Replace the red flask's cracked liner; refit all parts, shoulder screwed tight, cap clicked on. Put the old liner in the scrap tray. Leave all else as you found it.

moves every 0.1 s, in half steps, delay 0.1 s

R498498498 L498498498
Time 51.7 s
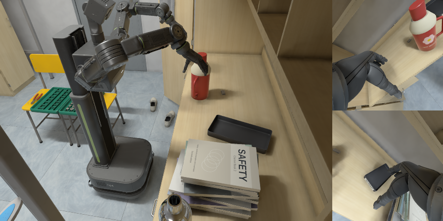C538 R528622481500600500598500480081t513490603i518589604m503590605r489590602l476588586e447577435 L514631612500600500402500520081t513510603i518411604m503410605r489410602l476412586e425593653

hold
R498494498 L498500500
R496488500e502488500 L496500500e500490500
R496478500e500478500 Le500480502
R496470500e502470500 Le500472502
R496464498e502464500 Le502468502
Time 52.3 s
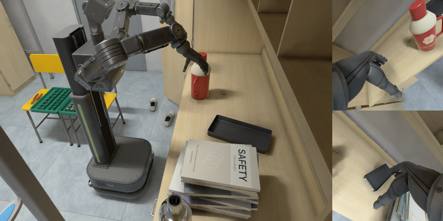C538 R528621481500600500598500480081t513490603i518589604m503590605r489590602l476588586e447576435 L514632612500600499402500520081t513510603i518411604m503410605r489410602l476412586e425592653

R498458498e502460500 L498500498e504462502
R498454498e502454500 Le504458502
R498448498e502450500 Le506454503
R498444498e502446500 Le506450503
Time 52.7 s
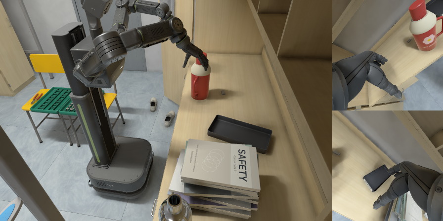C538 R528614481500600500598500480081t513490603i518589604m503590605r489590602l476588586e447570435 L514632612500600499402500520081t513510603i518411604m503410605r489410602l476412586e425586653

R496442498e500442500 Le508448503
R496440498e500442500 Le510448503
R496440498e500442500 L496498498e512450503
R498442500e502442500 Le512452503
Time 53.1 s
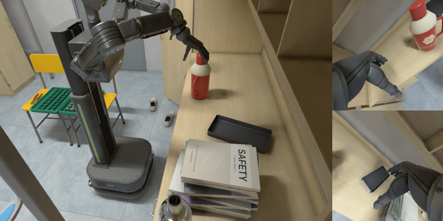C538 R528606480500600500598500480081t513490603i518589604m503590605r489590602l476588586e447561435 L514632612500600500402500520081t513510603i518411604m503410605r489410602l476412586e426578653

R498444500e502444500 Le514454503
R498446500e502448500 Le514458503
R496450498e502452500 Le514464503
R496456498e500458500 Le512470503
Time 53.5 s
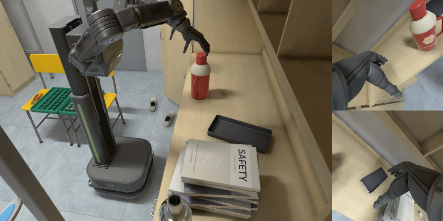C538 R528597481500600500598500480081t513490603i518589604m503590605r489590602l476588586e447552435 L514632612500600499402500520081t513510603i518411604m503410605r489410602l476412586e428571654

R496462498e500464500 L496496498e512476503
R498468498e502470500 Le510480503
R498476498e502478500
R498484498e502486500
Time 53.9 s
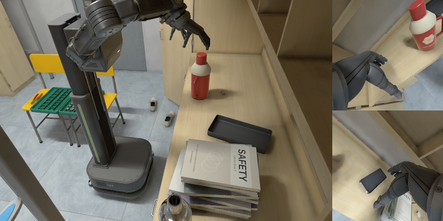C538 R528590481500600500598500480081t513490603i518589604m503590605r489590602l476588586e447545435 L514632612500600499402500520081t513510603i518411604m503410605r489410602l476412586e429566654

hold
hold
hold
B501500501
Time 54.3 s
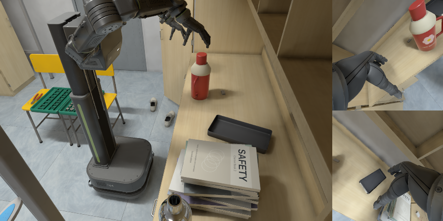C538 R528589481500600500598500480081t513490603i518589604m503590605r489590602l476588586e447544435 L514632612500600499402500520081t513510603i518411604m503410605r489410602l476412586e430565654

B506494510
B517485527
B528475545
L505498490 B535470554
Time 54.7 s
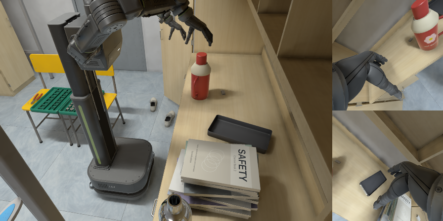C538 R532588484500600500599500484081t513490603i518589604m503590605r489590602l476588586e452544434 L513631614500600499401500515081t513510603i518411604m503410605r489410602l476412586e429565652

B535470553
B527477541
B514488522
hold
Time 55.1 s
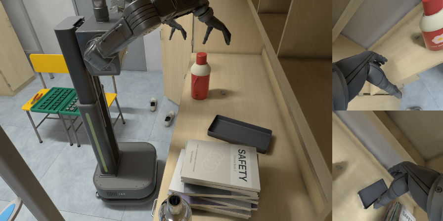C538 R551590487499600501600501497081t513490603i518589604m503590605r489590602l476588586e477544429 L514632614499600500400499502081t513510603i518411604m503410605r489410602l476412586e423565642

hold
hold
hold
hold
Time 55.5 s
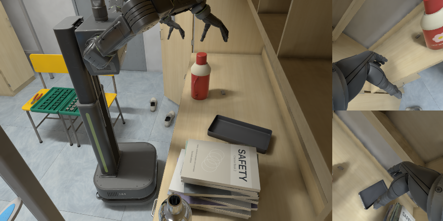C538 R548588490500600500600500498081t513490603i518589604m503590605r489590602l476588586e478543429 L511631616500600499400500502081t513510603i518411604m503410605r489410602l476412586e421564642

hold
hold
hold
hold
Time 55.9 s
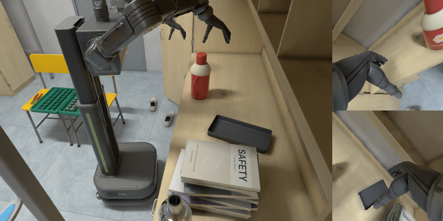C538 R550589488499600500600501498081t513490603i518589604m503590605r489590602l476588586e479544429 L513632615500600500400500502081t513510603i518411604m503410605r489410602l476412586e422565642

hold
hold
hold
hold
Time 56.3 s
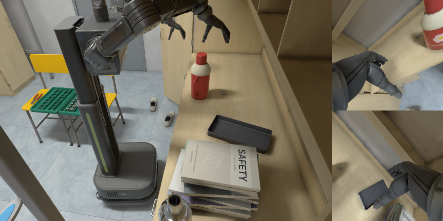C538 R550589489500600500600500498081t513490603i518589604m503590605r489590602l476588586e479544429 L513632615500600500400500502081t513510603i518411604m503410605r489410602l476412586e422565642

hold
R493502505506502501500
R492512517518504506500
R486522537535508511500
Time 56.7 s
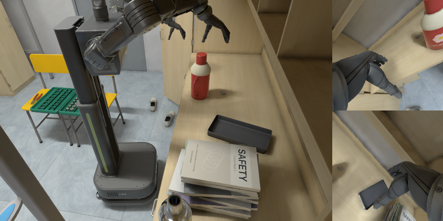C538 R549589489499600501600501497081t513490603i518589604m503590605r489590602l476588586e478544429 L512631615500600500400500502081t513510603i518411604m503410605r489410602l476412586e422565642

R478530558555514517500e513526489
R469534577572522527500e516534483
R459534595591532539500e520544480
R452526608606542552500e522556476
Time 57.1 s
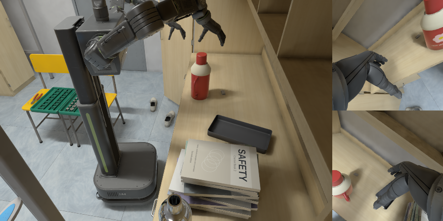C538 R546594500491595530599512491081t513490603i518589604m503590605r489590602l476588586e480547428 L512632615500600500400500502081t513510603i518411604m503410605r489410602l476412586e422565642

R447512614620552568500e523566472
R447492610631562585500
R453472596641572606500
R465454575645578628500
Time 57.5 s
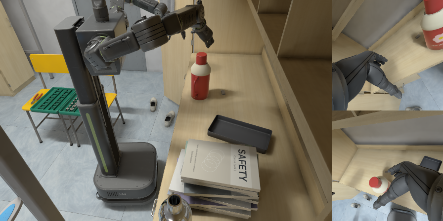C538 R538594519480552583583554486081t513490603i518589604m503590605r489590602l476588586e484556424 L512632615500600499400500502081t513510603i518411604m503410605r489410602l476412586e422565642

R484444547649582649500
R505442513651582667500e504604460
R526452478652580683500e496610457
R543474446652576695500
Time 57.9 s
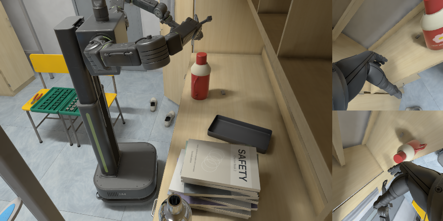C538 R537583528516470594519594527081t513490603i518589604m503590605r489590602l476588586e485569418 L512631615500600499400500502081t513510603i518411604m503410605r489410602l476412586e422565642

R554504419656570703500e478610458 Le504502500
R558538397658568704500
R551570384660564700500e464598460
R538598377661566690500e457592462
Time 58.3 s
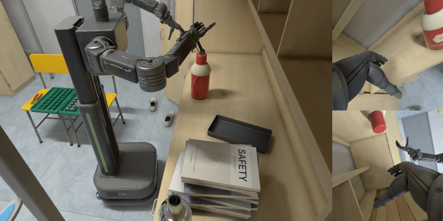C538 R548584515587471540467527590081t513490603i518589604m503590605r489590602l476588586e483585411 L512631615500600499400500502081t513510603i518411604m503410605r489410602l476412586e422565642

R520620377658568680500e453584465
R501634380653572665500e449574467
R483642386645576650500e447564469
R466642392632580635500e446552471
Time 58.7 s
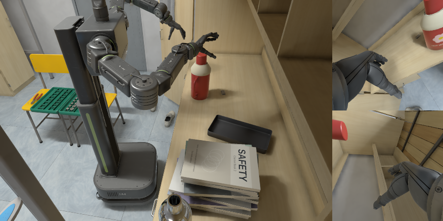C538 R552604495588545512522438575081t513490603i518589604m503590605r489590602l476588586e476598405 L512631615500600499400500502081t513510603i518411604m503410605r489410602l476412586e422565642

R451636401617584620500e448544473
R440624412603584604500
R433612421586582588500
R434596432569576575500
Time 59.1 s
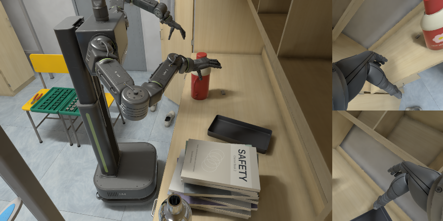C538 R544626480552582524583445509081t513490603i518589604m503590605r489590602l476588586e467606401 L512631615500600500400500502081t513510603i518411604m503410605r489410602l476412586e422565642

R437580442554568561500
R446562453542556548500
R455546466529544535500
R468530477518530524500
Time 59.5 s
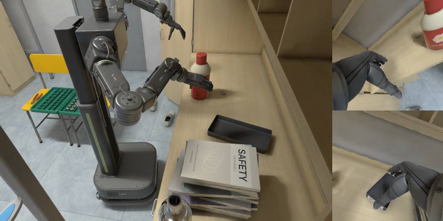C538 R534639472534588535591479465081t513490603i518589604m503590605r489590602l476588586e461609398 L512631615500600500400500502081t513510603i518411604m503410605r489410602l476412586e422565642

R481516486
R491506493503508506500
hold
hold
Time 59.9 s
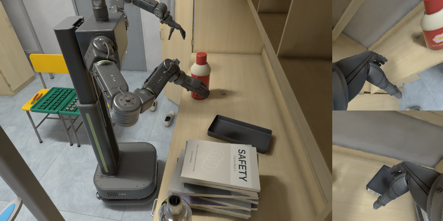C538 R531642470530588537588489455081t513490603i518589604m503590605r489590602l476588586e460610398 L512631615500600500400500502081t513510603i518411604m503410605r489410602l476412586e422565642

hold
hold
hold
R496498500
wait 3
R495508516501494492500t500501501i500499501m500498500r500498500l500499501 L508490477500504500500
R492520537502488482500t500507501i500493501m500493500r500493500l500495503 L521482450500508500500
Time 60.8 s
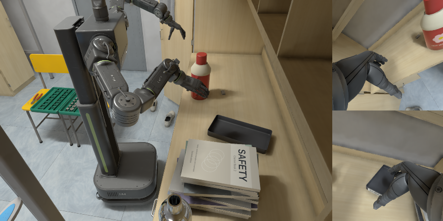C538 R530642470530588536588489454081t513490603i518589604m503590605r489590602l476588586e460610398 L512631615500600500400500502081t513510603i518411604m503410605r489410602l476412586e422565642

R487538569507488472500t500511501i500488501m500488500r500488500l500491504 L538472411500516500500
R485554595515492467500t500514501i500490500m500488500r500488500l501491504 L553464382500522500500
R481564617527506472500t500513500i500494499m500488500r500488500l501492503e525610573 L563462367500526500500e638718505
R480568627536520477500t500510500i500493499m500490500r500490500l500492502e529626599 L565462360498530498500e665718473
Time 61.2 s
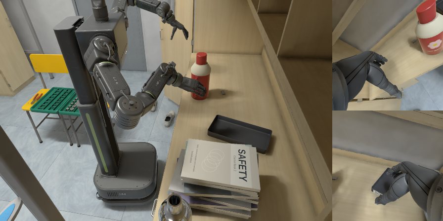C538 R529647478538583540589480459066t513500605i518577606m503579605r490579602l477580590e461617401 L517628604499600500400499509081t513510603i518411604m503410605r489410602l476412586e430575645

R477568634544532484500t500505500i500496500m500495500r500495500l500493501e512650628 L566462354498534498500e676660444
R477570634547538488500t500503500i500496500m500496500r500497500e465678661 L567464346500538498500e673580430
R478568630547544494500i500500499m500499500e415690695 L567470340502540498500e662520425
R477566620544550500500t500512499i500495500m500497500e388666710 L567478342502538498500e646482423
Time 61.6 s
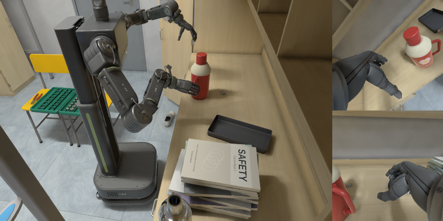C538 R527657499552569550580481444050t513509605i518572606m503570605r490570602l477571591e463639418 L528623583500600499403500525081t513510603i518411604m503410605r489410602l476412586e455604640

R481556597538546506500t500501500i500498500m500499500r500499500e393618693 L565490345500536498500e630462422
R483544573529538507500i500498500e417570653 L564504353500532498500e612450422
R490526543518524504500e449536596 L554518377500524500500e587452434
Rt500497500 L541528403500518500500e564466444
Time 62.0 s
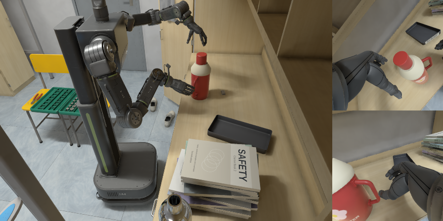C538 R525666517563559550564496423043t513513604i517569605m503568605r490569602l477571591e447661448 L539620559500600500410500544081t513510603i518411604m503410605r489410602l476412586e477600627

R497504506 L524524440e533484469
hold
L503506490
hold
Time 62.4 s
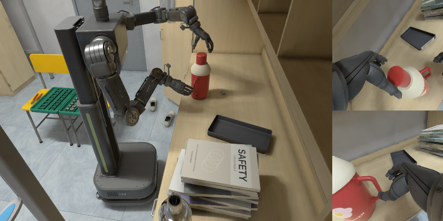C538 R524668519566557549560500420046t513510604i518569605m503568605r490569602l477571591e444663454 L545624546499600501414499551081t513510603i518411604m503410605r489410602l476412586e486595620

hold
hold
hold
hold
R500498498 L496498498
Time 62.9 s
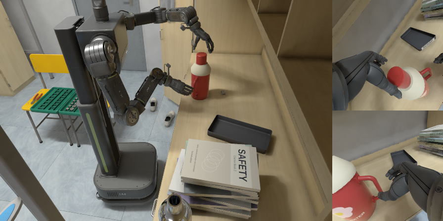C538 R524668519566558549560500420046t513510604i518569605m503568605r490569602l477571591e444663454 L545624546500600500414500551081t513510603i518411604m503410605r489410602l476412586e486596620

L494498497
hold
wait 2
R508508505t500503500i500497500m500497500r500497500l500496500e495504516 L496518496t500498501i500502501m500503500r500503500l500502501
R519516510t500505500i500495500m500495500r500495500l500494500e489506529 L497536494t500496501i500505501m500505500r500505500l500503502
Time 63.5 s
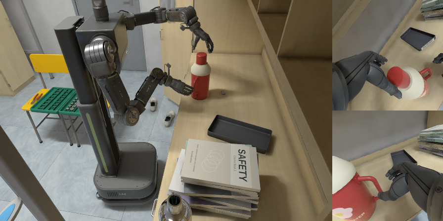C538 R525668519566558549560500420046t513510604i518569605m503568605r490569602l477571591e444663454 L545624546500600500414500551081t513510603i518411604m503410605r489410602l476412586e485596620

R529524517i500495500m500495500r500495500l500494500e484508543 L495554493t500496501m500505500r500505500
R532528519t500505500i500495500m500495500r500495500l500494500e486506547 L496558496t500495500i500505500m500505500r500505500
R532530521500498500500t500504500i500496500m500495500r500495500l500494500e496502540 L496552498t500494500i500505500m500505500r500505500l500503502
R528526519t500504500i500496500m500495500r500495500l500494500 L496540498t500495500i500505500m500505500r500505500l500504502
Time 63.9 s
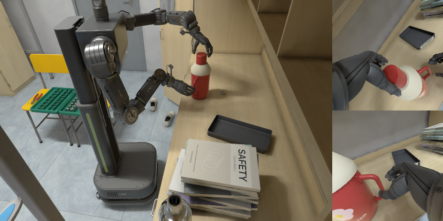C538 R529671522565558549560500420036t513515604i517563605m503563605r490564602l477564591e442664460 L545631545499600500414499551077t513506604i518417605m503416605r490416602l476415587e485598620

R519518512t500504500i500496500m500495500r500495500l500495500 L496526498t500494500i500505500m500505500r500505500
Rt500504500i500496500m500495500r500495500l500495500 Lt500494500i500505500m500505500r500505500l501503501
Rt500504500i500496500m500495500r500495500l500495500 Lt500494500i500505500m500505500r500505500l501503501
Rt500504500i500496500m500495500r500495500l500495500 Lt500494500i500505500m500505500r500505500
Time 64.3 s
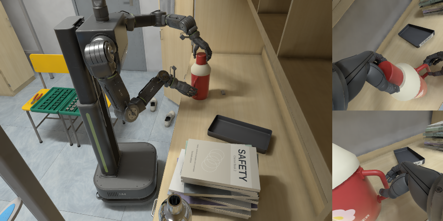C538 R532675524565558549561500420026t513519605i517558605m504557605r490558602l477557591e443664463 L544637545499600500414499551063t513498604i518423605m503422605r490422602l476419589e484601621

Rt500505500i500496500m500495500r500495500l500495500 Lt500494500i500505500m500505500r500505500l500504502
Rt500505500i500496500m500495500r500495500l500496500 Lt500499500i500505500m500505500r500505500l500509502
Rt500505500i500496500m500495500r500495500l500496500 Lt500499500i500501500m500501500r500506500
Rt500505500i500496500m500500499r500495500l500495500 Lt501480499i500509500m500505500r500504500
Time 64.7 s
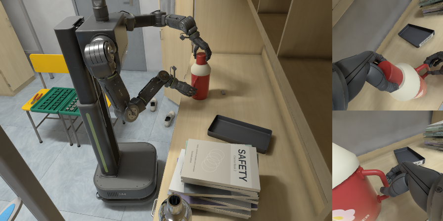C538 R532675524565558549561500420015t513525605i517553605m503551606r490551602l477551591e443664463 L544637545500600500414500551056t513495604i518428605m503426605r490429602l477427592e484601621

Rt500505500i500496500r500494500 Lt503460491i500518498m500509499
Rt500500499i500496500r500494500l500495500 L498496500t505449481i499526495m500514497r500507499
R500500500t500509497i500496499m500496499r500498500l501500500 L498492498t504451482i499526495
R500502498t503526488i499487494m500492497 L500488498t504452481i499529494m501517497r501508499l500503500
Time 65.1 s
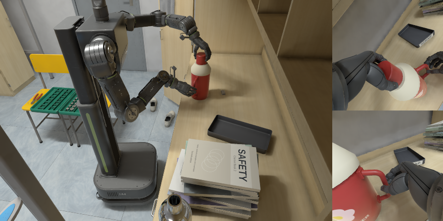C538 R532675524565558549561500421011t513528605i518551606m503552605r490545603l476546592e443664463 L544637545499600500414499551051t514491605i518429605m503426605r489430602l477430592e484601621

R500504498t506540476i499479489m500487495 L500482498r501508499
R498504498t507542471i499476487m501486494 L498478498
R496504498t506540472 L498472498t502452480m500518496
R494506497m501485493r501494497l500499500 L496472498
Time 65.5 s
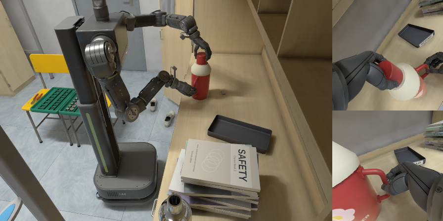C538 R533675525565558550561500421007t514531604i517550605m503551605r490545603l477547592e443664464 L545635545499600500414499551051t515491605i519428605m503426606r489431602l477433592e485600621

Rt505539473i499475487 L498476498
L500476498
L500476498
R498504496 L498474500
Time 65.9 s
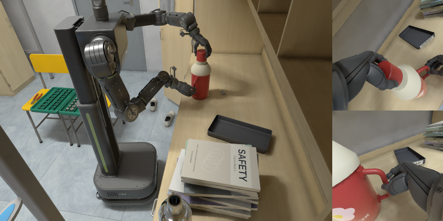C538 R533676525565557549561499421006t514532603i517550605m500550605r490541600l477546592e443664464 L544631545500600500414500551050t515490605i519429606m502426605r489431602l477433592e485599620

L498472498t500453480i498529493m502518496r502509499
R500498500 L498468500
Rm505484493r500501501 L498466498e502478502
R498496500 L498464498e502474502
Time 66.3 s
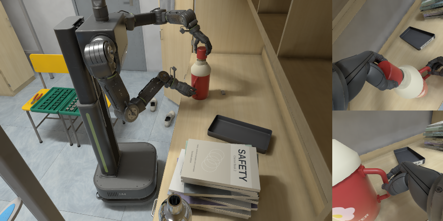C538 R532676524565558549561499421006t513532603i517550605m500551605r491540600l477546592e443664463 L544627545500600500414500551050t514491605i519429605m503426605r489431602l477433592e485597620

R498496498 L498470498e502470502
Rt504539474m496484492r499502500 L498474498e500474504
hold
L496490498
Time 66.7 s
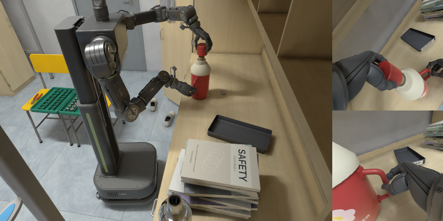C538 R533675524565558549561500421007t514532603i518550605m507552606r490541600l477546592e443664464 L545623545500600500414500551050t512491605i519430605m503427605r489431602l477433592e486593620

Rt507538474m502482491r500498500
hold
hold
Rm505482491r500505502
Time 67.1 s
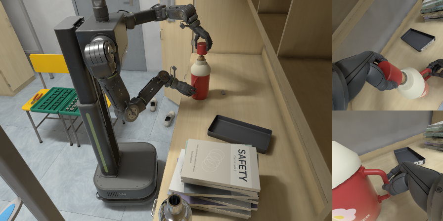C538 R533675524565558549561499421006t512532603i517549605m499551605r490539600l477546592e443664464 L545621545500600500414500551050t512491605i519430605m503427605r489431602l477433592e486592620

Rt505531483i500481491m505485493r500505502 L498496502t503455483i498526494m501516497r502508499
Rt501511496i500493498m501495498r500501501 L498488522t502460488i498523496m501514498r502507499
R498498498t499500500i499500500m496500500r500499500l500501500 L495480552500496498500t501464490i498520497m501513498
Rt499499500i500501500m496501500r499500500l500502500 L495484592500494498500t500467492i498519497m501512498r502506500
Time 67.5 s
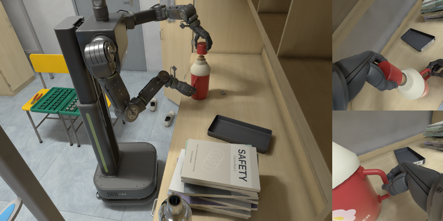C538 R533675524565558549561499421007t513531603i517550605m503552606r490540600l477546592e443664464 L545621546499600500414499551050t513491605i519430605m503427605r489430602l477433592e485592621

R500500502t500499499i500501499m498502499r500502499l500503500 L493502622500490500500t500469493i498517498
R502502502t500499499i500502499m499502499r500503500l500503500 L494546626500488500500t500471494i497516498m501511499
R504504502t500494500i500505500m499505500r500508501l500507500 L493590612500486500500t501472494m501510498r501505499
R504504502t500492501i500508500m502506500r499512502l499510500 L494628582502486500500i498515498
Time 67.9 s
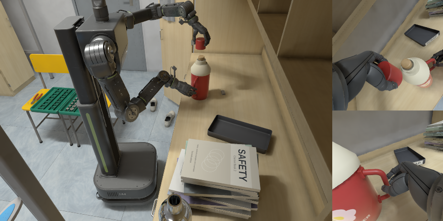C538 R533675525565558549561500421012t512529603i517552605m499554605r490541599l477549591e443664464 L544621562500600500412500547051t512492605i518430605m504427605r490430602l477433592e476592630

Ri501507500m503504500r499514502l500508500 L495650558502484500500t501473495m501509499e458536524
Rt501497501i501503500r500512502l500505500 L497662536502484500500i498514498
Ri501500500m502499500r500513501 L496666524500482500500t501474495
Ri500497500m502498500r500505501l500501500 L495668514500484500500
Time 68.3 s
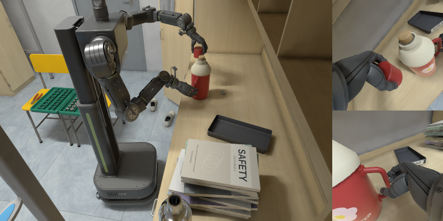C538 R533676525565558549561500421026t512521604i517560605m502559605r489554601l477558592e444664464 L544643574500600500408500540051t512492605i518430605m504427605r489430602l477433592e468598635

Rr500501500 L495670508500484500500
Rm501499500r500497500 L496670504500486500500
L496666502500488498500
L496646500500490498500
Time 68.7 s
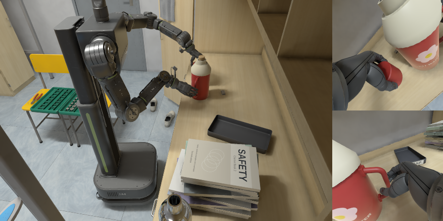C538 R533676525565558549561500421024t513522605i517557605m503558605r489559602l477559592e444664464 L544670576499600500405499532051t512492604i518430605m504427605r489431602l477433592e467607633

Rm500499500 L496620498
L496586498t502474496i498513499m500509499
L498558498
L498532498
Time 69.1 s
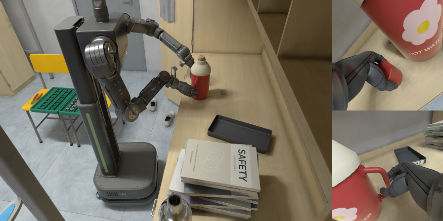C538 R533676525565558549561500421023t513522605i517557605m503558605r489558602l477559592e444664464 L543691577500600500404500528051t512492604i518430605m504427605r489431602l477433592e468617629

Rm500498500
hold
hold
L498500498t500480497i499510499m501506499r501503500
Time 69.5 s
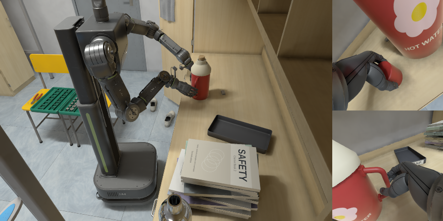C538 R533676525565558549561500421023t513522605i517557605m503557606r489558602l477559592e444664464 L543695576500600500404500527052t513492605i518429605m503427605r489431602l477433592e469619627

Lt500493500i499503500m500502500r500501500
Rm500498499 L498498498t500501500i500499500m500499500r500499500l500499500
L498494498t500501500i500499500m500499500l500498500
L498476498t500501500i500498500m500498500r500498500l500497500e504482504
L498452498t500502500i500498500m500497500r500497500l500497500
L500426498t500506500i500494500m500494500r500492500l500493499
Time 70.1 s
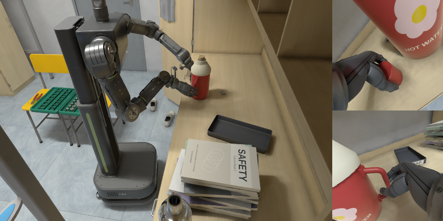C538 R534676525565558549561500421023t513522605i517557605m503557605r489558602l477559592e444664464 L543693576500600500404500527056t513495605i518427605m503425605r489429602l477430592e469619628

L502408498502502500500t500510500i500490500m500490500r501489500l500488497
Rm500499500 L509384495502506500500t500508500i500492500m500493500
L515364489500510500500m500498500
L520350480500514500500l500498499
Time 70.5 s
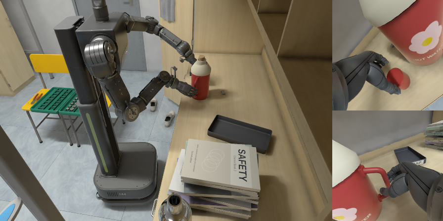C538 R533676525565558549561500421023t513522605i517557605m503557605r489558602l477559592e444664464 L544679576500600501404500529074t513504605i518418605m503416605r490419602l477419589e468613630

Rm500500499 L521346472500518502500t500499500
L520344460500520502500e529446495
L519348450500522500500e535448487
L512352433500522500500e544450478
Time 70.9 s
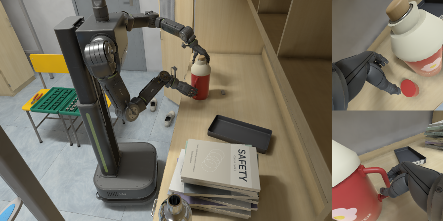C538 R533676525565558549561500421023t513522605i517557605m503557605r489558602l477559592e444664464 L548655572500600500407500537073t513504605i518418605m503418605r490418602l477419589e471604632

Rm501499500 L504362420500520500500
L491378403500518500500
L480396392500516500500
Rm500499501 L472424397500512500500
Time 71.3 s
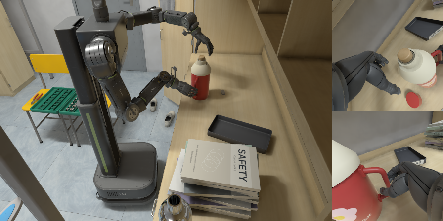C538 R533676525565558549561500420023t513522605i517557605m504557605r489558602l477559592e444664464 L549634560500600500412500547073t513503605i518418605m503418605r490418602l477419589e478597628

L470450413500510500500
L477474444
hold
Rm499500500
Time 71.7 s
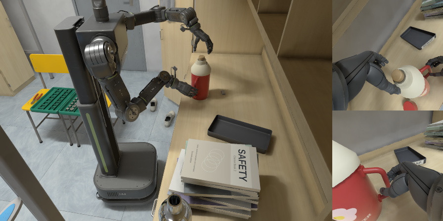C538 R533676525565558549561500421023t513522605i517557605m504557606r489558602l477559592e444664464 L545626547500600501414500552073t513503605i518418605m503418605r490418602l477419589e485594622

hold
Rm499500499
hold
R498498498t500505500i500496501m500499500r500495500l500495500 L498504498t499495500i500505500m500505500r500507500l500505502
R496496496500498500500m501500500 L498510498t499489500i500511500m500511500r500512500l500511502
R495492493500496500500t500505500i500496500l500495500 L498520498t500489500i500511500m500512500r500513500l500512502
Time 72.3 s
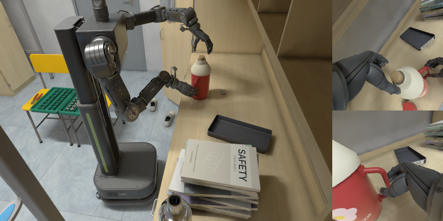C538 R533676525565558549561500421022t513522605i517556605m503557605r489557602l477558592e444664464 L545626546500600500415500552071t513503605i518419606m503418605r490419602l477420590e485594621

R495492491500494500500t500505500i500493500r500495500l500495500 L498526498t500490500i500511500m500512500r500513500l500512500
R495492491t500505500i500497499r500495500l500495500 L498530498t500490500i500511500m500512500r500512500l500511500
Rt500505500r500495500l500495500 L496530498t500490500i500512500m500512500r500512500l500511500
Rt500505500i500500499r500495500l500495500 L496530500t500490500i500512500m500512500r500511500l500505500
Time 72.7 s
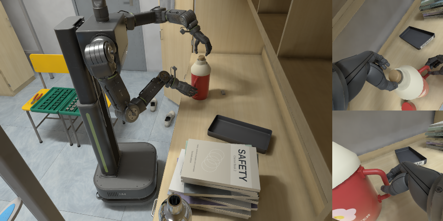C538 R533675524564558551563500422013t513529605i517551606m504557605r489550602l477551592e443664463 L545629546500600500415500552044t513490605i518433606m503433605r490436602l477436592e485596621

Rt501511496i500491498m500497499r500499500l500499500 L496526500t500490500i500506500m500506500r500504500l500505500
Rt502518492i500486496m500495498 L498522500t500491500i500501500m500506500r500504500l500503500e498504502
Rt502522490i499484495m500494498 L498518498t501492498i500506498m501502499r500504500l500505500
R498498496t503524488i499483493m500495498 L498514498t502478493i499515496m501507497l500503500
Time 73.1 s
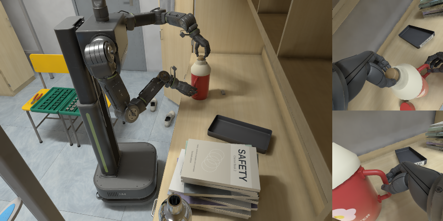C538 R533675524564558551563500422009t513531605i518551606m504555604r489547602l477548592e443664462 L545634546500600500415500552029t512482605i518440606m503442606r490444602l477444592e484597621

Rt504527486i498482492m500495498r501496498 Lt504465485i499523492m501511495
Rt504530483i498480491m500494498r501495498 Lt505462483i499524492
Rt505532481i498478490m500493498 Lt505462483i498525491m501513496r500501500l500502500
Rt505533479i500478489 Lt505463483
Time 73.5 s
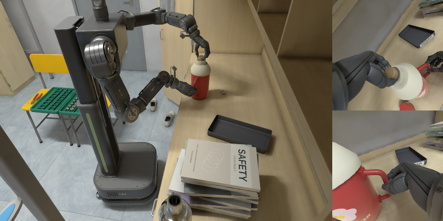C538 R533675524564558551563500422006t513532604i518549606m504553604r490548602l477549592e443664462 L545635546500600500415500552026t513480604i520441606m503442605r490449602l477446592e484597621

Ri497479490 Li498526491m501513495
hold
hold
L498504498
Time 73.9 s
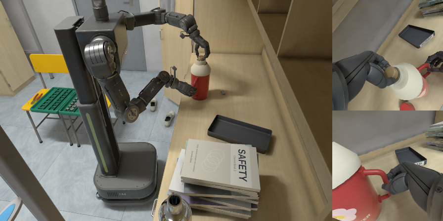C538 R533675524563558551563499422006t513533604i518549606m503553604r490548602l477549592e443664462 L545635546501600500415500552026t513480604i520440606m503442605r490449602l477448592e484597621

R498500498 L496500498
L496496498
R498502498 L496492498
R498504498 L498486498
L498480498
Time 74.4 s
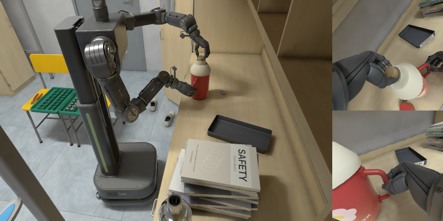C538 R533675524564558551563499422006t513533604i518549606m503553604r490548602l477549592e443664462 L545634546500600500414500552026t513480604i522441606m504442605r490449602l477448592e484597621

R496506498 L498474498
Rt505532481m500493497 L498470500i494527489
R496504498502500500500 L498466500
L498464500t506465484
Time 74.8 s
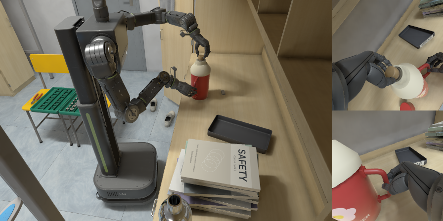C538 R533675524564558551563499422006t513533603i518549606m503553604r490548602l477549592e443664462 L545632546500600500415500552025t513479604i524441606m504443605r490449602l477448592e485596621

R498500498 L498464498
R498498498 L498468498t509468485m500511496
R500496498 L498474498t509468486i488526489
R498494498 L498478498t510469487m500510497
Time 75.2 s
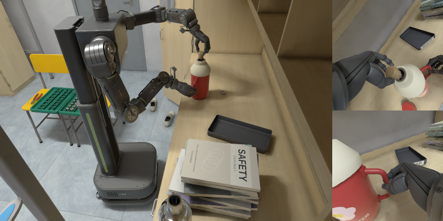C538 R533675524564558551563500422006t514533603i518549606m503553604r490548602l477549592e443664462 L545627546500600500414500552023t511479604i528443605m504444605r490449602l477448592e485594621

R498494498 L498482498
Lm501508497
Lt506469487i492526490
Lt504470488i492526490m502505498
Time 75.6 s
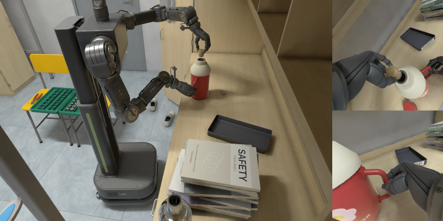C538 R533675524563558551563500422006t513533604i518549606m503553604r489548602l477549592e443664462 L545624546500600500414500552024t516480604i524441606m503446605r490449602l477448592e485593621

L496498498t503471488i493525490
Rt504532481i499478489m501493497r501494497 Lt501470488
Lt498471489i502523493
Lt496474491i501521493m500502499
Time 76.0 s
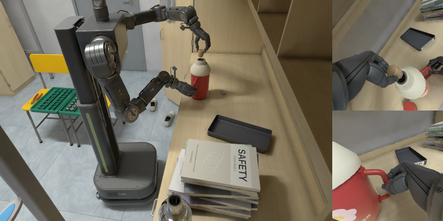C538 R533675524563558551563500422006t513533604i518549606m503553604r489548602l477549592e443664462 L545624546500600500415500552023t521480604i516440606m504447604r490449602l477448592e485593621

R496498498 Lt495474491
Li500522493
R496496498 Lt497474491m500504499
hold
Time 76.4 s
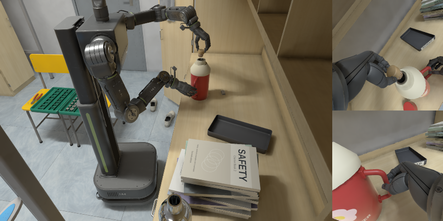C538 R533675524563558551563500422006t513533604i517549605m504553604r489548601l477549592e443664462 L545624546500600500415500552025t516480604i517440606m504445605r490449602l477448592e485593621

hold
Rt503525487i500483493m500495498r501496498 L502490522500498500500t502476492i499521494
Rt501509497i500494498m500498499r500499500 L509486553500494498500t502479494i499519494m500504499
R498498500t500499500i500501500m500501500r500501500 L517496594500490496500t502481495
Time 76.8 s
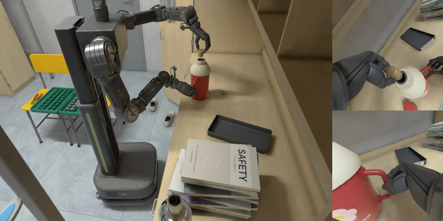C538 R533675524563558551563500422006t513533604i517549605m504553604r489548601l477549592e443664462 L545624547500600500414500552025t513480604i518440606m504445605r490449602l477448592e485593621

R500500500t500499500m500501500l500502500 L522518625501486494500t502483495i499517495m500503499e436502558
R502502502t500499500i499502500m500502500r500503500l500503500e506498501 L525550639501482494500
R502504502t501498500i499502500m500502500r500503500l500504500e508498501 L525580639501480494500t502483496i499515496m501502500
R502504502t501493500i499507500m500506501r500507500l500507500 L524606625501478492500
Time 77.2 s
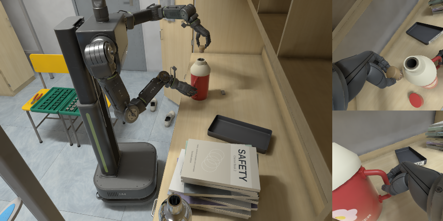C538 R533675524564558551563500422010t512530604i517551606m504555604r489550601l476550592e443664462 L548625563502600500411502546026t513481604i517441606m504445605r490449602l477448592e476593629

R502504502t500492500i500506500m500507501l500508500 L520624612503476492500t501481495i500516496
Rt500493500m500505501r500505501 L517636598503476492500t501479494i500517495m500503499
Ri501501500m500501501 L514644586503474490500t502478494
Rm500498500 L511652573503476490500
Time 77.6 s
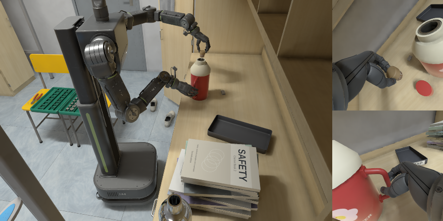C538 R533676525563558551563500422024t513523604i516557606m503561605r489556602l476558592e444664462 L553643583506600501406505535026t513481605i517441606m504445606r490449602l477448592e468598635

Rm500497500 L508658563503476490500
Rm500496500 L507662551503478492500t502479494
L504662539503480492500
L502646524503484494500
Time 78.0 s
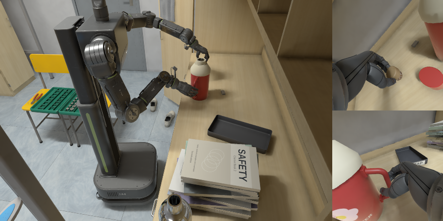C538 R533676525563558551563500422024t513522604i517557606m503559605r489557602l476559592e444664463 L555668594510599503403509522025t513481605i517441606m504445605r490449602l477448592e465606634

L499622514502488496500
L498588504502492496500
L498560500
L498534498
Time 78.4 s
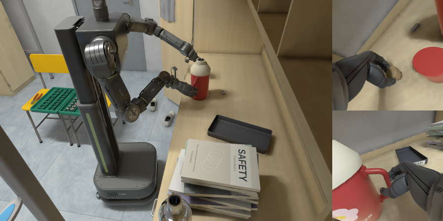C538 R534676525563558551563500422023t513522604i517557606m503557605r489557602l476559592e444664463 L555690598512599505402511515026t513481605i517441606m504445605r490449602l477448592e466617630

Lt501486496i500514496m500501499
hold
Lt502483496i499515496
Lt502481495i499516495m500503499
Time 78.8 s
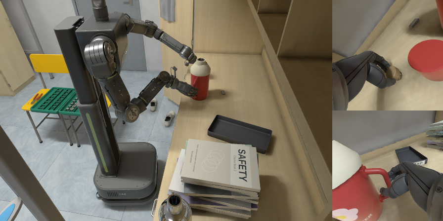C538 R533675525564558551563500422023t513522604i517557606m503557605r489557602l476559592e444664463 L555693598513599506402512514026t513481604i518441606m504445605r490449602l477448592e467619629

Lt502479494i499517495
hold
hold
R500500498
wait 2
R500500500
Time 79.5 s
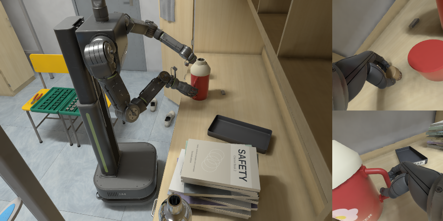C538 R534676525564558551563500422023t513522604i517557606m503557605r489557602l476559592e444664463 L555693598513599506402512514026t512481604i517441606m504445605r490449602l477448592e467619629

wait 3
L498500498t501490498i500509498m500502500
Lt501500500i500501500m500501500
Lt500501500i500499500m500499500r500499500l500499500
R498498498 L498494498t500501500i500498500m500498500r500498500l500498500
L498476496t500502500i500498500m500497500r500497500l500497500e503482506
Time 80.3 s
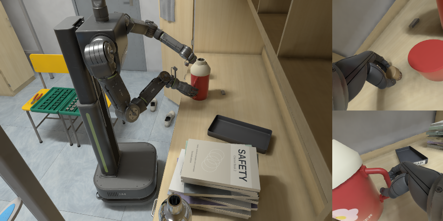C538 R534676525564558551563500422023t513522604i517557606m503557605r489557602l476559592e444664463 L555693598513599506402512514028t512483604i517440606m504444605r490449602l477448592e467619629

L498450496500502500500t500502500i500498500m500497500r500496500l500496500
L498418496500514502500t500507500i500493500m500490500r500487500l500490500
L496394496500528502500t500512500i500489499m500485500r500481500l498480500
L495374489499550506500t500516500i500485499m500482500r500482501l498478498
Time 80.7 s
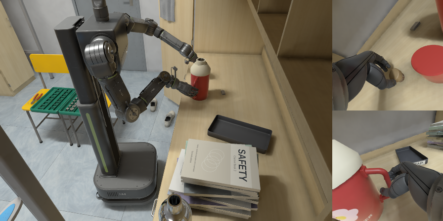C538 R534676525563558551563500422023t513522604i517557606m503557605r489557602l476559592e444664463 L555687598513599505402512516035t512485604i517436606m504440605r490444602l477443592e466615631

L494362483499568506500t500517500i500483499m500481500r500479500l499480496
L492358473499584506500r500485500l502488496
L491360463497594506500l502493497
L488366453497600506500i501498500
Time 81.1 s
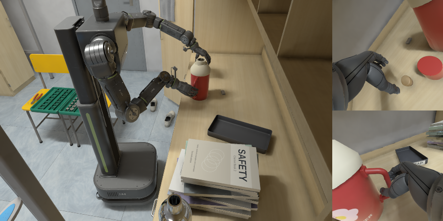C538 R534676525564558551563500422023t513522604i517557606m503557605r489557602l476559592e444664463 L555668596510599503411508545074t512504605i517417605m504418606r490419603l475418589e465603635

L488372441497604506500
L484384432497604506500
L483394424499604506500
L478404412501602506500e578480443
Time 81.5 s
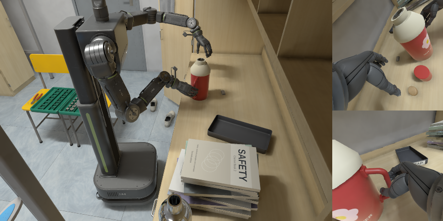C538 R534676525564558551563500422023t513522604i517557606m503557605r489557602l476559592e444664463 L553648588507600498446505584078t512506604i518415605m504416605r490415602l477416588e470598633

L476412397503600506500e585468432
L471424385504598504500e585450426
Re500500500 L468438374506596505500e584430416
L466456366506590503500e577412407
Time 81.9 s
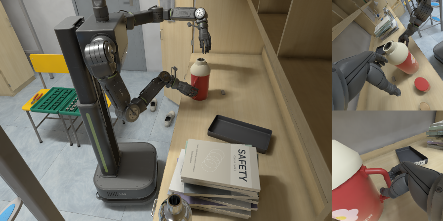C538 R534676525564558551563500422023t513522604i517557606m503557605r489557602l476559592e444664463 L550635574502600497497503600078t512506604i518415605m504416605r490415602l477416588e482594624

L466470366506582503500e572404396
L469488383504564500500e557424407
L475498407504544500500e541456426
L482504440502524500500e524484454
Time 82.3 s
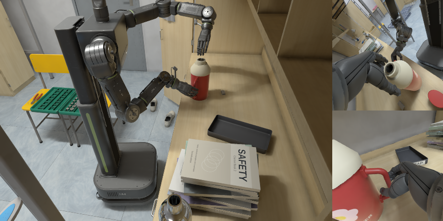C538 R534676525564558551563500422023t513522604i517557606m503557605r489557602l476559592e444664463 L545629553500600499542501591078t512506604i518415605m504416605r490415602l477416588e493581610

Le515494473
hold
hold
hold
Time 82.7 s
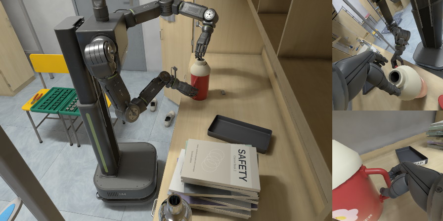C538 R534676525563558551563500422023t513522604i517557606m503557605r489557602l476559592e444664463 L543630546500600500551500586078t512506604i518415605m504416605r490415602l477416588e496578604

hold
L500522498500500500500t501494500i500507500m500505500r500505500l500504502
L500542496t501488500i500512500m500511500r500511500l500509504
L500556496t500488500i500512500m500512500r500511500l500510504
L500552498t500489500i500512500m500512500r500511500l500511502
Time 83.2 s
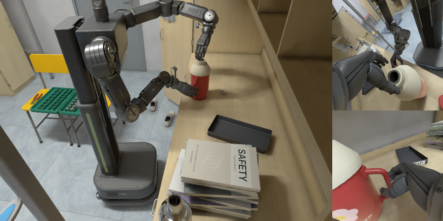C538 R534676525564558551563500422023t513522604i517557606m503557605r489557602l476559592e444664463 L543632546500600500551500586067t513501605i518422605m504420605r490420602l477419589e496579604

L498536498t500488500i500512500m500512500r500512500l500511501
Lt500494500i500503500m500501500r500507500l500506500
Lt501479497i499509499m500503499
Lt502464490i499516497m500507498
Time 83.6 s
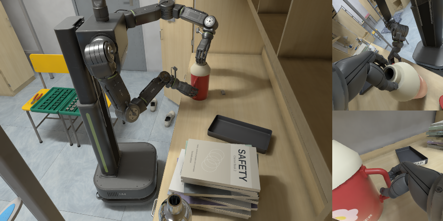C538 R534676525564558551563500422023t513522604i517557606m503557605r489557602l476559592e444664463 L543639546500600500551500586049t513493605i518431605m503430606r490434602l477433592e497583604

Lt503458486i499520496m500510498
Lt503460487i499521496m500511498r500506499
Lt502460486i499525495m501515497r500507499l500502500
hold
Lr501507499
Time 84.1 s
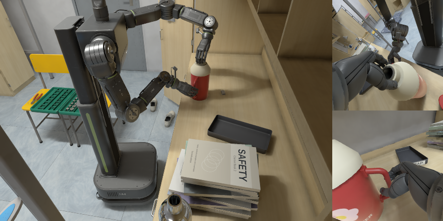C538 R534676525564558551563500422023t513522604i517557606m503557605r489557602l476559592e444664463 L544639546500600500551500586046t514489604i518431605m503430605r489435602l477434592e497583604

hold
L498502498500492500500
L498502496500480500500
L498502496500460500500e483492529
L496502496500438500500
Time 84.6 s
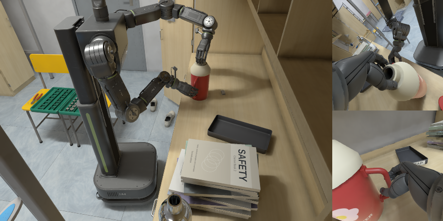C538 R534676525564558551563500422023t513522604i517557606m503557605r489557602l476559592e444664463 L543639546500600500547500588046t513489605i518432605m503430605r490435602l477434592e497583604

L499502494500408500500e463468555
L499502494500382500500
L501502492500364500500t511458486i498520496m499513498r500507499
Rm500496499r500499499 L501502492498358498500t514460487i498519496r500507499e460400518
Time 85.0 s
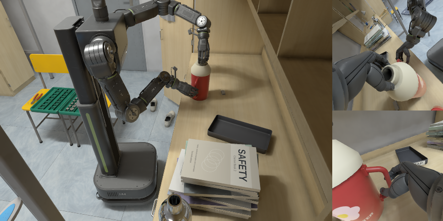C538 R534675525564557551563500422024t513522604i517557606m504560606r489558603l476559592e444664463 L543639545500600501501499600045t505490604i519434605m505430605r490434602l477434592e492579612

L501502492498374498500t512461488i498519496e474376477
Rm500497499 L501502494496396498500m500512498
L498502496496414500500t505459487i498520496e493384427
Rm500497499 L496504496498420502500e497424443
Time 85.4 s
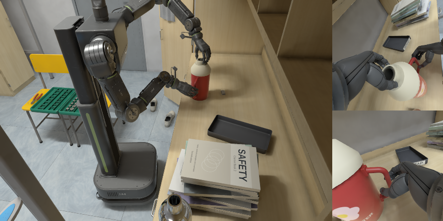C538 R534676525564558551563500422024t513522604i517557606m504558605r489557602l476559592e444664463 L544639544500600501439499579046t514491605i518433605m503431605r489437602l477434592e487562612

L498504496500410502500e506488480
L503504494500396500500e520542506
L506502497500378496500e533580513
L508502499501364494500t505459486i499521496r501505499e547588490
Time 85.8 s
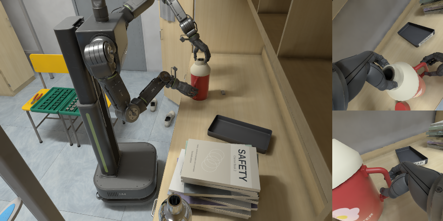C538 R534676525564558551563500422023t513522604i517557606m503557605r489557602l476559592e444664463 L544639544498600501409498542046t513490605i518432605m503430605r489436602l477434592e487555607

L508502499500356496500e553552449
L508502499500354498500e551506404
L506502499502354498500e543460363
L504502502502354498500e529438338
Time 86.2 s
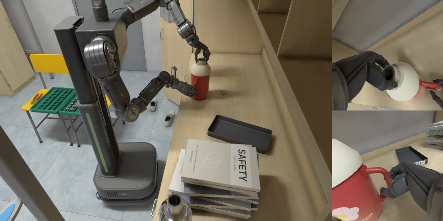C538 R534676525564558551563500422023t513522604i517557606m503557605r489557602l476559592e444664463 L545639544499600499405498468046t513490605i518432605m503430605r489436602l477434592e494564602

L504502502504364498500e520452347
L504500502502382496500e514474375
L502500502502414498500t504458485i499522495
Rm499498499
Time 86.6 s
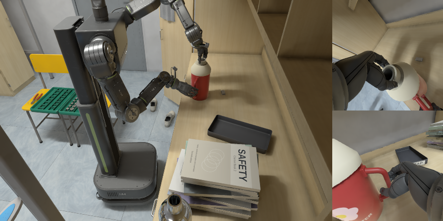C538 R534676524564557552563500422023t513522604i517557606m503557605r489557602l476559592e444664463 L546638544500600499449499414046t513490605i518432605m503430605r489436602l477434592e497556580

hold
L498502500
Rm500499500
Rm501500500
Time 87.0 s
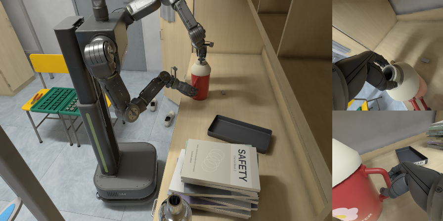C538 R534676525564558551563500422023t513522604i517557606m503556605r489557602l476559592e444664463 L546638545500600500462500408046t512490604i518432605m503430605r489436602l477434592e498556575

Lt502472494i499515498m500508499r501503500
Lt500493500i500504500m500502500r500501500e499498490
L498500500t500501500i500499500m500499500r500499500l500499500
Rm500501500 L498500500500502500500t500501500i500499500m500499500r500499500l500498500
L498498498500510500500t501501500i500498500m500498500r500498500l500497500
L498498496500524500500t501502500i500498500m500498500r500497500l500497500
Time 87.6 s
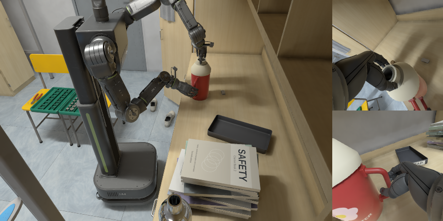C538 R534676525563558551563500422023t513522604i517557606m503556605r489557602l476559592e444664463 L546638545500600500462500407050t512492605i518430605m503428605r489435602l477434592e498555574

L497496494500548500500t501507499i500493500m500493500r501491500l500493500
L497496494500584500500t500510499i500489500m500489500r501487500l500491499
L492498495500616500500t500507500i500491500
L490498495500638500500i500497500m501496500l500494498e478514625
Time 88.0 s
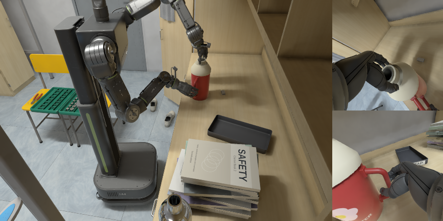C538 R534676525563558552563500422023t513522604i517557606m503557605r489557602l476559592e444664463 L546638544500600500443499418063t513498604i518424606m503422606r489426603l476426592e497554578

L488498495498648500500t500500501i500502500m501501500r500499500e475556662
L488498497498650500500t500499500i500502500m500504500e470590674
L490498501498650498500e459590657
L491498505498648498500t500499500e455564620
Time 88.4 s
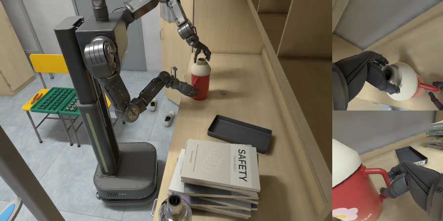C538 R534676525563558552563500422023t513522604i517557606m503557605r489557602l476559592e444664463 L545638543498600500402498480069t513501605i518421605m504419606r489421602l476420590e493559599

L491498505498646498500m500501500
L494496503496636498500
L498496502496626498500e486566545
L502496502496624498500
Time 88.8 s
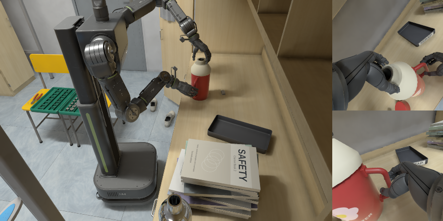C538 R534676525563558551563500422023t513522604i517557606m503557605r489557602l476559592e444664463 L543639544498600502417497556067t513500605i518421605m503421605r489421602l476420590e487567615

L500496504496630500500
L497496506494638499500
L495496506494646501500
L496496504494642501500e555550429
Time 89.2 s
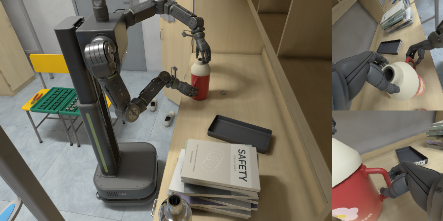C538 R534676525563558551563500422023t513522604i517557606m503557605r489557602l476559592e444664463 L544638545499600503471497596066t513500605i518421605m503421605r489421602l476420590e488580617

L498498502496628502500e554518417
L498498500496598500500
L498496498498560500500e529494448
hold
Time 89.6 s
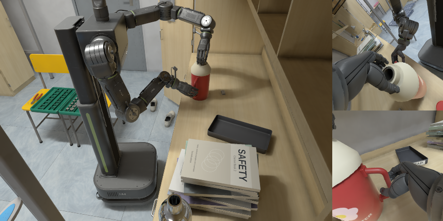C538 R534676525563558551563500422023t513522604i517557606m503557605r489557602l476559592e444664463 L544638546500600500540500592066t513500605i518421605m503421605r489421602l476420590e495586607

hold
hold
hold
L500502500t500498500i500502500m500502500r500501500l501502501
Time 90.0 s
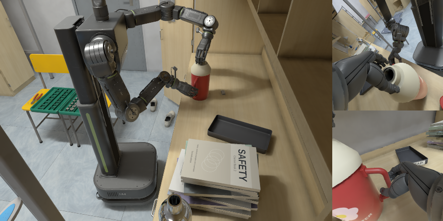C538 R534676525564558551563500422023t513522604i517557606m503557605r489557602l476559592e444663463 L544638546500600500551501586066t513500605i518421605m503421605r489421602l476420590e497585604

L500504500t500492500i500507500m500508500r500507500l501507502
L500506500t500488500i500511500m500512500r500511500l501511502
Lt500489500i500511500m500512500r500511500l500511501
Lt500494500m500504500l500505500
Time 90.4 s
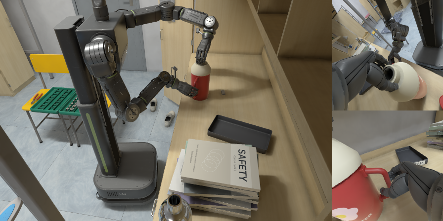C538 R534676525564558551563500422023t513522604i517557606m503557605r489557602l476559592e444663463 L544639546500600500551500586051t513493605i518429605m503429606r489429602l477429592e497585604

L498498498500496498500t500492500i500501500m500501499r500502500
L498498498500478500500t501483499i499505500m500503499l500499500
L496498496500452500500t501475496i499509499m500506498e479490536
L496500496500414500500t502477496
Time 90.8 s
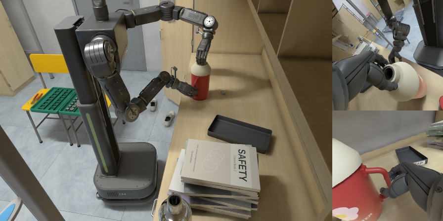C538 R534676525563558551563500422023t513522604i517557606m503557605r489557602l476559592e444663463 L544639546500600500547500588049t513491605i518430606m503428605r489433602l477432592e497585605

L497498494502384498500t502476495i500513498m500510498r500503500l500502500e451462570
L497498492500362498500i500514498m500511498l500503500
Rm500499500 L497498490500356498500i500515498e454418542
L499498490496364500500r500504499e467398511
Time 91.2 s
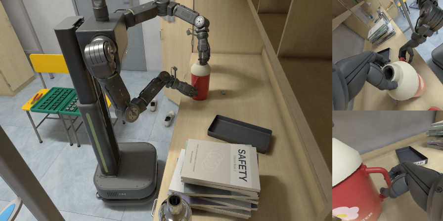C538 R534676525564558551563500422024t513522604i517557606m503558605r489557602l476559592e444664463 L544639545500600502488498599048t513490605i518430605m503429605r489434603l477434592e490580614

L499498492496378500500e481398484
L499498494496386500500e494434479
L499498494498382500500e505484486
L503498494498372498500
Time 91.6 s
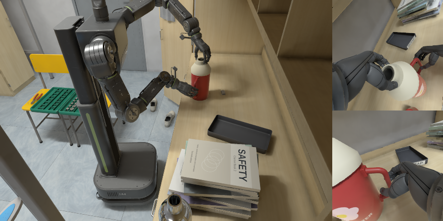C538 R534676525564558551563500422023t513522604i517557606m503558605r489557602l476559592e444664463 L544639544499600501428498570048t513490604i518431605m503429605r489435602l477434592e486566615

L507496495498360496500
L511496495499354494500e547500430
L510496497500350496500e554486401
L508498497502348498500t501475495i499512499m501509499r501502500e550460374
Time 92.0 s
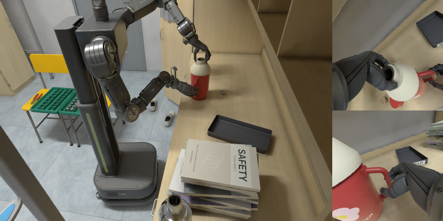C538 R534676525564558551563500422024t513522604i517557606m503558605r489557602l476559592e444664463 L545639544499600500400499504048t513491604i518432605m503430605r489435602l477434592e490566610

Rm500498500 L506498499502348498500e541440343
L504498500504350498500e526430328
L502496502504366498500e516448347
L502496502504388498500e511476381
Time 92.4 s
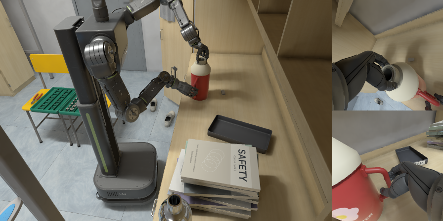C538 R534676525564558551563500422023t513522604i517557606m503557606r489557602l476559592e444664463 L546639544500600499434499425048t512491604i518432605m503430605r489435602l477434592e497556583

L500496500502424498500
Rm500499499
hold
L496498500
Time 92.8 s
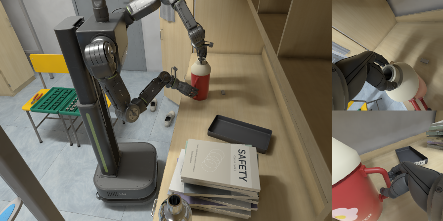C538 R534676525563558551563500422023t513522604i517557606m503557605r489557602l476559592e444664463 L546638545501600500461500408048t512491604i518431605m503429605r489434602l477434592e498555575

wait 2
Rm499500500 Lt501487499i499506500m500505500r500502500
L498496500t500501500i500501500m500501500r500501500
L498496500500502500500i500499500m500499500r500499500l500499500
Rm501500500 L498496498500508500500t500501500i500499500m500498500r500498500l500498500
Rm501500500 L498494496500522500500t500501500i500498500m500497500r500497500l500497500
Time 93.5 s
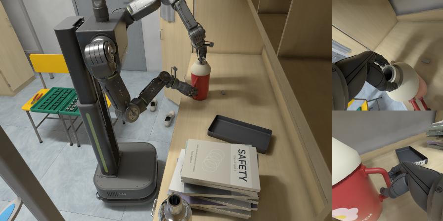C538 R534676525563558551563500422023t513522604i517557606m503557605r489557602l476559592e444664463 L546638545500600500462500407051t512493604i518430606m503429605r489434603l477434592e498555575

L497494494500540500500t500502500i500497500m500497500r500497500l500496500
L496494496500576500500t501508500i500492500m500492500r500489500l500492499e482476539
L494498495500610502500m500494500l500491499
L490500495500636502500t501505500m500497500e477506616
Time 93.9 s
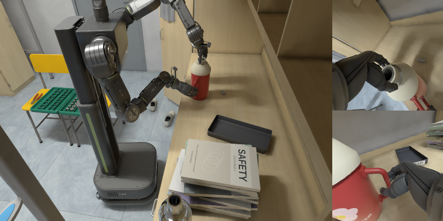C538 R534676525563558552563500422023t513522604i517557606m503557605r489557602l476559592e444664463 L546638544500600500446500416058t512495604i518426606m503424605r489429603l477429592e497554577

L488500495500646502500e477552659
L488498497498650500500l500497499e471586678
L490498501498650498500e460594667
L492498503498650498500
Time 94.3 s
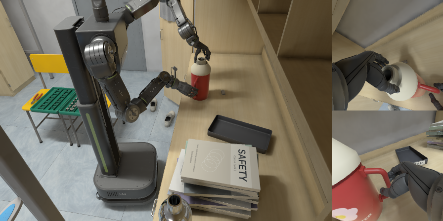C538 R534676525563558552563500422023t513522604i517557606m503557605r489557602l476559592e444664463 L545638543498600500401498486067t513501604i518421606m503421605r489421603l477421590e491561604

L491498505498646498500
L494496503498640498500
L498496502496630498500e483566549
L500496504496628498500e499592534
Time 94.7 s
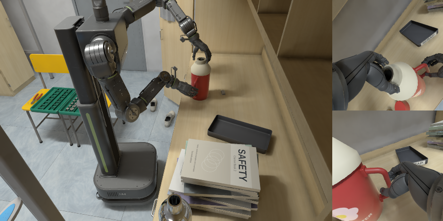C538 R534676525563558551563500422023t513522604i517557606m503557605r489557602l476559592e444664463 L543638544498600502415497553067t513501604i518421606m503421605r489421603l477420590e487566614

L499496506494630499500
L497496508494638501500
L497496506494646501500
L496496502494644501500e555548429
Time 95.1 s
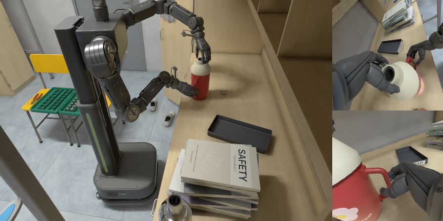C538 R534676525563558551563500422023t513522604i517557606m503557605r489557602l476559592e444664463 L544638545499600503469497595067t513501604i518421606m503421605r489421603l477420590e487580618

L496498500494630501500e556522417
L498496498496602502500e548498420
L498496498498564500500
hold
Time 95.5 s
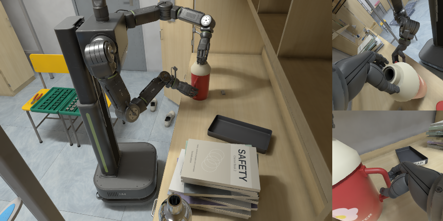C538 R534676525563558551563500422023t513522604i517557606m503557605r489557602l476559592e444664463 L544638546500600500539500592067t513501604i518421606m503421605r489421603l477420590e495586608

hold
hold
hold
L498502500t500498500i500501500m500501500r500501500l500501501
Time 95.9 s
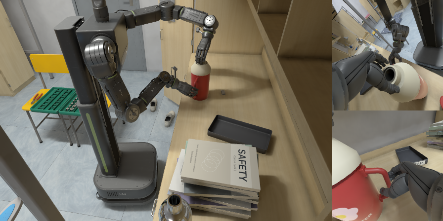C538 R534676525564558551563500422023t513522604i517557606m503557605r489557602l476559592e444664463 L544638546500600499552501586067t513501604i518421606m503421605r489421603l477420590e497585604

L498504500t500492500i500506500m500507500r500506500l500506502
L498506500t500487500i500511500m500512500r500511500l500511502
Lt500488500i500511500m500512500r500511500l500511501
Lt500490500i500511500m500510500r500510500l500505500
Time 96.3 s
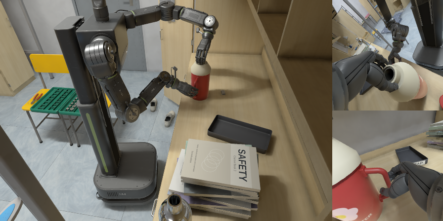C538 R534676525564558551563500422023t513522604i517557606m503557605r489557602l476559592e444664463 L544638546500600500551500586051t513493604i518429606m503429606r489429603l477428592e497585604

L498498498500496500500t500495500i499499500m500500499r500502500
L498498498500478500500t501485499i499503500m500502499
L496498498500452500500t502475496i499507499m500504498e481488534
L496498496502414500500i499510499m500506499
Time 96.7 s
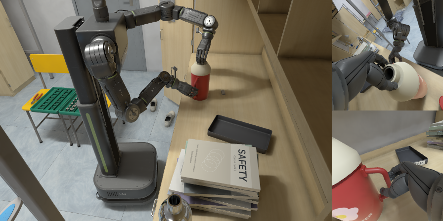C538 R534676525563558551563500422023t513522604i517557606m503557605r489557602l476559592e444664463 L544638546500600500547500588048t513490605i518430606m503429605r489433603l477431592e497585605

L495498493502384500500t502476495i499514498m500510498r500502500l500502500
L497498492500362498500t501477495m501512498r500503500l500504500e448446565
L497498490498356498500e454422544
L499498488496364498500m501511499r501504499l500502500e469400509
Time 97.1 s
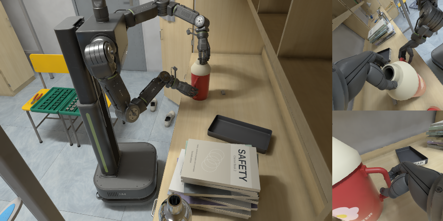C538 R534676525564558551563500422024t513522604i517557606m503558605r489557602l476559592e444664463 L544638545500600502478498597047t513489605i518431605m503429605r489434603l477434592e488577616

L499498490496376500500e481404488
Rm500499500 L499498492496386500500e494436481
L499498492498382500500e505484486
L503498492498372498500
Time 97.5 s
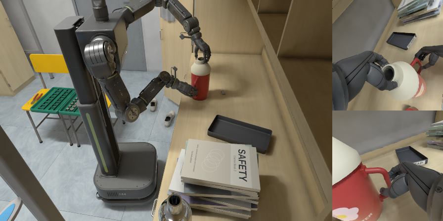C538 R534676525564558551563500422023t513522604i517557606m503558605r489557602l476559592e444664463 L544638544499600501428498570047t512490604i518431605m503430605r489435602l477435592e486566615

L507498495498360496500
L511496495498354496500t503474495i500512499m500509499r500502500e549502426
L511496495500350496500e554480399
L508498497502350498500e551452364
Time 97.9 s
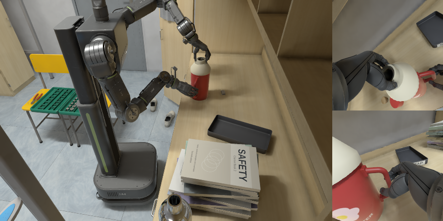C538 R534676525564558551563500422024t513522604i517557606m503558606r489557602l476559592e444664463 L544638544499600499400499504047t512490604i518432605m503430605r489435602l477435592e489567611

Rm500498499 L506498501504348498500e540428335
L504498502504350498500e525426324
L504496502504364498500e518456349
L504496500502388498500e513484385
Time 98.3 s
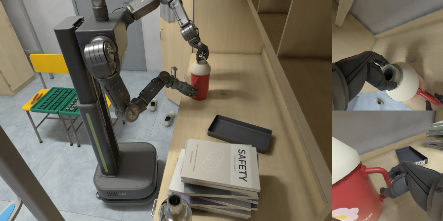C538 R534676525564558551563500422023t513522604i517557606m503558605r489557602l476559592e444664463 L546638544499600499428499431047t512490604i518432605m503430605r489435602l477435592e496557589

Rm500498500 L502498500502426498500
L498498500502460500500
hold
hold
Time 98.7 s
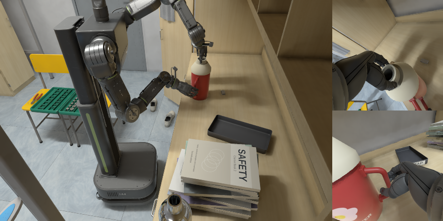C538 R534676525564558551563500422023t513522604i517557606m503556605r489557602l476559592e444664463 L546638545501600500461500408047t512490604i518431605m503430605r489435602l477435592e497555575

L498498498500498500500
Lt504475495
L498498498t502487498i499506499m500505499r500501500
Rm499500500 Lt499500500i500501500m500501500r500500501
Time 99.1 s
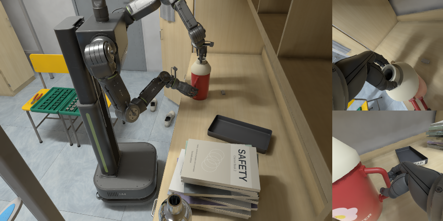C538 R534676525564558551563500422023t513522604i517557606m503556605r489557602l476559592e444664463 L546638545500600500462500407047t512490604i518431605m503430605r489435602l477435592e498555574

Lt499501500i500499500m500499500r500499500l500499500
L498496498500504500500t500501500i500499500m500498500r500498500l500498500
Rm500501500 L498496498500514500500t500501500i500498500m500498500r500497499l500497500
Rm501501500 L498494498500530500500t500502500i500497500m500497500r500497500l500496500
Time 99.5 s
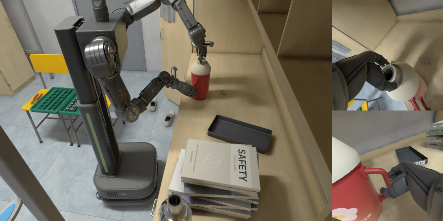C538 R534676525563558551563500422023t513522604i517557606m503557605r489557602l476559592e444664463 L546638545500600500460500408051t512492604i518429605m503427606r489432603l477433592e498555575

L498496496500558500500t500509500i500492500m500491500r501489499l500489499e487480529
L496496496500594500500t501508500r501487499l500489498
L492498495500624502500m501495500r500491499e477490592
L488498495500642502500m501501500r500497500e477530640
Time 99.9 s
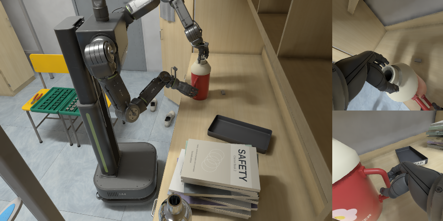C538 R534676524563558552563500422023t513522604i517557606m504557605r489557602l476559592e444664463 L547637544500600500433500426066t512499605i518422606m503419606r490421602l476422591e496553578

L488498495498648500500e474572670
L490498499498650500500l500497499e465596676
L492498503498650498500e458584647
L491498505498648498500
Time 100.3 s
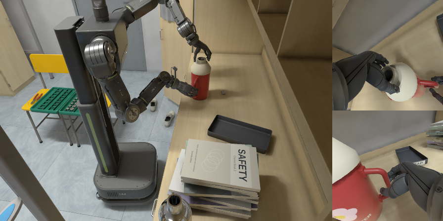C538 R534676525563558552563500422023t513522604i517557606m504557605r489557602l476559592e444664463 L545637543498600500400498496067t513500604i518421605m504421606r489421602l477422591e492559601

L491498505498644498500
L494496503496634498500e475546554
L498496504496628498500
L502496504496628498500
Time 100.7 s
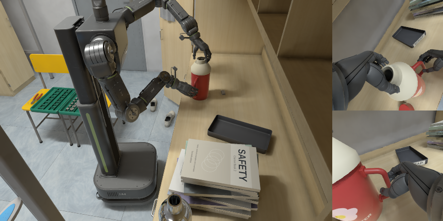C538 R534676525563558551563500422023t513522604i517557606m504557605r489557602l476559592e444664463 L543638544498600502426497567067t513501604i518421605m504421606r490421602l477420590e486567615

L500496504494634499500
L498496504494642501500
L496496504494648501500e552562441
L498496502494638499500
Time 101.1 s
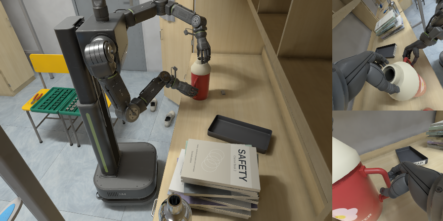C538 R534676525563558551563500422023t513522604i517557606m504557605r489557602l476559592e444664463 L544637546499600502488498599067t513501604i518421605m504421606r490421602l477420590e488580617

L498496500496620500500e552516419
L498496500498582500500e540502433
L496498500500546500500
hold
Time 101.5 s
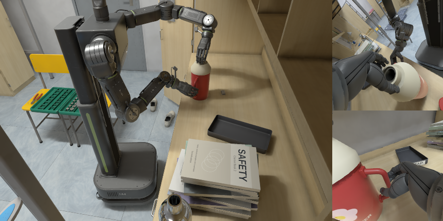C538 R534676525564558551563500422023t513522604i517557606m504557605r489557602l476559592e444664463 L544637546500600500547500588067t513501604i518421605m504421606r490421602l477420590e496585606

hold
hold
hold
L498502498t500495500i499504500m500504500r500504500l500504502
L498504500t500490500i499510500m500510500r500510500l500509502
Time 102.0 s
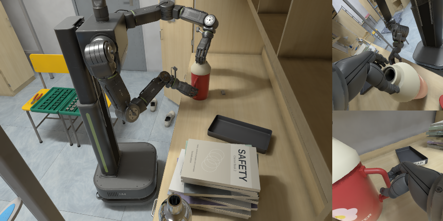C538 R534676525563558551563500422023t513522604i517557606m504557605r489557602l476559592e444664463 L544637546500600500551500586067t513500604i518421605m504421606r490421602l477420590e497584604

L498504500t500488500i500512500m500511500r500512500l500511502
Lt500488500i500511500m500512500r500512500
Lt500498500i500498500m500498499r500503500l500501500
L498500498500496500500t501490500i500501500m500500499
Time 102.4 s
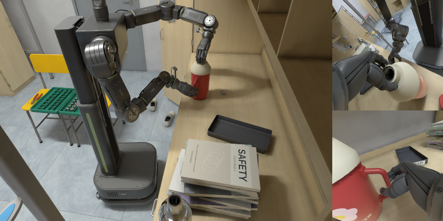C538 R534676525564558551563500422023t513522604i517557606m504557605r489557602l476559592e444664463 L544638546500600500551500586048t513492605i518432606m504431606r490434602l477432592e497585604

L498500498500478500500t501480498i500506500m500502499
L496500496500452500500t501477496i500510499m500505499e481490534
L495498493500414500500t501476495i499514498m500509498l500501500
L495498491500384500500i499515497m500512498r500504500l500505500e451464570
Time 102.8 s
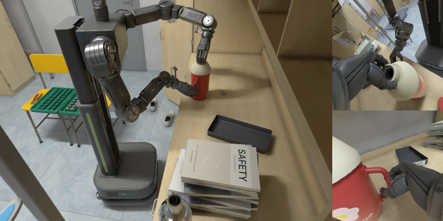C538 R534676525564558551563500422024t513522604i517557606m504558605r489557602l476559592e444664463 L544638546500600500539500592047t512488605i518430606m504428605r489432602l477430592e496584606

L497498492500362500500i499515498e446444565
Rm500499500 L499498490500356498500t502477495r500504500e454418540
Rm500498500 L499498490498364498500t503475495m500509499r500503500e467400509
L499498490496378498500e480386476
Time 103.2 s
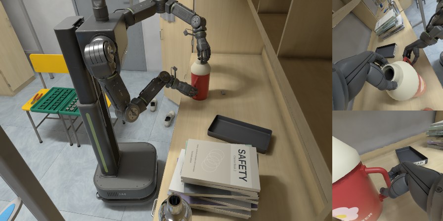C538 R534676525564558551563500422024t513522604i517557606m504558606r489557602l476559592e444664463 L544638545500600503468497595046t513490604i518432605m503430605r489435602l477435592e488576616

Rm500498499 L499498492496390500500e491408465
L499498492496390500500e502460476
L503498492498384500500e517518488
L507498493498372498500e532538479
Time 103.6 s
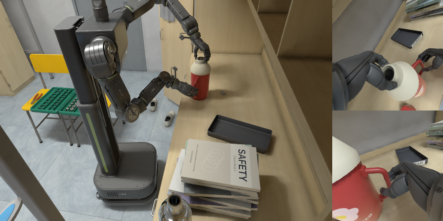C538 R534676525564558551563500422023t513522604i517557606m504557605r489557602l476559592e444664463 L544638544499600501420498559046t512490604i518432605m503430605r489435602l477435592e486562613

L509496495498360496500e545530452
L508496497500352496500e552500417
L509498495500348496500r501503499e552464376
L506498497502348498500e543436343
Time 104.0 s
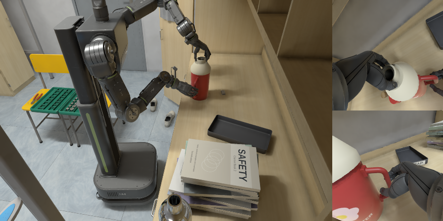C538 R534676525564558551563500422023t513522604i517557606m504558605r489557602l476559592e444664463 L545638544499600499401498490046t512490605i518432605m503430605r489435602l477435592e491566608

L506498501504348498500e529424324
Rm499498500 L504496502504360498500e519446341
L504496502504378498500e514476373
L502494500502414498500
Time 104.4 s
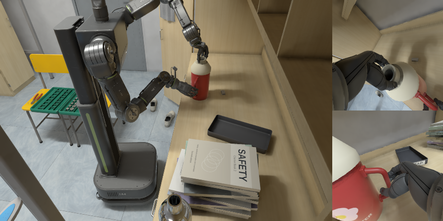C538 R534676525564557551563500422023t513522604i517557606m503557605r489557602l476559592e444664463 L546638545500600499437499422046t512490605i518432605m503430605r490435602l477435592e496555584

Rm501500500 L498490500502450500500e505498452
Rm501501500 L496490498
hold
hold
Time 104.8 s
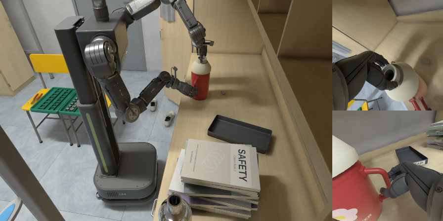C538 R534676525563558551563500422023t513522604i517557606m503557605r489557602l476559592e444664463 L546636545500600500462500408046t513490605i518432605m503430605r490436602l477435592e497554574

hold
hold
Rt500498501i500501500m500502500r500501500l500501500 L498478500e492486497
R496498498t500493501i500507500m500507500r500507500l500507500 L496454500e484470497
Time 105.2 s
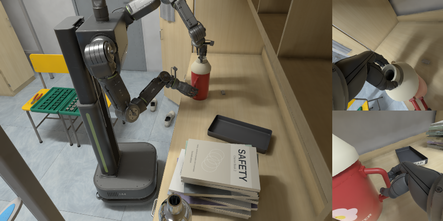C538 R534676525563558551563500422023t513522604i517557606m504557605r489557602l476559592e444664463 L546636545500600500462500407046t514490605i518432605m503430605r490436602l477435592e497554574

R496496498t500488500i500512499m500512500r500513500l501511500 L496432500e474454494
R492494495t500484500i500516500m500516500r500517500l501513500 L496418500e469446491
R481484486t500482500i500517500m500518500r500517500l501514498 L496414502500502500500t500475495m501509499r500502500e465446493
R468470475r500512500 L493414509500506500500e460444502
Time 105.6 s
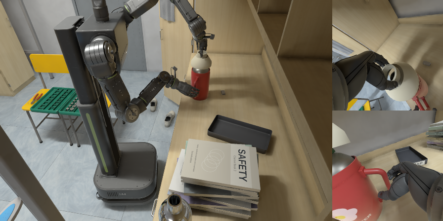C538 R533675524564558551563500422050t512509605i517571606m504571605r489572602l477572592e444664463 L546626545500600500462500407046t514490605i518432605m503430605r490436602l477435592e494548573

R457454466498496500500 L477422536500524500500e448440543
R455440462492488499500l500503499 L457434568500546500500e431438592
R473424471480470498500 L441454597500570500500e417448637
R493410485468450495500l499502499e544482434 L431476610500586500500e408472668
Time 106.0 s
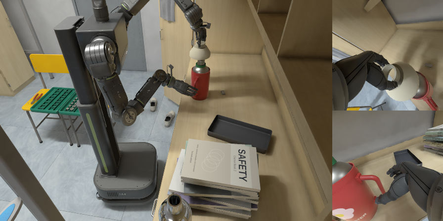C538 R527668519562559552565499424070t512498605i517580606m503581605r489581602l477580590e441664458 L543615551500600500449500414046t513490605i518432605m504430605r489435602l477435592e486538578

R514404499460434494500e579466429 L429500610500594502500e409520698
R525406508454426494500e603452427 L432520604500598502500e411576719
R531412515452422494500l500501500e619436429 L437538596500598502500e409632724
R530416519452420494500e625422435 L439552593500598500500e398678711
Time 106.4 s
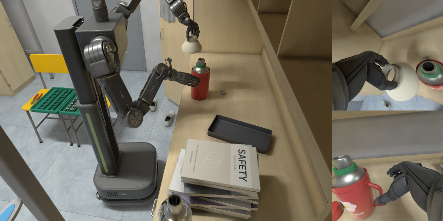C538 R529653519542571557589482458070t512498605i517580606m503581605r489581602l476582589e455658444 L531615570499600500410499456046t513490605i518432605m504430605r489435602l477435592e468543616

R530422521452420495500e622410443 L442572587500594500500e389706678
R528426523452420495500e619400455 L446586579500588498500e383710636
R530432525452420495500e613394469 L456590564500570498500e399674587
R530434527452420494500e606390482 L470580545500550498500e425622549
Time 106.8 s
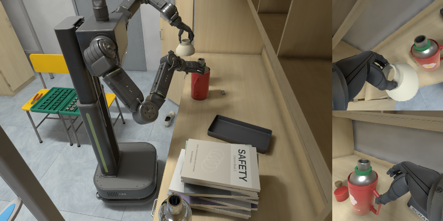C538 R533643523523583552597474499070t512498605i517580606m503581605r489581602l477582589e469648438 L524626582500600500400500498046t513490605i518432605m504430605r489435602l477435592e455567638

R531436531452422495500 L482554524500528500500
R533438537454422496500
R534440549452422495500
R534444561454420496500e586382564
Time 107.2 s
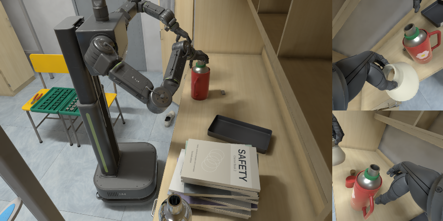C538 R538634527507594534586478545070t512498605i517580606m503581605r489581602l477582589e485631437 L521634586500600500401500515046t513490605i518432605m504430605r489435602l477435592e445582644

R531456575452420494500e579374578
R526472583456424494500e570368591
R521492580462436494500e551388593
R514506570470452495500e532422587
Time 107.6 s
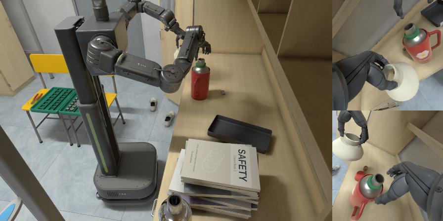C538 R542628539499599511558492581070t512498605i517580606m503581605r489581602l477582589e498612448 L521635586500600500401500515046t513490605i518432605m504430605r489435602l477435592e445582644

R508510547482470496500
hold
hold
hold
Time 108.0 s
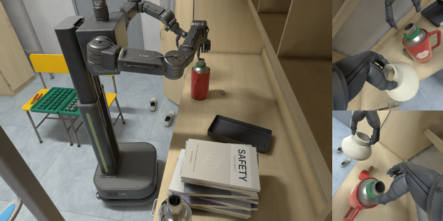C538 R544629546500600500543500590070t512498605i517580606m503581605r489581602l477582589e502602459 L521635586500600500401500515046t513490605i518432605m504430605r489435602l477435592e445582644

R498498498500500500500
hold
hold
R496516500t500504500i500496500m500495500r500494500l500495502
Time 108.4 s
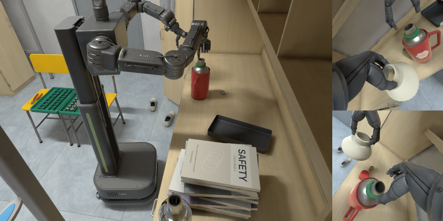C538 R544629546500600500543500590070t512498605i517580606m503581605r489581602l477582589e502602459 L521635586500600500401500515046t513490605i518432605m504430605r489435602l477435592e445582644

R496534500t500510500i500491500m500489500r500488500l500490503
R496550500t500510500i500490500m500488500r500487500l500490502
R496554500t500510500i500490500m500488500r500488500l500489501
R496548500t500510500i500490500m500488500r500488500l500488500
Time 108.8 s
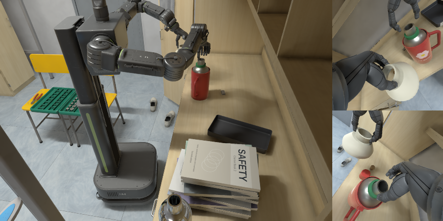C538 R544636546500600500543500590049t513508605i517570606m504569605r489568602l477570592e502605459 L521635586500600500401500515046t513490605i518432605m504430605r489435602l477435592e445582644

R496538500t500509500i500490500m500488500r500489500l500489500
R496524498t500509500i500494500m500498500r500495500l500496500
Rt500497499i500493499m500502499r500497500l500497500
Rt500507499m500497499r500497500l500497500
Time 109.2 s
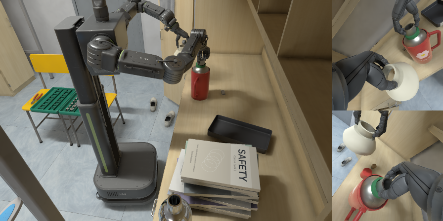C538 R543640546500600500543500590037t513514605i517562606m503563606r489558602l477561592e501608459 L521635586500600500401500515046t513490605i518432605m504430605r489435602l477435592e445582644

Rt501516496i500490497m500492498
R498500498t501522495i500490497
Rt501523494i500489497m500493498
Rt500516497i500492499m500494499r501498499
R498494498r501497499
R498474498t500514497
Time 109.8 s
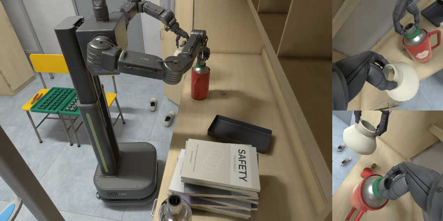C538 R543641546500600500543500590034t513515604i518560605m503563605r489556602l476558592e501608459 L521635586500600500401500515046t513490605i518432605m504430605r489435602l477435592e445582644

R498446498i499492498r500498500 Lt500475494i498513498r501503499
R498414498t500516497i499491498m501493498e512448505
R496392498t500519496i499490498r500497499e514422501
R496380498t500521495i499489497m501492497e514404503
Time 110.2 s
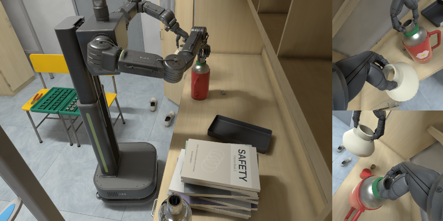C538 R544635546500600500543500590034t513515604i518560605m503562606r489556602l476558592e502605459 L521635586500600500401500515046t513490604i517432605m504430605r490435602l477435592e445582644

R496376498t501523494e510398503
R496374498t501525493i499486496m501489497l500498500e504392504
R496376498i499487497l500497500e497394506
R496378498e493392511
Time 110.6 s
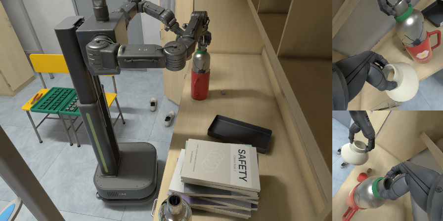C538 R544617546500600500543500590034t513515604i518559605m503562605r489555602l476558592e503590459 L521635586500600500401500515046t513490604i517432605m504430605r490435602l477435592e445582644

R498378496e489402515
R502380484500504500500e483406506
R506388462500506500500e479408492
R517414421500514500500e476424456
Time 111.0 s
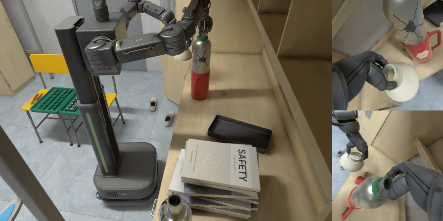C538 R544598546500600500543500590033t513515604i518560605m503562605r489556602l476555592e502574460 L521635586500600500401500515046t513490604i517432605m504430605r490435602l477435592e445582644

R531440382500522500500e477450427
R540474355500530500500e477480403
R543498341500536500500e478502395
R543522341500538500500e474514393
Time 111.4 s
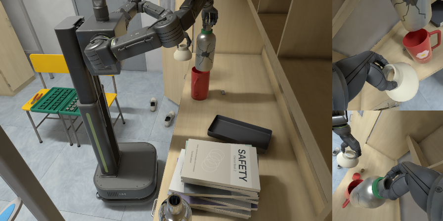C538 R548587532500600500552500585033t514515604i518560605m503562606r489556602l476555592e498564450 L521635586500600500401500515046t513490604i517432605m504430605r490435602l477435592e445582644

R541538345498542500500
R538554349498544500500t500524494
R538564353498546500500
R538574357500546500500
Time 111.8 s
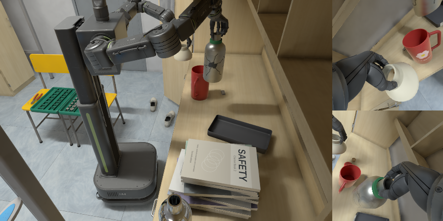C538 R555592507500600500570500572034t513515604i518560605m503562606r489555602l476555592e494567434 L521635586500600500401500515046t513490604i517432605m504430605r490435602l477435592e445582644

R537582361500546500500
R535592367500542500500
R534598371498540500500
R532604378498536500500
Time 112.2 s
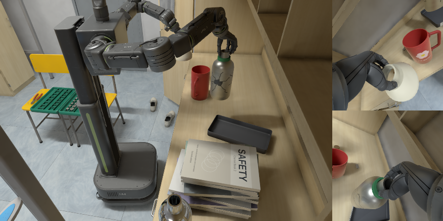C538 R562605485500600501585500552034t513515604i517559605m503562605r489555602l476555592e489574421 L521635586500600500401500515046t513490604i517432605m504430605r490435602l477435592e445582644

R529604386498532500500
R523594406498526498500
R517574427498518498500
R508546455
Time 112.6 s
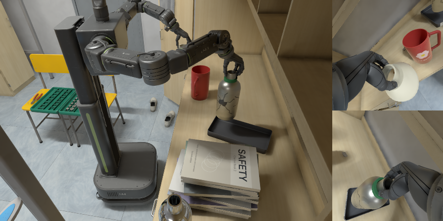C538 R567622467499600500593500536034t513515604i517559605m503562605r489555602l476555592e485582414 L521635586500600500401500515046t513490604i517432605m504430605r490435602l477435592e445582644

R502522478
R499506494500502500500
hold
hold
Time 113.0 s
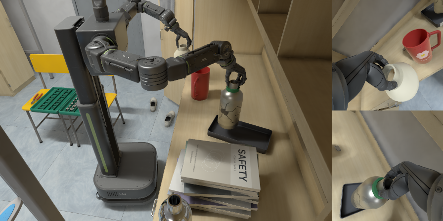C538 R569628462500600500595500532034t513515604i517559605m503562605r489555602l476555592e484585412 L521634586500600500401500515046t513490604i517432605m504430605r490435602l477435592e445582644

hold
hold
hold
hold
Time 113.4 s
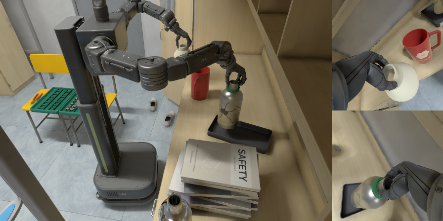C538 R569628462500600500595500532034t513515604i517559605m504562605r489555602l476555592e484585412 L521635586500600500401500515046t513490604i517432605m504430605r490435602l477435592e445582644

R496496500
hold
R496496500
hold
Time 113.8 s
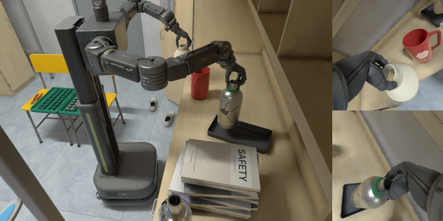C538 R569628462500600500595500532034t513515604i517559605m504562605r489555602l476555592e484585412 L521635586500600500401500515046t513490604i517432605m504430605r490435602l477435592e445582644

hold
R498512500
R500530500502500500500e502510502
R502548500e504516504
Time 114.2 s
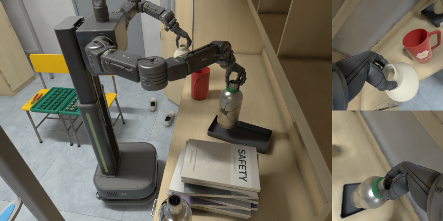C538 R569629462500600500595500532034t513515604i517559605m504562605r489555602l476555592e484585412 L521635586500600500401500515046t513490604i517432605m504430605r490435602l477435592e445582644

R502556500e504520504
R500554500e506522505
R498548500e504522504
R496536500e504518504 Lt500475495i500513498m500510498r500502500
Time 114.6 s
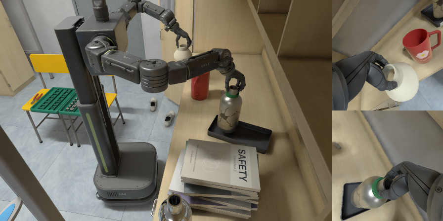C538 R569637462500600501595500532034t513515604i517559605m504562606r489555602l476555592e484588413 L521635586500600500401500515046t513490604i517432605m504430605r490435602l477435592e445582644

R496524500t499525494m500489496e502510502
hold
hold
R498502498
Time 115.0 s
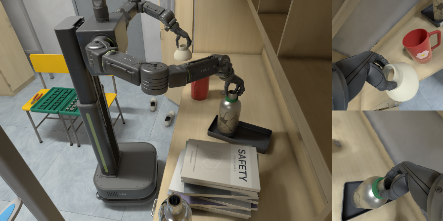C538 R569642462500600501595500532034t512514605i517559605m503562605r489555602l476555592e484590413 L521635586500600500401500515046t512490604i518432605m503430605r489435602l477435592e445583644

R498502498 L498498500
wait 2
Rt500513498i500494499m501494499r500499500
Rt501500500i500499500m500499500r500500501
R498500498t500499500i500501500m500501500r500501500l500501500
Rt500499500i500502500m500502500r500502500l500502500
R498496500t500499500i500502500m500502500r500503499l500503500
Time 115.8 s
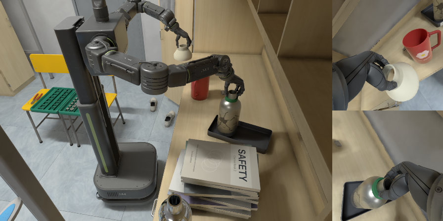C538 R569642462500600501595500532037t513512605i518560606m503563605r489556602l476555592e485590413 L521635586500600500401500515046t512490604i518432605m503430605r489435602l477435592e445583644

R496490500t500498500i500503500m500503500r500504500l500504500
R496482500t500493500i500510500m500508500r500512500l500513500
R496478500t500490500i500514500m500513500r500517500l499519499
R498474498t500487500i500517500m500516500r500519500l500521497
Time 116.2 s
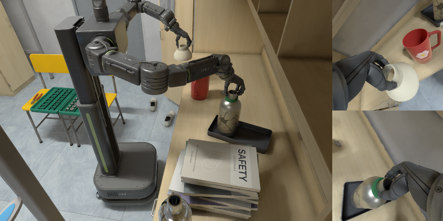C538 R569641462500600501595500532043t513510605i518564606m503566606r489561602l476561592e484589413 L521635586500600500401500515046t512490604i518432605m503430605r489435602l477435592e445583644

R498474498t500485499i500516500m500518500r500519500l500517495
R498476498t500487498i500514498m501514499r501516500l501512495
R498480500l501507496
R498486500
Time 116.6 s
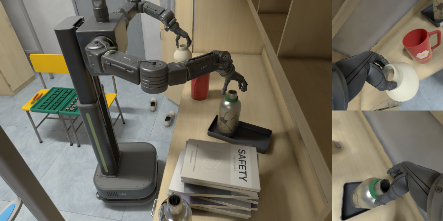C538 R569637462500600501595500532080t512493604i518585605m503586606r489585602l476583588e484588413 L521634586500600500401500515046t512490604i518432605m503430605r489435602l477435592e445583644

R498490500m500501500r500502500
hold
hold
hold
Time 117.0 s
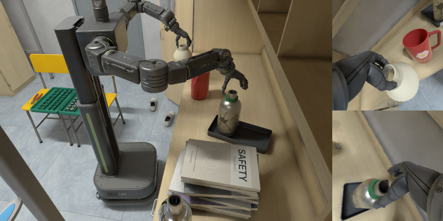C538 R569635462500600501595500532081t512490603i518589604m504590605r490590602l477586587e484587413 L521634586500600500401500515046t512490604i518432605m503430605r489435602l477435592e445583644

hold
hold
Lt502475495i499513499
hold
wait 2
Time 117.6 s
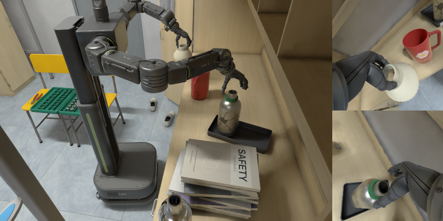C538 R569635462500600501595500532081t512490603i518589604m504590605r490590602l477586587e484587413 L521634586500600500401500515046t512490604i517432606m503430605r489435602l477435592e445583644

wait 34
R496516500t500509501i500492501m500496500r500496500l500497502
R494534499498500500500t500514501i500487501m500490500r500491500l500493504
R494552497t500516501i500485501m500487500r500488500l500490505
R496556498t500514500i500487500m500488500r500489500l500490504
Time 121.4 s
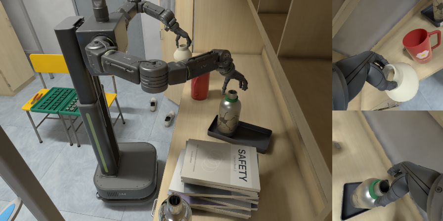C538 R569637462500600501595500532075t513497604i518582605m504586605r490586602l477584588e484588413 L521634586500600500401500515046t513490604i517432606m503430605r489435602l477435592e445583644

R496548498t500507500i500489500m500488500r500489500l500490502
R496538500t500506500i500495500m500488500r500488500
R496524500t500505500i500496500m500495500r500494500l500495500
Rt500504500i500499500m500501500r500495500l500496500
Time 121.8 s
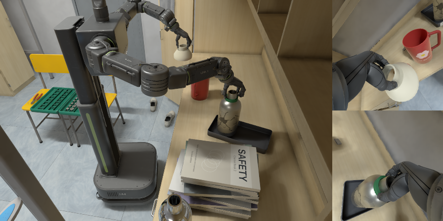C538 R569644462500600500595500532051t513507604i518569605m504571605r490572602l477571592e485591413 L521634586500600500401500515046t513490604i517432606m503430605r489435602l477435592e445583644

Rt500511500i500495500m500499500r500496500
Rt500513500i500494500
R498502498t500514499i499493500m500497500r500499500
R498498498t500515499i499493500m500496500r500499500 Lt500475495m502510498r500503499
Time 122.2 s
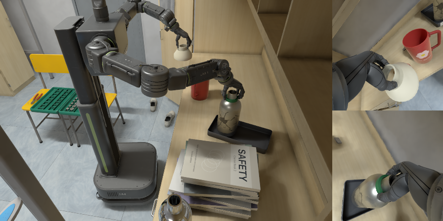C538 R569647462500600500595500532051t513507604i518570605m503572605r490567602l477567592e485592413 L521635586500600500401500515046t513490604i517432606m503430605r489435602l477435592e445583644

R498486498t499516498i499492499
R498470498t499517498i500491499r500498499e498482498
R498454498i500490499m501495499e498476498
R496444498e500474500
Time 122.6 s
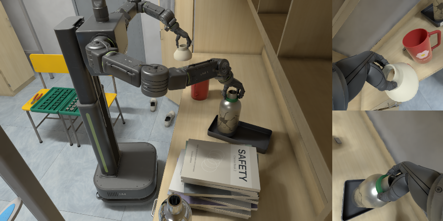C538 R569645462499600500595501532051t513508604i518570605m503572606r489568602l477567592e485592413 L521635586500600500401500515046t512490604i518432606m504430605r489436602l477435592e445583644

R494440495e498476498
R491442485500502500500e491476491
R482448452500506500500
R468454415500512500500
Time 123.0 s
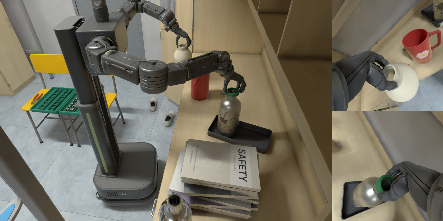C538 R569637461500600500595500531050t512508604i518570605m504572605r489568602l477567592e484588412 L521634586500600500401500515046t512490604i518432606m504430605r489436602l477435592e445583644

R453464379500520500500
R441472358500526500500
R436482345500530500500
R432486343500532500500e400500436 Lt502475495i499513498m500509498
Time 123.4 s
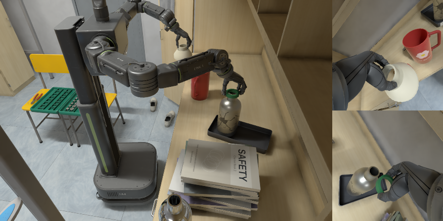C538 R563631446500600500597500523050t512508604i518570605m504572605r489568602l477567592e474586403 L521635586500600500401500515046t512490604i518432606m504430605r489436602l477435592e445583644

R430490343500534500500e401500444
R426492344500534500500t501517498e402498453
R424496346500538502500
R422496346500540502500
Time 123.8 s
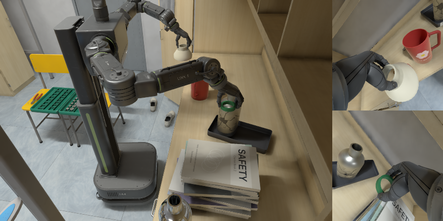C538 R553629421500600500600500505050t512508604i518570605m504572605r489568602l477567592e458586394 L521634586500600500401500515046t512490604i518432606m504430605r489436602l477435592e445583644

R420498348500542502500
R418498348498542500500
R416498347498542500500
R416498349498540500500
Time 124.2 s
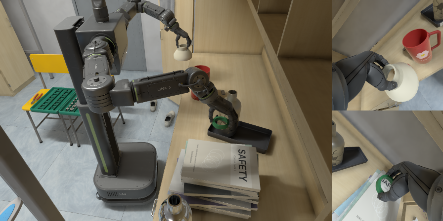C538 R541628396500600500599500483050t512508604i518570605m504572605r489568602l477567592e443587388 L521634586500600500401500515046t512490604i518432606m504430605r489436602l477435592e445583644

R414500351500540500500
R412500351500538500500
R411500353500538500500
R409500355498540502500
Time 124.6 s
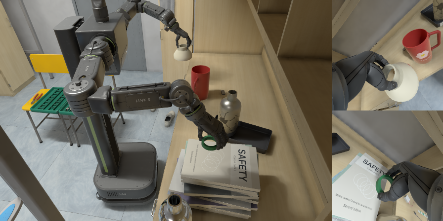C538 R526629370500600501592500460050t512508604i518570605m504572605r489568602l477567592e429589387 L521634586500600500401500515046t512490604i518432606m504430605r489436602l477435592e445583644

R407500357498538502500
R405500358498536502500
R403500360500530500500
R404502366500524500500
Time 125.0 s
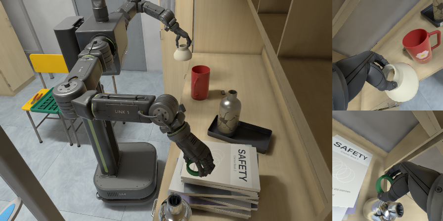C538 R514629349500600500583500444050t512508604i518570605m504572605r489568602l477567592e423589387 L521634586500600500401500515046t512490604i518432606m504430605r489436602l477435592e445583644

R414502385498518500500
R430500409498514500500
R455498444498510500500t502517498i498490499m500495499r501498500e498508500 Le502496500
hold
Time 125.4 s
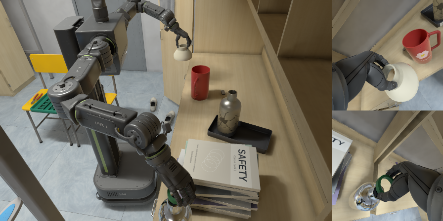C538 R500629330500600501576500435050t512508604i518570605m504572605r489568602l477567592e421589387 L521634586500600500401500515046t512490604i518432606m504430605r489436602l477435592e445582644

hold
hold
hold
hold
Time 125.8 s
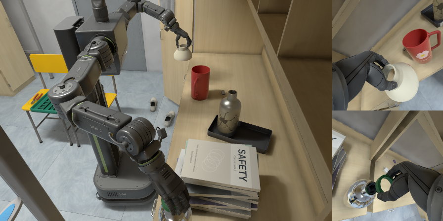C538 R497629326500600500574500433050t514508604i517570605m503572605r490568602l477567592e421590387 L521634586500600500401500515046t512490604i518432606m504430605r489436602l477435592e445582644

R502508516502500500500
R507518529506500499500
R509532533508500499500
R507540529t499517498
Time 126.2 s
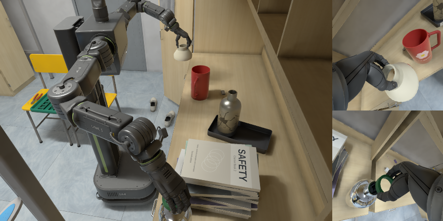C538 R498631329500600502574501433050t514508604i517570605m503572605r490568602l477567592e420590387 L521634586500600500401500515046t512490604i518432606m504430605r489436602l477435592e445582644

R502540518
R499538510
R498534504
R498534504
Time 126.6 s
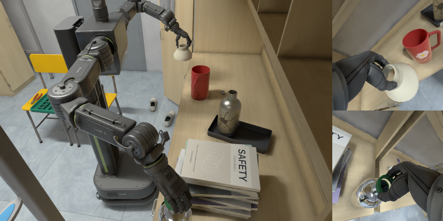C538 R499637331500600504574502433050t512508604i517570605m503572605r490568602l477567592e419590387 L521634586500600500401500515046t512490604i518432606m504430605r489436602l477435592e445582644

R498540502
R498548500
R498548498
R498538500
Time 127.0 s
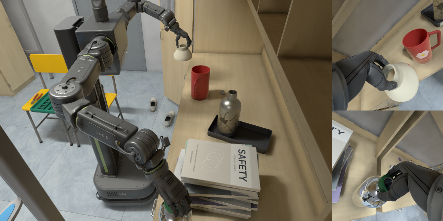C538 R499644332500600504574503433049t513509604i517569605m503572605r490569602l477567592e420591387 L521635586500600500401500515046t512490604i518432606m504430605r489436602l477435592e445582644

R496526502
hold
hold
Ri500492499r500497500
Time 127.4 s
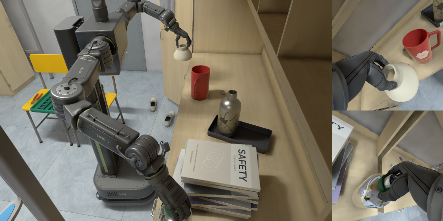C538 R499648332500600504574502433049t513509604i517569605m503572605r490569602l477567592e421591387 L521634586500600500401500515046t512490604i518432606m504430605r489436602l477435592e445582644

hold
hold
hold
hold
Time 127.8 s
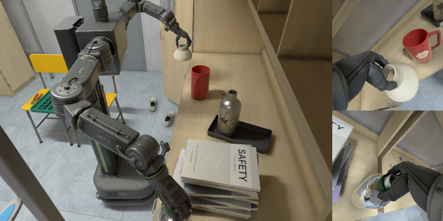C538 R499648332500600504574502433049t513509604i517568605m503572605r490569602l477567592e421591387 L521634586500600500401500515046t512490604i518432606m504430605r489436602l477435592e445582644

Rt500511499i500494500m500497500r500498500
R498498500t500503500i500498500m500499500r500499500
Rt500499500i500501500m500501500r500501500l500501500
R498496502t500499500i500501500m500502500r500502500l500502500
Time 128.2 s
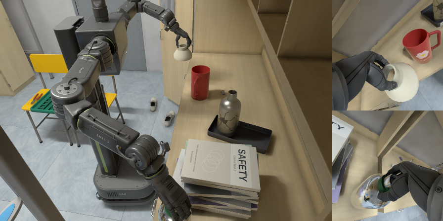C538 R499648332500600504574502433050t513508604i518569605m503572605r490569602l477567592e421591387 L521634586500600500401500515046t512490604i518432606m504430605r489436602l477435592e445582644

R500490502t500499500i500502500m500502500r500503500l500503500
R498480502t500498500i500503500m500503500r500503500l500503500
R498466502t500493500i500507500m500506500r500507500l500508499
R498454502t500488500i500511500m500510500r500510500l500512497 Lt503475495m500509498r501502500
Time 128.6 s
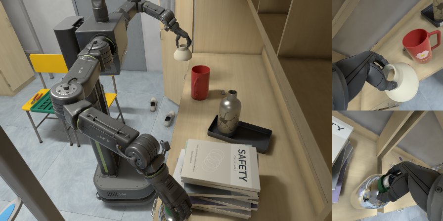C538 R499646332500600504574502433055t513506604i518572605m503575605r490572602l477571592e420591387 L521634586500600500401500515046t512490604i518432606m504430605r489436602l477435592e445582644

R498446502t500488499m500507500
R498448502t500493499m500503500
R498456502t500499500l500502499
R498468502t500502500
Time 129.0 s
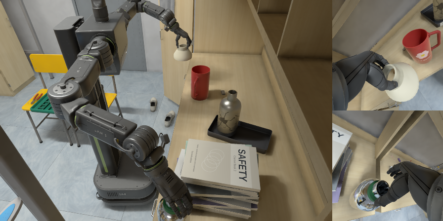C538 R499639332501600504574502433076t513494604i518582605m503583605r489582602l477582589e419590387 L521634586500600500401500515046t514490604i517432606m503431605r490436602l477435592e445582644

R498480502t500503501
Lt500475495
hold
hold
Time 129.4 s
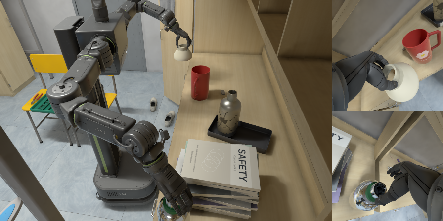C538 R499636332500600504574503433073t513496604i518582605m503582605r489582602l477582589e419590387 L521634586500600500401500515046t514490604i517432606m503431605r490436602l477435592e445582644

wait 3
R500498502
hold
hold
R493508511496500500500t500505500i500494500m500494500r500495500l500499500 Lt499475495
R488522519494500501500
R486534521492500501500l500498501
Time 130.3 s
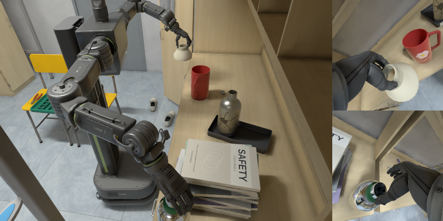C538 R499636332500600503574502433068t513499605i518579605m503580605r490579602l477581589e418590387 L521634586500600500401500515046t513490604i517432606m503430605r490436602l477435592e445582644

R488538517t500502500i500498500m500499500l500497502
R491530509t500508500i500496500m500497500
Rt500501500i500500501m500499500
Ri500501500
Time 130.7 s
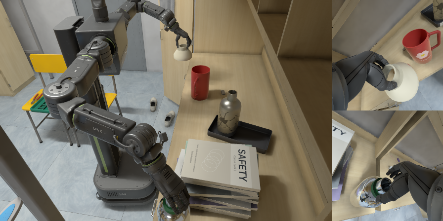C538 R498641334500600500574500433061t513503605i518575605m503576605r490577602l477579590e416590387 L521634586500600500401500515046t512490604i517432606m503430605r490435602l477435592e445582644

Rm500501500
hold
hold
R500500502t500505500i500494500m500494500r500494500l500495501
Rt500510500i500488500m500488500r500489500l500489501
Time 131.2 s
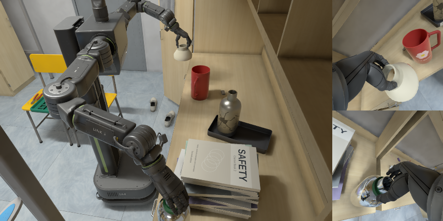C538 R497642334500600500574500433061t513503605i518576605m503576605r490577602l477578591e416590387 L521634586500600500401500515046t512490604i517432606m503430605r490435602l477435592e445582644

R500502502t500511500i500487500m500488500r500488500l500489501
Rt500511500i500488500m500488500r500488500l500488500
Rt500510500i500495500r500490500l500491500
Rt500502500m500501500r500495500l500496500
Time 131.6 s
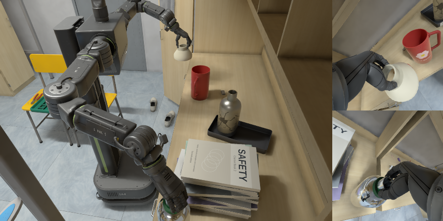C538 R498643334500600500574500433037t513514605i518562605m503563605r490563602l477564592e416590387 L521634586500600500401500515046t512490604i517432606m503430605r490435602l477435592e445582644

Rt500507498i500497499m500499499r500497500l500497500
Rt501515496i500491498m500495498 Lt502475495
Rt501522494i500487497m501492498
R496494502
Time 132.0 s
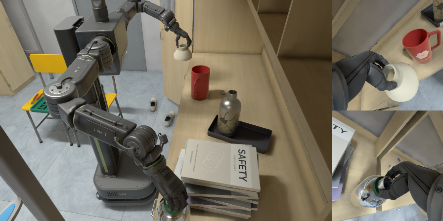C538 R498643334500600500574500433035t513516604i518562605m503564605r490558602l477560592e416590387 L521634586500600500401500515046t512490604i517432606m503430605r490435602l477435592e445582644

R496472502498498498500t501522495i499485497m501490498r500497500l500498500
R496446502496496498500e490504503
R498406504493486491500i499486497m500490498e480508504
R497372506487474485500t502523494r500497499
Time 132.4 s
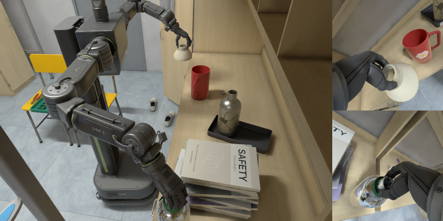C538 R497639334500600499575499434034t513516604i518561605m504563605r489557602l477558592e415590388 L521634586500600500401500515046t513490604i517432606m503430605r490435602l477435592e445582644

R495346512484464476500
R497332516482458474500
R498328524484456474500
R501330534488454477500
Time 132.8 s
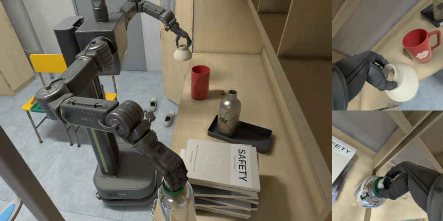C538 R498616335513599493585485449034t513515604i518561605m503562605r489556602l477558592e410591388 L521634586500600500401500515046t513490604i517432606m503430605r490435602l477435592e445582644

R505338553490454477500
R509346573492454479500e520498498
R517364600494456481500e522500496
R521384622497460486500
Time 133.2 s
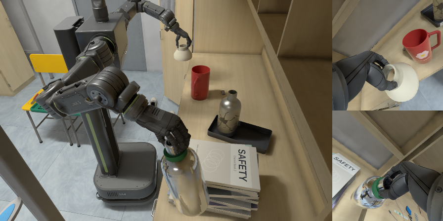C538 R499591343526596492592473473034t513515604i518561605m503562605r489556602l477558592e412591388 L521634586500600500401500515046t513490604i517432606m503430605r490435602l477435592e445582644

R527412641499460490500
R530436653501460492500
R533458662501458494500
R534472668500456496500
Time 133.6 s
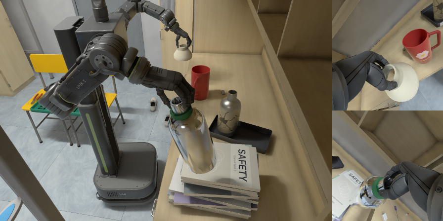C538 R504577365533594497594467493034t513515604i518561605m503562606r489556602l477558592e414590388 L521634586500600500401500515046t513490604i517432606m503430605r490435602l477435592e445582644

R536484670502460498500
R536492670502466500500
R536500670502468500500
R536504670502464500500
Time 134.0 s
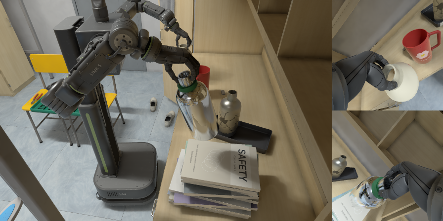C538 R510575391534594504593466513034t513516604i518561605m503562606r489556602l477558592e416589387 L521634586500600500401500515046t513490604i517432606m503430605r490435602l477435592e445582644

R536508672502456500500
R536512670502452500500
R536514670504454498500
R536516670504458498500
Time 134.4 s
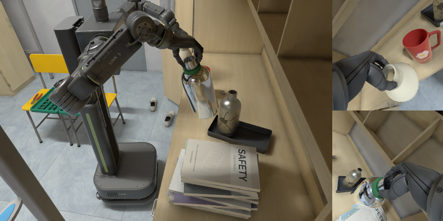C538 R516576417532594511588467534034t513516604i518561605m503563606r489556602l477558592e423587387 L521634586500600500401500515046t513490604i517432606m503430605r490435602l477435592e445582644

R534516670504462498500
R534518670502464500500
R534520670502466500500e605478518
R536520670502466500500e614474527
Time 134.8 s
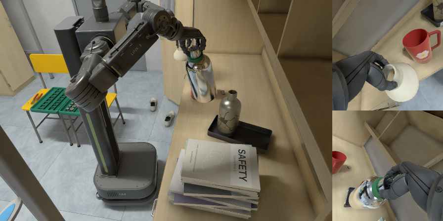C538 R521578443529594517579466551034t513516604i518561605m503563606r489556602l477558592e436584387 L521634586500600500401500515046t513490604i517432606m503430605r490435602l477435592e445582644

R536520670502466500500e619476535
R536520670500464502500e628474548
R536522670500466504500e631474561
R536522670498468504500
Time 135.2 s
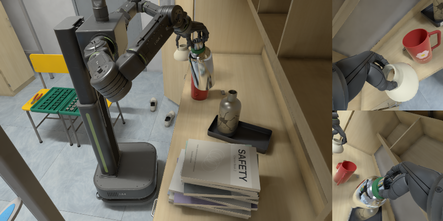C538 R527582469524595522568468565034t513516604i518561605m503563606r489556602l477558592e454580392 L521634586500600500401500515046t513490604i517432606m503430605r490435602l477435592e445582644

R536522670495472506500
R536522670493478507500
R536522672489482509500e623470620
R536522672487486511500e616466637
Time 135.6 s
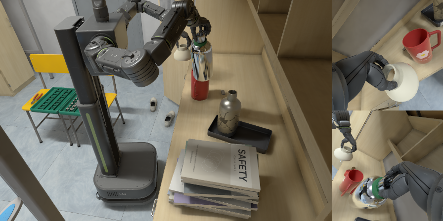C538 R533585496517596522559472576034t513516604i518561605m503563606r489556602l477558592e475575405 L521634586500600500401500515046t513490604i517432606m503430605r490435602l477435592e445582644

R536522672483490512500e604460654
R536522672479494514500e591462669
R534522670476500516500e575464684
R533520666476502516500e554462690
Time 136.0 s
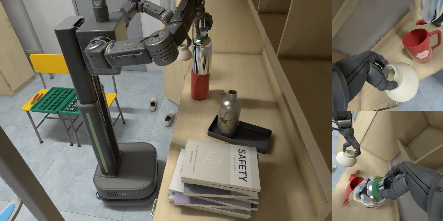C538 R540589525507599511556487582034t513516604i518561605m503563606r489556602l477558592e495568435 L521635586500600500401500515046t513490604i517432606m503430605r490435602l477435592e445582644

R529518643479506512500e534468674
R522514613483506508500e519478644
R514508570e507488593
R505504533496504502500
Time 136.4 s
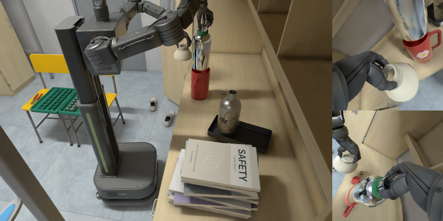C538 R543591544501600501557499582034t513516604i518561605m503563606r489556602l477558592e499564455 L521635587500600500401500515046t513490604i517432606m503430605r490435602l477435592e445582644

hold
hold
Rt500523494m500490497r501499500
hold
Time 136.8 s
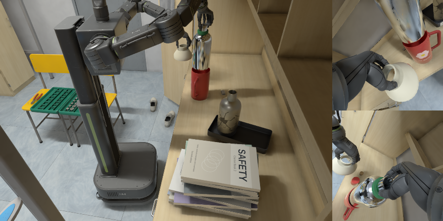C538 R544592547500600500558500581034t513516604i518561605m503563606r489556602l477558592e499563461 L521635586500600500401500515046t513490604i517432606m503430605r490435602l477435592e445582644

hold
hold
R497498494
hold
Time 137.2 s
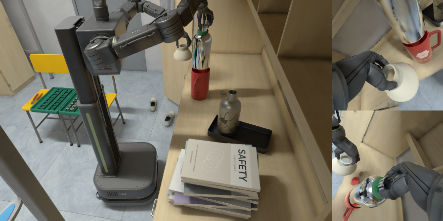C538 R544592547500600500558500581034t513516604i518561605m503562606r490556602l477558592e499563461 L521635586500600500401500515046t513490604i517432606m503430605r490435602l477435592e445582644

hold
hold
hold
R502504502498500502500
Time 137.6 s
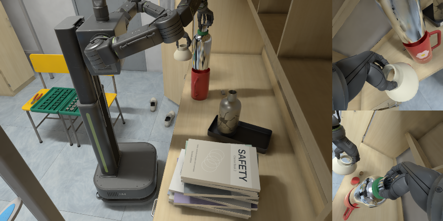C538 R544592546500600500558500581034t513516604i518561605m503562606r490556602l477558592e499563461 L521635586500600500401500515046t513490604i517432606m503430605r490435602l477435592e445582644

R506510505
R506520505
R504526502498500502500
R500530500
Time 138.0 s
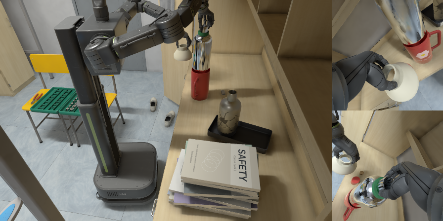C538 R545594547499600499558501581034t513516604i518561605m503562606r490556602l477558592e500564462 L521635586500600500401500515046t513490604i517432606m503430605r490435602l477435592e445582644

R498532498
R496536498
R496542498
R496558498
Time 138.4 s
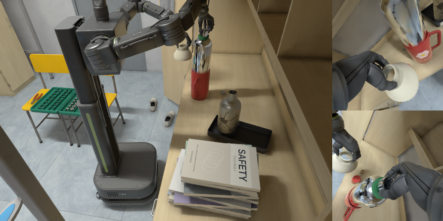C538 R546600547499600498558502581034t513516604i518561605m503562606r490556602l477558592e500567462 L521635586500600500401500515046t513490604i517432606m503430605r490435602l477435592e445582644

R496572498e507532493
R496584498e509538495
R496588498e507538493
R496590498e508542497
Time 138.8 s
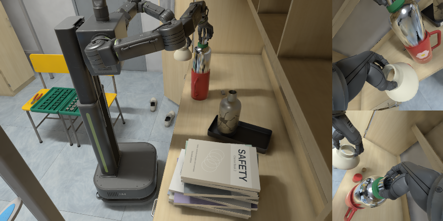C538 R546614548499600498558502581034t513516604i518561605m503562606r490556602l477558592e502573461 L521635586500600500401500515046t513490604i517432606m503430605r490435602l477435592e445582644

R496592498e506542497
R496592498t501523494i498486496m501490496
R496590498
R496586498
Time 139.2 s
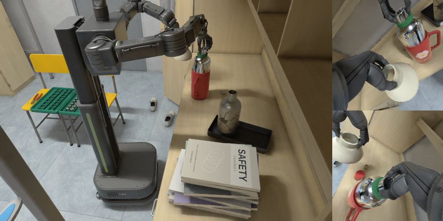C538 R546627548499600498558502581034t513515604i517561605m503562605r490556602l477558592e503578460 L521635586500600500401500515046t513490604i517432606m503430605r490435602l477435592e445582644

R496580498
R496564498
R496546498
R496524498500500498500
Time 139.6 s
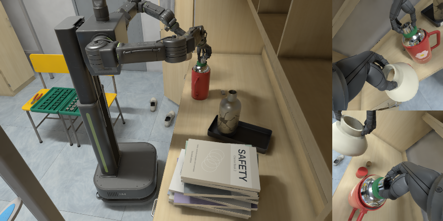C538 R545639547499600498558503581034t513515605i517560605m503562605r490556602l477558592e503585460 L521635586500600500401500515046t513490604i517432606m503430605r490435602l477435592e445582644

hold
Ri500487497
hold
R500504498
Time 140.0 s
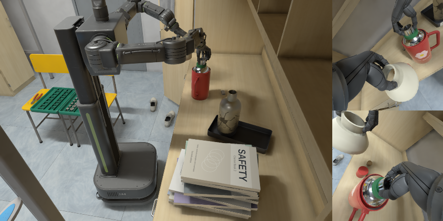C538 R545641548499600498558502581034t513515605i517560605m503562605r490556602l477558592e503587460 L521634586500600500401500515046t513490604i517432606m503430605r490435602l477435592e445582644

hold
hold
hold
Lt500475495i500513498m501508499r500502500
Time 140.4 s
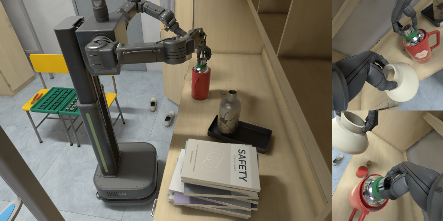C538 R545641548499600498558502581034t513515605i517560605m503562605r490556602l477558592e503587460 L521634586500600500401500515046t513490604i517432606m503430605r490435602l477435592e445582644

hold
R498506498t501519496i500490498m501493498
R498504498t500507499i500496499m500497499
Rt500499500i500501500m500501500r500501500
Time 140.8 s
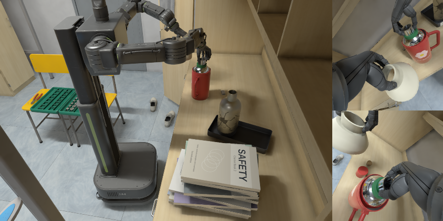C538 R545641548500600498558502581034t513514605i518560605m503561604r490555602l477558592e503587461 L521634586500600500401500515046t511490604i518432605m504430605r489435602l477435592e445582644

R498502498t500499500r500502500l500502500
R498500498t500499500i500503500m500502500r500503500l500503500
R498488498t500499500i500503500m500503500r500503500l500504500
R496474496t500496500i500506500m500505500r500506500l500506500 Lt503475496m500509499
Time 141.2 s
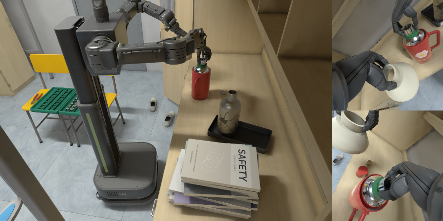C538 R545642548499600498558502581039t513511605i517562605m503563604r490558602l477560592e503587461 L521635586500600500401500515046t511490604i518432605m504430605r489435602l477435592e445582644

R496460496t500491499i500511500m500511500r500513500l500515500
R497454494502502500500t500491499m500508500r500513500l501512500e498472496
R498452478508510501500t500496500m500506501r500511500
R500456454516524502500l501503499
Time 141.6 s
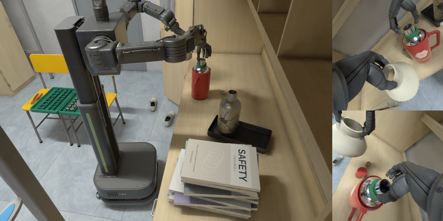C538 R545636547499600498559502581057t513503604i517572605m503572605r490570602l477573592e503585460 L521634586500600500401500515046t513490605i518432605m504430605r489435602l477435592e445582644

R497468421528542501500t500502500
R494484397538558500500t500502500
R484504388546570500500
R478518395550574501500
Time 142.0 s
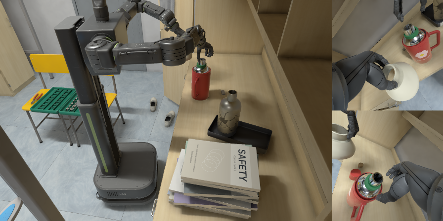C538 R545632534502599516579489561056t513505604i517573605m503574605r490574602l477576591e500583442 L521635586500600500401500515046t513490605i518432605m504430605r489435602l477435592e445582644

R470530411552578501500
R467540423552578501500
R462548432552578499500
R459554440552578499500e454614455
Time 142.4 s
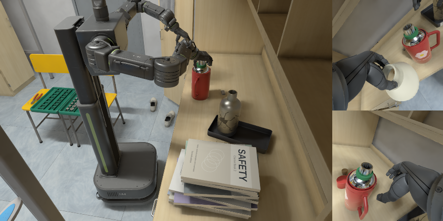C538 R542636523511592537595479525056t513505604i517573605m503574605r490574602l477576591e495593429 L521634586500600499401500515046t513490605i518432605m504430605r489435602l477435592e445582644

R455562450552580499500e456616476
R451566461552578499500e458616494
R454560474544566500500
R461550484534552499500
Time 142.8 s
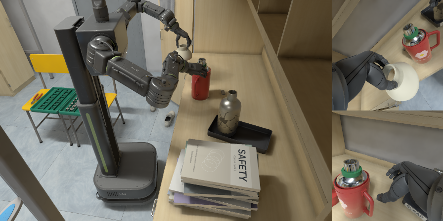C538 R536645515530579553595478478056t513505604i517573605m503574605r490574602l477576591e488611423 L521634586500600500401500515046t513490605i518432605m504430605r489435602l477435592e445582644

R468540497528540501500e464596525
R471536505524532500500e424646539
R474536502522532500500e365700566
R468554497528546501500e320714596
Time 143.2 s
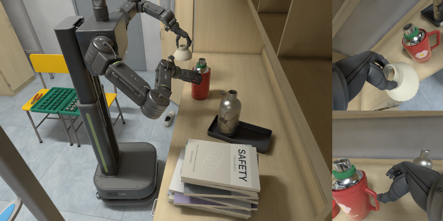C538 R531652515542571557588484455056t513505604i517573605m503574606r490574602l477576591e482627426 L521635586500600500401500515046t513490605i518432605m504430605r489435602l477435592e445582644

R460576494534560501500e302688622
R462588502536562501500e319638630
R466586515530554501500e352592625
R480562516520536500500e401552591
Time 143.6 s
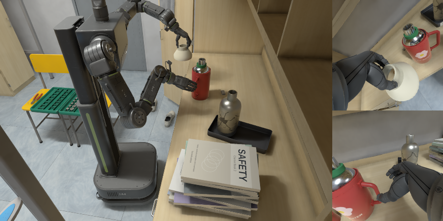C538 R526663516559560554569497428056t513505604i517573605m503574606r490574602l477576591e449660446 L521634586500600500401500515046t513490605i518432605m504430605r489435602l477435592e445582644

R489536511510520499500
hold
hold
hold
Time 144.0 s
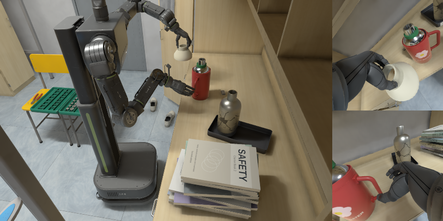C538 R525668517564558551562500422056t513505604i517573605m503574606r490574602l477576591e442663452 L521635586500600500401500515046t513490605i518432605m504430605r489435602l477435592e445582644

hold
R511508507t500506500i500494500m500495499r500495500l500494500e496504518 L505478488500492500500e516490496
R525518516t500512500i500488500m500489499r500489500l500488500e495506534 L512458475500480500500e537474487
R536528521t500513500i500487500m500488500r499488500l500488500e502504540 L524432456500458500500e573446471
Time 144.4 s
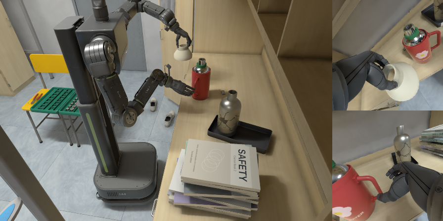C538 R526669518564558551562500422051t513508604i517570605m503571605r490572602l477572592e442663453 L521633586500600500401500513046t513490605i518432605m504430605r489435602l477435592e445582644

R540532526500498500500t500511500i500489500m500488500r499488500l499490500 L534416441500436500500
R540532524t500502500i500499500m501500500r500495500l500496500 L541412430500420498500
R536528523t500510498i500495499m500498499r500496500l500497500 L546416422500410498500e622370395
R525520516t500501500i500498500m500497500 L548426416498408498500e613354362
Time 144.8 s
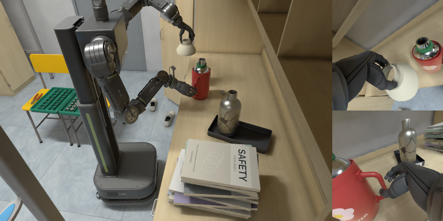C538 R532674522564558551563500422030t513518604i517560605m503561605r489559602l477561592e443664459 L527621577499600499402499480046t513490605i518432605m504430605r489435602l477435592e459571637

Rt500503499m500498500 L550436412500406498500e598342330
Rt501510498i500494499m500496500l500499500 L553452407500406496500e585356303
Rt500498500i500501500m500501500 L556470401500406496500t500475495i498513498r501503499e572384286
Rt500506499i500497499m500498499 L558496397500408496500e567424277
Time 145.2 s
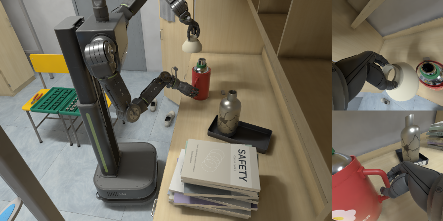C538 R535676524564558551563500422018t513526603i517555604m503558605r489558602l477560592e445663462 L535612564500600499424499435046t513490605i518432605m504430605r489435602l477435592e476548614

Rt499495502i500503501m500499501 L560516399500414496500e561464283
L550532412500430496500e551496318
L539536429500450496500e539516361
Rt500498500 L520528456500472498500e524518416
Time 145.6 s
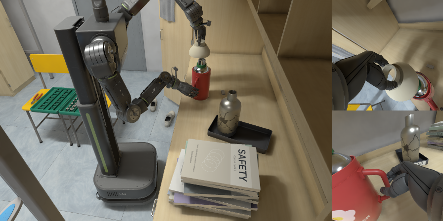C538 R535676524564558551563500422022t512523604i517557605m503557606r489558602l477559592e445664462 L545615549501600499460500408046t513490605i517432605m503430605r490436602l477435592e486539581

hold
hold
L498500500
L498500500498500498500
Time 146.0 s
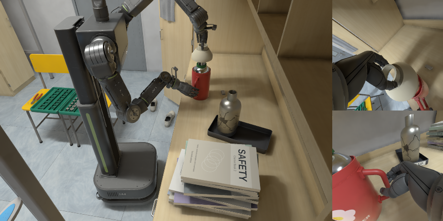C538 R534676524563558551563500422023t512522604i517557605m503557606r489558602l477559592e445664462 L547618545502600499469500405046t513490605i517432605m503430605r490436602l477435592e489541570

hold
L498498500
L498498500500500500500
hold
hold
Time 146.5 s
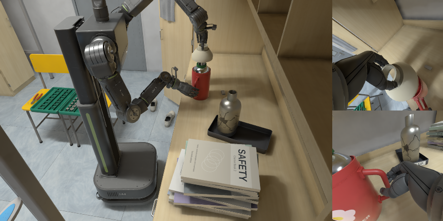C538 R535676524563558551563500422023t512522604i517557605m503557606r489558602l477559592e445664462 L547618545502600499469500405046t513490605i517432605m503430605r490436602l477435592e489541571

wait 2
L498514502498500502500
L500532502496500504500
L502546504493500505500
L502552504493500505500
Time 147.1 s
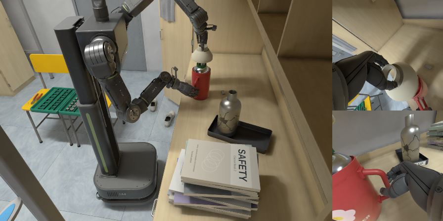C538 R534676524563558551563500422023t512522604i517557605m503557606r489558602l477559592e445664462 L547620545502600498469499405046t513490605i517432605m503430605r490436602l477435592e490542571

L504548504491500505500
L502546504491500507500
R498498500 L502542504491500507500
L500540504491500507500
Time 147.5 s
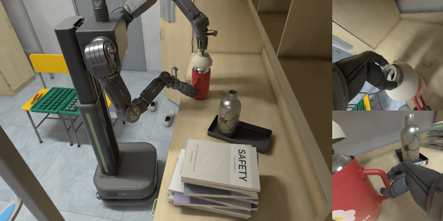C538 R535676524563558551563500422023t512522604i517557605m503557606r489558602l477559592e445664462 L548628546498600494469494405046t513490605i517432605m503430605r490436602l477435592e493546573

L498528500493500505500
L494514497
L493504493
R498498500
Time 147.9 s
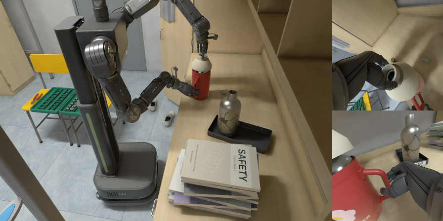C538 R535676524563558551563500422023t512522604i517557605m503557606r489558602l477559592e445664462 L548633546495599490469489406046t513490605i517432605m503430605r490436602l477435592e495550574

L492498495
Le499496492
L496498498
hold
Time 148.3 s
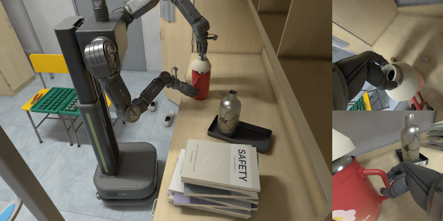C538 R535676524563558551563500422023t512522604i517557605m503557606r489558602l477559592e445664462 L547633545495599490469489406046t513490605i517432605m503430605r490435602l477435592e495550574

hold
hold
L498500500502500498500
L498502500504500496500
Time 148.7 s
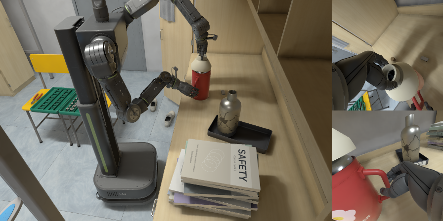C538 R535676524563558551563500422023t512522604i517557605m503557606r489558602l477559592e445663462 L547633545495599490469489406046t513490605i517432605m503430605r490435602l477435592e494549573

L496504498507500493500
L496506498509500493500
L496504498509500491500
L496504498509500491500
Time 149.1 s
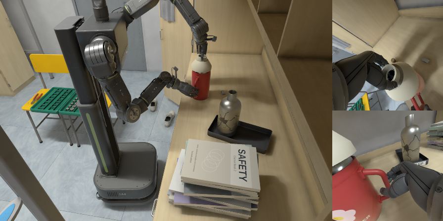C538 R535676524563558551563500422023t512522604i517557605m503557606r489558602l477559592e445663462 L547634545498600494469494405046t513490605i517432605m503430605r490435602l477435592e494549571

L496504498509500491500i500513498r500502500
L496506498509500493500
L496506498
L496508498
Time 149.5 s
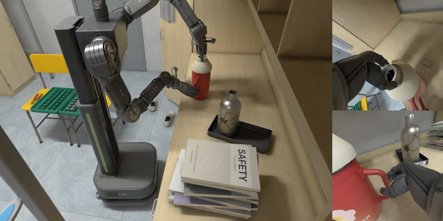C538 R535676524563558551563500422023t512522604i517557605m503557606r489558602l477559592e445663462 L547635545502600498469499405046t512490605i518432605m503430606r489435602l477435592e494549569

L498510500
L498512500
L498512500
L498510500
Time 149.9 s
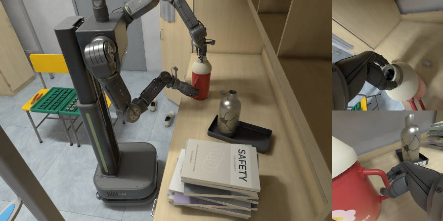C538 R535676524563558551563500422023t512522604i517557605m503557606r489558602l477559592e445663462 L547637545503600499469500405046t512490605i518432605m504430606r489435602l477435592e495549568

hold
hold
L496502498
hold
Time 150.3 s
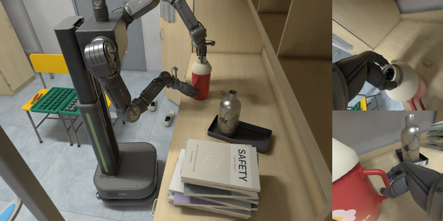C538 R535676524563558551563500422023t512522604i517557605m503557606r489558602l477559592e445663462 L547638545503600499469500405046t512490605i518432605m504430606r489435602l477435592e495550568

hold
L498498498
L498496498500504500500
L498496498500524500500e502502522
L498498498500550500500t502476495e501506554
L496498498500586500500e496502584
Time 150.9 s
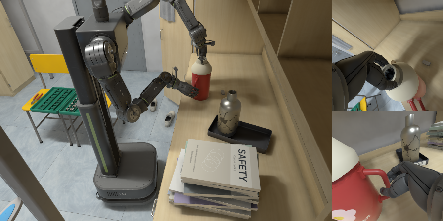C538 R535676524563558551563500422023t512522604i517557605m503557606r489558602l477559592e445664462 L547638545502600499466500406046t512490605i518432605m504430606r489435602l477435592e495550568

L494498495498616500500e493514620
L492498495498638500500e490540654
L493500493498648500500e483576681
L492498497498650498500e471592680
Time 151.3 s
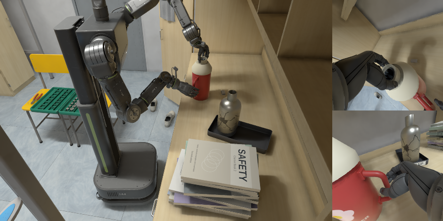C538 R535675524563558552563500422023t512522604i517557605m503557606r489558602l477559592e445663462 L547638544501600498423499436046t514490605i518431605m503430606r489435602l477435592e494552584

L492498499498650498500t499477495e461592659
L492498503498650498500e456574624
L492500503498648498500
L494500503498640498500
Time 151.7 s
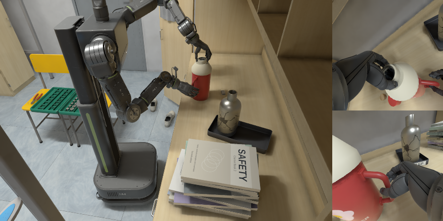C538 R535676524563558551563500422023t512521604i517557605m503557606r489558602l477559592e445663462 L546638544498600498401498513046t514490605i518431605m503430606r489436602l477435592e490565609

L496498504496630498500e486554539
L498500504496628500500
L500498504496634500500
L497498506496644502500
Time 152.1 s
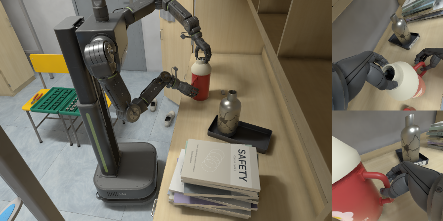C538 R535676524563558551563500422024t513521604i517557605m503557606r489558602l477559592e445663462 L545638544497600500435498576046t514489605i518431605m503430606r489435602l477435592e486572617

L497498506496650502500e549570446
L496498504496646502500
L496498502496628504500t498478495e554524415
Rt499502500 L496498500496598504500
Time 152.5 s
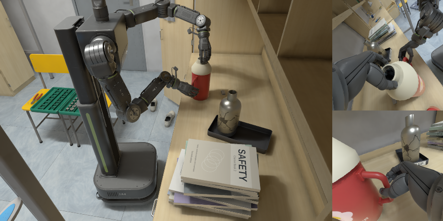C538 R535676524564558551563500422024t513521604i517557605m503557606r489558602l477559592e445664462 L545638546498600502506498600046t514489605i518431605m503430606r489435602l477435592e492584613

L496498500498560502500e531494445
hold
Rt499502500
Rt499502500
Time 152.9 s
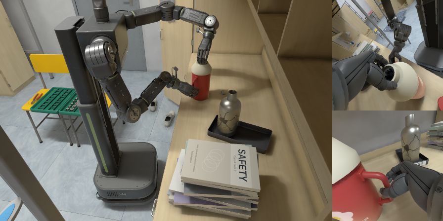C538 R535676524563558551563500422024t513521605i517557605m503557606r489558602l477559592e445664462 L545638546498600501547500588046t512489604i518431605m503430606r489435602l477435592e497585604

hold
Lt500482497i499510499m501508499
L498496498t500493500i500504500m500503500r500501500
Lt500501500i500499500m500499500r500499500
L498494498502498500500t500501500i500499500m500499500l500498500
L498494498500494500500t500501500i500498500m500498500r500498500l500497500
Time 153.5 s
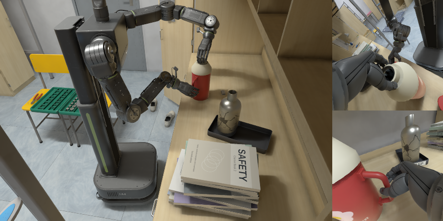C538 R535676524564558551563500422023t513522605i517557605m503557606r489558602l477559592e445664462 L545638546498600501548500588049t512491604i518430605m503428606r489434602l477435592e497584603

L496496498500480498500t500502500i500498500m500498500r500497500l500496500
L494496495496462496500t500506500i500495500m500495500r500493500l500494500
L493498493499428494500t500509500i500491500m500491500r500488500l500490498
Rt499500499 L495498491500392496500i500494500m500494500l500491498e451470572
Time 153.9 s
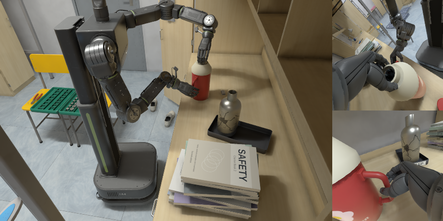C538 R535676524563558551563500422023t512522605i517557605m503557606r489558602l477559592e445664462 L545637545499600501537500593057t512495605i518426605m503425606r489429602l477429592e496584605

L495498491500366496500t500504500m500498500e447446567
L497498490498354498500m500501499l500497499
L497496490496360498500
Rt501500500 L497496490496372498500t501500500l500499500e479400488
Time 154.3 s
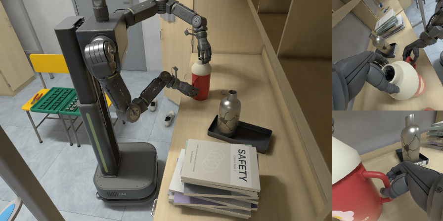C538 R535675524564558551563500422023t512522604i517557605m503557606r489558602l477559592e445664462 L545638545500600503468497595067t512500605i518421605m503421605r489421602l477421590e489577616

L497496492496382498500e492430479
Rt501500501 L499496492498380498500e506478482
L503496492498372498500e520506476
L509494495498360496500e537510453
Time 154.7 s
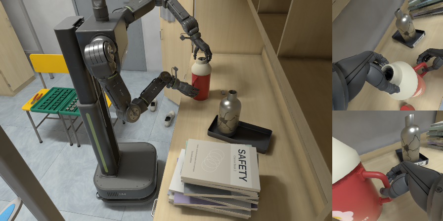C538 R535676524564558551563500422023t513521604i517557605m503557606r489558602l477559592e445664462 L544638544498600502417497555066t513500605i518421605m503421605r489421602l477420590e486565614

L511494495499352494500e547496424
L510494497501348494500e552478394
L506496497502346496500e549454364
L504498500502346498500e537434337
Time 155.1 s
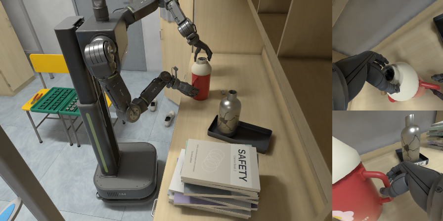C538 R535676524564558551563500422023t513522605i517557605m503557606r489558602l477559592e445664462 L546638543499600499402498480066t513500605i518421605m503421605r489421602l477420590e492565605

L504496502504346498500e523432323
L502494504504362498500e514456347
L502492502504382498500e508478374
Rt500500499 L498494502502420498500e504492418
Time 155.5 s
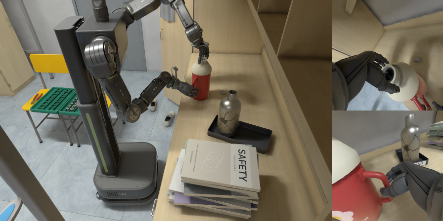C538 R535676524564558551563500422023t513521605i517557605m503557606r489558602l477559592e445664462 L547638544500600499445499416067t513500605i518421605m503421605r489421602l477420590e497556581

L498496500
hold
hold
hold
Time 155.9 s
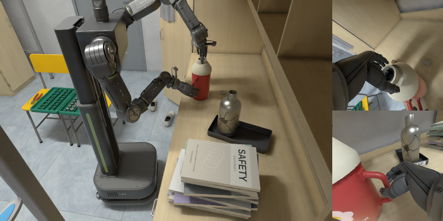C538 R535676524564558551563500422024t513521604i517557605m503557606r489558602l477559592e445664462 L547637544500600500469500405067t513500605i518421605m503421605r489421602l477420590e497554571

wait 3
L498500502
hold
Rt499501501
hold
hold
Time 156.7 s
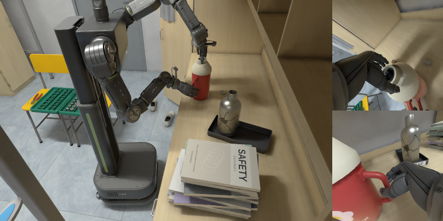C538 R535676524563558551563500422024t513521605i517557605m503557606r489558602l477559592e445664462 L547637544500600500469500405067t513500605i518421605m503421605r489421602l477420590e497554571

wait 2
Rt500501499 L496502500t500495500i500505500m500505500r501505500l500504502
L496504500t500489500i500510500m500511500r501510500l500510502
Lt500488500i500512500m500512500r500511500l500511501
Lt500489500i500511500m500512500r500512500l500508500
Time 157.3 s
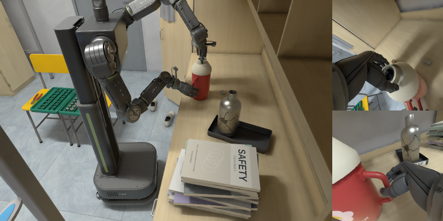C538 R535676524563558551563500422023t512522604i517557605m503557606r489558602l477559592e445664462 L547638544500600500469500405053t513494605i518428605m503428605r490427602l477427592e498555571

L498500498t500498500i499500500m500499500r500504500l500502500
L498500498500504500500t501489500i499502500m500501500
L498500498500522500500t501479497i499506499m500503499r500498500
L496500498500548500500t501479497i500509499m500506499
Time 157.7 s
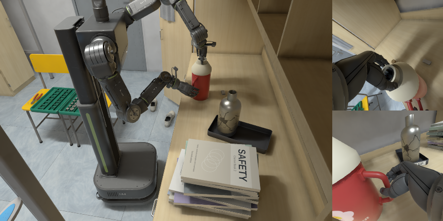C538 R535676524563558551563500422023t512522604i517557605m503557606r489558602l477559592e445664462 L547638544500600500468500405049t513491605i517430606m503429605r490433602l477431592e498555571

Rt500499500 L496500498500586500500t501478496i500513499m501510499r500504499l500501500
L496500498500618500500i500514498m501511498l500504500e483490591
L494500497500640502500t500479496e483520637
L490500495500648500500t499478495e482562671
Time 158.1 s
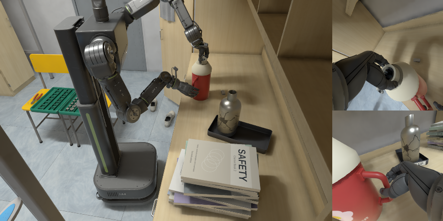C538 R535675524563558552563500422024t513521604i517557605m503557606r489558602l477559592e445664462 L547638544500600500430500429047t514490605i518432605m503430605r489435602l477434592e496552578

Rt500501500 L490500497498650500500m501509499r500503500e473584676
L490500499498650498500e461586663
L492500503498652498500e453570632
L489500505498650500500t498477496i500512499e457550596
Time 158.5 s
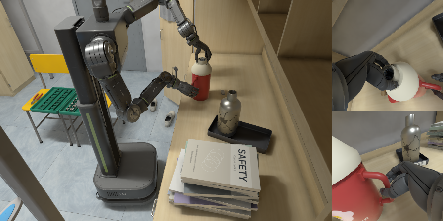C538 R535676524563558551563500422024t513521604i517557605m503557606r489558602l477559592e445663462 L546638543499600500400499502047t515490604i518432605m503430605r489435602l477435592e492562603

L491500507498642500500
L495500506496632500500
Rt500502500 L499500506496628498500
L499500506496630500500
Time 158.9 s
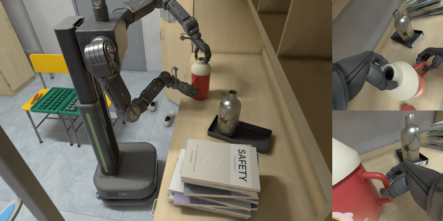C538 R535676524564558551563500422024t513520604i517557605m503557606r489558602l477559592e445663462 L544639544499600502430498571047t514490604i518432605m503430605r489435602l477435592e486569616

L497500506496636500500t497477496r501503500
L497500506496644502500
Rt499502500 L498500504496642504500e552562435
L498500504496628504500
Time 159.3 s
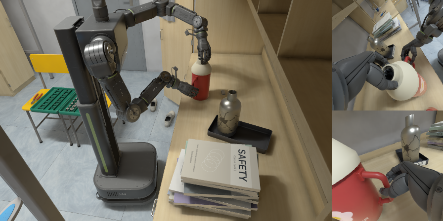C538 R535675524564558551563500422024t513521605i517557605m503557606r489558602l477559592e445663462 L545638546501600502495498600047t514490605i518432605m504430605r490435602l477435592e489581616

L498500502498602504500e547518424
Re502502496 L496500500498564502500
L496500500500532502500e517494467
Rt498502499
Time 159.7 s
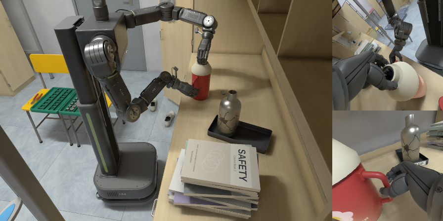C538 R535676524564558551563500422023t513522605i517557605m503557606r489558602l477559592e445663462 L545639546500600499546500589047t513490605i518432605m504430605r490434603l477435592e496586606

L498498500
hold
Rt499501500
Lt498481497i499510499m500508499
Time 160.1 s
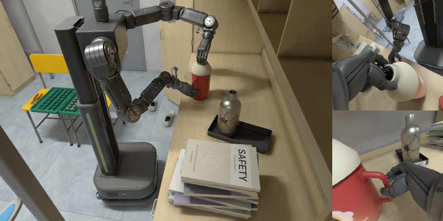C538 R535676524564558551563500422023t512522605i517557605m503557606r489558602l477559592e446664462 L545639546500600500548500588047t513490605i518432605m503429606r490434603l477435592e497585604

Lt499492500i500504500m500504500r500502500
L498496500t500501500i500499500m500499500r500499500
Rt499500500 L498496500500498500500t500501500i500499500l500499500
L498496500500494500500t500501500i500498500m500498500r500498500l500497500
L496496496500482500500t500502500i500498500m500498500r500497500l500496500
L497494494500464500500t500505500i500496500m500496500r500495500l500494500
Rt500500499 L497496492500430498500t500509500i500491500m500491500r500488499l500489499
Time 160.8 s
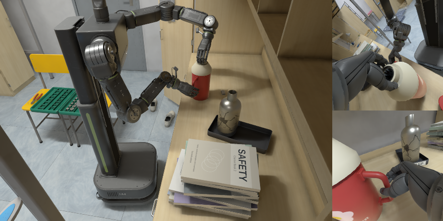C538 R535676524563558551563500422023t512522605i517557605m503557606r489558602l477559592e446664462 L545638546500600500545500589052t513492605i518429606m503427606r489432603l477433592e496585605

L497496492502394498500t500507500i499493500m500494500r500490499e456472566
L497498492500370498500i499496500m500498500l501494499e449454568
L497496490500358498500r500498500l500497499e453424548
Rt501500500 L497498490496362498500l500498499e464406521
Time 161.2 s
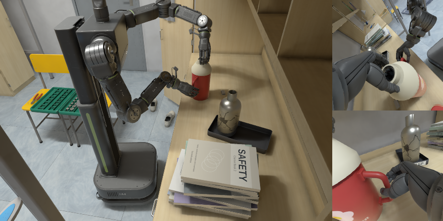C538 R535675524563558551563500422023t512521604i517557605m503557606r489558602l477559592e446664462 L545638545500600502500498600067t513500605i518421606m503420606r489421602l476422591e491582614

Rt501500501 L497496488496370498500e478404494
L497496490496378500500e491434485
L499496492496376500500e506470478
L503496492496366498500e521490468
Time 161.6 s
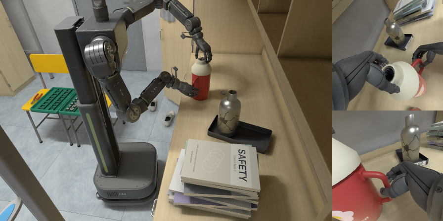C538 R535676524564558551563500422023t513521605i517557605m503557606r489558602l477559592e446663462 L545638544499600502434498575067t513501605i518421606m503421606r489421602l477422591e486568615

L509494495499356494500e535492447
L511494495499348494500e548488418
L510494497501346494500e552478392
L506496497502346496500e549456362
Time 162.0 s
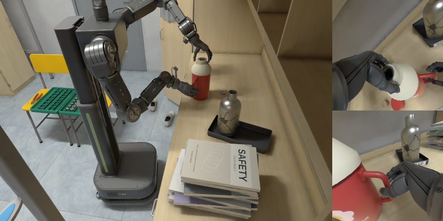C538 R535676524564558551563500422023t513522605i517557605m503557606r489558602l477559592e446663462 L545638544498600500401498511067t513501605i518421606m503421606r489421602l477423591e490566609

L504498500504346498500e538436335
L502496502504346498500e523432321
L502494504504360498500e515456345
L500492502504382498500e508480376
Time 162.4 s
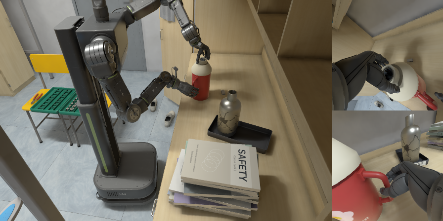C538 R535676524564558551563500422023t513521605i517557605m503557606r489558602l477559592e446663462 L547639544499600499425498434067t513501605i518421606m503421606r489421602l477423591e497558587

L500494500502422498500e506494420
hold
L498498500500482500500
Rt499500499
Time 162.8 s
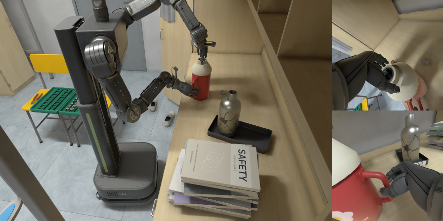C538 R535675524564558551563500422023t513521605i517557605m503557606r489558602l477559592e446663462 L547638544500600500468500405067t513501605i518421606m503421606r489421602l477423591e498555572

hold
hold
L496502500t500496500i500504500m500504500r500505500l500505501
L496504502t500490500i500509500m500510500r500511500l500510501
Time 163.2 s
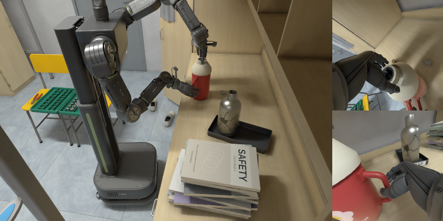C538 R535676524563558551563500422024t512521604i517557605m503557606r489558602l477559592e445663462 L547638544500600500471500404067t513500605i518421606m503421606r489421602l477423591e498555571

Lt500489500i500511500m500511500r500512500l500511500
Lt500490500i500510500m500512500r500512500
Lt500499500i500502500m500501499r500504500l499499499
L496500498500504500500t500493500i500501500m500502499
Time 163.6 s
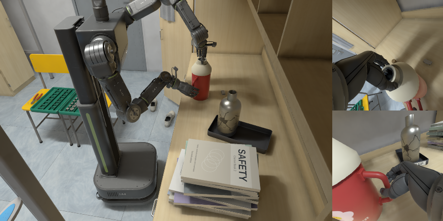C538 R535676524563558551563500422024t512521604i517557605m503557606r489558602l477559592e446663462 L547639545500600500471500404049t513492605i518432606m503430606r489434602l477435591e498555571

L496500498500524500500t500483498i500504499m500503498
L496500496500550500500t501478497i500509499m500506499r500502500l500499500
L496500498500588500500t500480497m500507499r500503500
Rt500501501 L494500497500618500500t499478496i500513499m501511499r500504499l500504500e482490589
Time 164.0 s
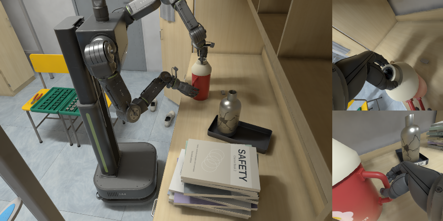C538 R535676524563558552563500422024t512521604i517557605m503557606r489558602l477559592e446663462 L547639544500600500457500410047t514490605i518431605m503428605r489433602l477432592e498554572

Rt501501501 L492500497500638500500e483522635
L490500495498648500500e480560671
L490500497498652500500r501503500e471582678
L492500499498652498500e460590665
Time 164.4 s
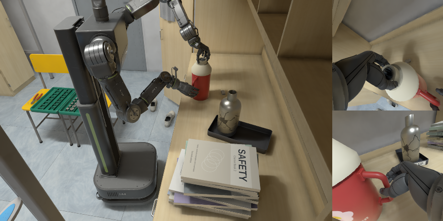C538 R535675524563558552563500422024t513521605i517557605m503557606r489558602l477559592e446663462 L546639543499600500408499461047t514490605i518432605m503429605r489434602l476436592e495555589

L492500503498652498500
L489502505498650498500
L491500505498642500500
L495500506498630498500
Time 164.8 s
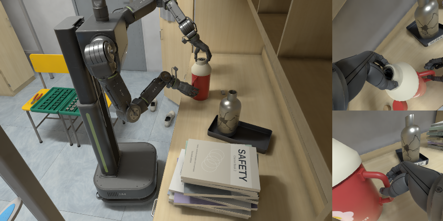C538 R535675524563558551563500422023t513521605i517557605m503557606r489558602l477559592e446664462 L545639544498600501409498542047t514490605i518432606m504429605r490434602l476436592e489566612

Rt500500499 L499500506496624498500t498477495i499512498
Rt499500499 L499500506496626500500
L499500506496634502500
L497500506496644502500
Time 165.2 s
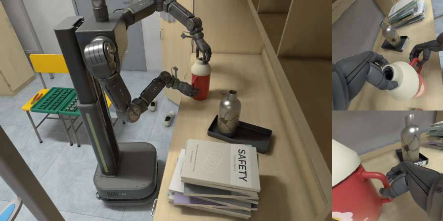C538 R535675524564558551563500422024t513520604i517557605m503557606r489558602l477559592e446664462 L545639545500600502456498590047t514490605i518432605m504430605r490434602l476436592e486574617

Rt499502500 L497500506496644502500
L498500504496630502500e553542425
L498500502496606504500t497477496
L498500500498568504500e532500443
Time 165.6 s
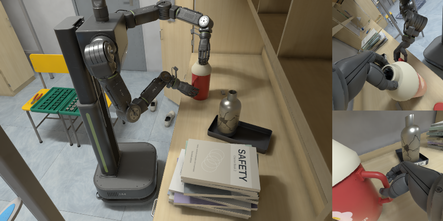C538 R535676524564558551563500422024t513521605i517557605m503557606r489558602l477559592e446664462 L545639546501600501528499596047t514490605i518432605m504429606r490434602l476436592e493586611

hold
Rt498502499
hold
hold
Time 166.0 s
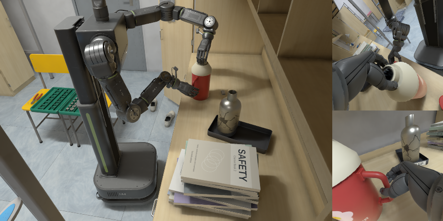C538 R535675524564558551563500422023t512522604i517557605m503557606r489558602l477559592e446663462 L545639546500600500548500588047t513490605i518432605m504429606r490434602l476436592e497586605

Rt499501500 L498498500t498479496i500511499m500509498
Lt499491499i500505500m500504500r500502500
L498496500500498500500t500501500i500499500m500499500r500499500
Rt500501500 L498496498500492500500l500499500
L498494496500478500500t500502500i500498500m500498500r500498500l500498500
L497494494500458498500t500502500i500498500m500498500r500498500l500496500
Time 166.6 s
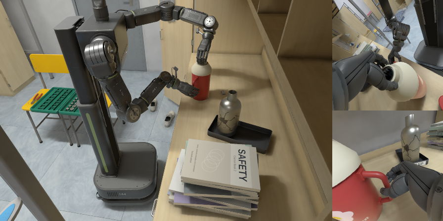C538 R535676524564558551563500422023t512522604i517557605m503557606r489558602l477559592e446663462 L545639546500600500547500588050t514492605i518430605m503428606r490433602l476436592e497585605

L497496492502422498500t500504500i500496500m500496500r500496500l500495500
Rt500499500 L497496494502388498500t500509500i500492500m500492500r500489500l501490499e453470568
L497498492500364500500t499507500m500495500l501490499
L497496492498356498500l501493499e453424546
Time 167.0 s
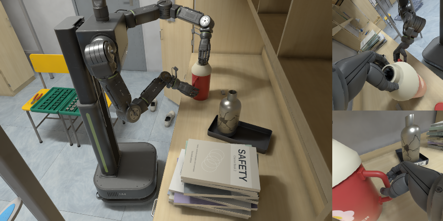C538 R535676524563558551563500422023t512522604i517557605m503557606r489558602l477559592e446664462 L545639545500600502506498600062t513498605i518424605m503422606r489425603l477427591e490581614

Rt501500500 L497496490496364498500e466402515
L497494490494378497500l500498499e481398488
L497496490496388500500e494436483
L499498492496382500500e507490487
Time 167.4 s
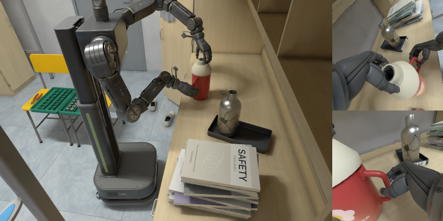C538 R535675524564558551563500422023t513521604i517557605m503557606r489558602l477559592e446663462 L545639545500600502443498582067t513501605i518421605m503421606r489421602l477422591e487570616

L503498494498368498500e522516478
L509496495498354496500
L513492495499348494500t500499500l500501501e550496420
L511494495501344494500e555468387
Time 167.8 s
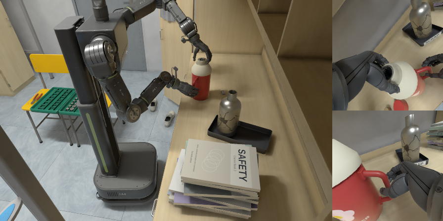C538 R535676524563558551563500422023t513522604i517557605m503557606r489558602l477559592e446663462 L545639544497600501405497530067t512501605i518421605m503421606r489421602l477421590e489569613

L506496497502344496500l499500500e548434350
L504498500504344498500l500499500e535414322
L504494504504346498500e524434328
L503492506504360498500e516462351
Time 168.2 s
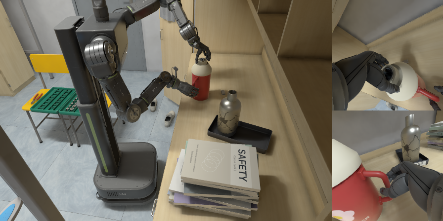C538 R535676524564558551563500422023t513522604i517557605m503557606r489558602l477559592e446663462 L547639544498600499419498441066t513500605i518421605m503421606r490421602l477421590e497558587

L502492504504382498500e508480376
L500494502502420498500e502488414
hold
hold
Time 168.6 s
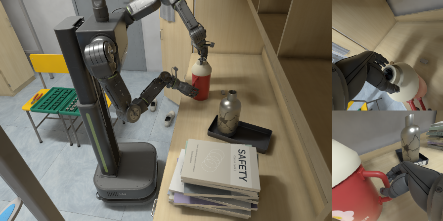C538 R535676524564558551563500422023t513522604i517557605m503557606r489558602l477559592e446663462 L548639545500600500465500406066t513500605i518421605m503421606r490421602l477420590e498555573

hold
hold
hold
L498502500t500496500i500505500m500504500r500504500l500503501
L496506500t500490500i500511500m500510500r500510500l500508502
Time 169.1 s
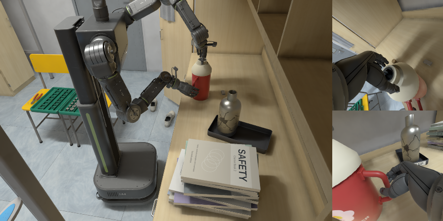C538 R535676524563558551563500422023t513522604i517557605m503557606r489558602l477559592e446663462 L547638544500600500472500404066t513500605i518421605m503421606r490421602l477420590e498555570

Lt500489500i500512500m500511500r500511500l500510502
Lt500489500i500511500m500512500r500512500
Lt500497500i500501500m500501499r500505500l500505500
L498500500500502500500t501487499i499506500m500504499r500504500l500504500
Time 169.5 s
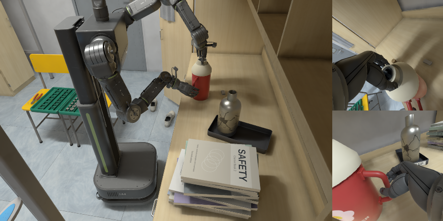C538 R535676524563558551563500422023t513522604i517557605m503557606r489558602l477559592e446663462 L547639545500600500472500404048t513492605i518432605m503430606r490432602l477430592e498555570

L498500498500522500500t502471494i499514498m500507498r500501500
L496500498500548500500t503460488i499521496m500512498r500506499
L496500498500582502500m501512497
L494500497500608500500t502461486i499524494m501515496l500504500e485486579
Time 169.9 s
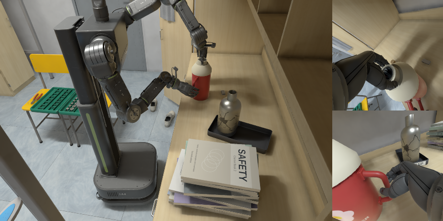C538 R535676524563558552563500422023t513522604i517557605m503557606r489558602l477559592e446663462 L547639544500600500463500407045t514489605i518432606m503430605r489434602l477433592e498555572

L492500497500624502500r501506499e485508613
L492500495500632500500m501515497e486546649
L492500497498634500500t500461486e480576665
L492500499498634498500e471588662
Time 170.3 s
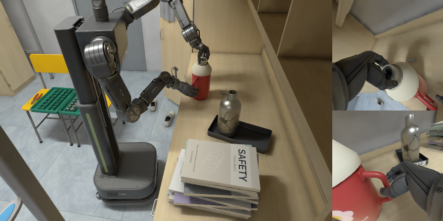C538 R535676524563558552563500422023t513521604i517557605m503557606r489558602l477559592e446664462 L547639544499600500412499453045t515489605i517432605m503430605r489435602l477437592e495557593

L492500501498634498500e461576639
L490500503498634498500
L492502503500630500500e462546583
L491502505498628500500t499462487e470542561
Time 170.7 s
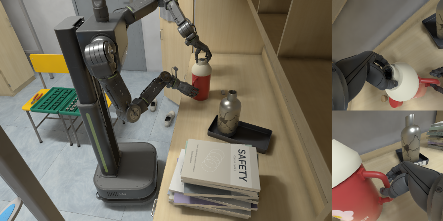C538 R535675524563558551563500422023t513521604i517557605m503557606r489558602l477559592e446664462 L545639544499600501403499524045t515489605i517432605m503430605r489435602l477437592e489567612

L493504505498622500500e482550544
L495504506496620500500e493574533
L497506506496610500500
L497506506498600500500t498463487i500522495m501514497
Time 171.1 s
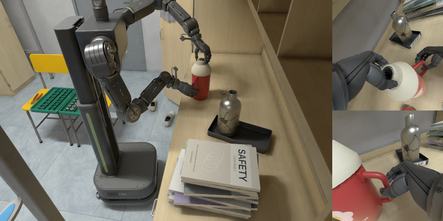C538 R535675524564558551563500422024t513521604i517557605m503557606r489558602l477559592e446663462 L545640544500600501438499579045t514489605i517433605m503430605r489435602l477437592e486576618

Rt499501500 L498506504498586500500
L498506504498574502500
L498504502498566502500
L498504502498560502500
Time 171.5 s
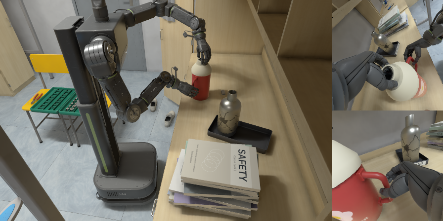C538 R535675524564558551563500422024t513520605i517557605m503557606r489558602l477559592e446663462 L544640545501600501476500597045t514489604i518433605m503430605r489435602l477437592e488583618

L498504502500560502500t497462487i499523495e525518466
Rt499503500 L498504502500560502500
L498504502500554502500e526502462
Rt499504500 L498504500500542502500t495461486i500524494r502506499
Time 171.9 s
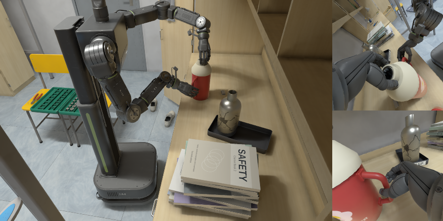C538 R534676524563558551563500422026t513519605i517557605m503557606r489558602l477559592e446664462 L545640546501600500511500599045t516489604i517432605m502430605r489436602l477437592e492587612

Rt500505499 L496504500500532502500
Rt500507499 L496504502502526502500
R498498500t500508499 L498498500500500500500t490462486m503514497
Rt501509499
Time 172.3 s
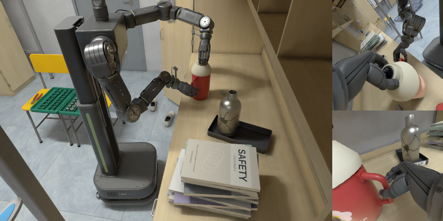C538 R534675524563558552563500422028t512517605i517557605m503557606r489558602l477559592e445663462 L545640546500600499526500597044t519488604i517432605m502431605r489437602l477437592e494586610

Rt501510498 Lt488462486i501526494
R500500498t501510498
Lt487462486i500525494
Rt501509498 L496500498
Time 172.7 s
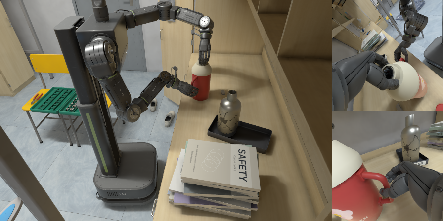C538 R534675525563558551563500422025t512520605i517557605m503557606r489558602l477559592e445663462 L545640546501600499521501598044t518488604i518432605m503430605r489436602l477437592e493586611

hold
hold
Rt500509499
Lt494475494i500515498m501509499r501504499
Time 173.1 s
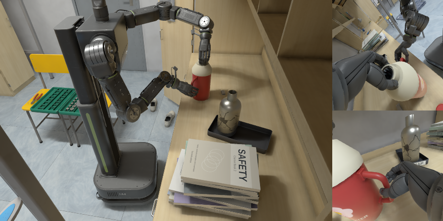C538 R534675525564558551563500422024t513521604i517557605m503557606r489558602l477559592e445663462 L545640545501600499521501598045t516488604i518432605m503430605r489435602l477437592e493586611

L496498500t498496500i500503500m500502500r500501500
Lt500501500i500499500m500499500r500499500l500499500
L496498500t499501500i500499500m500498500r500498500l500498500
L496490500t498502500i500499500m501498500r500497500l500497500
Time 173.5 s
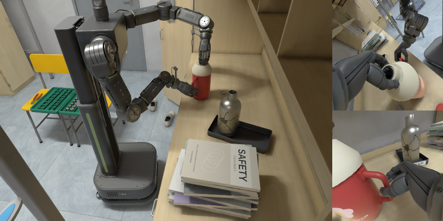C538 R535676525564558551563500422020t513524604i517557605m503557606r489558602l477559592e445663462 L545639546501600499522501598049t518490604i518429605m502428606r489435602l477436592e493586611

L496468500t498502500i500499500m501498500r501497500l500496500
Rt499503499 L497446506500496500500t497509499i500494500m501493500r501491500l500490500
L502430526500486500500t497512499i500487499m501487499r501486500l500485498
Rt499499499 L507434555500470500500t497509500i500489500m500489499r500488500e470466537
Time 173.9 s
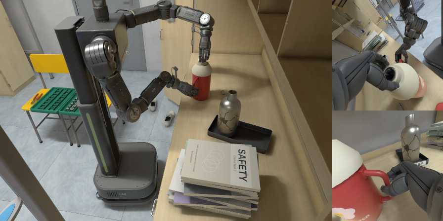C538 R535676524564558551563500422017t513527604i517557605m503557606r489558602l477559592e445663462 L545635546501600499522501598058t515495604i518425605m503423606r489428602l476428592e493585611

Rt499498500 L517460594500452500500i500496500m500497500r500494500
Rt499497500 L523494621500436500500t499500500i500503500m500503500
L524532629500420500500m500506500r500501500
Rt499497501 L522564625502410500500t500499500m500504500e431512570
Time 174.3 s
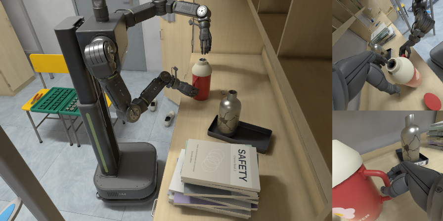C538 R534676524563558551563500422020t513525604i517557605m503557606r489558602l477559592e445664462 L548629560501600499496501600070t513501604i518419605m503418605r489420602l477421590e487581619

Rt500497501 L519590614502404502500i500501500
R498498498 L518604604500402500500
L515614592500400500500
L514620582500400498500
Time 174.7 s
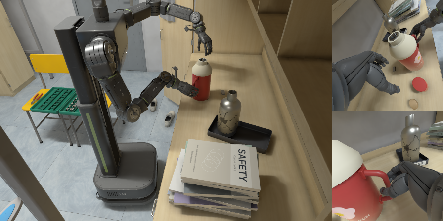C538 R534675524563558551563500422023t512522605i517557605m503557606r489558602l477559592e445664462 L552643579500600500447500585067t513501604i518421605m503421605r489420602l477421590e476584629

L511628571502402498500
L510634563500406498500
L507638553500414498500
L506634541500426498500
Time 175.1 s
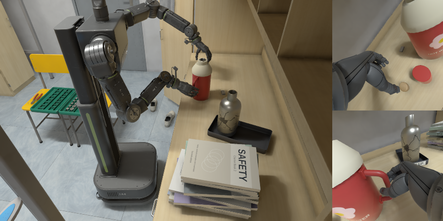C538 R534675524563558551563500422023t512522605i517557605m503557606r489558602l477559592e445664462 L554666592499600500409499540067t513501604i518421605m503421605r489420602l477421590e474588631

L504616526500442498500
L503590514500462498500
L501554506500478498500
hold
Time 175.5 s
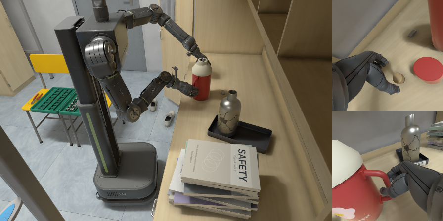C538 R535675524563558551563500422023t512522605i517557605m503557606r489558602l477559592e445664462 L555681596499600500401499517067t513501604i518421605m503421605r489420602l477421590e476595629

hold
L498500498
hold
hold
hold
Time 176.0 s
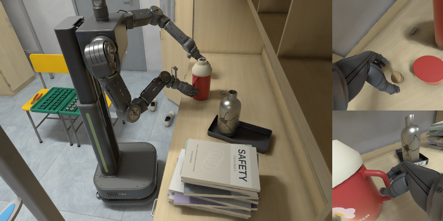C538 R534675524563558551563500422023t512522605i517557605m503557606r489558602l477559592e445664462 L555683596500600500401500514067t513501604i518421605m503421605r489420602l477421590e476598629

hold
L498496498
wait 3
L500514500t500497500i500502500m500502500r500501500l500502501
L502530500t500491500i500508500m500507500r500506500l500507502
L502546500t500487500i500513500m500512500r500511500l500512502
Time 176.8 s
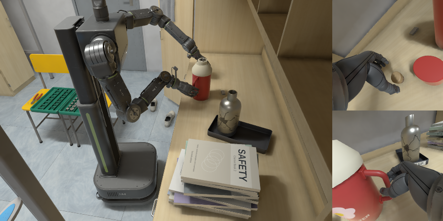C538 R534675524563558551563500422023t512522605i517557605m503557606r489558602l477559592e445663462 L555683596500600500401500514066t513500604i518421605m503421605r489420602l477421590e477598628

L502548500t500487500i500512500m500512500r500511500l500511501
L500544500t500488500i500512500m500512500r500511500l500510500
L498532500t500490500i500512500m500512500r500512500l500509499
L496520498t500491500i500511500m500511500r500512500l500510500
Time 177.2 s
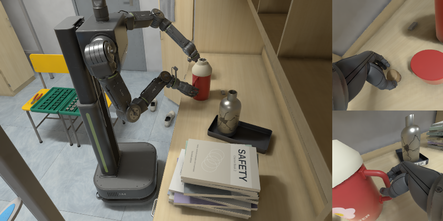C538 R535675524563558551563500422023t512522605i517557605m503557606r489558602l477559592e445664462 L556691597500600500401500514039t513486604i518435605m503434605r490432602l477434592e478602626

Lt500492500i500505500m500505500r500506500l500504500
Lt500498499i500502499m500501499r500506500l500504500
L498502500t501488497i500505498m500502498
Lt501481494i499510497m500505498
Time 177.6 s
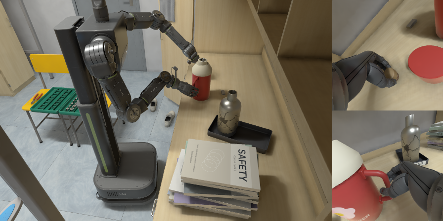C538 R534675524563558551563500422023t512522605i517557605m503557606r489558602l477559592e445663462 L556693596500600500401500514030t513483605i518441606m503441606r489443603l477442592e479604625

Lt502479494i499511497
Li499512497m501507498r500502500l500502500
L498496498
L498476498t501481495
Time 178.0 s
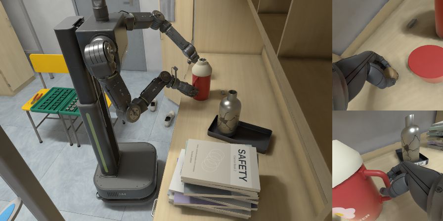C538 R534675524563558551563500422023t512522605i517557605m503557606r489558602l477559592e445663462 L556693597500600500401500514028t513481604i517441605m503440605r489446603l477444592e479604625

L498450496500502500500
L497412492500506500500
L496382484500510500500e484434525
L492360475500514500500e479424526
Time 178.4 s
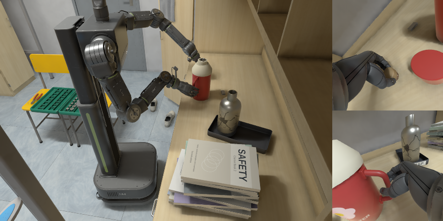C538 R535675525563558551563500422023t512522605i517557605m503557606r489558602l477559592e445664462 L556688596500600500401500515028t513481604i517441605m503440605r490448603l477446592e478600627

L491350463500516500500e478426524
L488348453500520500500e476430518
L485348442500522500500
L482352430500524500500
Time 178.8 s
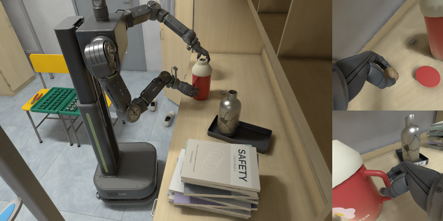C538 R534675524564558551563500422023t512522605i517557605m503557606r489558602l477559592e445663462 L555666592500600500403500522028t513481604i517441605m503440605r490448603l477446592e474589631

L481356422500526502500
L480362410500526502500
L479372400500526502500e518450480
L476384387500524500500e527446470
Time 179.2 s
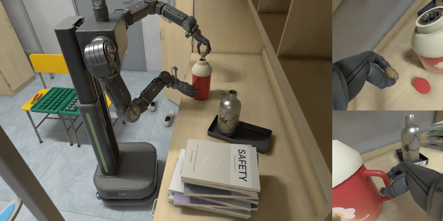C538 R534675524563558551563500422023t512522605i517557605m503557606r489558602l477559592e445664462 L553643581500600500406500535028t513481604i517441605m503440605r490448603l477446592e472581632

L474402375500524500500e536448461
L471428365500522500500e547456450
L469456362500518500500e554464441
L471486377500514500500
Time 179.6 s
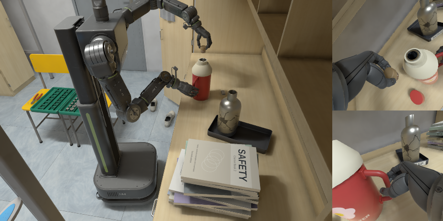C538 R534675524564558551563500422023t512522605i517557605m503557606r489558602l477559592e445663462 L549627563500600500412500547028t513481604i517441605m503440605r490448603l477446592e477573627

L477506403
L484512438500506500500
hold
hold
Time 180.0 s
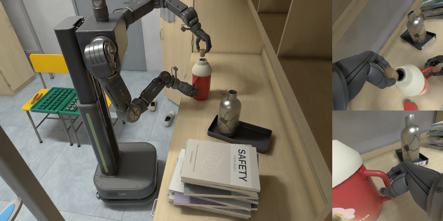C538 R535675524563558551563500422023t512522605i517557605m503557606r489558602l477559592e445664462 L546626546500600501415500552028t513481604i517441605m503440605r490448603l477446592e484570619

hold
L498498498498500500500
hold
hold
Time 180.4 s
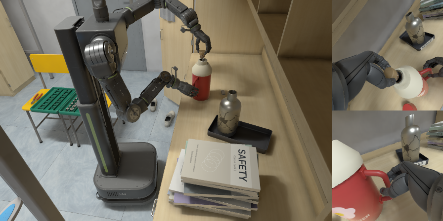C538 R534675524563558551563500422023t512522605i517557605m503557606r489558602l477559592e445664462 L546626545500600500415500553028t513481604i517441605m503440605r490448603l477446592e484570619

L498500498
L500504496
L503508494502500500500
L503512494
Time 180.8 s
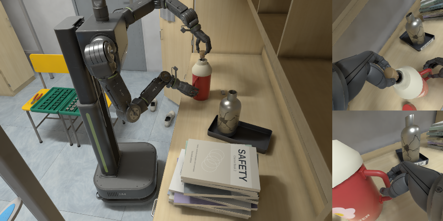C538 R534675524563558551563500422023t512522605i517557605m503557606r489558602l477559592e445664462 L546627544500600500415500553028t513481604i517441605m503440605r490448603l477446592e485570618

L500514496
L498514498
L498514500
L498514500
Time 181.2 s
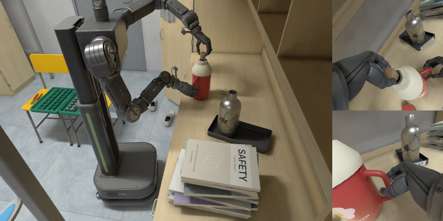C538 R534675524563558551563500422023t512522605i517557605m503557606r489558602l477559592e445664462 L546629544500600500415500553028t513481604i517441605m503440605r490448603l477446592e485571618

L498514500
L498514498
L496514498
L498498498
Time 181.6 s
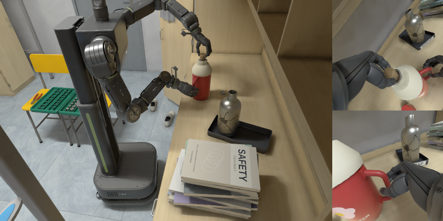C538 R534675524564558551563500422023t512522605i517557605m503557606r489558602l477559592e445664462 L546631544500600500415500553028t513481604i517441605m503441605r490448603l477446592e486572618

hold
hold
hold
hold
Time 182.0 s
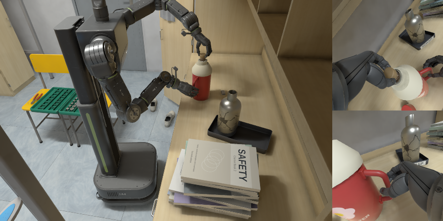C538 R535675524563558551563500422023t512522605i517557605m503557606r489558602l477559592e446664462 L546631544500600500415500553028t513481604i517441605m503441605r490448603l477446592e486572618

hold
Lt501484496i500510498m500506499
L498496498t500494499i500504499m500502499
L498490498t500501500i500499500m500499500
L498482498t500501500r500498500l500498500
L498468498t500501500i500498500m500498500r500497500l500497500
L498460498t500502500i500498500m500497500r500496500l500496500
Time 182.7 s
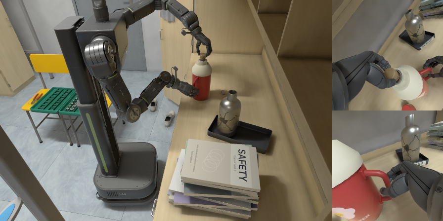C538 R535675524563558551563500422023t512522605i517557605m503557606r489558602l477559592e445664462 L546630544500600500415500553031t513483604i518440605m503439605r489447603l477445592e485572618

L498460498t500505500i500495500m500495500r500494500l500494500
L498466498t500509500i500491500m500491500r500489500l500487500
Lr500488500l500486500
Lr500488500
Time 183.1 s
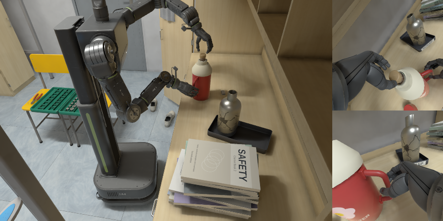C538 R534675524563558551563500422023t512522605i517557605m503557606r489558602l477559592e445664462 L547624544500600500415500553044t513489604i518433605m503432605r489438603l477435592e485570618

Ll500495500
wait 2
L496498498
Lt504498501i500496500
Lt526484499i501484498m500490501r500497500l500499500
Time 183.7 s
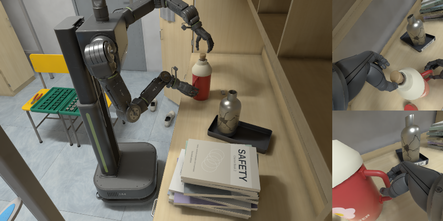C538 R534675524563558551563500422023t512522605i517557605m503557606r489558602l477559592e445664462 L546623544500600500415500553050t513492604i518430605m503429605r489429603l476427592e485569618

Lt543464488i502471492m500470499r499486500l498494498
Lt542446473i504462484m500457492r497464491l495485493
Lt518438462i504466479m501458485r496459484l492478487
Lt492449465i503478484m501474486r497470485l493478485
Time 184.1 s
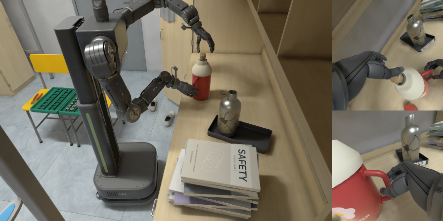C538 R534675524563558551563500422023t512522605i517557605m503557606r489558602l477559592e445664462 L546623544500600500415500553048t554463596i520403599m503402605r488414602l475422590e485569618

Lt484470480l495483485
Lt491490493i500496495m500493493r499491492
Lt495496497m500494493
L498504498498500496500t498499500
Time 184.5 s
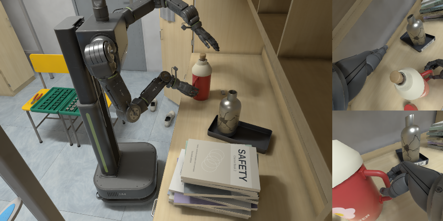C538 R534675524563558551563500422023t512522605i517557605m503557606r489558602l477559592e445664462 L546623544500600500415500553023t549414563i523381583m504376591r485383587l467398573e485569618

L501512494493500487500i500499499r500499498
L503524492486500479500m500499499r500499499
L503534488481500470500t499500500r500500499
L501542486477500464500
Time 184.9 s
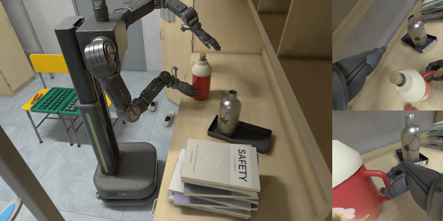C538 R534675524563558551563500422023t512522605i517557605m503557606r489558602l477559592e445664462 L547625543507600496415508552025t547413563i522379581m504371585r485378582l467397571e484573620

L502546484476500460500
L502548482474502459500
L502550482474502459500
L502556484477502464500e486594517
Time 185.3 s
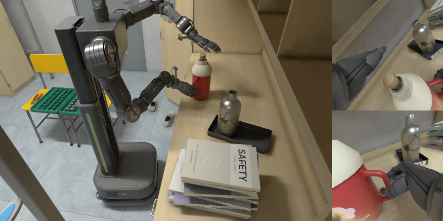C538 R534675524563558551563500422023t512522605i517557605m503557606r489558602l477559592e445664462 L548631541525596485418529550025t546413562i522379581m504371585r485379582l467397571e482581624

L499562488484500474500
L499556494
L498536496497500494500
hold
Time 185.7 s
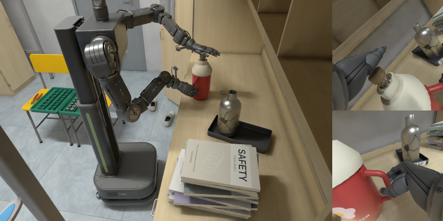C538 R534675524563558551563500422023t512522605i517557605m503557606r489558602l477559592e445663462 L549640539539589476424546547025t547413562i522379581m504371585r485379582l467397571e481594625

L498504498
hold
hold
hold
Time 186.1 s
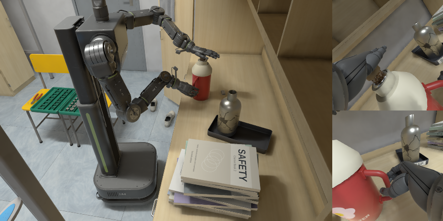C538 R534675524563558551563500422023t512522605i517557605m503557606r489558602l477559592e445663462 L549643539540588475425547547025t547413562i522379581m504371585r485379582l467397571e480597625

L498502498
L498508498
L498512498
L498514498
L500514498
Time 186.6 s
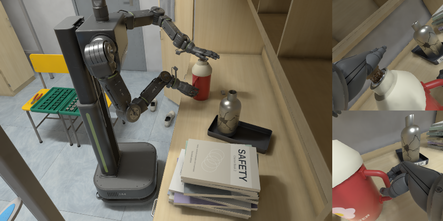C538 R534675524563558551563500422023t512522605i517557605m503557606r489558602l477559592e445663462 L550644539540588475425547547025t547413562i522379581m504371585r485379582l467397571e480597625

L500514498
L500516500
L500520500
L502524500
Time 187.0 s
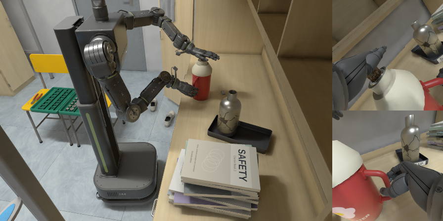C538 R534675524564558551563500422023t512522605i517557605m503557606r489558602l477559592e445663462 L550645539540588476425547547025t547413562i522379581m504371585r485379582l467397571e481598625

L502526498
L502528498
L500530500
L500532500
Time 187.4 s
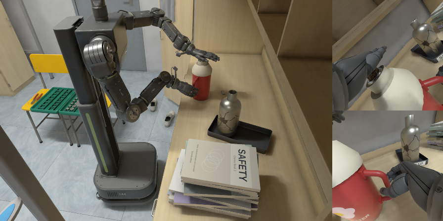C538 R534675524564558551563500422023t512522605i517557605m503557606r489558602l477559592e446663462 L550647539540589476425546547025t547413562i522379581m504371585r485379582l467397571e481599624

L500532500
L500534500
L500534500
L500534500
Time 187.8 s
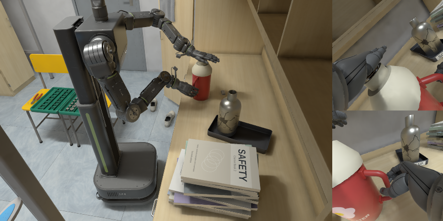C538 R534675524564558551563500422023t512522605i517557605m503557606r489558602l477559592e446663462 L550649539540589476425546547025t547413562i522379581m504371585r485379582l467397571e481600624

L500538500
L502542498
L504502498500500500500
hold
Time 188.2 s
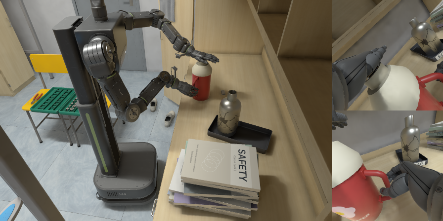C538 R534675524564557551563500422023t512522605i517557605m503557606r489558602l477559592e446663462 L549649539540589476425546547025t547413562i522379581m504371585r485379582l467397571e481601624

L504502498498500500500
hold
hold
hold
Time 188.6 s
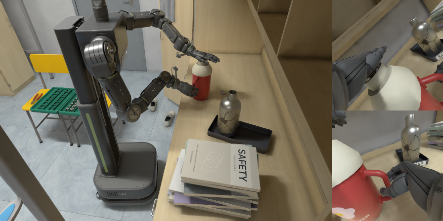C538 R535675524563558551563500422023t512522605i517557605m503557606r489558602l477559592e446663462 L550649539539589476425546547025t547413562i522379581m504371585r485379582l467397571e481601624

hold
L500482498
L498458502502500504500
L495438512507500515500
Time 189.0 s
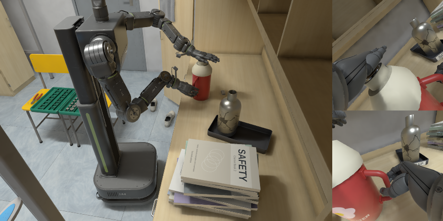C538 R534675524563558551563500422023t512522605i517557605m503557606r489558602l477559592e446663462 L550648539539589476425546547025t547413562i522379581m504371585r485379582l467397571e480601624

L492426523516500526500
L487428531523500534500e504378498
L486430537526500541500e505372486
L486432539528500543500e500380484
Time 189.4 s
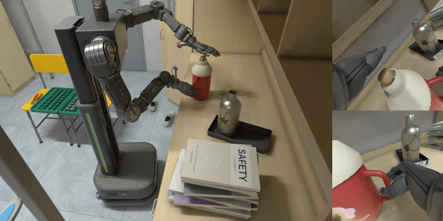C538 R534675524564558551563500422023t512522605i517557605m503557606r489558602l477559592e445663462 L549638543528595483420532550025t547413562i522379581m504371585r485379582l467397571e481588625

L486434537526500543500e496398484
L487442531523500536500e498424482
L488452523517500530500
L491470515512500519500
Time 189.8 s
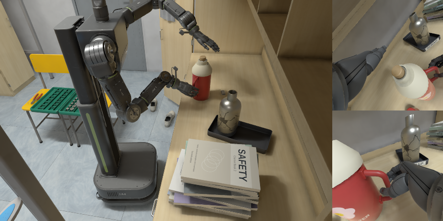C538 R534675524564558551563500422023t512522605i517557605m503557606r489558602l477559592e445663462 L547628549507600496415508553025t547413562i522379581m504371585r485379582l467397571e481572623

L493484505
hold
hold
hold
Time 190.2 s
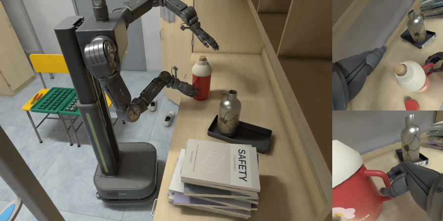C538 R534675524563558551563500422023t512522605i517557605m503557606r489558602l477559592e445663462 L546626551500600500415500553025t547413562i522379581m504371585r485379582l467397571e480568622

hold
Lt509506504i499504505m500502502r500500501
Lt519527518i498512513m500511510r501504505l500501501
Lt512553533i497520518m499525517r502514512l502502503
Lt484573539i496527518m499528516r503519515l505508509
Lt452575526i497521512m500528510r504525515l509515513
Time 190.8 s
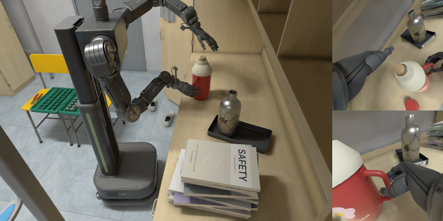C538 R534675524563558551563500422023t512522605i517557605m503557606r489558602l477559592e445663462 L546626551500600500415500553036t563434577i521389592m504382595r486383587l467398572e481568622

Lt453552511m500518504l507511510
Lt469529500r502513505l504506505
Lt488511498l501502502
L498500502t495504499l501502502
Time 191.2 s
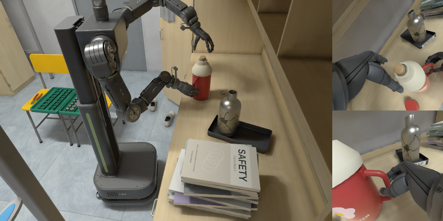C538 R534675524563558551563500422023t512522605i517557605m503557606r489558602l477559592e445663462 L546626551500600500415500553081t516508604i518413605m503410605r490408602l475410584e481568622

L506514519500498500500
L514532542500494500500
L522566566500490500500
L522596582500484500500e488544525
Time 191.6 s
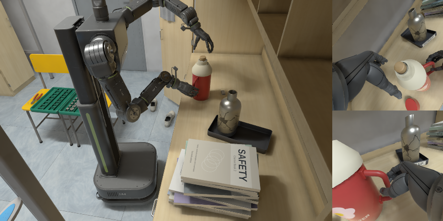C538 R534675524563558551563500422023t512522605i517557605m503557606r489558602l477559592e445663462 L547627553500600500415500552081t512511603i518413605m503411605r490410602l476412586e480569623

L514624588500480500500
L504640581500478500500
L493650570500476500500
L483656557500476500500
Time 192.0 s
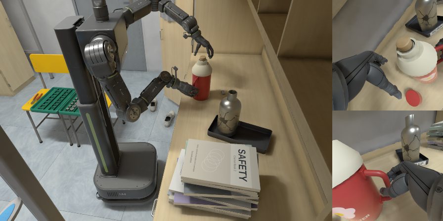C538 R534675525563558551563500422023t512522605i517557605m503557606r489558602l477559592e445663462 L550645567500600500410500544081t512511603i518413605m503411605r490410602l476412586e478577627

Re504500500 L476658546502476500500e502578504
L469656535502480500500e502584498
L468634523502484498500e503576494
L471606513500488498500
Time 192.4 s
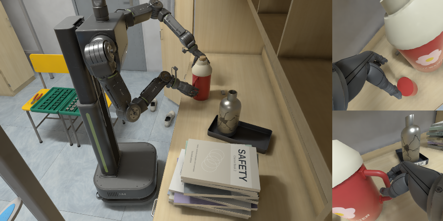C538 R534675524563558551563500422023t512522605i517557605m503557606r489558602l477559592e446663462 L547672576499600500405499531081t512511603i518413605m503411605r490410602l476412586e478592628

L479566506
hold
hold
hold
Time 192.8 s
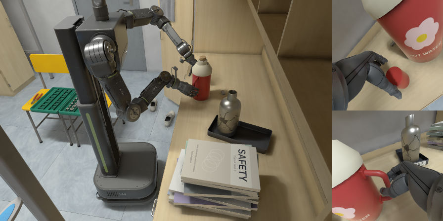C538 R534675524563558551563500422023t512522605i517557605m503557606r489558602l477559592e446663462 L544683577500600500404500527081t512511603i518413605m503411605r490410602l476412586e477597628

hold
hold
L500514498t500495501i500505500m500506500r500506500l500504502
L500530496t500489501i500511500m500512500r500512500l500508504
L500544496t500487501i500511500m500513500r500513500l501508504
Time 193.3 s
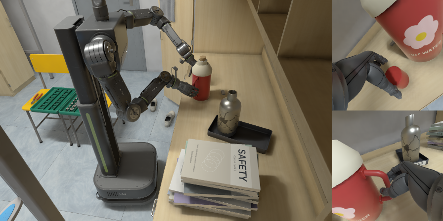C538 R534675524563558551563500422023t512522605i517557605m503557606r489558602l477559592e446663462 L544684577500600500404500527081t512510603i517414605m503412605r490411602l476413586e477598628

L498548496m500513500r500512500
L498542498i500507499m500512500r500513500l501506503
L498534498t501487499i500499501m500497501r500495501l500499500
L496522498t501478497i500490501m500486501r500483500l499491496
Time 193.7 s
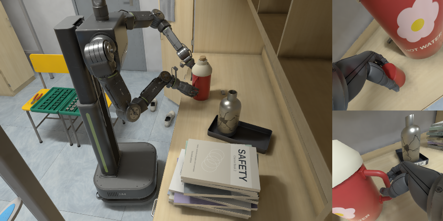C538 R534675524563558551563500422023t512522605i517557605m503557606r489558602l477559592e446663462 L544691577500600500404500527058t512497606i517426605m503427605r490427602l477421590e478602626

Lt501477497
L498504498t500478497i500496500m500495500
Li500507502m500499500r500498500l500498499
L500502500t501480497i499509502
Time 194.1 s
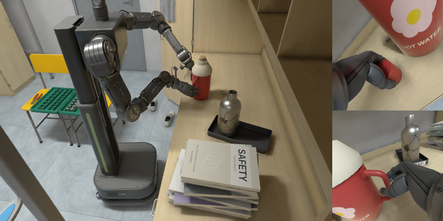C538 R534675524564558551563500422023t512522605i517557605m503557606r489558602l477559592e446663462 L544694576500600500404500527060t512486604i518412605m503414606r490411602l476414587e479604625

L500498500i499510503
L500476500t503479496i499510502m500501500
L500446500500502500500e499460512
L500402498500504500500t503479495i499512503m500502500
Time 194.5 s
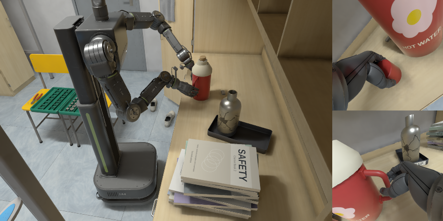C538 R534675524563558551563500422023t512522605i517557605m503557606r489558602l477559592e446663462 L544693577500600500404500527057t511484605i518414605m503415606r490411603l476413586e479604625

L498364496500508500500
L497340492500512500500t503476494i499515503m500501500
L497328488500516500500i499514503m500502500
L498324484500518500500
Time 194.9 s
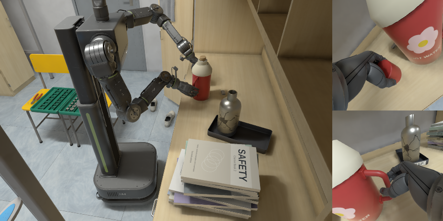C538 R535675524563558551563500422023t512522605i517557605m503557606r489558602l477559592e446663462 L544676576500600500405500530056t512484605i518414605m503416606r490411603l476413586e476593629

L498324478500518500500t503474492i499512502
L499324466500520500500t503472492
L499328452500520502500i499513502
L500336432500520502500i499514502m500502500
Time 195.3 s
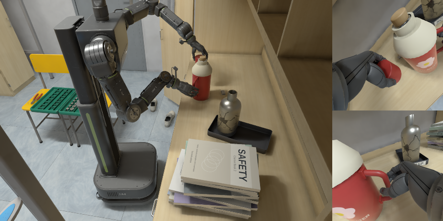C538 R534675524563558551563500422023t512522605i517557605m503557606r489558602l477559592e446663462 L545649574501600500408501538054t512483605i517417606m503416606r490411603l476413586e471581632

L502350410500518502500i499513502
L505384382500518500500i499511502
L505422366500516500500
L504472376500512500500e567468426
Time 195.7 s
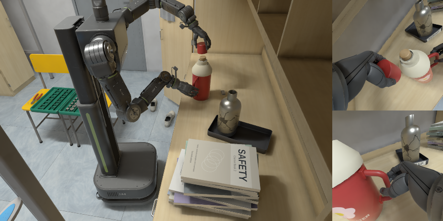C538 R534675524564558551563500422023t512522605i517557605m503557606r489558602l477559592e446663462 L545625562500600500412500548053t512482605i517417606m503416606r490411603l476413586e475572628

L501508402500508500500
L500520440
L499516470
hold
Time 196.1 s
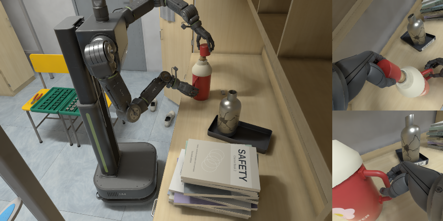C538 R535675524563558551563500422023t512522605i517557605m503557606r489558602l477559592e446663462 L546623545500600500415499552053t512482605i517417606m503416606r490411603l476413586e484568618

hold
hold
hold
L494498499504500504500t505463484i499522502m500507500
L488496501505500507500t506457479i499526502m500509500
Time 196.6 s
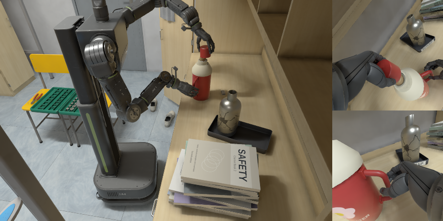C538 R534675524563558551563500422023t512522605i517557605m503557606r489558602l477559592e446663462 L546624543500600500415500553053t512482605i517417606m503416606r490411603l476413586e485568618

L486496503509500509500t507453477i499528502m500510500r500501500
L484496502509500511500t507452476m501511501r500506500l500504502
L488496503507500509500t507451474i499528501m501511500
Lt508450473i499529501
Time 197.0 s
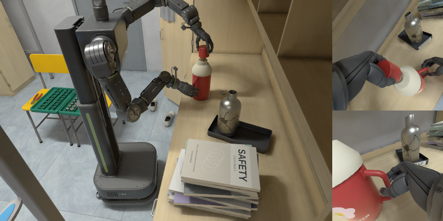C538 R534675524563558551563500422023t512522605i517557605m503557606r489558602l477559592e446663462 L544624544495600504415494552052t512482605i517418606m503417606r490415603l476415587e485567617

L496498500t508449472i499530501m500511500
hold
hold
L496514502498500498500t508449471m501512500
L495530508494500497500
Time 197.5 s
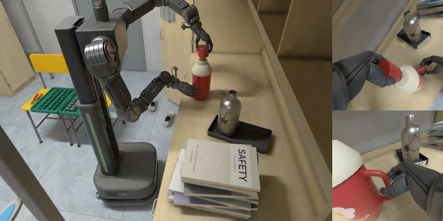C538 R534675524563558551563500422023t512522605i517557605m503557606r489558602l477559592e446663462 L544624545493600505415492552052t512482606i518418606m503417606r490417603l476417588e485567616

L495540510490500495500
L495538510488500495500
L496526504490500497500
L498514498
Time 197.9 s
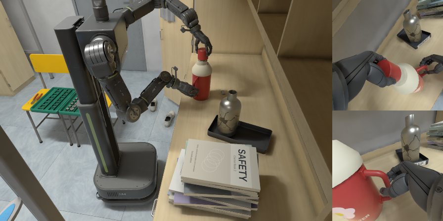C538 R534675524563558551563500422023t512522605i517557605m503557606r489558602l477559592e446663462 L544629546495600501415495553052t512482606i518418606m503417606r490417603l476417588e484570619

L499504490
L501502488
hold
hold
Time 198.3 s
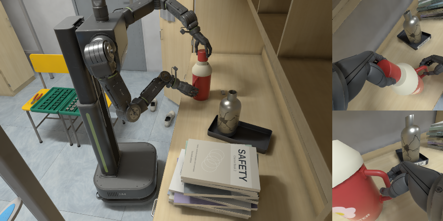C538 R534675525564558551563500422023t512522605i517557605m503557606r489558602l477559592e446663462 L544630545496600499415497553052t512482606i518418606m503417606r490417603l476417588e484572619

hold
L498502496
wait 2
L498502498500506498500
L498502498500514498500
L498502500500524496500
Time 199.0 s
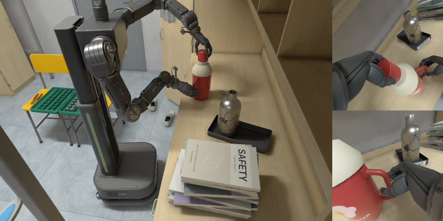C538 R534675524563558551563500422023t512522605i517557605m503557606r489558602l477559592e446663462 L544630545495600499415497553052t512482606i518418606m503417606r490417603l476417588e485572619

L500502500500528496500
L500500500500532496500
L498498500500532496500
L496500502500532496500
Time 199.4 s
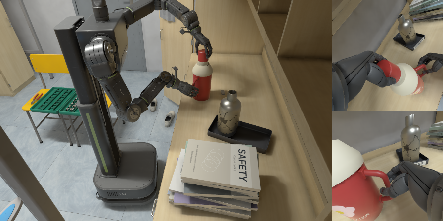C538 R535675524563558551563500422023t512522605i517557605m503557606r489558602l477559592e446663462 L544630545497600500423498564052t513482606i518418606m503417606r490417603l476417588e484573620

L496500502500532496500
L498500502500532496500
L498502500502532496500
L498502500502532496500
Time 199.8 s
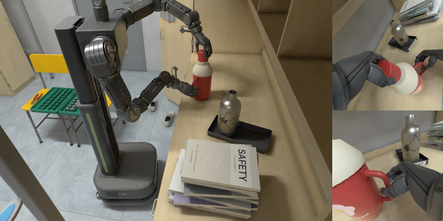C538 R534675524563558551563500422023t512522605i517557605m503557606r489558602l477559592e446663462 L544631546499600500436499577052t513482606i518418606m503417606r490417603l476417588e484575621

L498502500502532498500
L498502500500532498500
L498502502500532498500
L498502502500532496500
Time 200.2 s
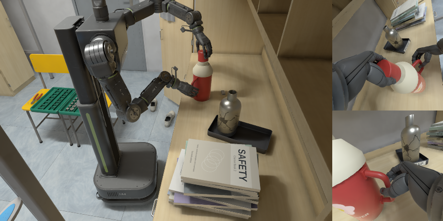C538 R534675524563558551563500422023t512522605i517557605m503557606r489558602l477559592e446663462 L544631546501600501450500586052t513482606i518418606m503417606r490417603l476417588e484578621

L498500502502532496500
L498502500502532496500
L498502500502532498500
L498502500502532498500
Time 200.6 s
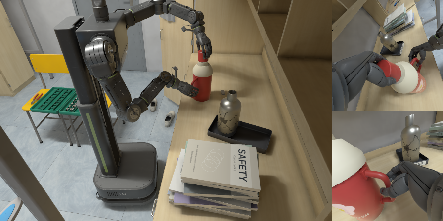C538 R534675524563558551563500422023t512522605i517557605m503557606r489558602l477559592e446663462 L545631547503600501465500594051t513481606i518418606m503417606r490417603l476417588e485580621

L498502500502532498500
L498502500502532498500
L498502500502532498500
L500502500500528498500
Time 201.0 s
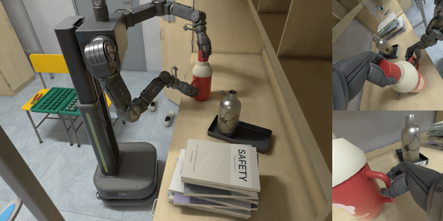C538 R534675524563558551563500422024t512521605i517557605m503557606r489558602l477559592e446663462 L545631547505600501482500598051t513481606i518418606m502416606r490417603l476417588e486582620

Rt501501500
hold
L496502498502504500500
hold
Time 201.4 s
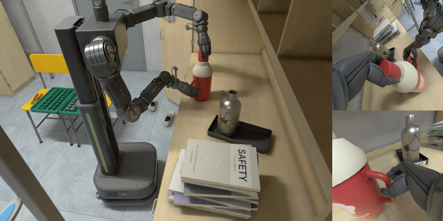C538 R534675525563558551563500422024t513521605i517557605m503557606r489558602l477559592e446663462 L545631547506600500494501600051t514481606i518418606m502416606r490417603l476417588e487584618

Rt500501499
Lt505450471i498529501m503513501
hold
hold
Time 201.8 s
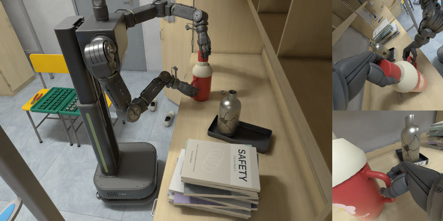C538 R534675524564558551563500422023t513522604i517557605m503557606r489558602l477559592e446663462 L545631547506600500494500600051t513481606i518418606m502416606r490417603l476417588e487584618

Rt500499500
Rt500499501
L496500498502498502500
L496500496506498503500
L498502496508498503500
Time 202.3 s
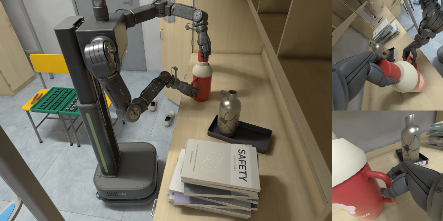C538 R534675524563558551563500422024t513521605i517557605m503557606r489558602l477559592e446663462 L545631547506600501494500600051t511481605i518418606m503416606r490417603l476417588e487584618

L499502494512500503500t508449471i498530501m503515500r499499499
L499500494514500505500
L499502492514500505500t508450471i498529501m503514500r500501500
L499502494512500505500
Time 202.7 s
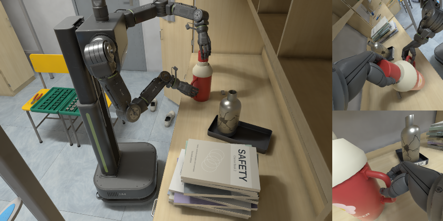C538 R534675524564558551563500422024t513521605i517557605m503557606r489558602l477559592e446663462 L545630547505600506494495600051t511481605i518418606m503416606r489416602l476417588e489583617

L499504494510498503500
hold
L498506498
L498506498504500502500t508449471i498530501m502515500r500498500
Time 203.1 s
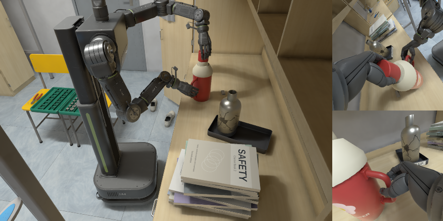C538 R534675524564558551563500422024t513521605i517557605m503557606r489558602l477559592e446663462 L545630546504600509494491599051t512481605i518418606m503416606r490417602l476417588e490581615

hold
Lt507450471i498529501m502513500r500501500
L498506500
L498502500504496500500
L498492500504488500500
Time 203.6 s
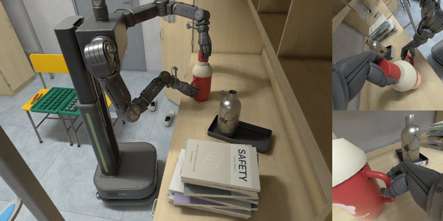C538 R534675524564558551563500422024t513521605i517557605m503557606r489558602l477559592e446663462 L545630546503600509494491599051t512481605i517418606m503416606r490417602l476417588e490581615

L498486498504478502500t508449471i498530501m503515501r500498500
L497484494502466502500t507450471i498529501m503514500r499500500
L497482492500458500500
L495486491500454500500
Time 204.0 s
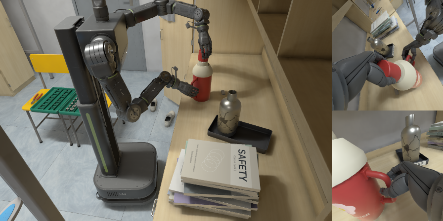C538 R535675524563558551563500422024t513521605i517557605m503557606r489558602l477559592e446663462 L545629546501599511485489598051t512481606i518417606m504416606r489416602l476417588e490580615

L495488493500452500500
L497490494500452500500e492470503
L497490494500452500500e492472503
L499490494500452498500e494470499
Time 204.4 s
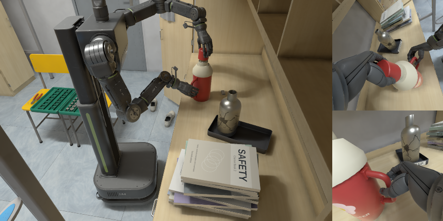C538 R534675524563558551563500422024t513521605i517557605m503557606r489558602l477559592e446663462 L545627545499599511461489591051t512481605i518417606m504416606r489417602l476417588e488577617

L497490494500452498500
L497490494500452498500
L497490492500452500500
L497490492500452500500
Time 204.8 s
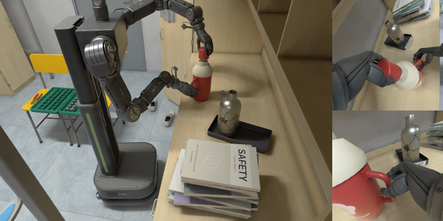C538 R534675524564558551563500422024t513521605i517557605m503557606r489558602l477559592e446663462 L545626545496599510436490576051t512481605i518417606m504416606r489417602l476417588e487572617

L497490492500452500500
L497490494500452500500
L497490494500452500500e506478482
L497492494500452500500e506476480
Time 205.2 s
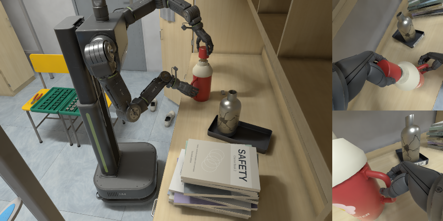C538 R534675524563558551563500422024t513521605i517557605m503557606r489558602l477559592e446663462 L545625544493599509420489559051t512481605i518417606m504416606r489417602l476417588e487569616

L497492494500460500500t508450471i498528501m501514500r501500500
L496494496500472498500
hold
hold
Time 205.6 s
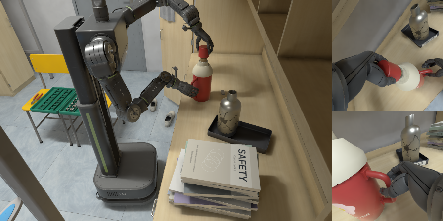C538 R534675524563558551563500422024t513521605i517557605m503557606r489558602l477559592e446663462 L544623543492599507409490540051t512480605i518418606m504416606r489417602l476417588e487566613

hold
hold
L496516498494500499500
L494532495490500497500
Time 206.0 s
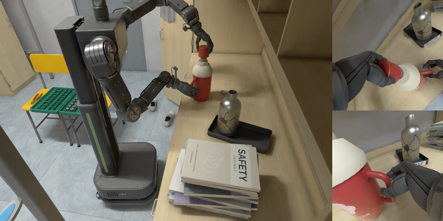C538 R534675524563558551563500422024t513521605i517557605m503557606r489558602l477559592e446663462 L544623543492599507408490537051t512480605i518418606m504416606r489417602l476417588e487566613

L494542499484500497500
L494538501484500495500
L496526502
L496512496
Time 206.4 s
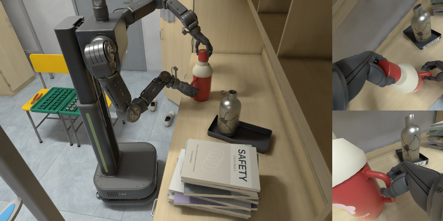C538 R534675524563558551563500422024t513521605i517557605m503557606r489558602l477559592e446663462 L544629543494600499408495538051t512480605i518418606m504416606r489417602l476417588e487570616

L499504492
L501500488
hold
L501500492
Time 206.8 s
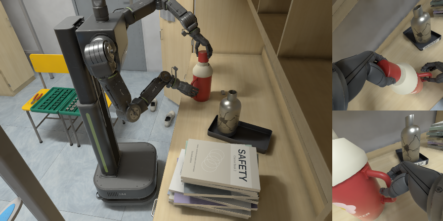C538 R534675524563558551563500422024t513521605i517557605m503557606r489558602l477559592e446663462 L544630542495600498407496538051t512481605i518418606m503416606r489417602l476417588e487571616

hold
L498500496
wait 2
L498500498500506500500
L496502500500514498500
L496502500500524498500
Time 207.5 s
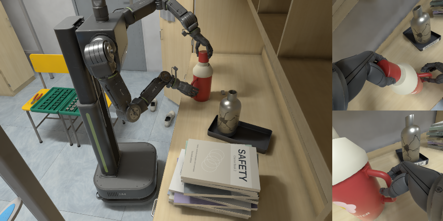C538 R534675524563558551563500422024t513521605i517557605m503557606r489558602l477559592e446663462 L544630542494600498408496539051t512481605i518418606m503416606r489417602l476417588e487571616

L496502500500530496500
L498500502500532496500
L498502502500532496500
Rt500501499 L498502502500532496500
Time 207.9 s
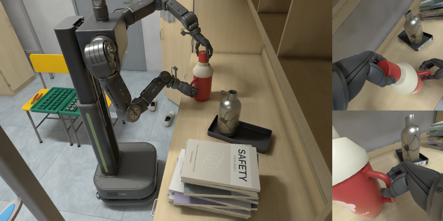C538 R534675525563558551563500422024t513520605i517557605m503557606r489558602l477559592e446663462 L544630542496600499415497552051t513480606i517417606m503416606r489417602l476417588e486572617

L498502500500532496500
Rt500502499 L496500500502532498500
L496500500502532498500
L498500502502532498500
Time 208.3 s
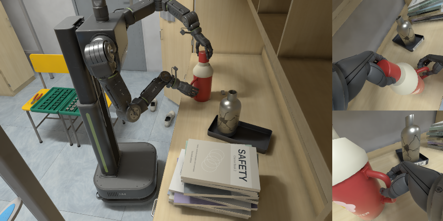C538 R534675525564558551563500422023t513521604i517557605m503557606r489558602l477559592e446663462 L544631543498600500425498566051t513480606i517417606m503416606r489417602l476417588e486574619

L498500502500532496500
L498500500500532496500
Rt499500501 L498502500500532496500
L498502500500532496500
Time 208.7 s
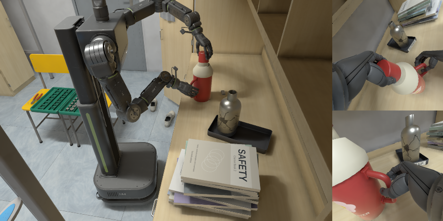C538 R534675524563558551563500422023t513521604i517557605m503557606r489558602l477559592e446663462 L545631543500600501437499578051t514480606i517417606m503416606r489417602l476417588e485576619

L498504502500534496500
Rt500503500 L498504502500530498500
L498498498500492502500
Rt501505499 Lt500451472i500529502m504513501
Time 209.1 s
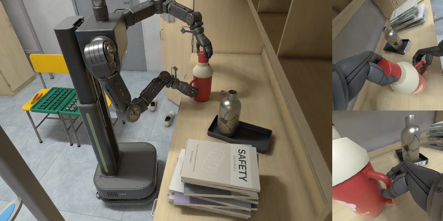C538 R534675525564558551563500422026t512518605i517557605m503557606r489558602l477559592e446663462 L545631544502600501450500587051t519479606i515416605m502416606r490417602l476417588e486578620

Rt501506499 L496498496
R498498498
Lt501451472i500529502m504514500
L496500498500494500500
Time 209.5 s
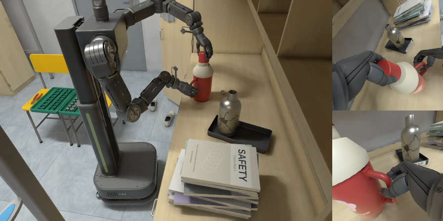C538 R534675525564558551563500422023t512521604i517557605m503557606r489558602l477559592e446663462 L545631543500600501443499582051t516479606i516416605m502415606r490417602l476417588e486578620

L494500495500480502500
L494502495500466504500
Rt501503500 L495502493502458504500t502451471i499531502m503516500r500498500
L497502492506462505500r500505501
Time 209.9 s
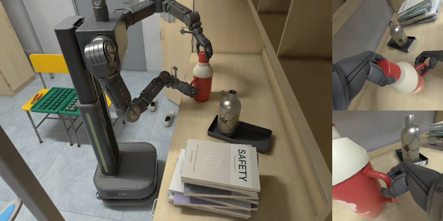C538 R534675525564558551563500422022t513523604i517557605m503557606r489558602l477559592e446663462 L544631543499600501431498573051t510479605i518416606m504414606r490416602l476417588e486576619

L499500492508474505500
L501502494512486505500
Rt500500499 L501502494514494505500t511451472i497529501
L499502494512498505500
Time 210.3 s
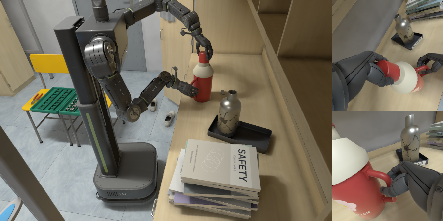C538 R534675524564558551563500422021t513524605i517557605m503557606r489558602l477559592e446663462 L544631542496600504424494564051t507479605i519417606m505414606r489416602l476417588e487574617

Rt499499500 L498500496510500503500
L498498496
Rt499498501 L498498498504500500500t511451471i497529501m500518500
hold
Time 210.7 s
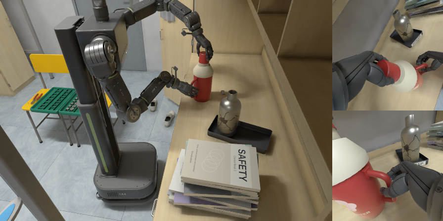C538 R534675524563558551563500422022t513523604i517557605m503557606r489558602l477559592e446663462 L545632542494599509424490564051t509479605i519417606m505414606r489417602l476417588e489573615

Rt500499500
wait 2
L496500498
L496504498
L496510498
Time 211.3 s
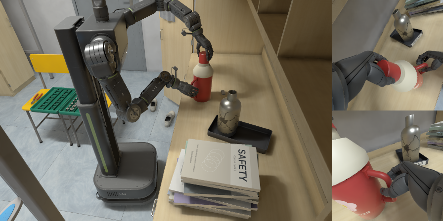C538 R534675524563558551563500422023t512521604i517557605m503557606r489558602l477559592e445663462 L545632542494599510424489564051t511479606i518417606m504414606r489418603l476417588e489573614

L496512498
L498514498
L498514498
L498516500t510451471i497530501m500517500r501503500
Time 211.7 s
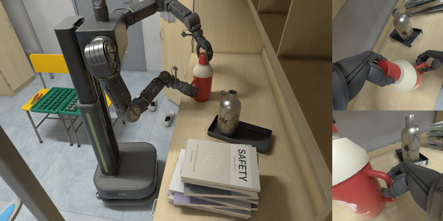C538 R534675524563558551563500422023t512521604i517557605m503557606r489558602l477559592e446663462 L545633542494599510424489564051t511479606i518417606m504414606r489418603l476417588e489574614

L496516500
L498518500
L498520500
L498522500
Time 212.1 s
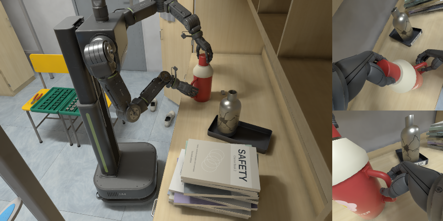C538 R534675524564558551563500422023t512521604i517557605m503557606r489558602l477559592e446663462 L544635541495599510424490564051t511480606i518417606m503415606r489418602l476417588e489575614

L498524502i497530501r502501500
L498528502
L500530502t509449468i499525502m501513501r501503500
L502500500500500500500
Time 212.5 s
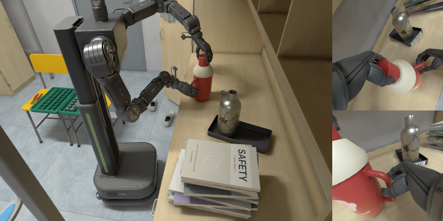C538 R534675524564557551563500422023t512521604i517557605m503557606r489558602l477559592e446663462 L544636541496599510424490564051t511480606i518417606m502415605r489418602l476417588e490575614

L502500502500500502500
Lt509449468r501502501
hold
hold
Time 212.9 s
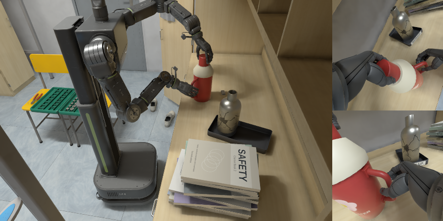C538 R534675524563558551563500422023t512521604i517557605m503557606r489558602l477559592e446663462 L545636541495599511424489564051t512479606i519417606m502415606r489418602l476417588e490575614

Lr501507501
L498502500498500502500t507451470i498524502m501512500r501506500
L498498500t506455476i498520503m501510501r501505500
L498494500t505458479i498518503m502509501r501504500
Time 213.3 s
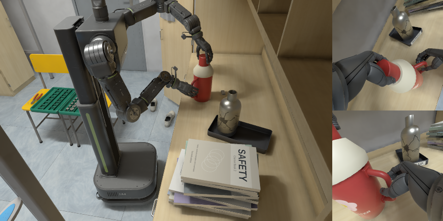C538 R534675524564558551563500422023t512521604i517557605m503557606r489558602l477559592e446663462 L545636541495599511424489564051t512479606i520417606m502415606r489418603l476417588e490575614

Lt504460481i497516502m502508500r501502500
L498494498t504461483i497517503m502507501r501501500
Lt504462484i497517503m501506501
L498494498498500500500t505462485i497516503m501505501r501500500
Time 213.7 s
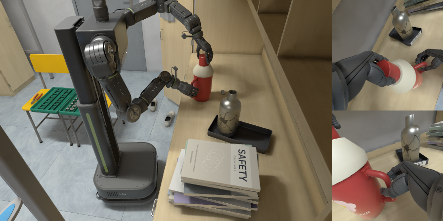C538 R534675524563558551563500422023t512521604i517557605m503557606r489558602l477559592e446663462 L545635541494599511424488564054t511481606i520414605m502415605r489418602l476417588e490575614

Lt506462485i497515503
Lt506463485
Rt500495500i500505500m500505500r500505500l500505500 L498496498t503478494i498508502m501502500
R496498498t500492500i500509500m500509500r500508500l500508500 L498498496t500498500i500499500m500501500r500501500
Ri500508500l500508500 Lt500501500i500499499m500499500r500499500l500499500
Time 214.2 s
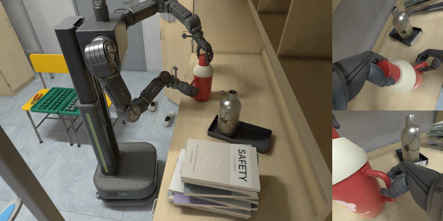C538 R534675525563558551563500422028t512519605i517559605m503559606r489560602l477562592e446663462 L545635542494599510424489564054t510481606i520414606m502415606r489417602l476417588e490575614

L501500494t500501499i500498499m500498500r500498500
R489492491 L503500494t500501499m500497500r500497500l500499499
R476480482 L505498492t500501499r500497500
R461464468 L505496492t501506499i499497499r500494500l500498499
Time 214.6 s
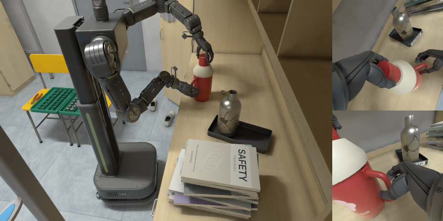C538 R533674524563558551563500422040t512514604i517566605m503566606r489566602l477568592e445663461 L546635541494599510424489564060t510487605i520415605m502412606r489415602l477417589e490575613

R448452457 L505492492t502516498i498496499m501499500l500496498
R440446452 L503482494t503528496i498495498l500495497
R440446452e444506473 L500466496t502525496i499497499m501499499
R450456459e449504483 L494450499t501512499i500499500l500498499
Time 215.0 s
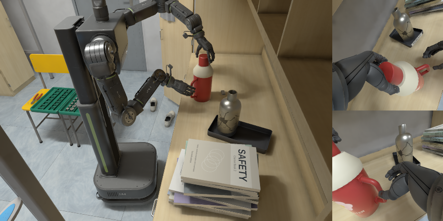C538 R525667517563558552563500423040t512514604i517566605m503566606r489566602l477568592e438664455 L546633540494599510424489564081t513510603i518410604m503411606r489410602l477415587e491575612

R466470473 L486438503t500501500
L471428509t500496501m500499500
L453422514t500497501
L442424519e463466533
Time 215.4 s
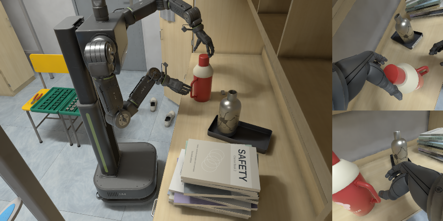C538 R521663514563558552563500423040t512514604i517566605m503566606r489566602l477568592e434665454 L544624541494599510424489564081t513512603i518410604m503411605r489410602l477413586e489572614

L442434519e463468531
L453450514
hold
L486486503
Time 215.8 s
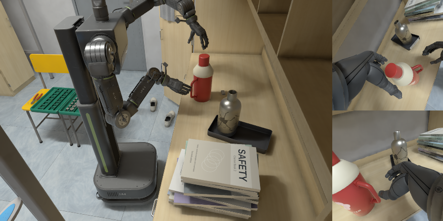C538 R521663514563558551563500422040t512514604i517566605m503566606r489566602l477568592e434665454 L536614543495599510424490564081t513511603i518410604m503410605r489410602l476412586e483567619

hold
hold
hold
hold
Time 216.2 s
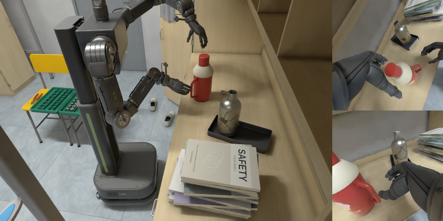C538 R521663514563558551563500422040t512514604i517566605m503566606r489566602l477568592e434665454 L535614544494599510424489564081t513511603i518410604m503410605r489410602l476412586e482566619

hold
hold
hold
hold
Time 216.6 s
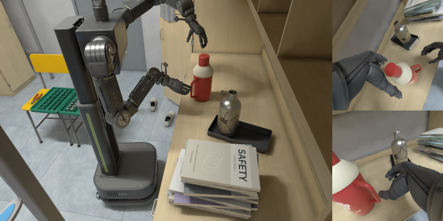C538 R521663514563558551563500422040t512514604i517566605m503566606r489566602l477568592e434665454 L535614544494599510424489564081t513511603i518410604m503410605r489410602l476412586e482566619

hold
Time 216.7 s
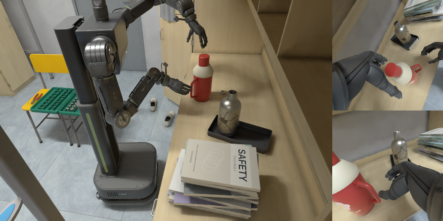C538 R521663514563558551563500422040t512514604i517566605m503566606r489566602l477568592e434665454 L535614544494599510424489564081t513511603i518410604m503410605r489410602l476412586e482566619

hold
hold
hold
hold
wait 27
done
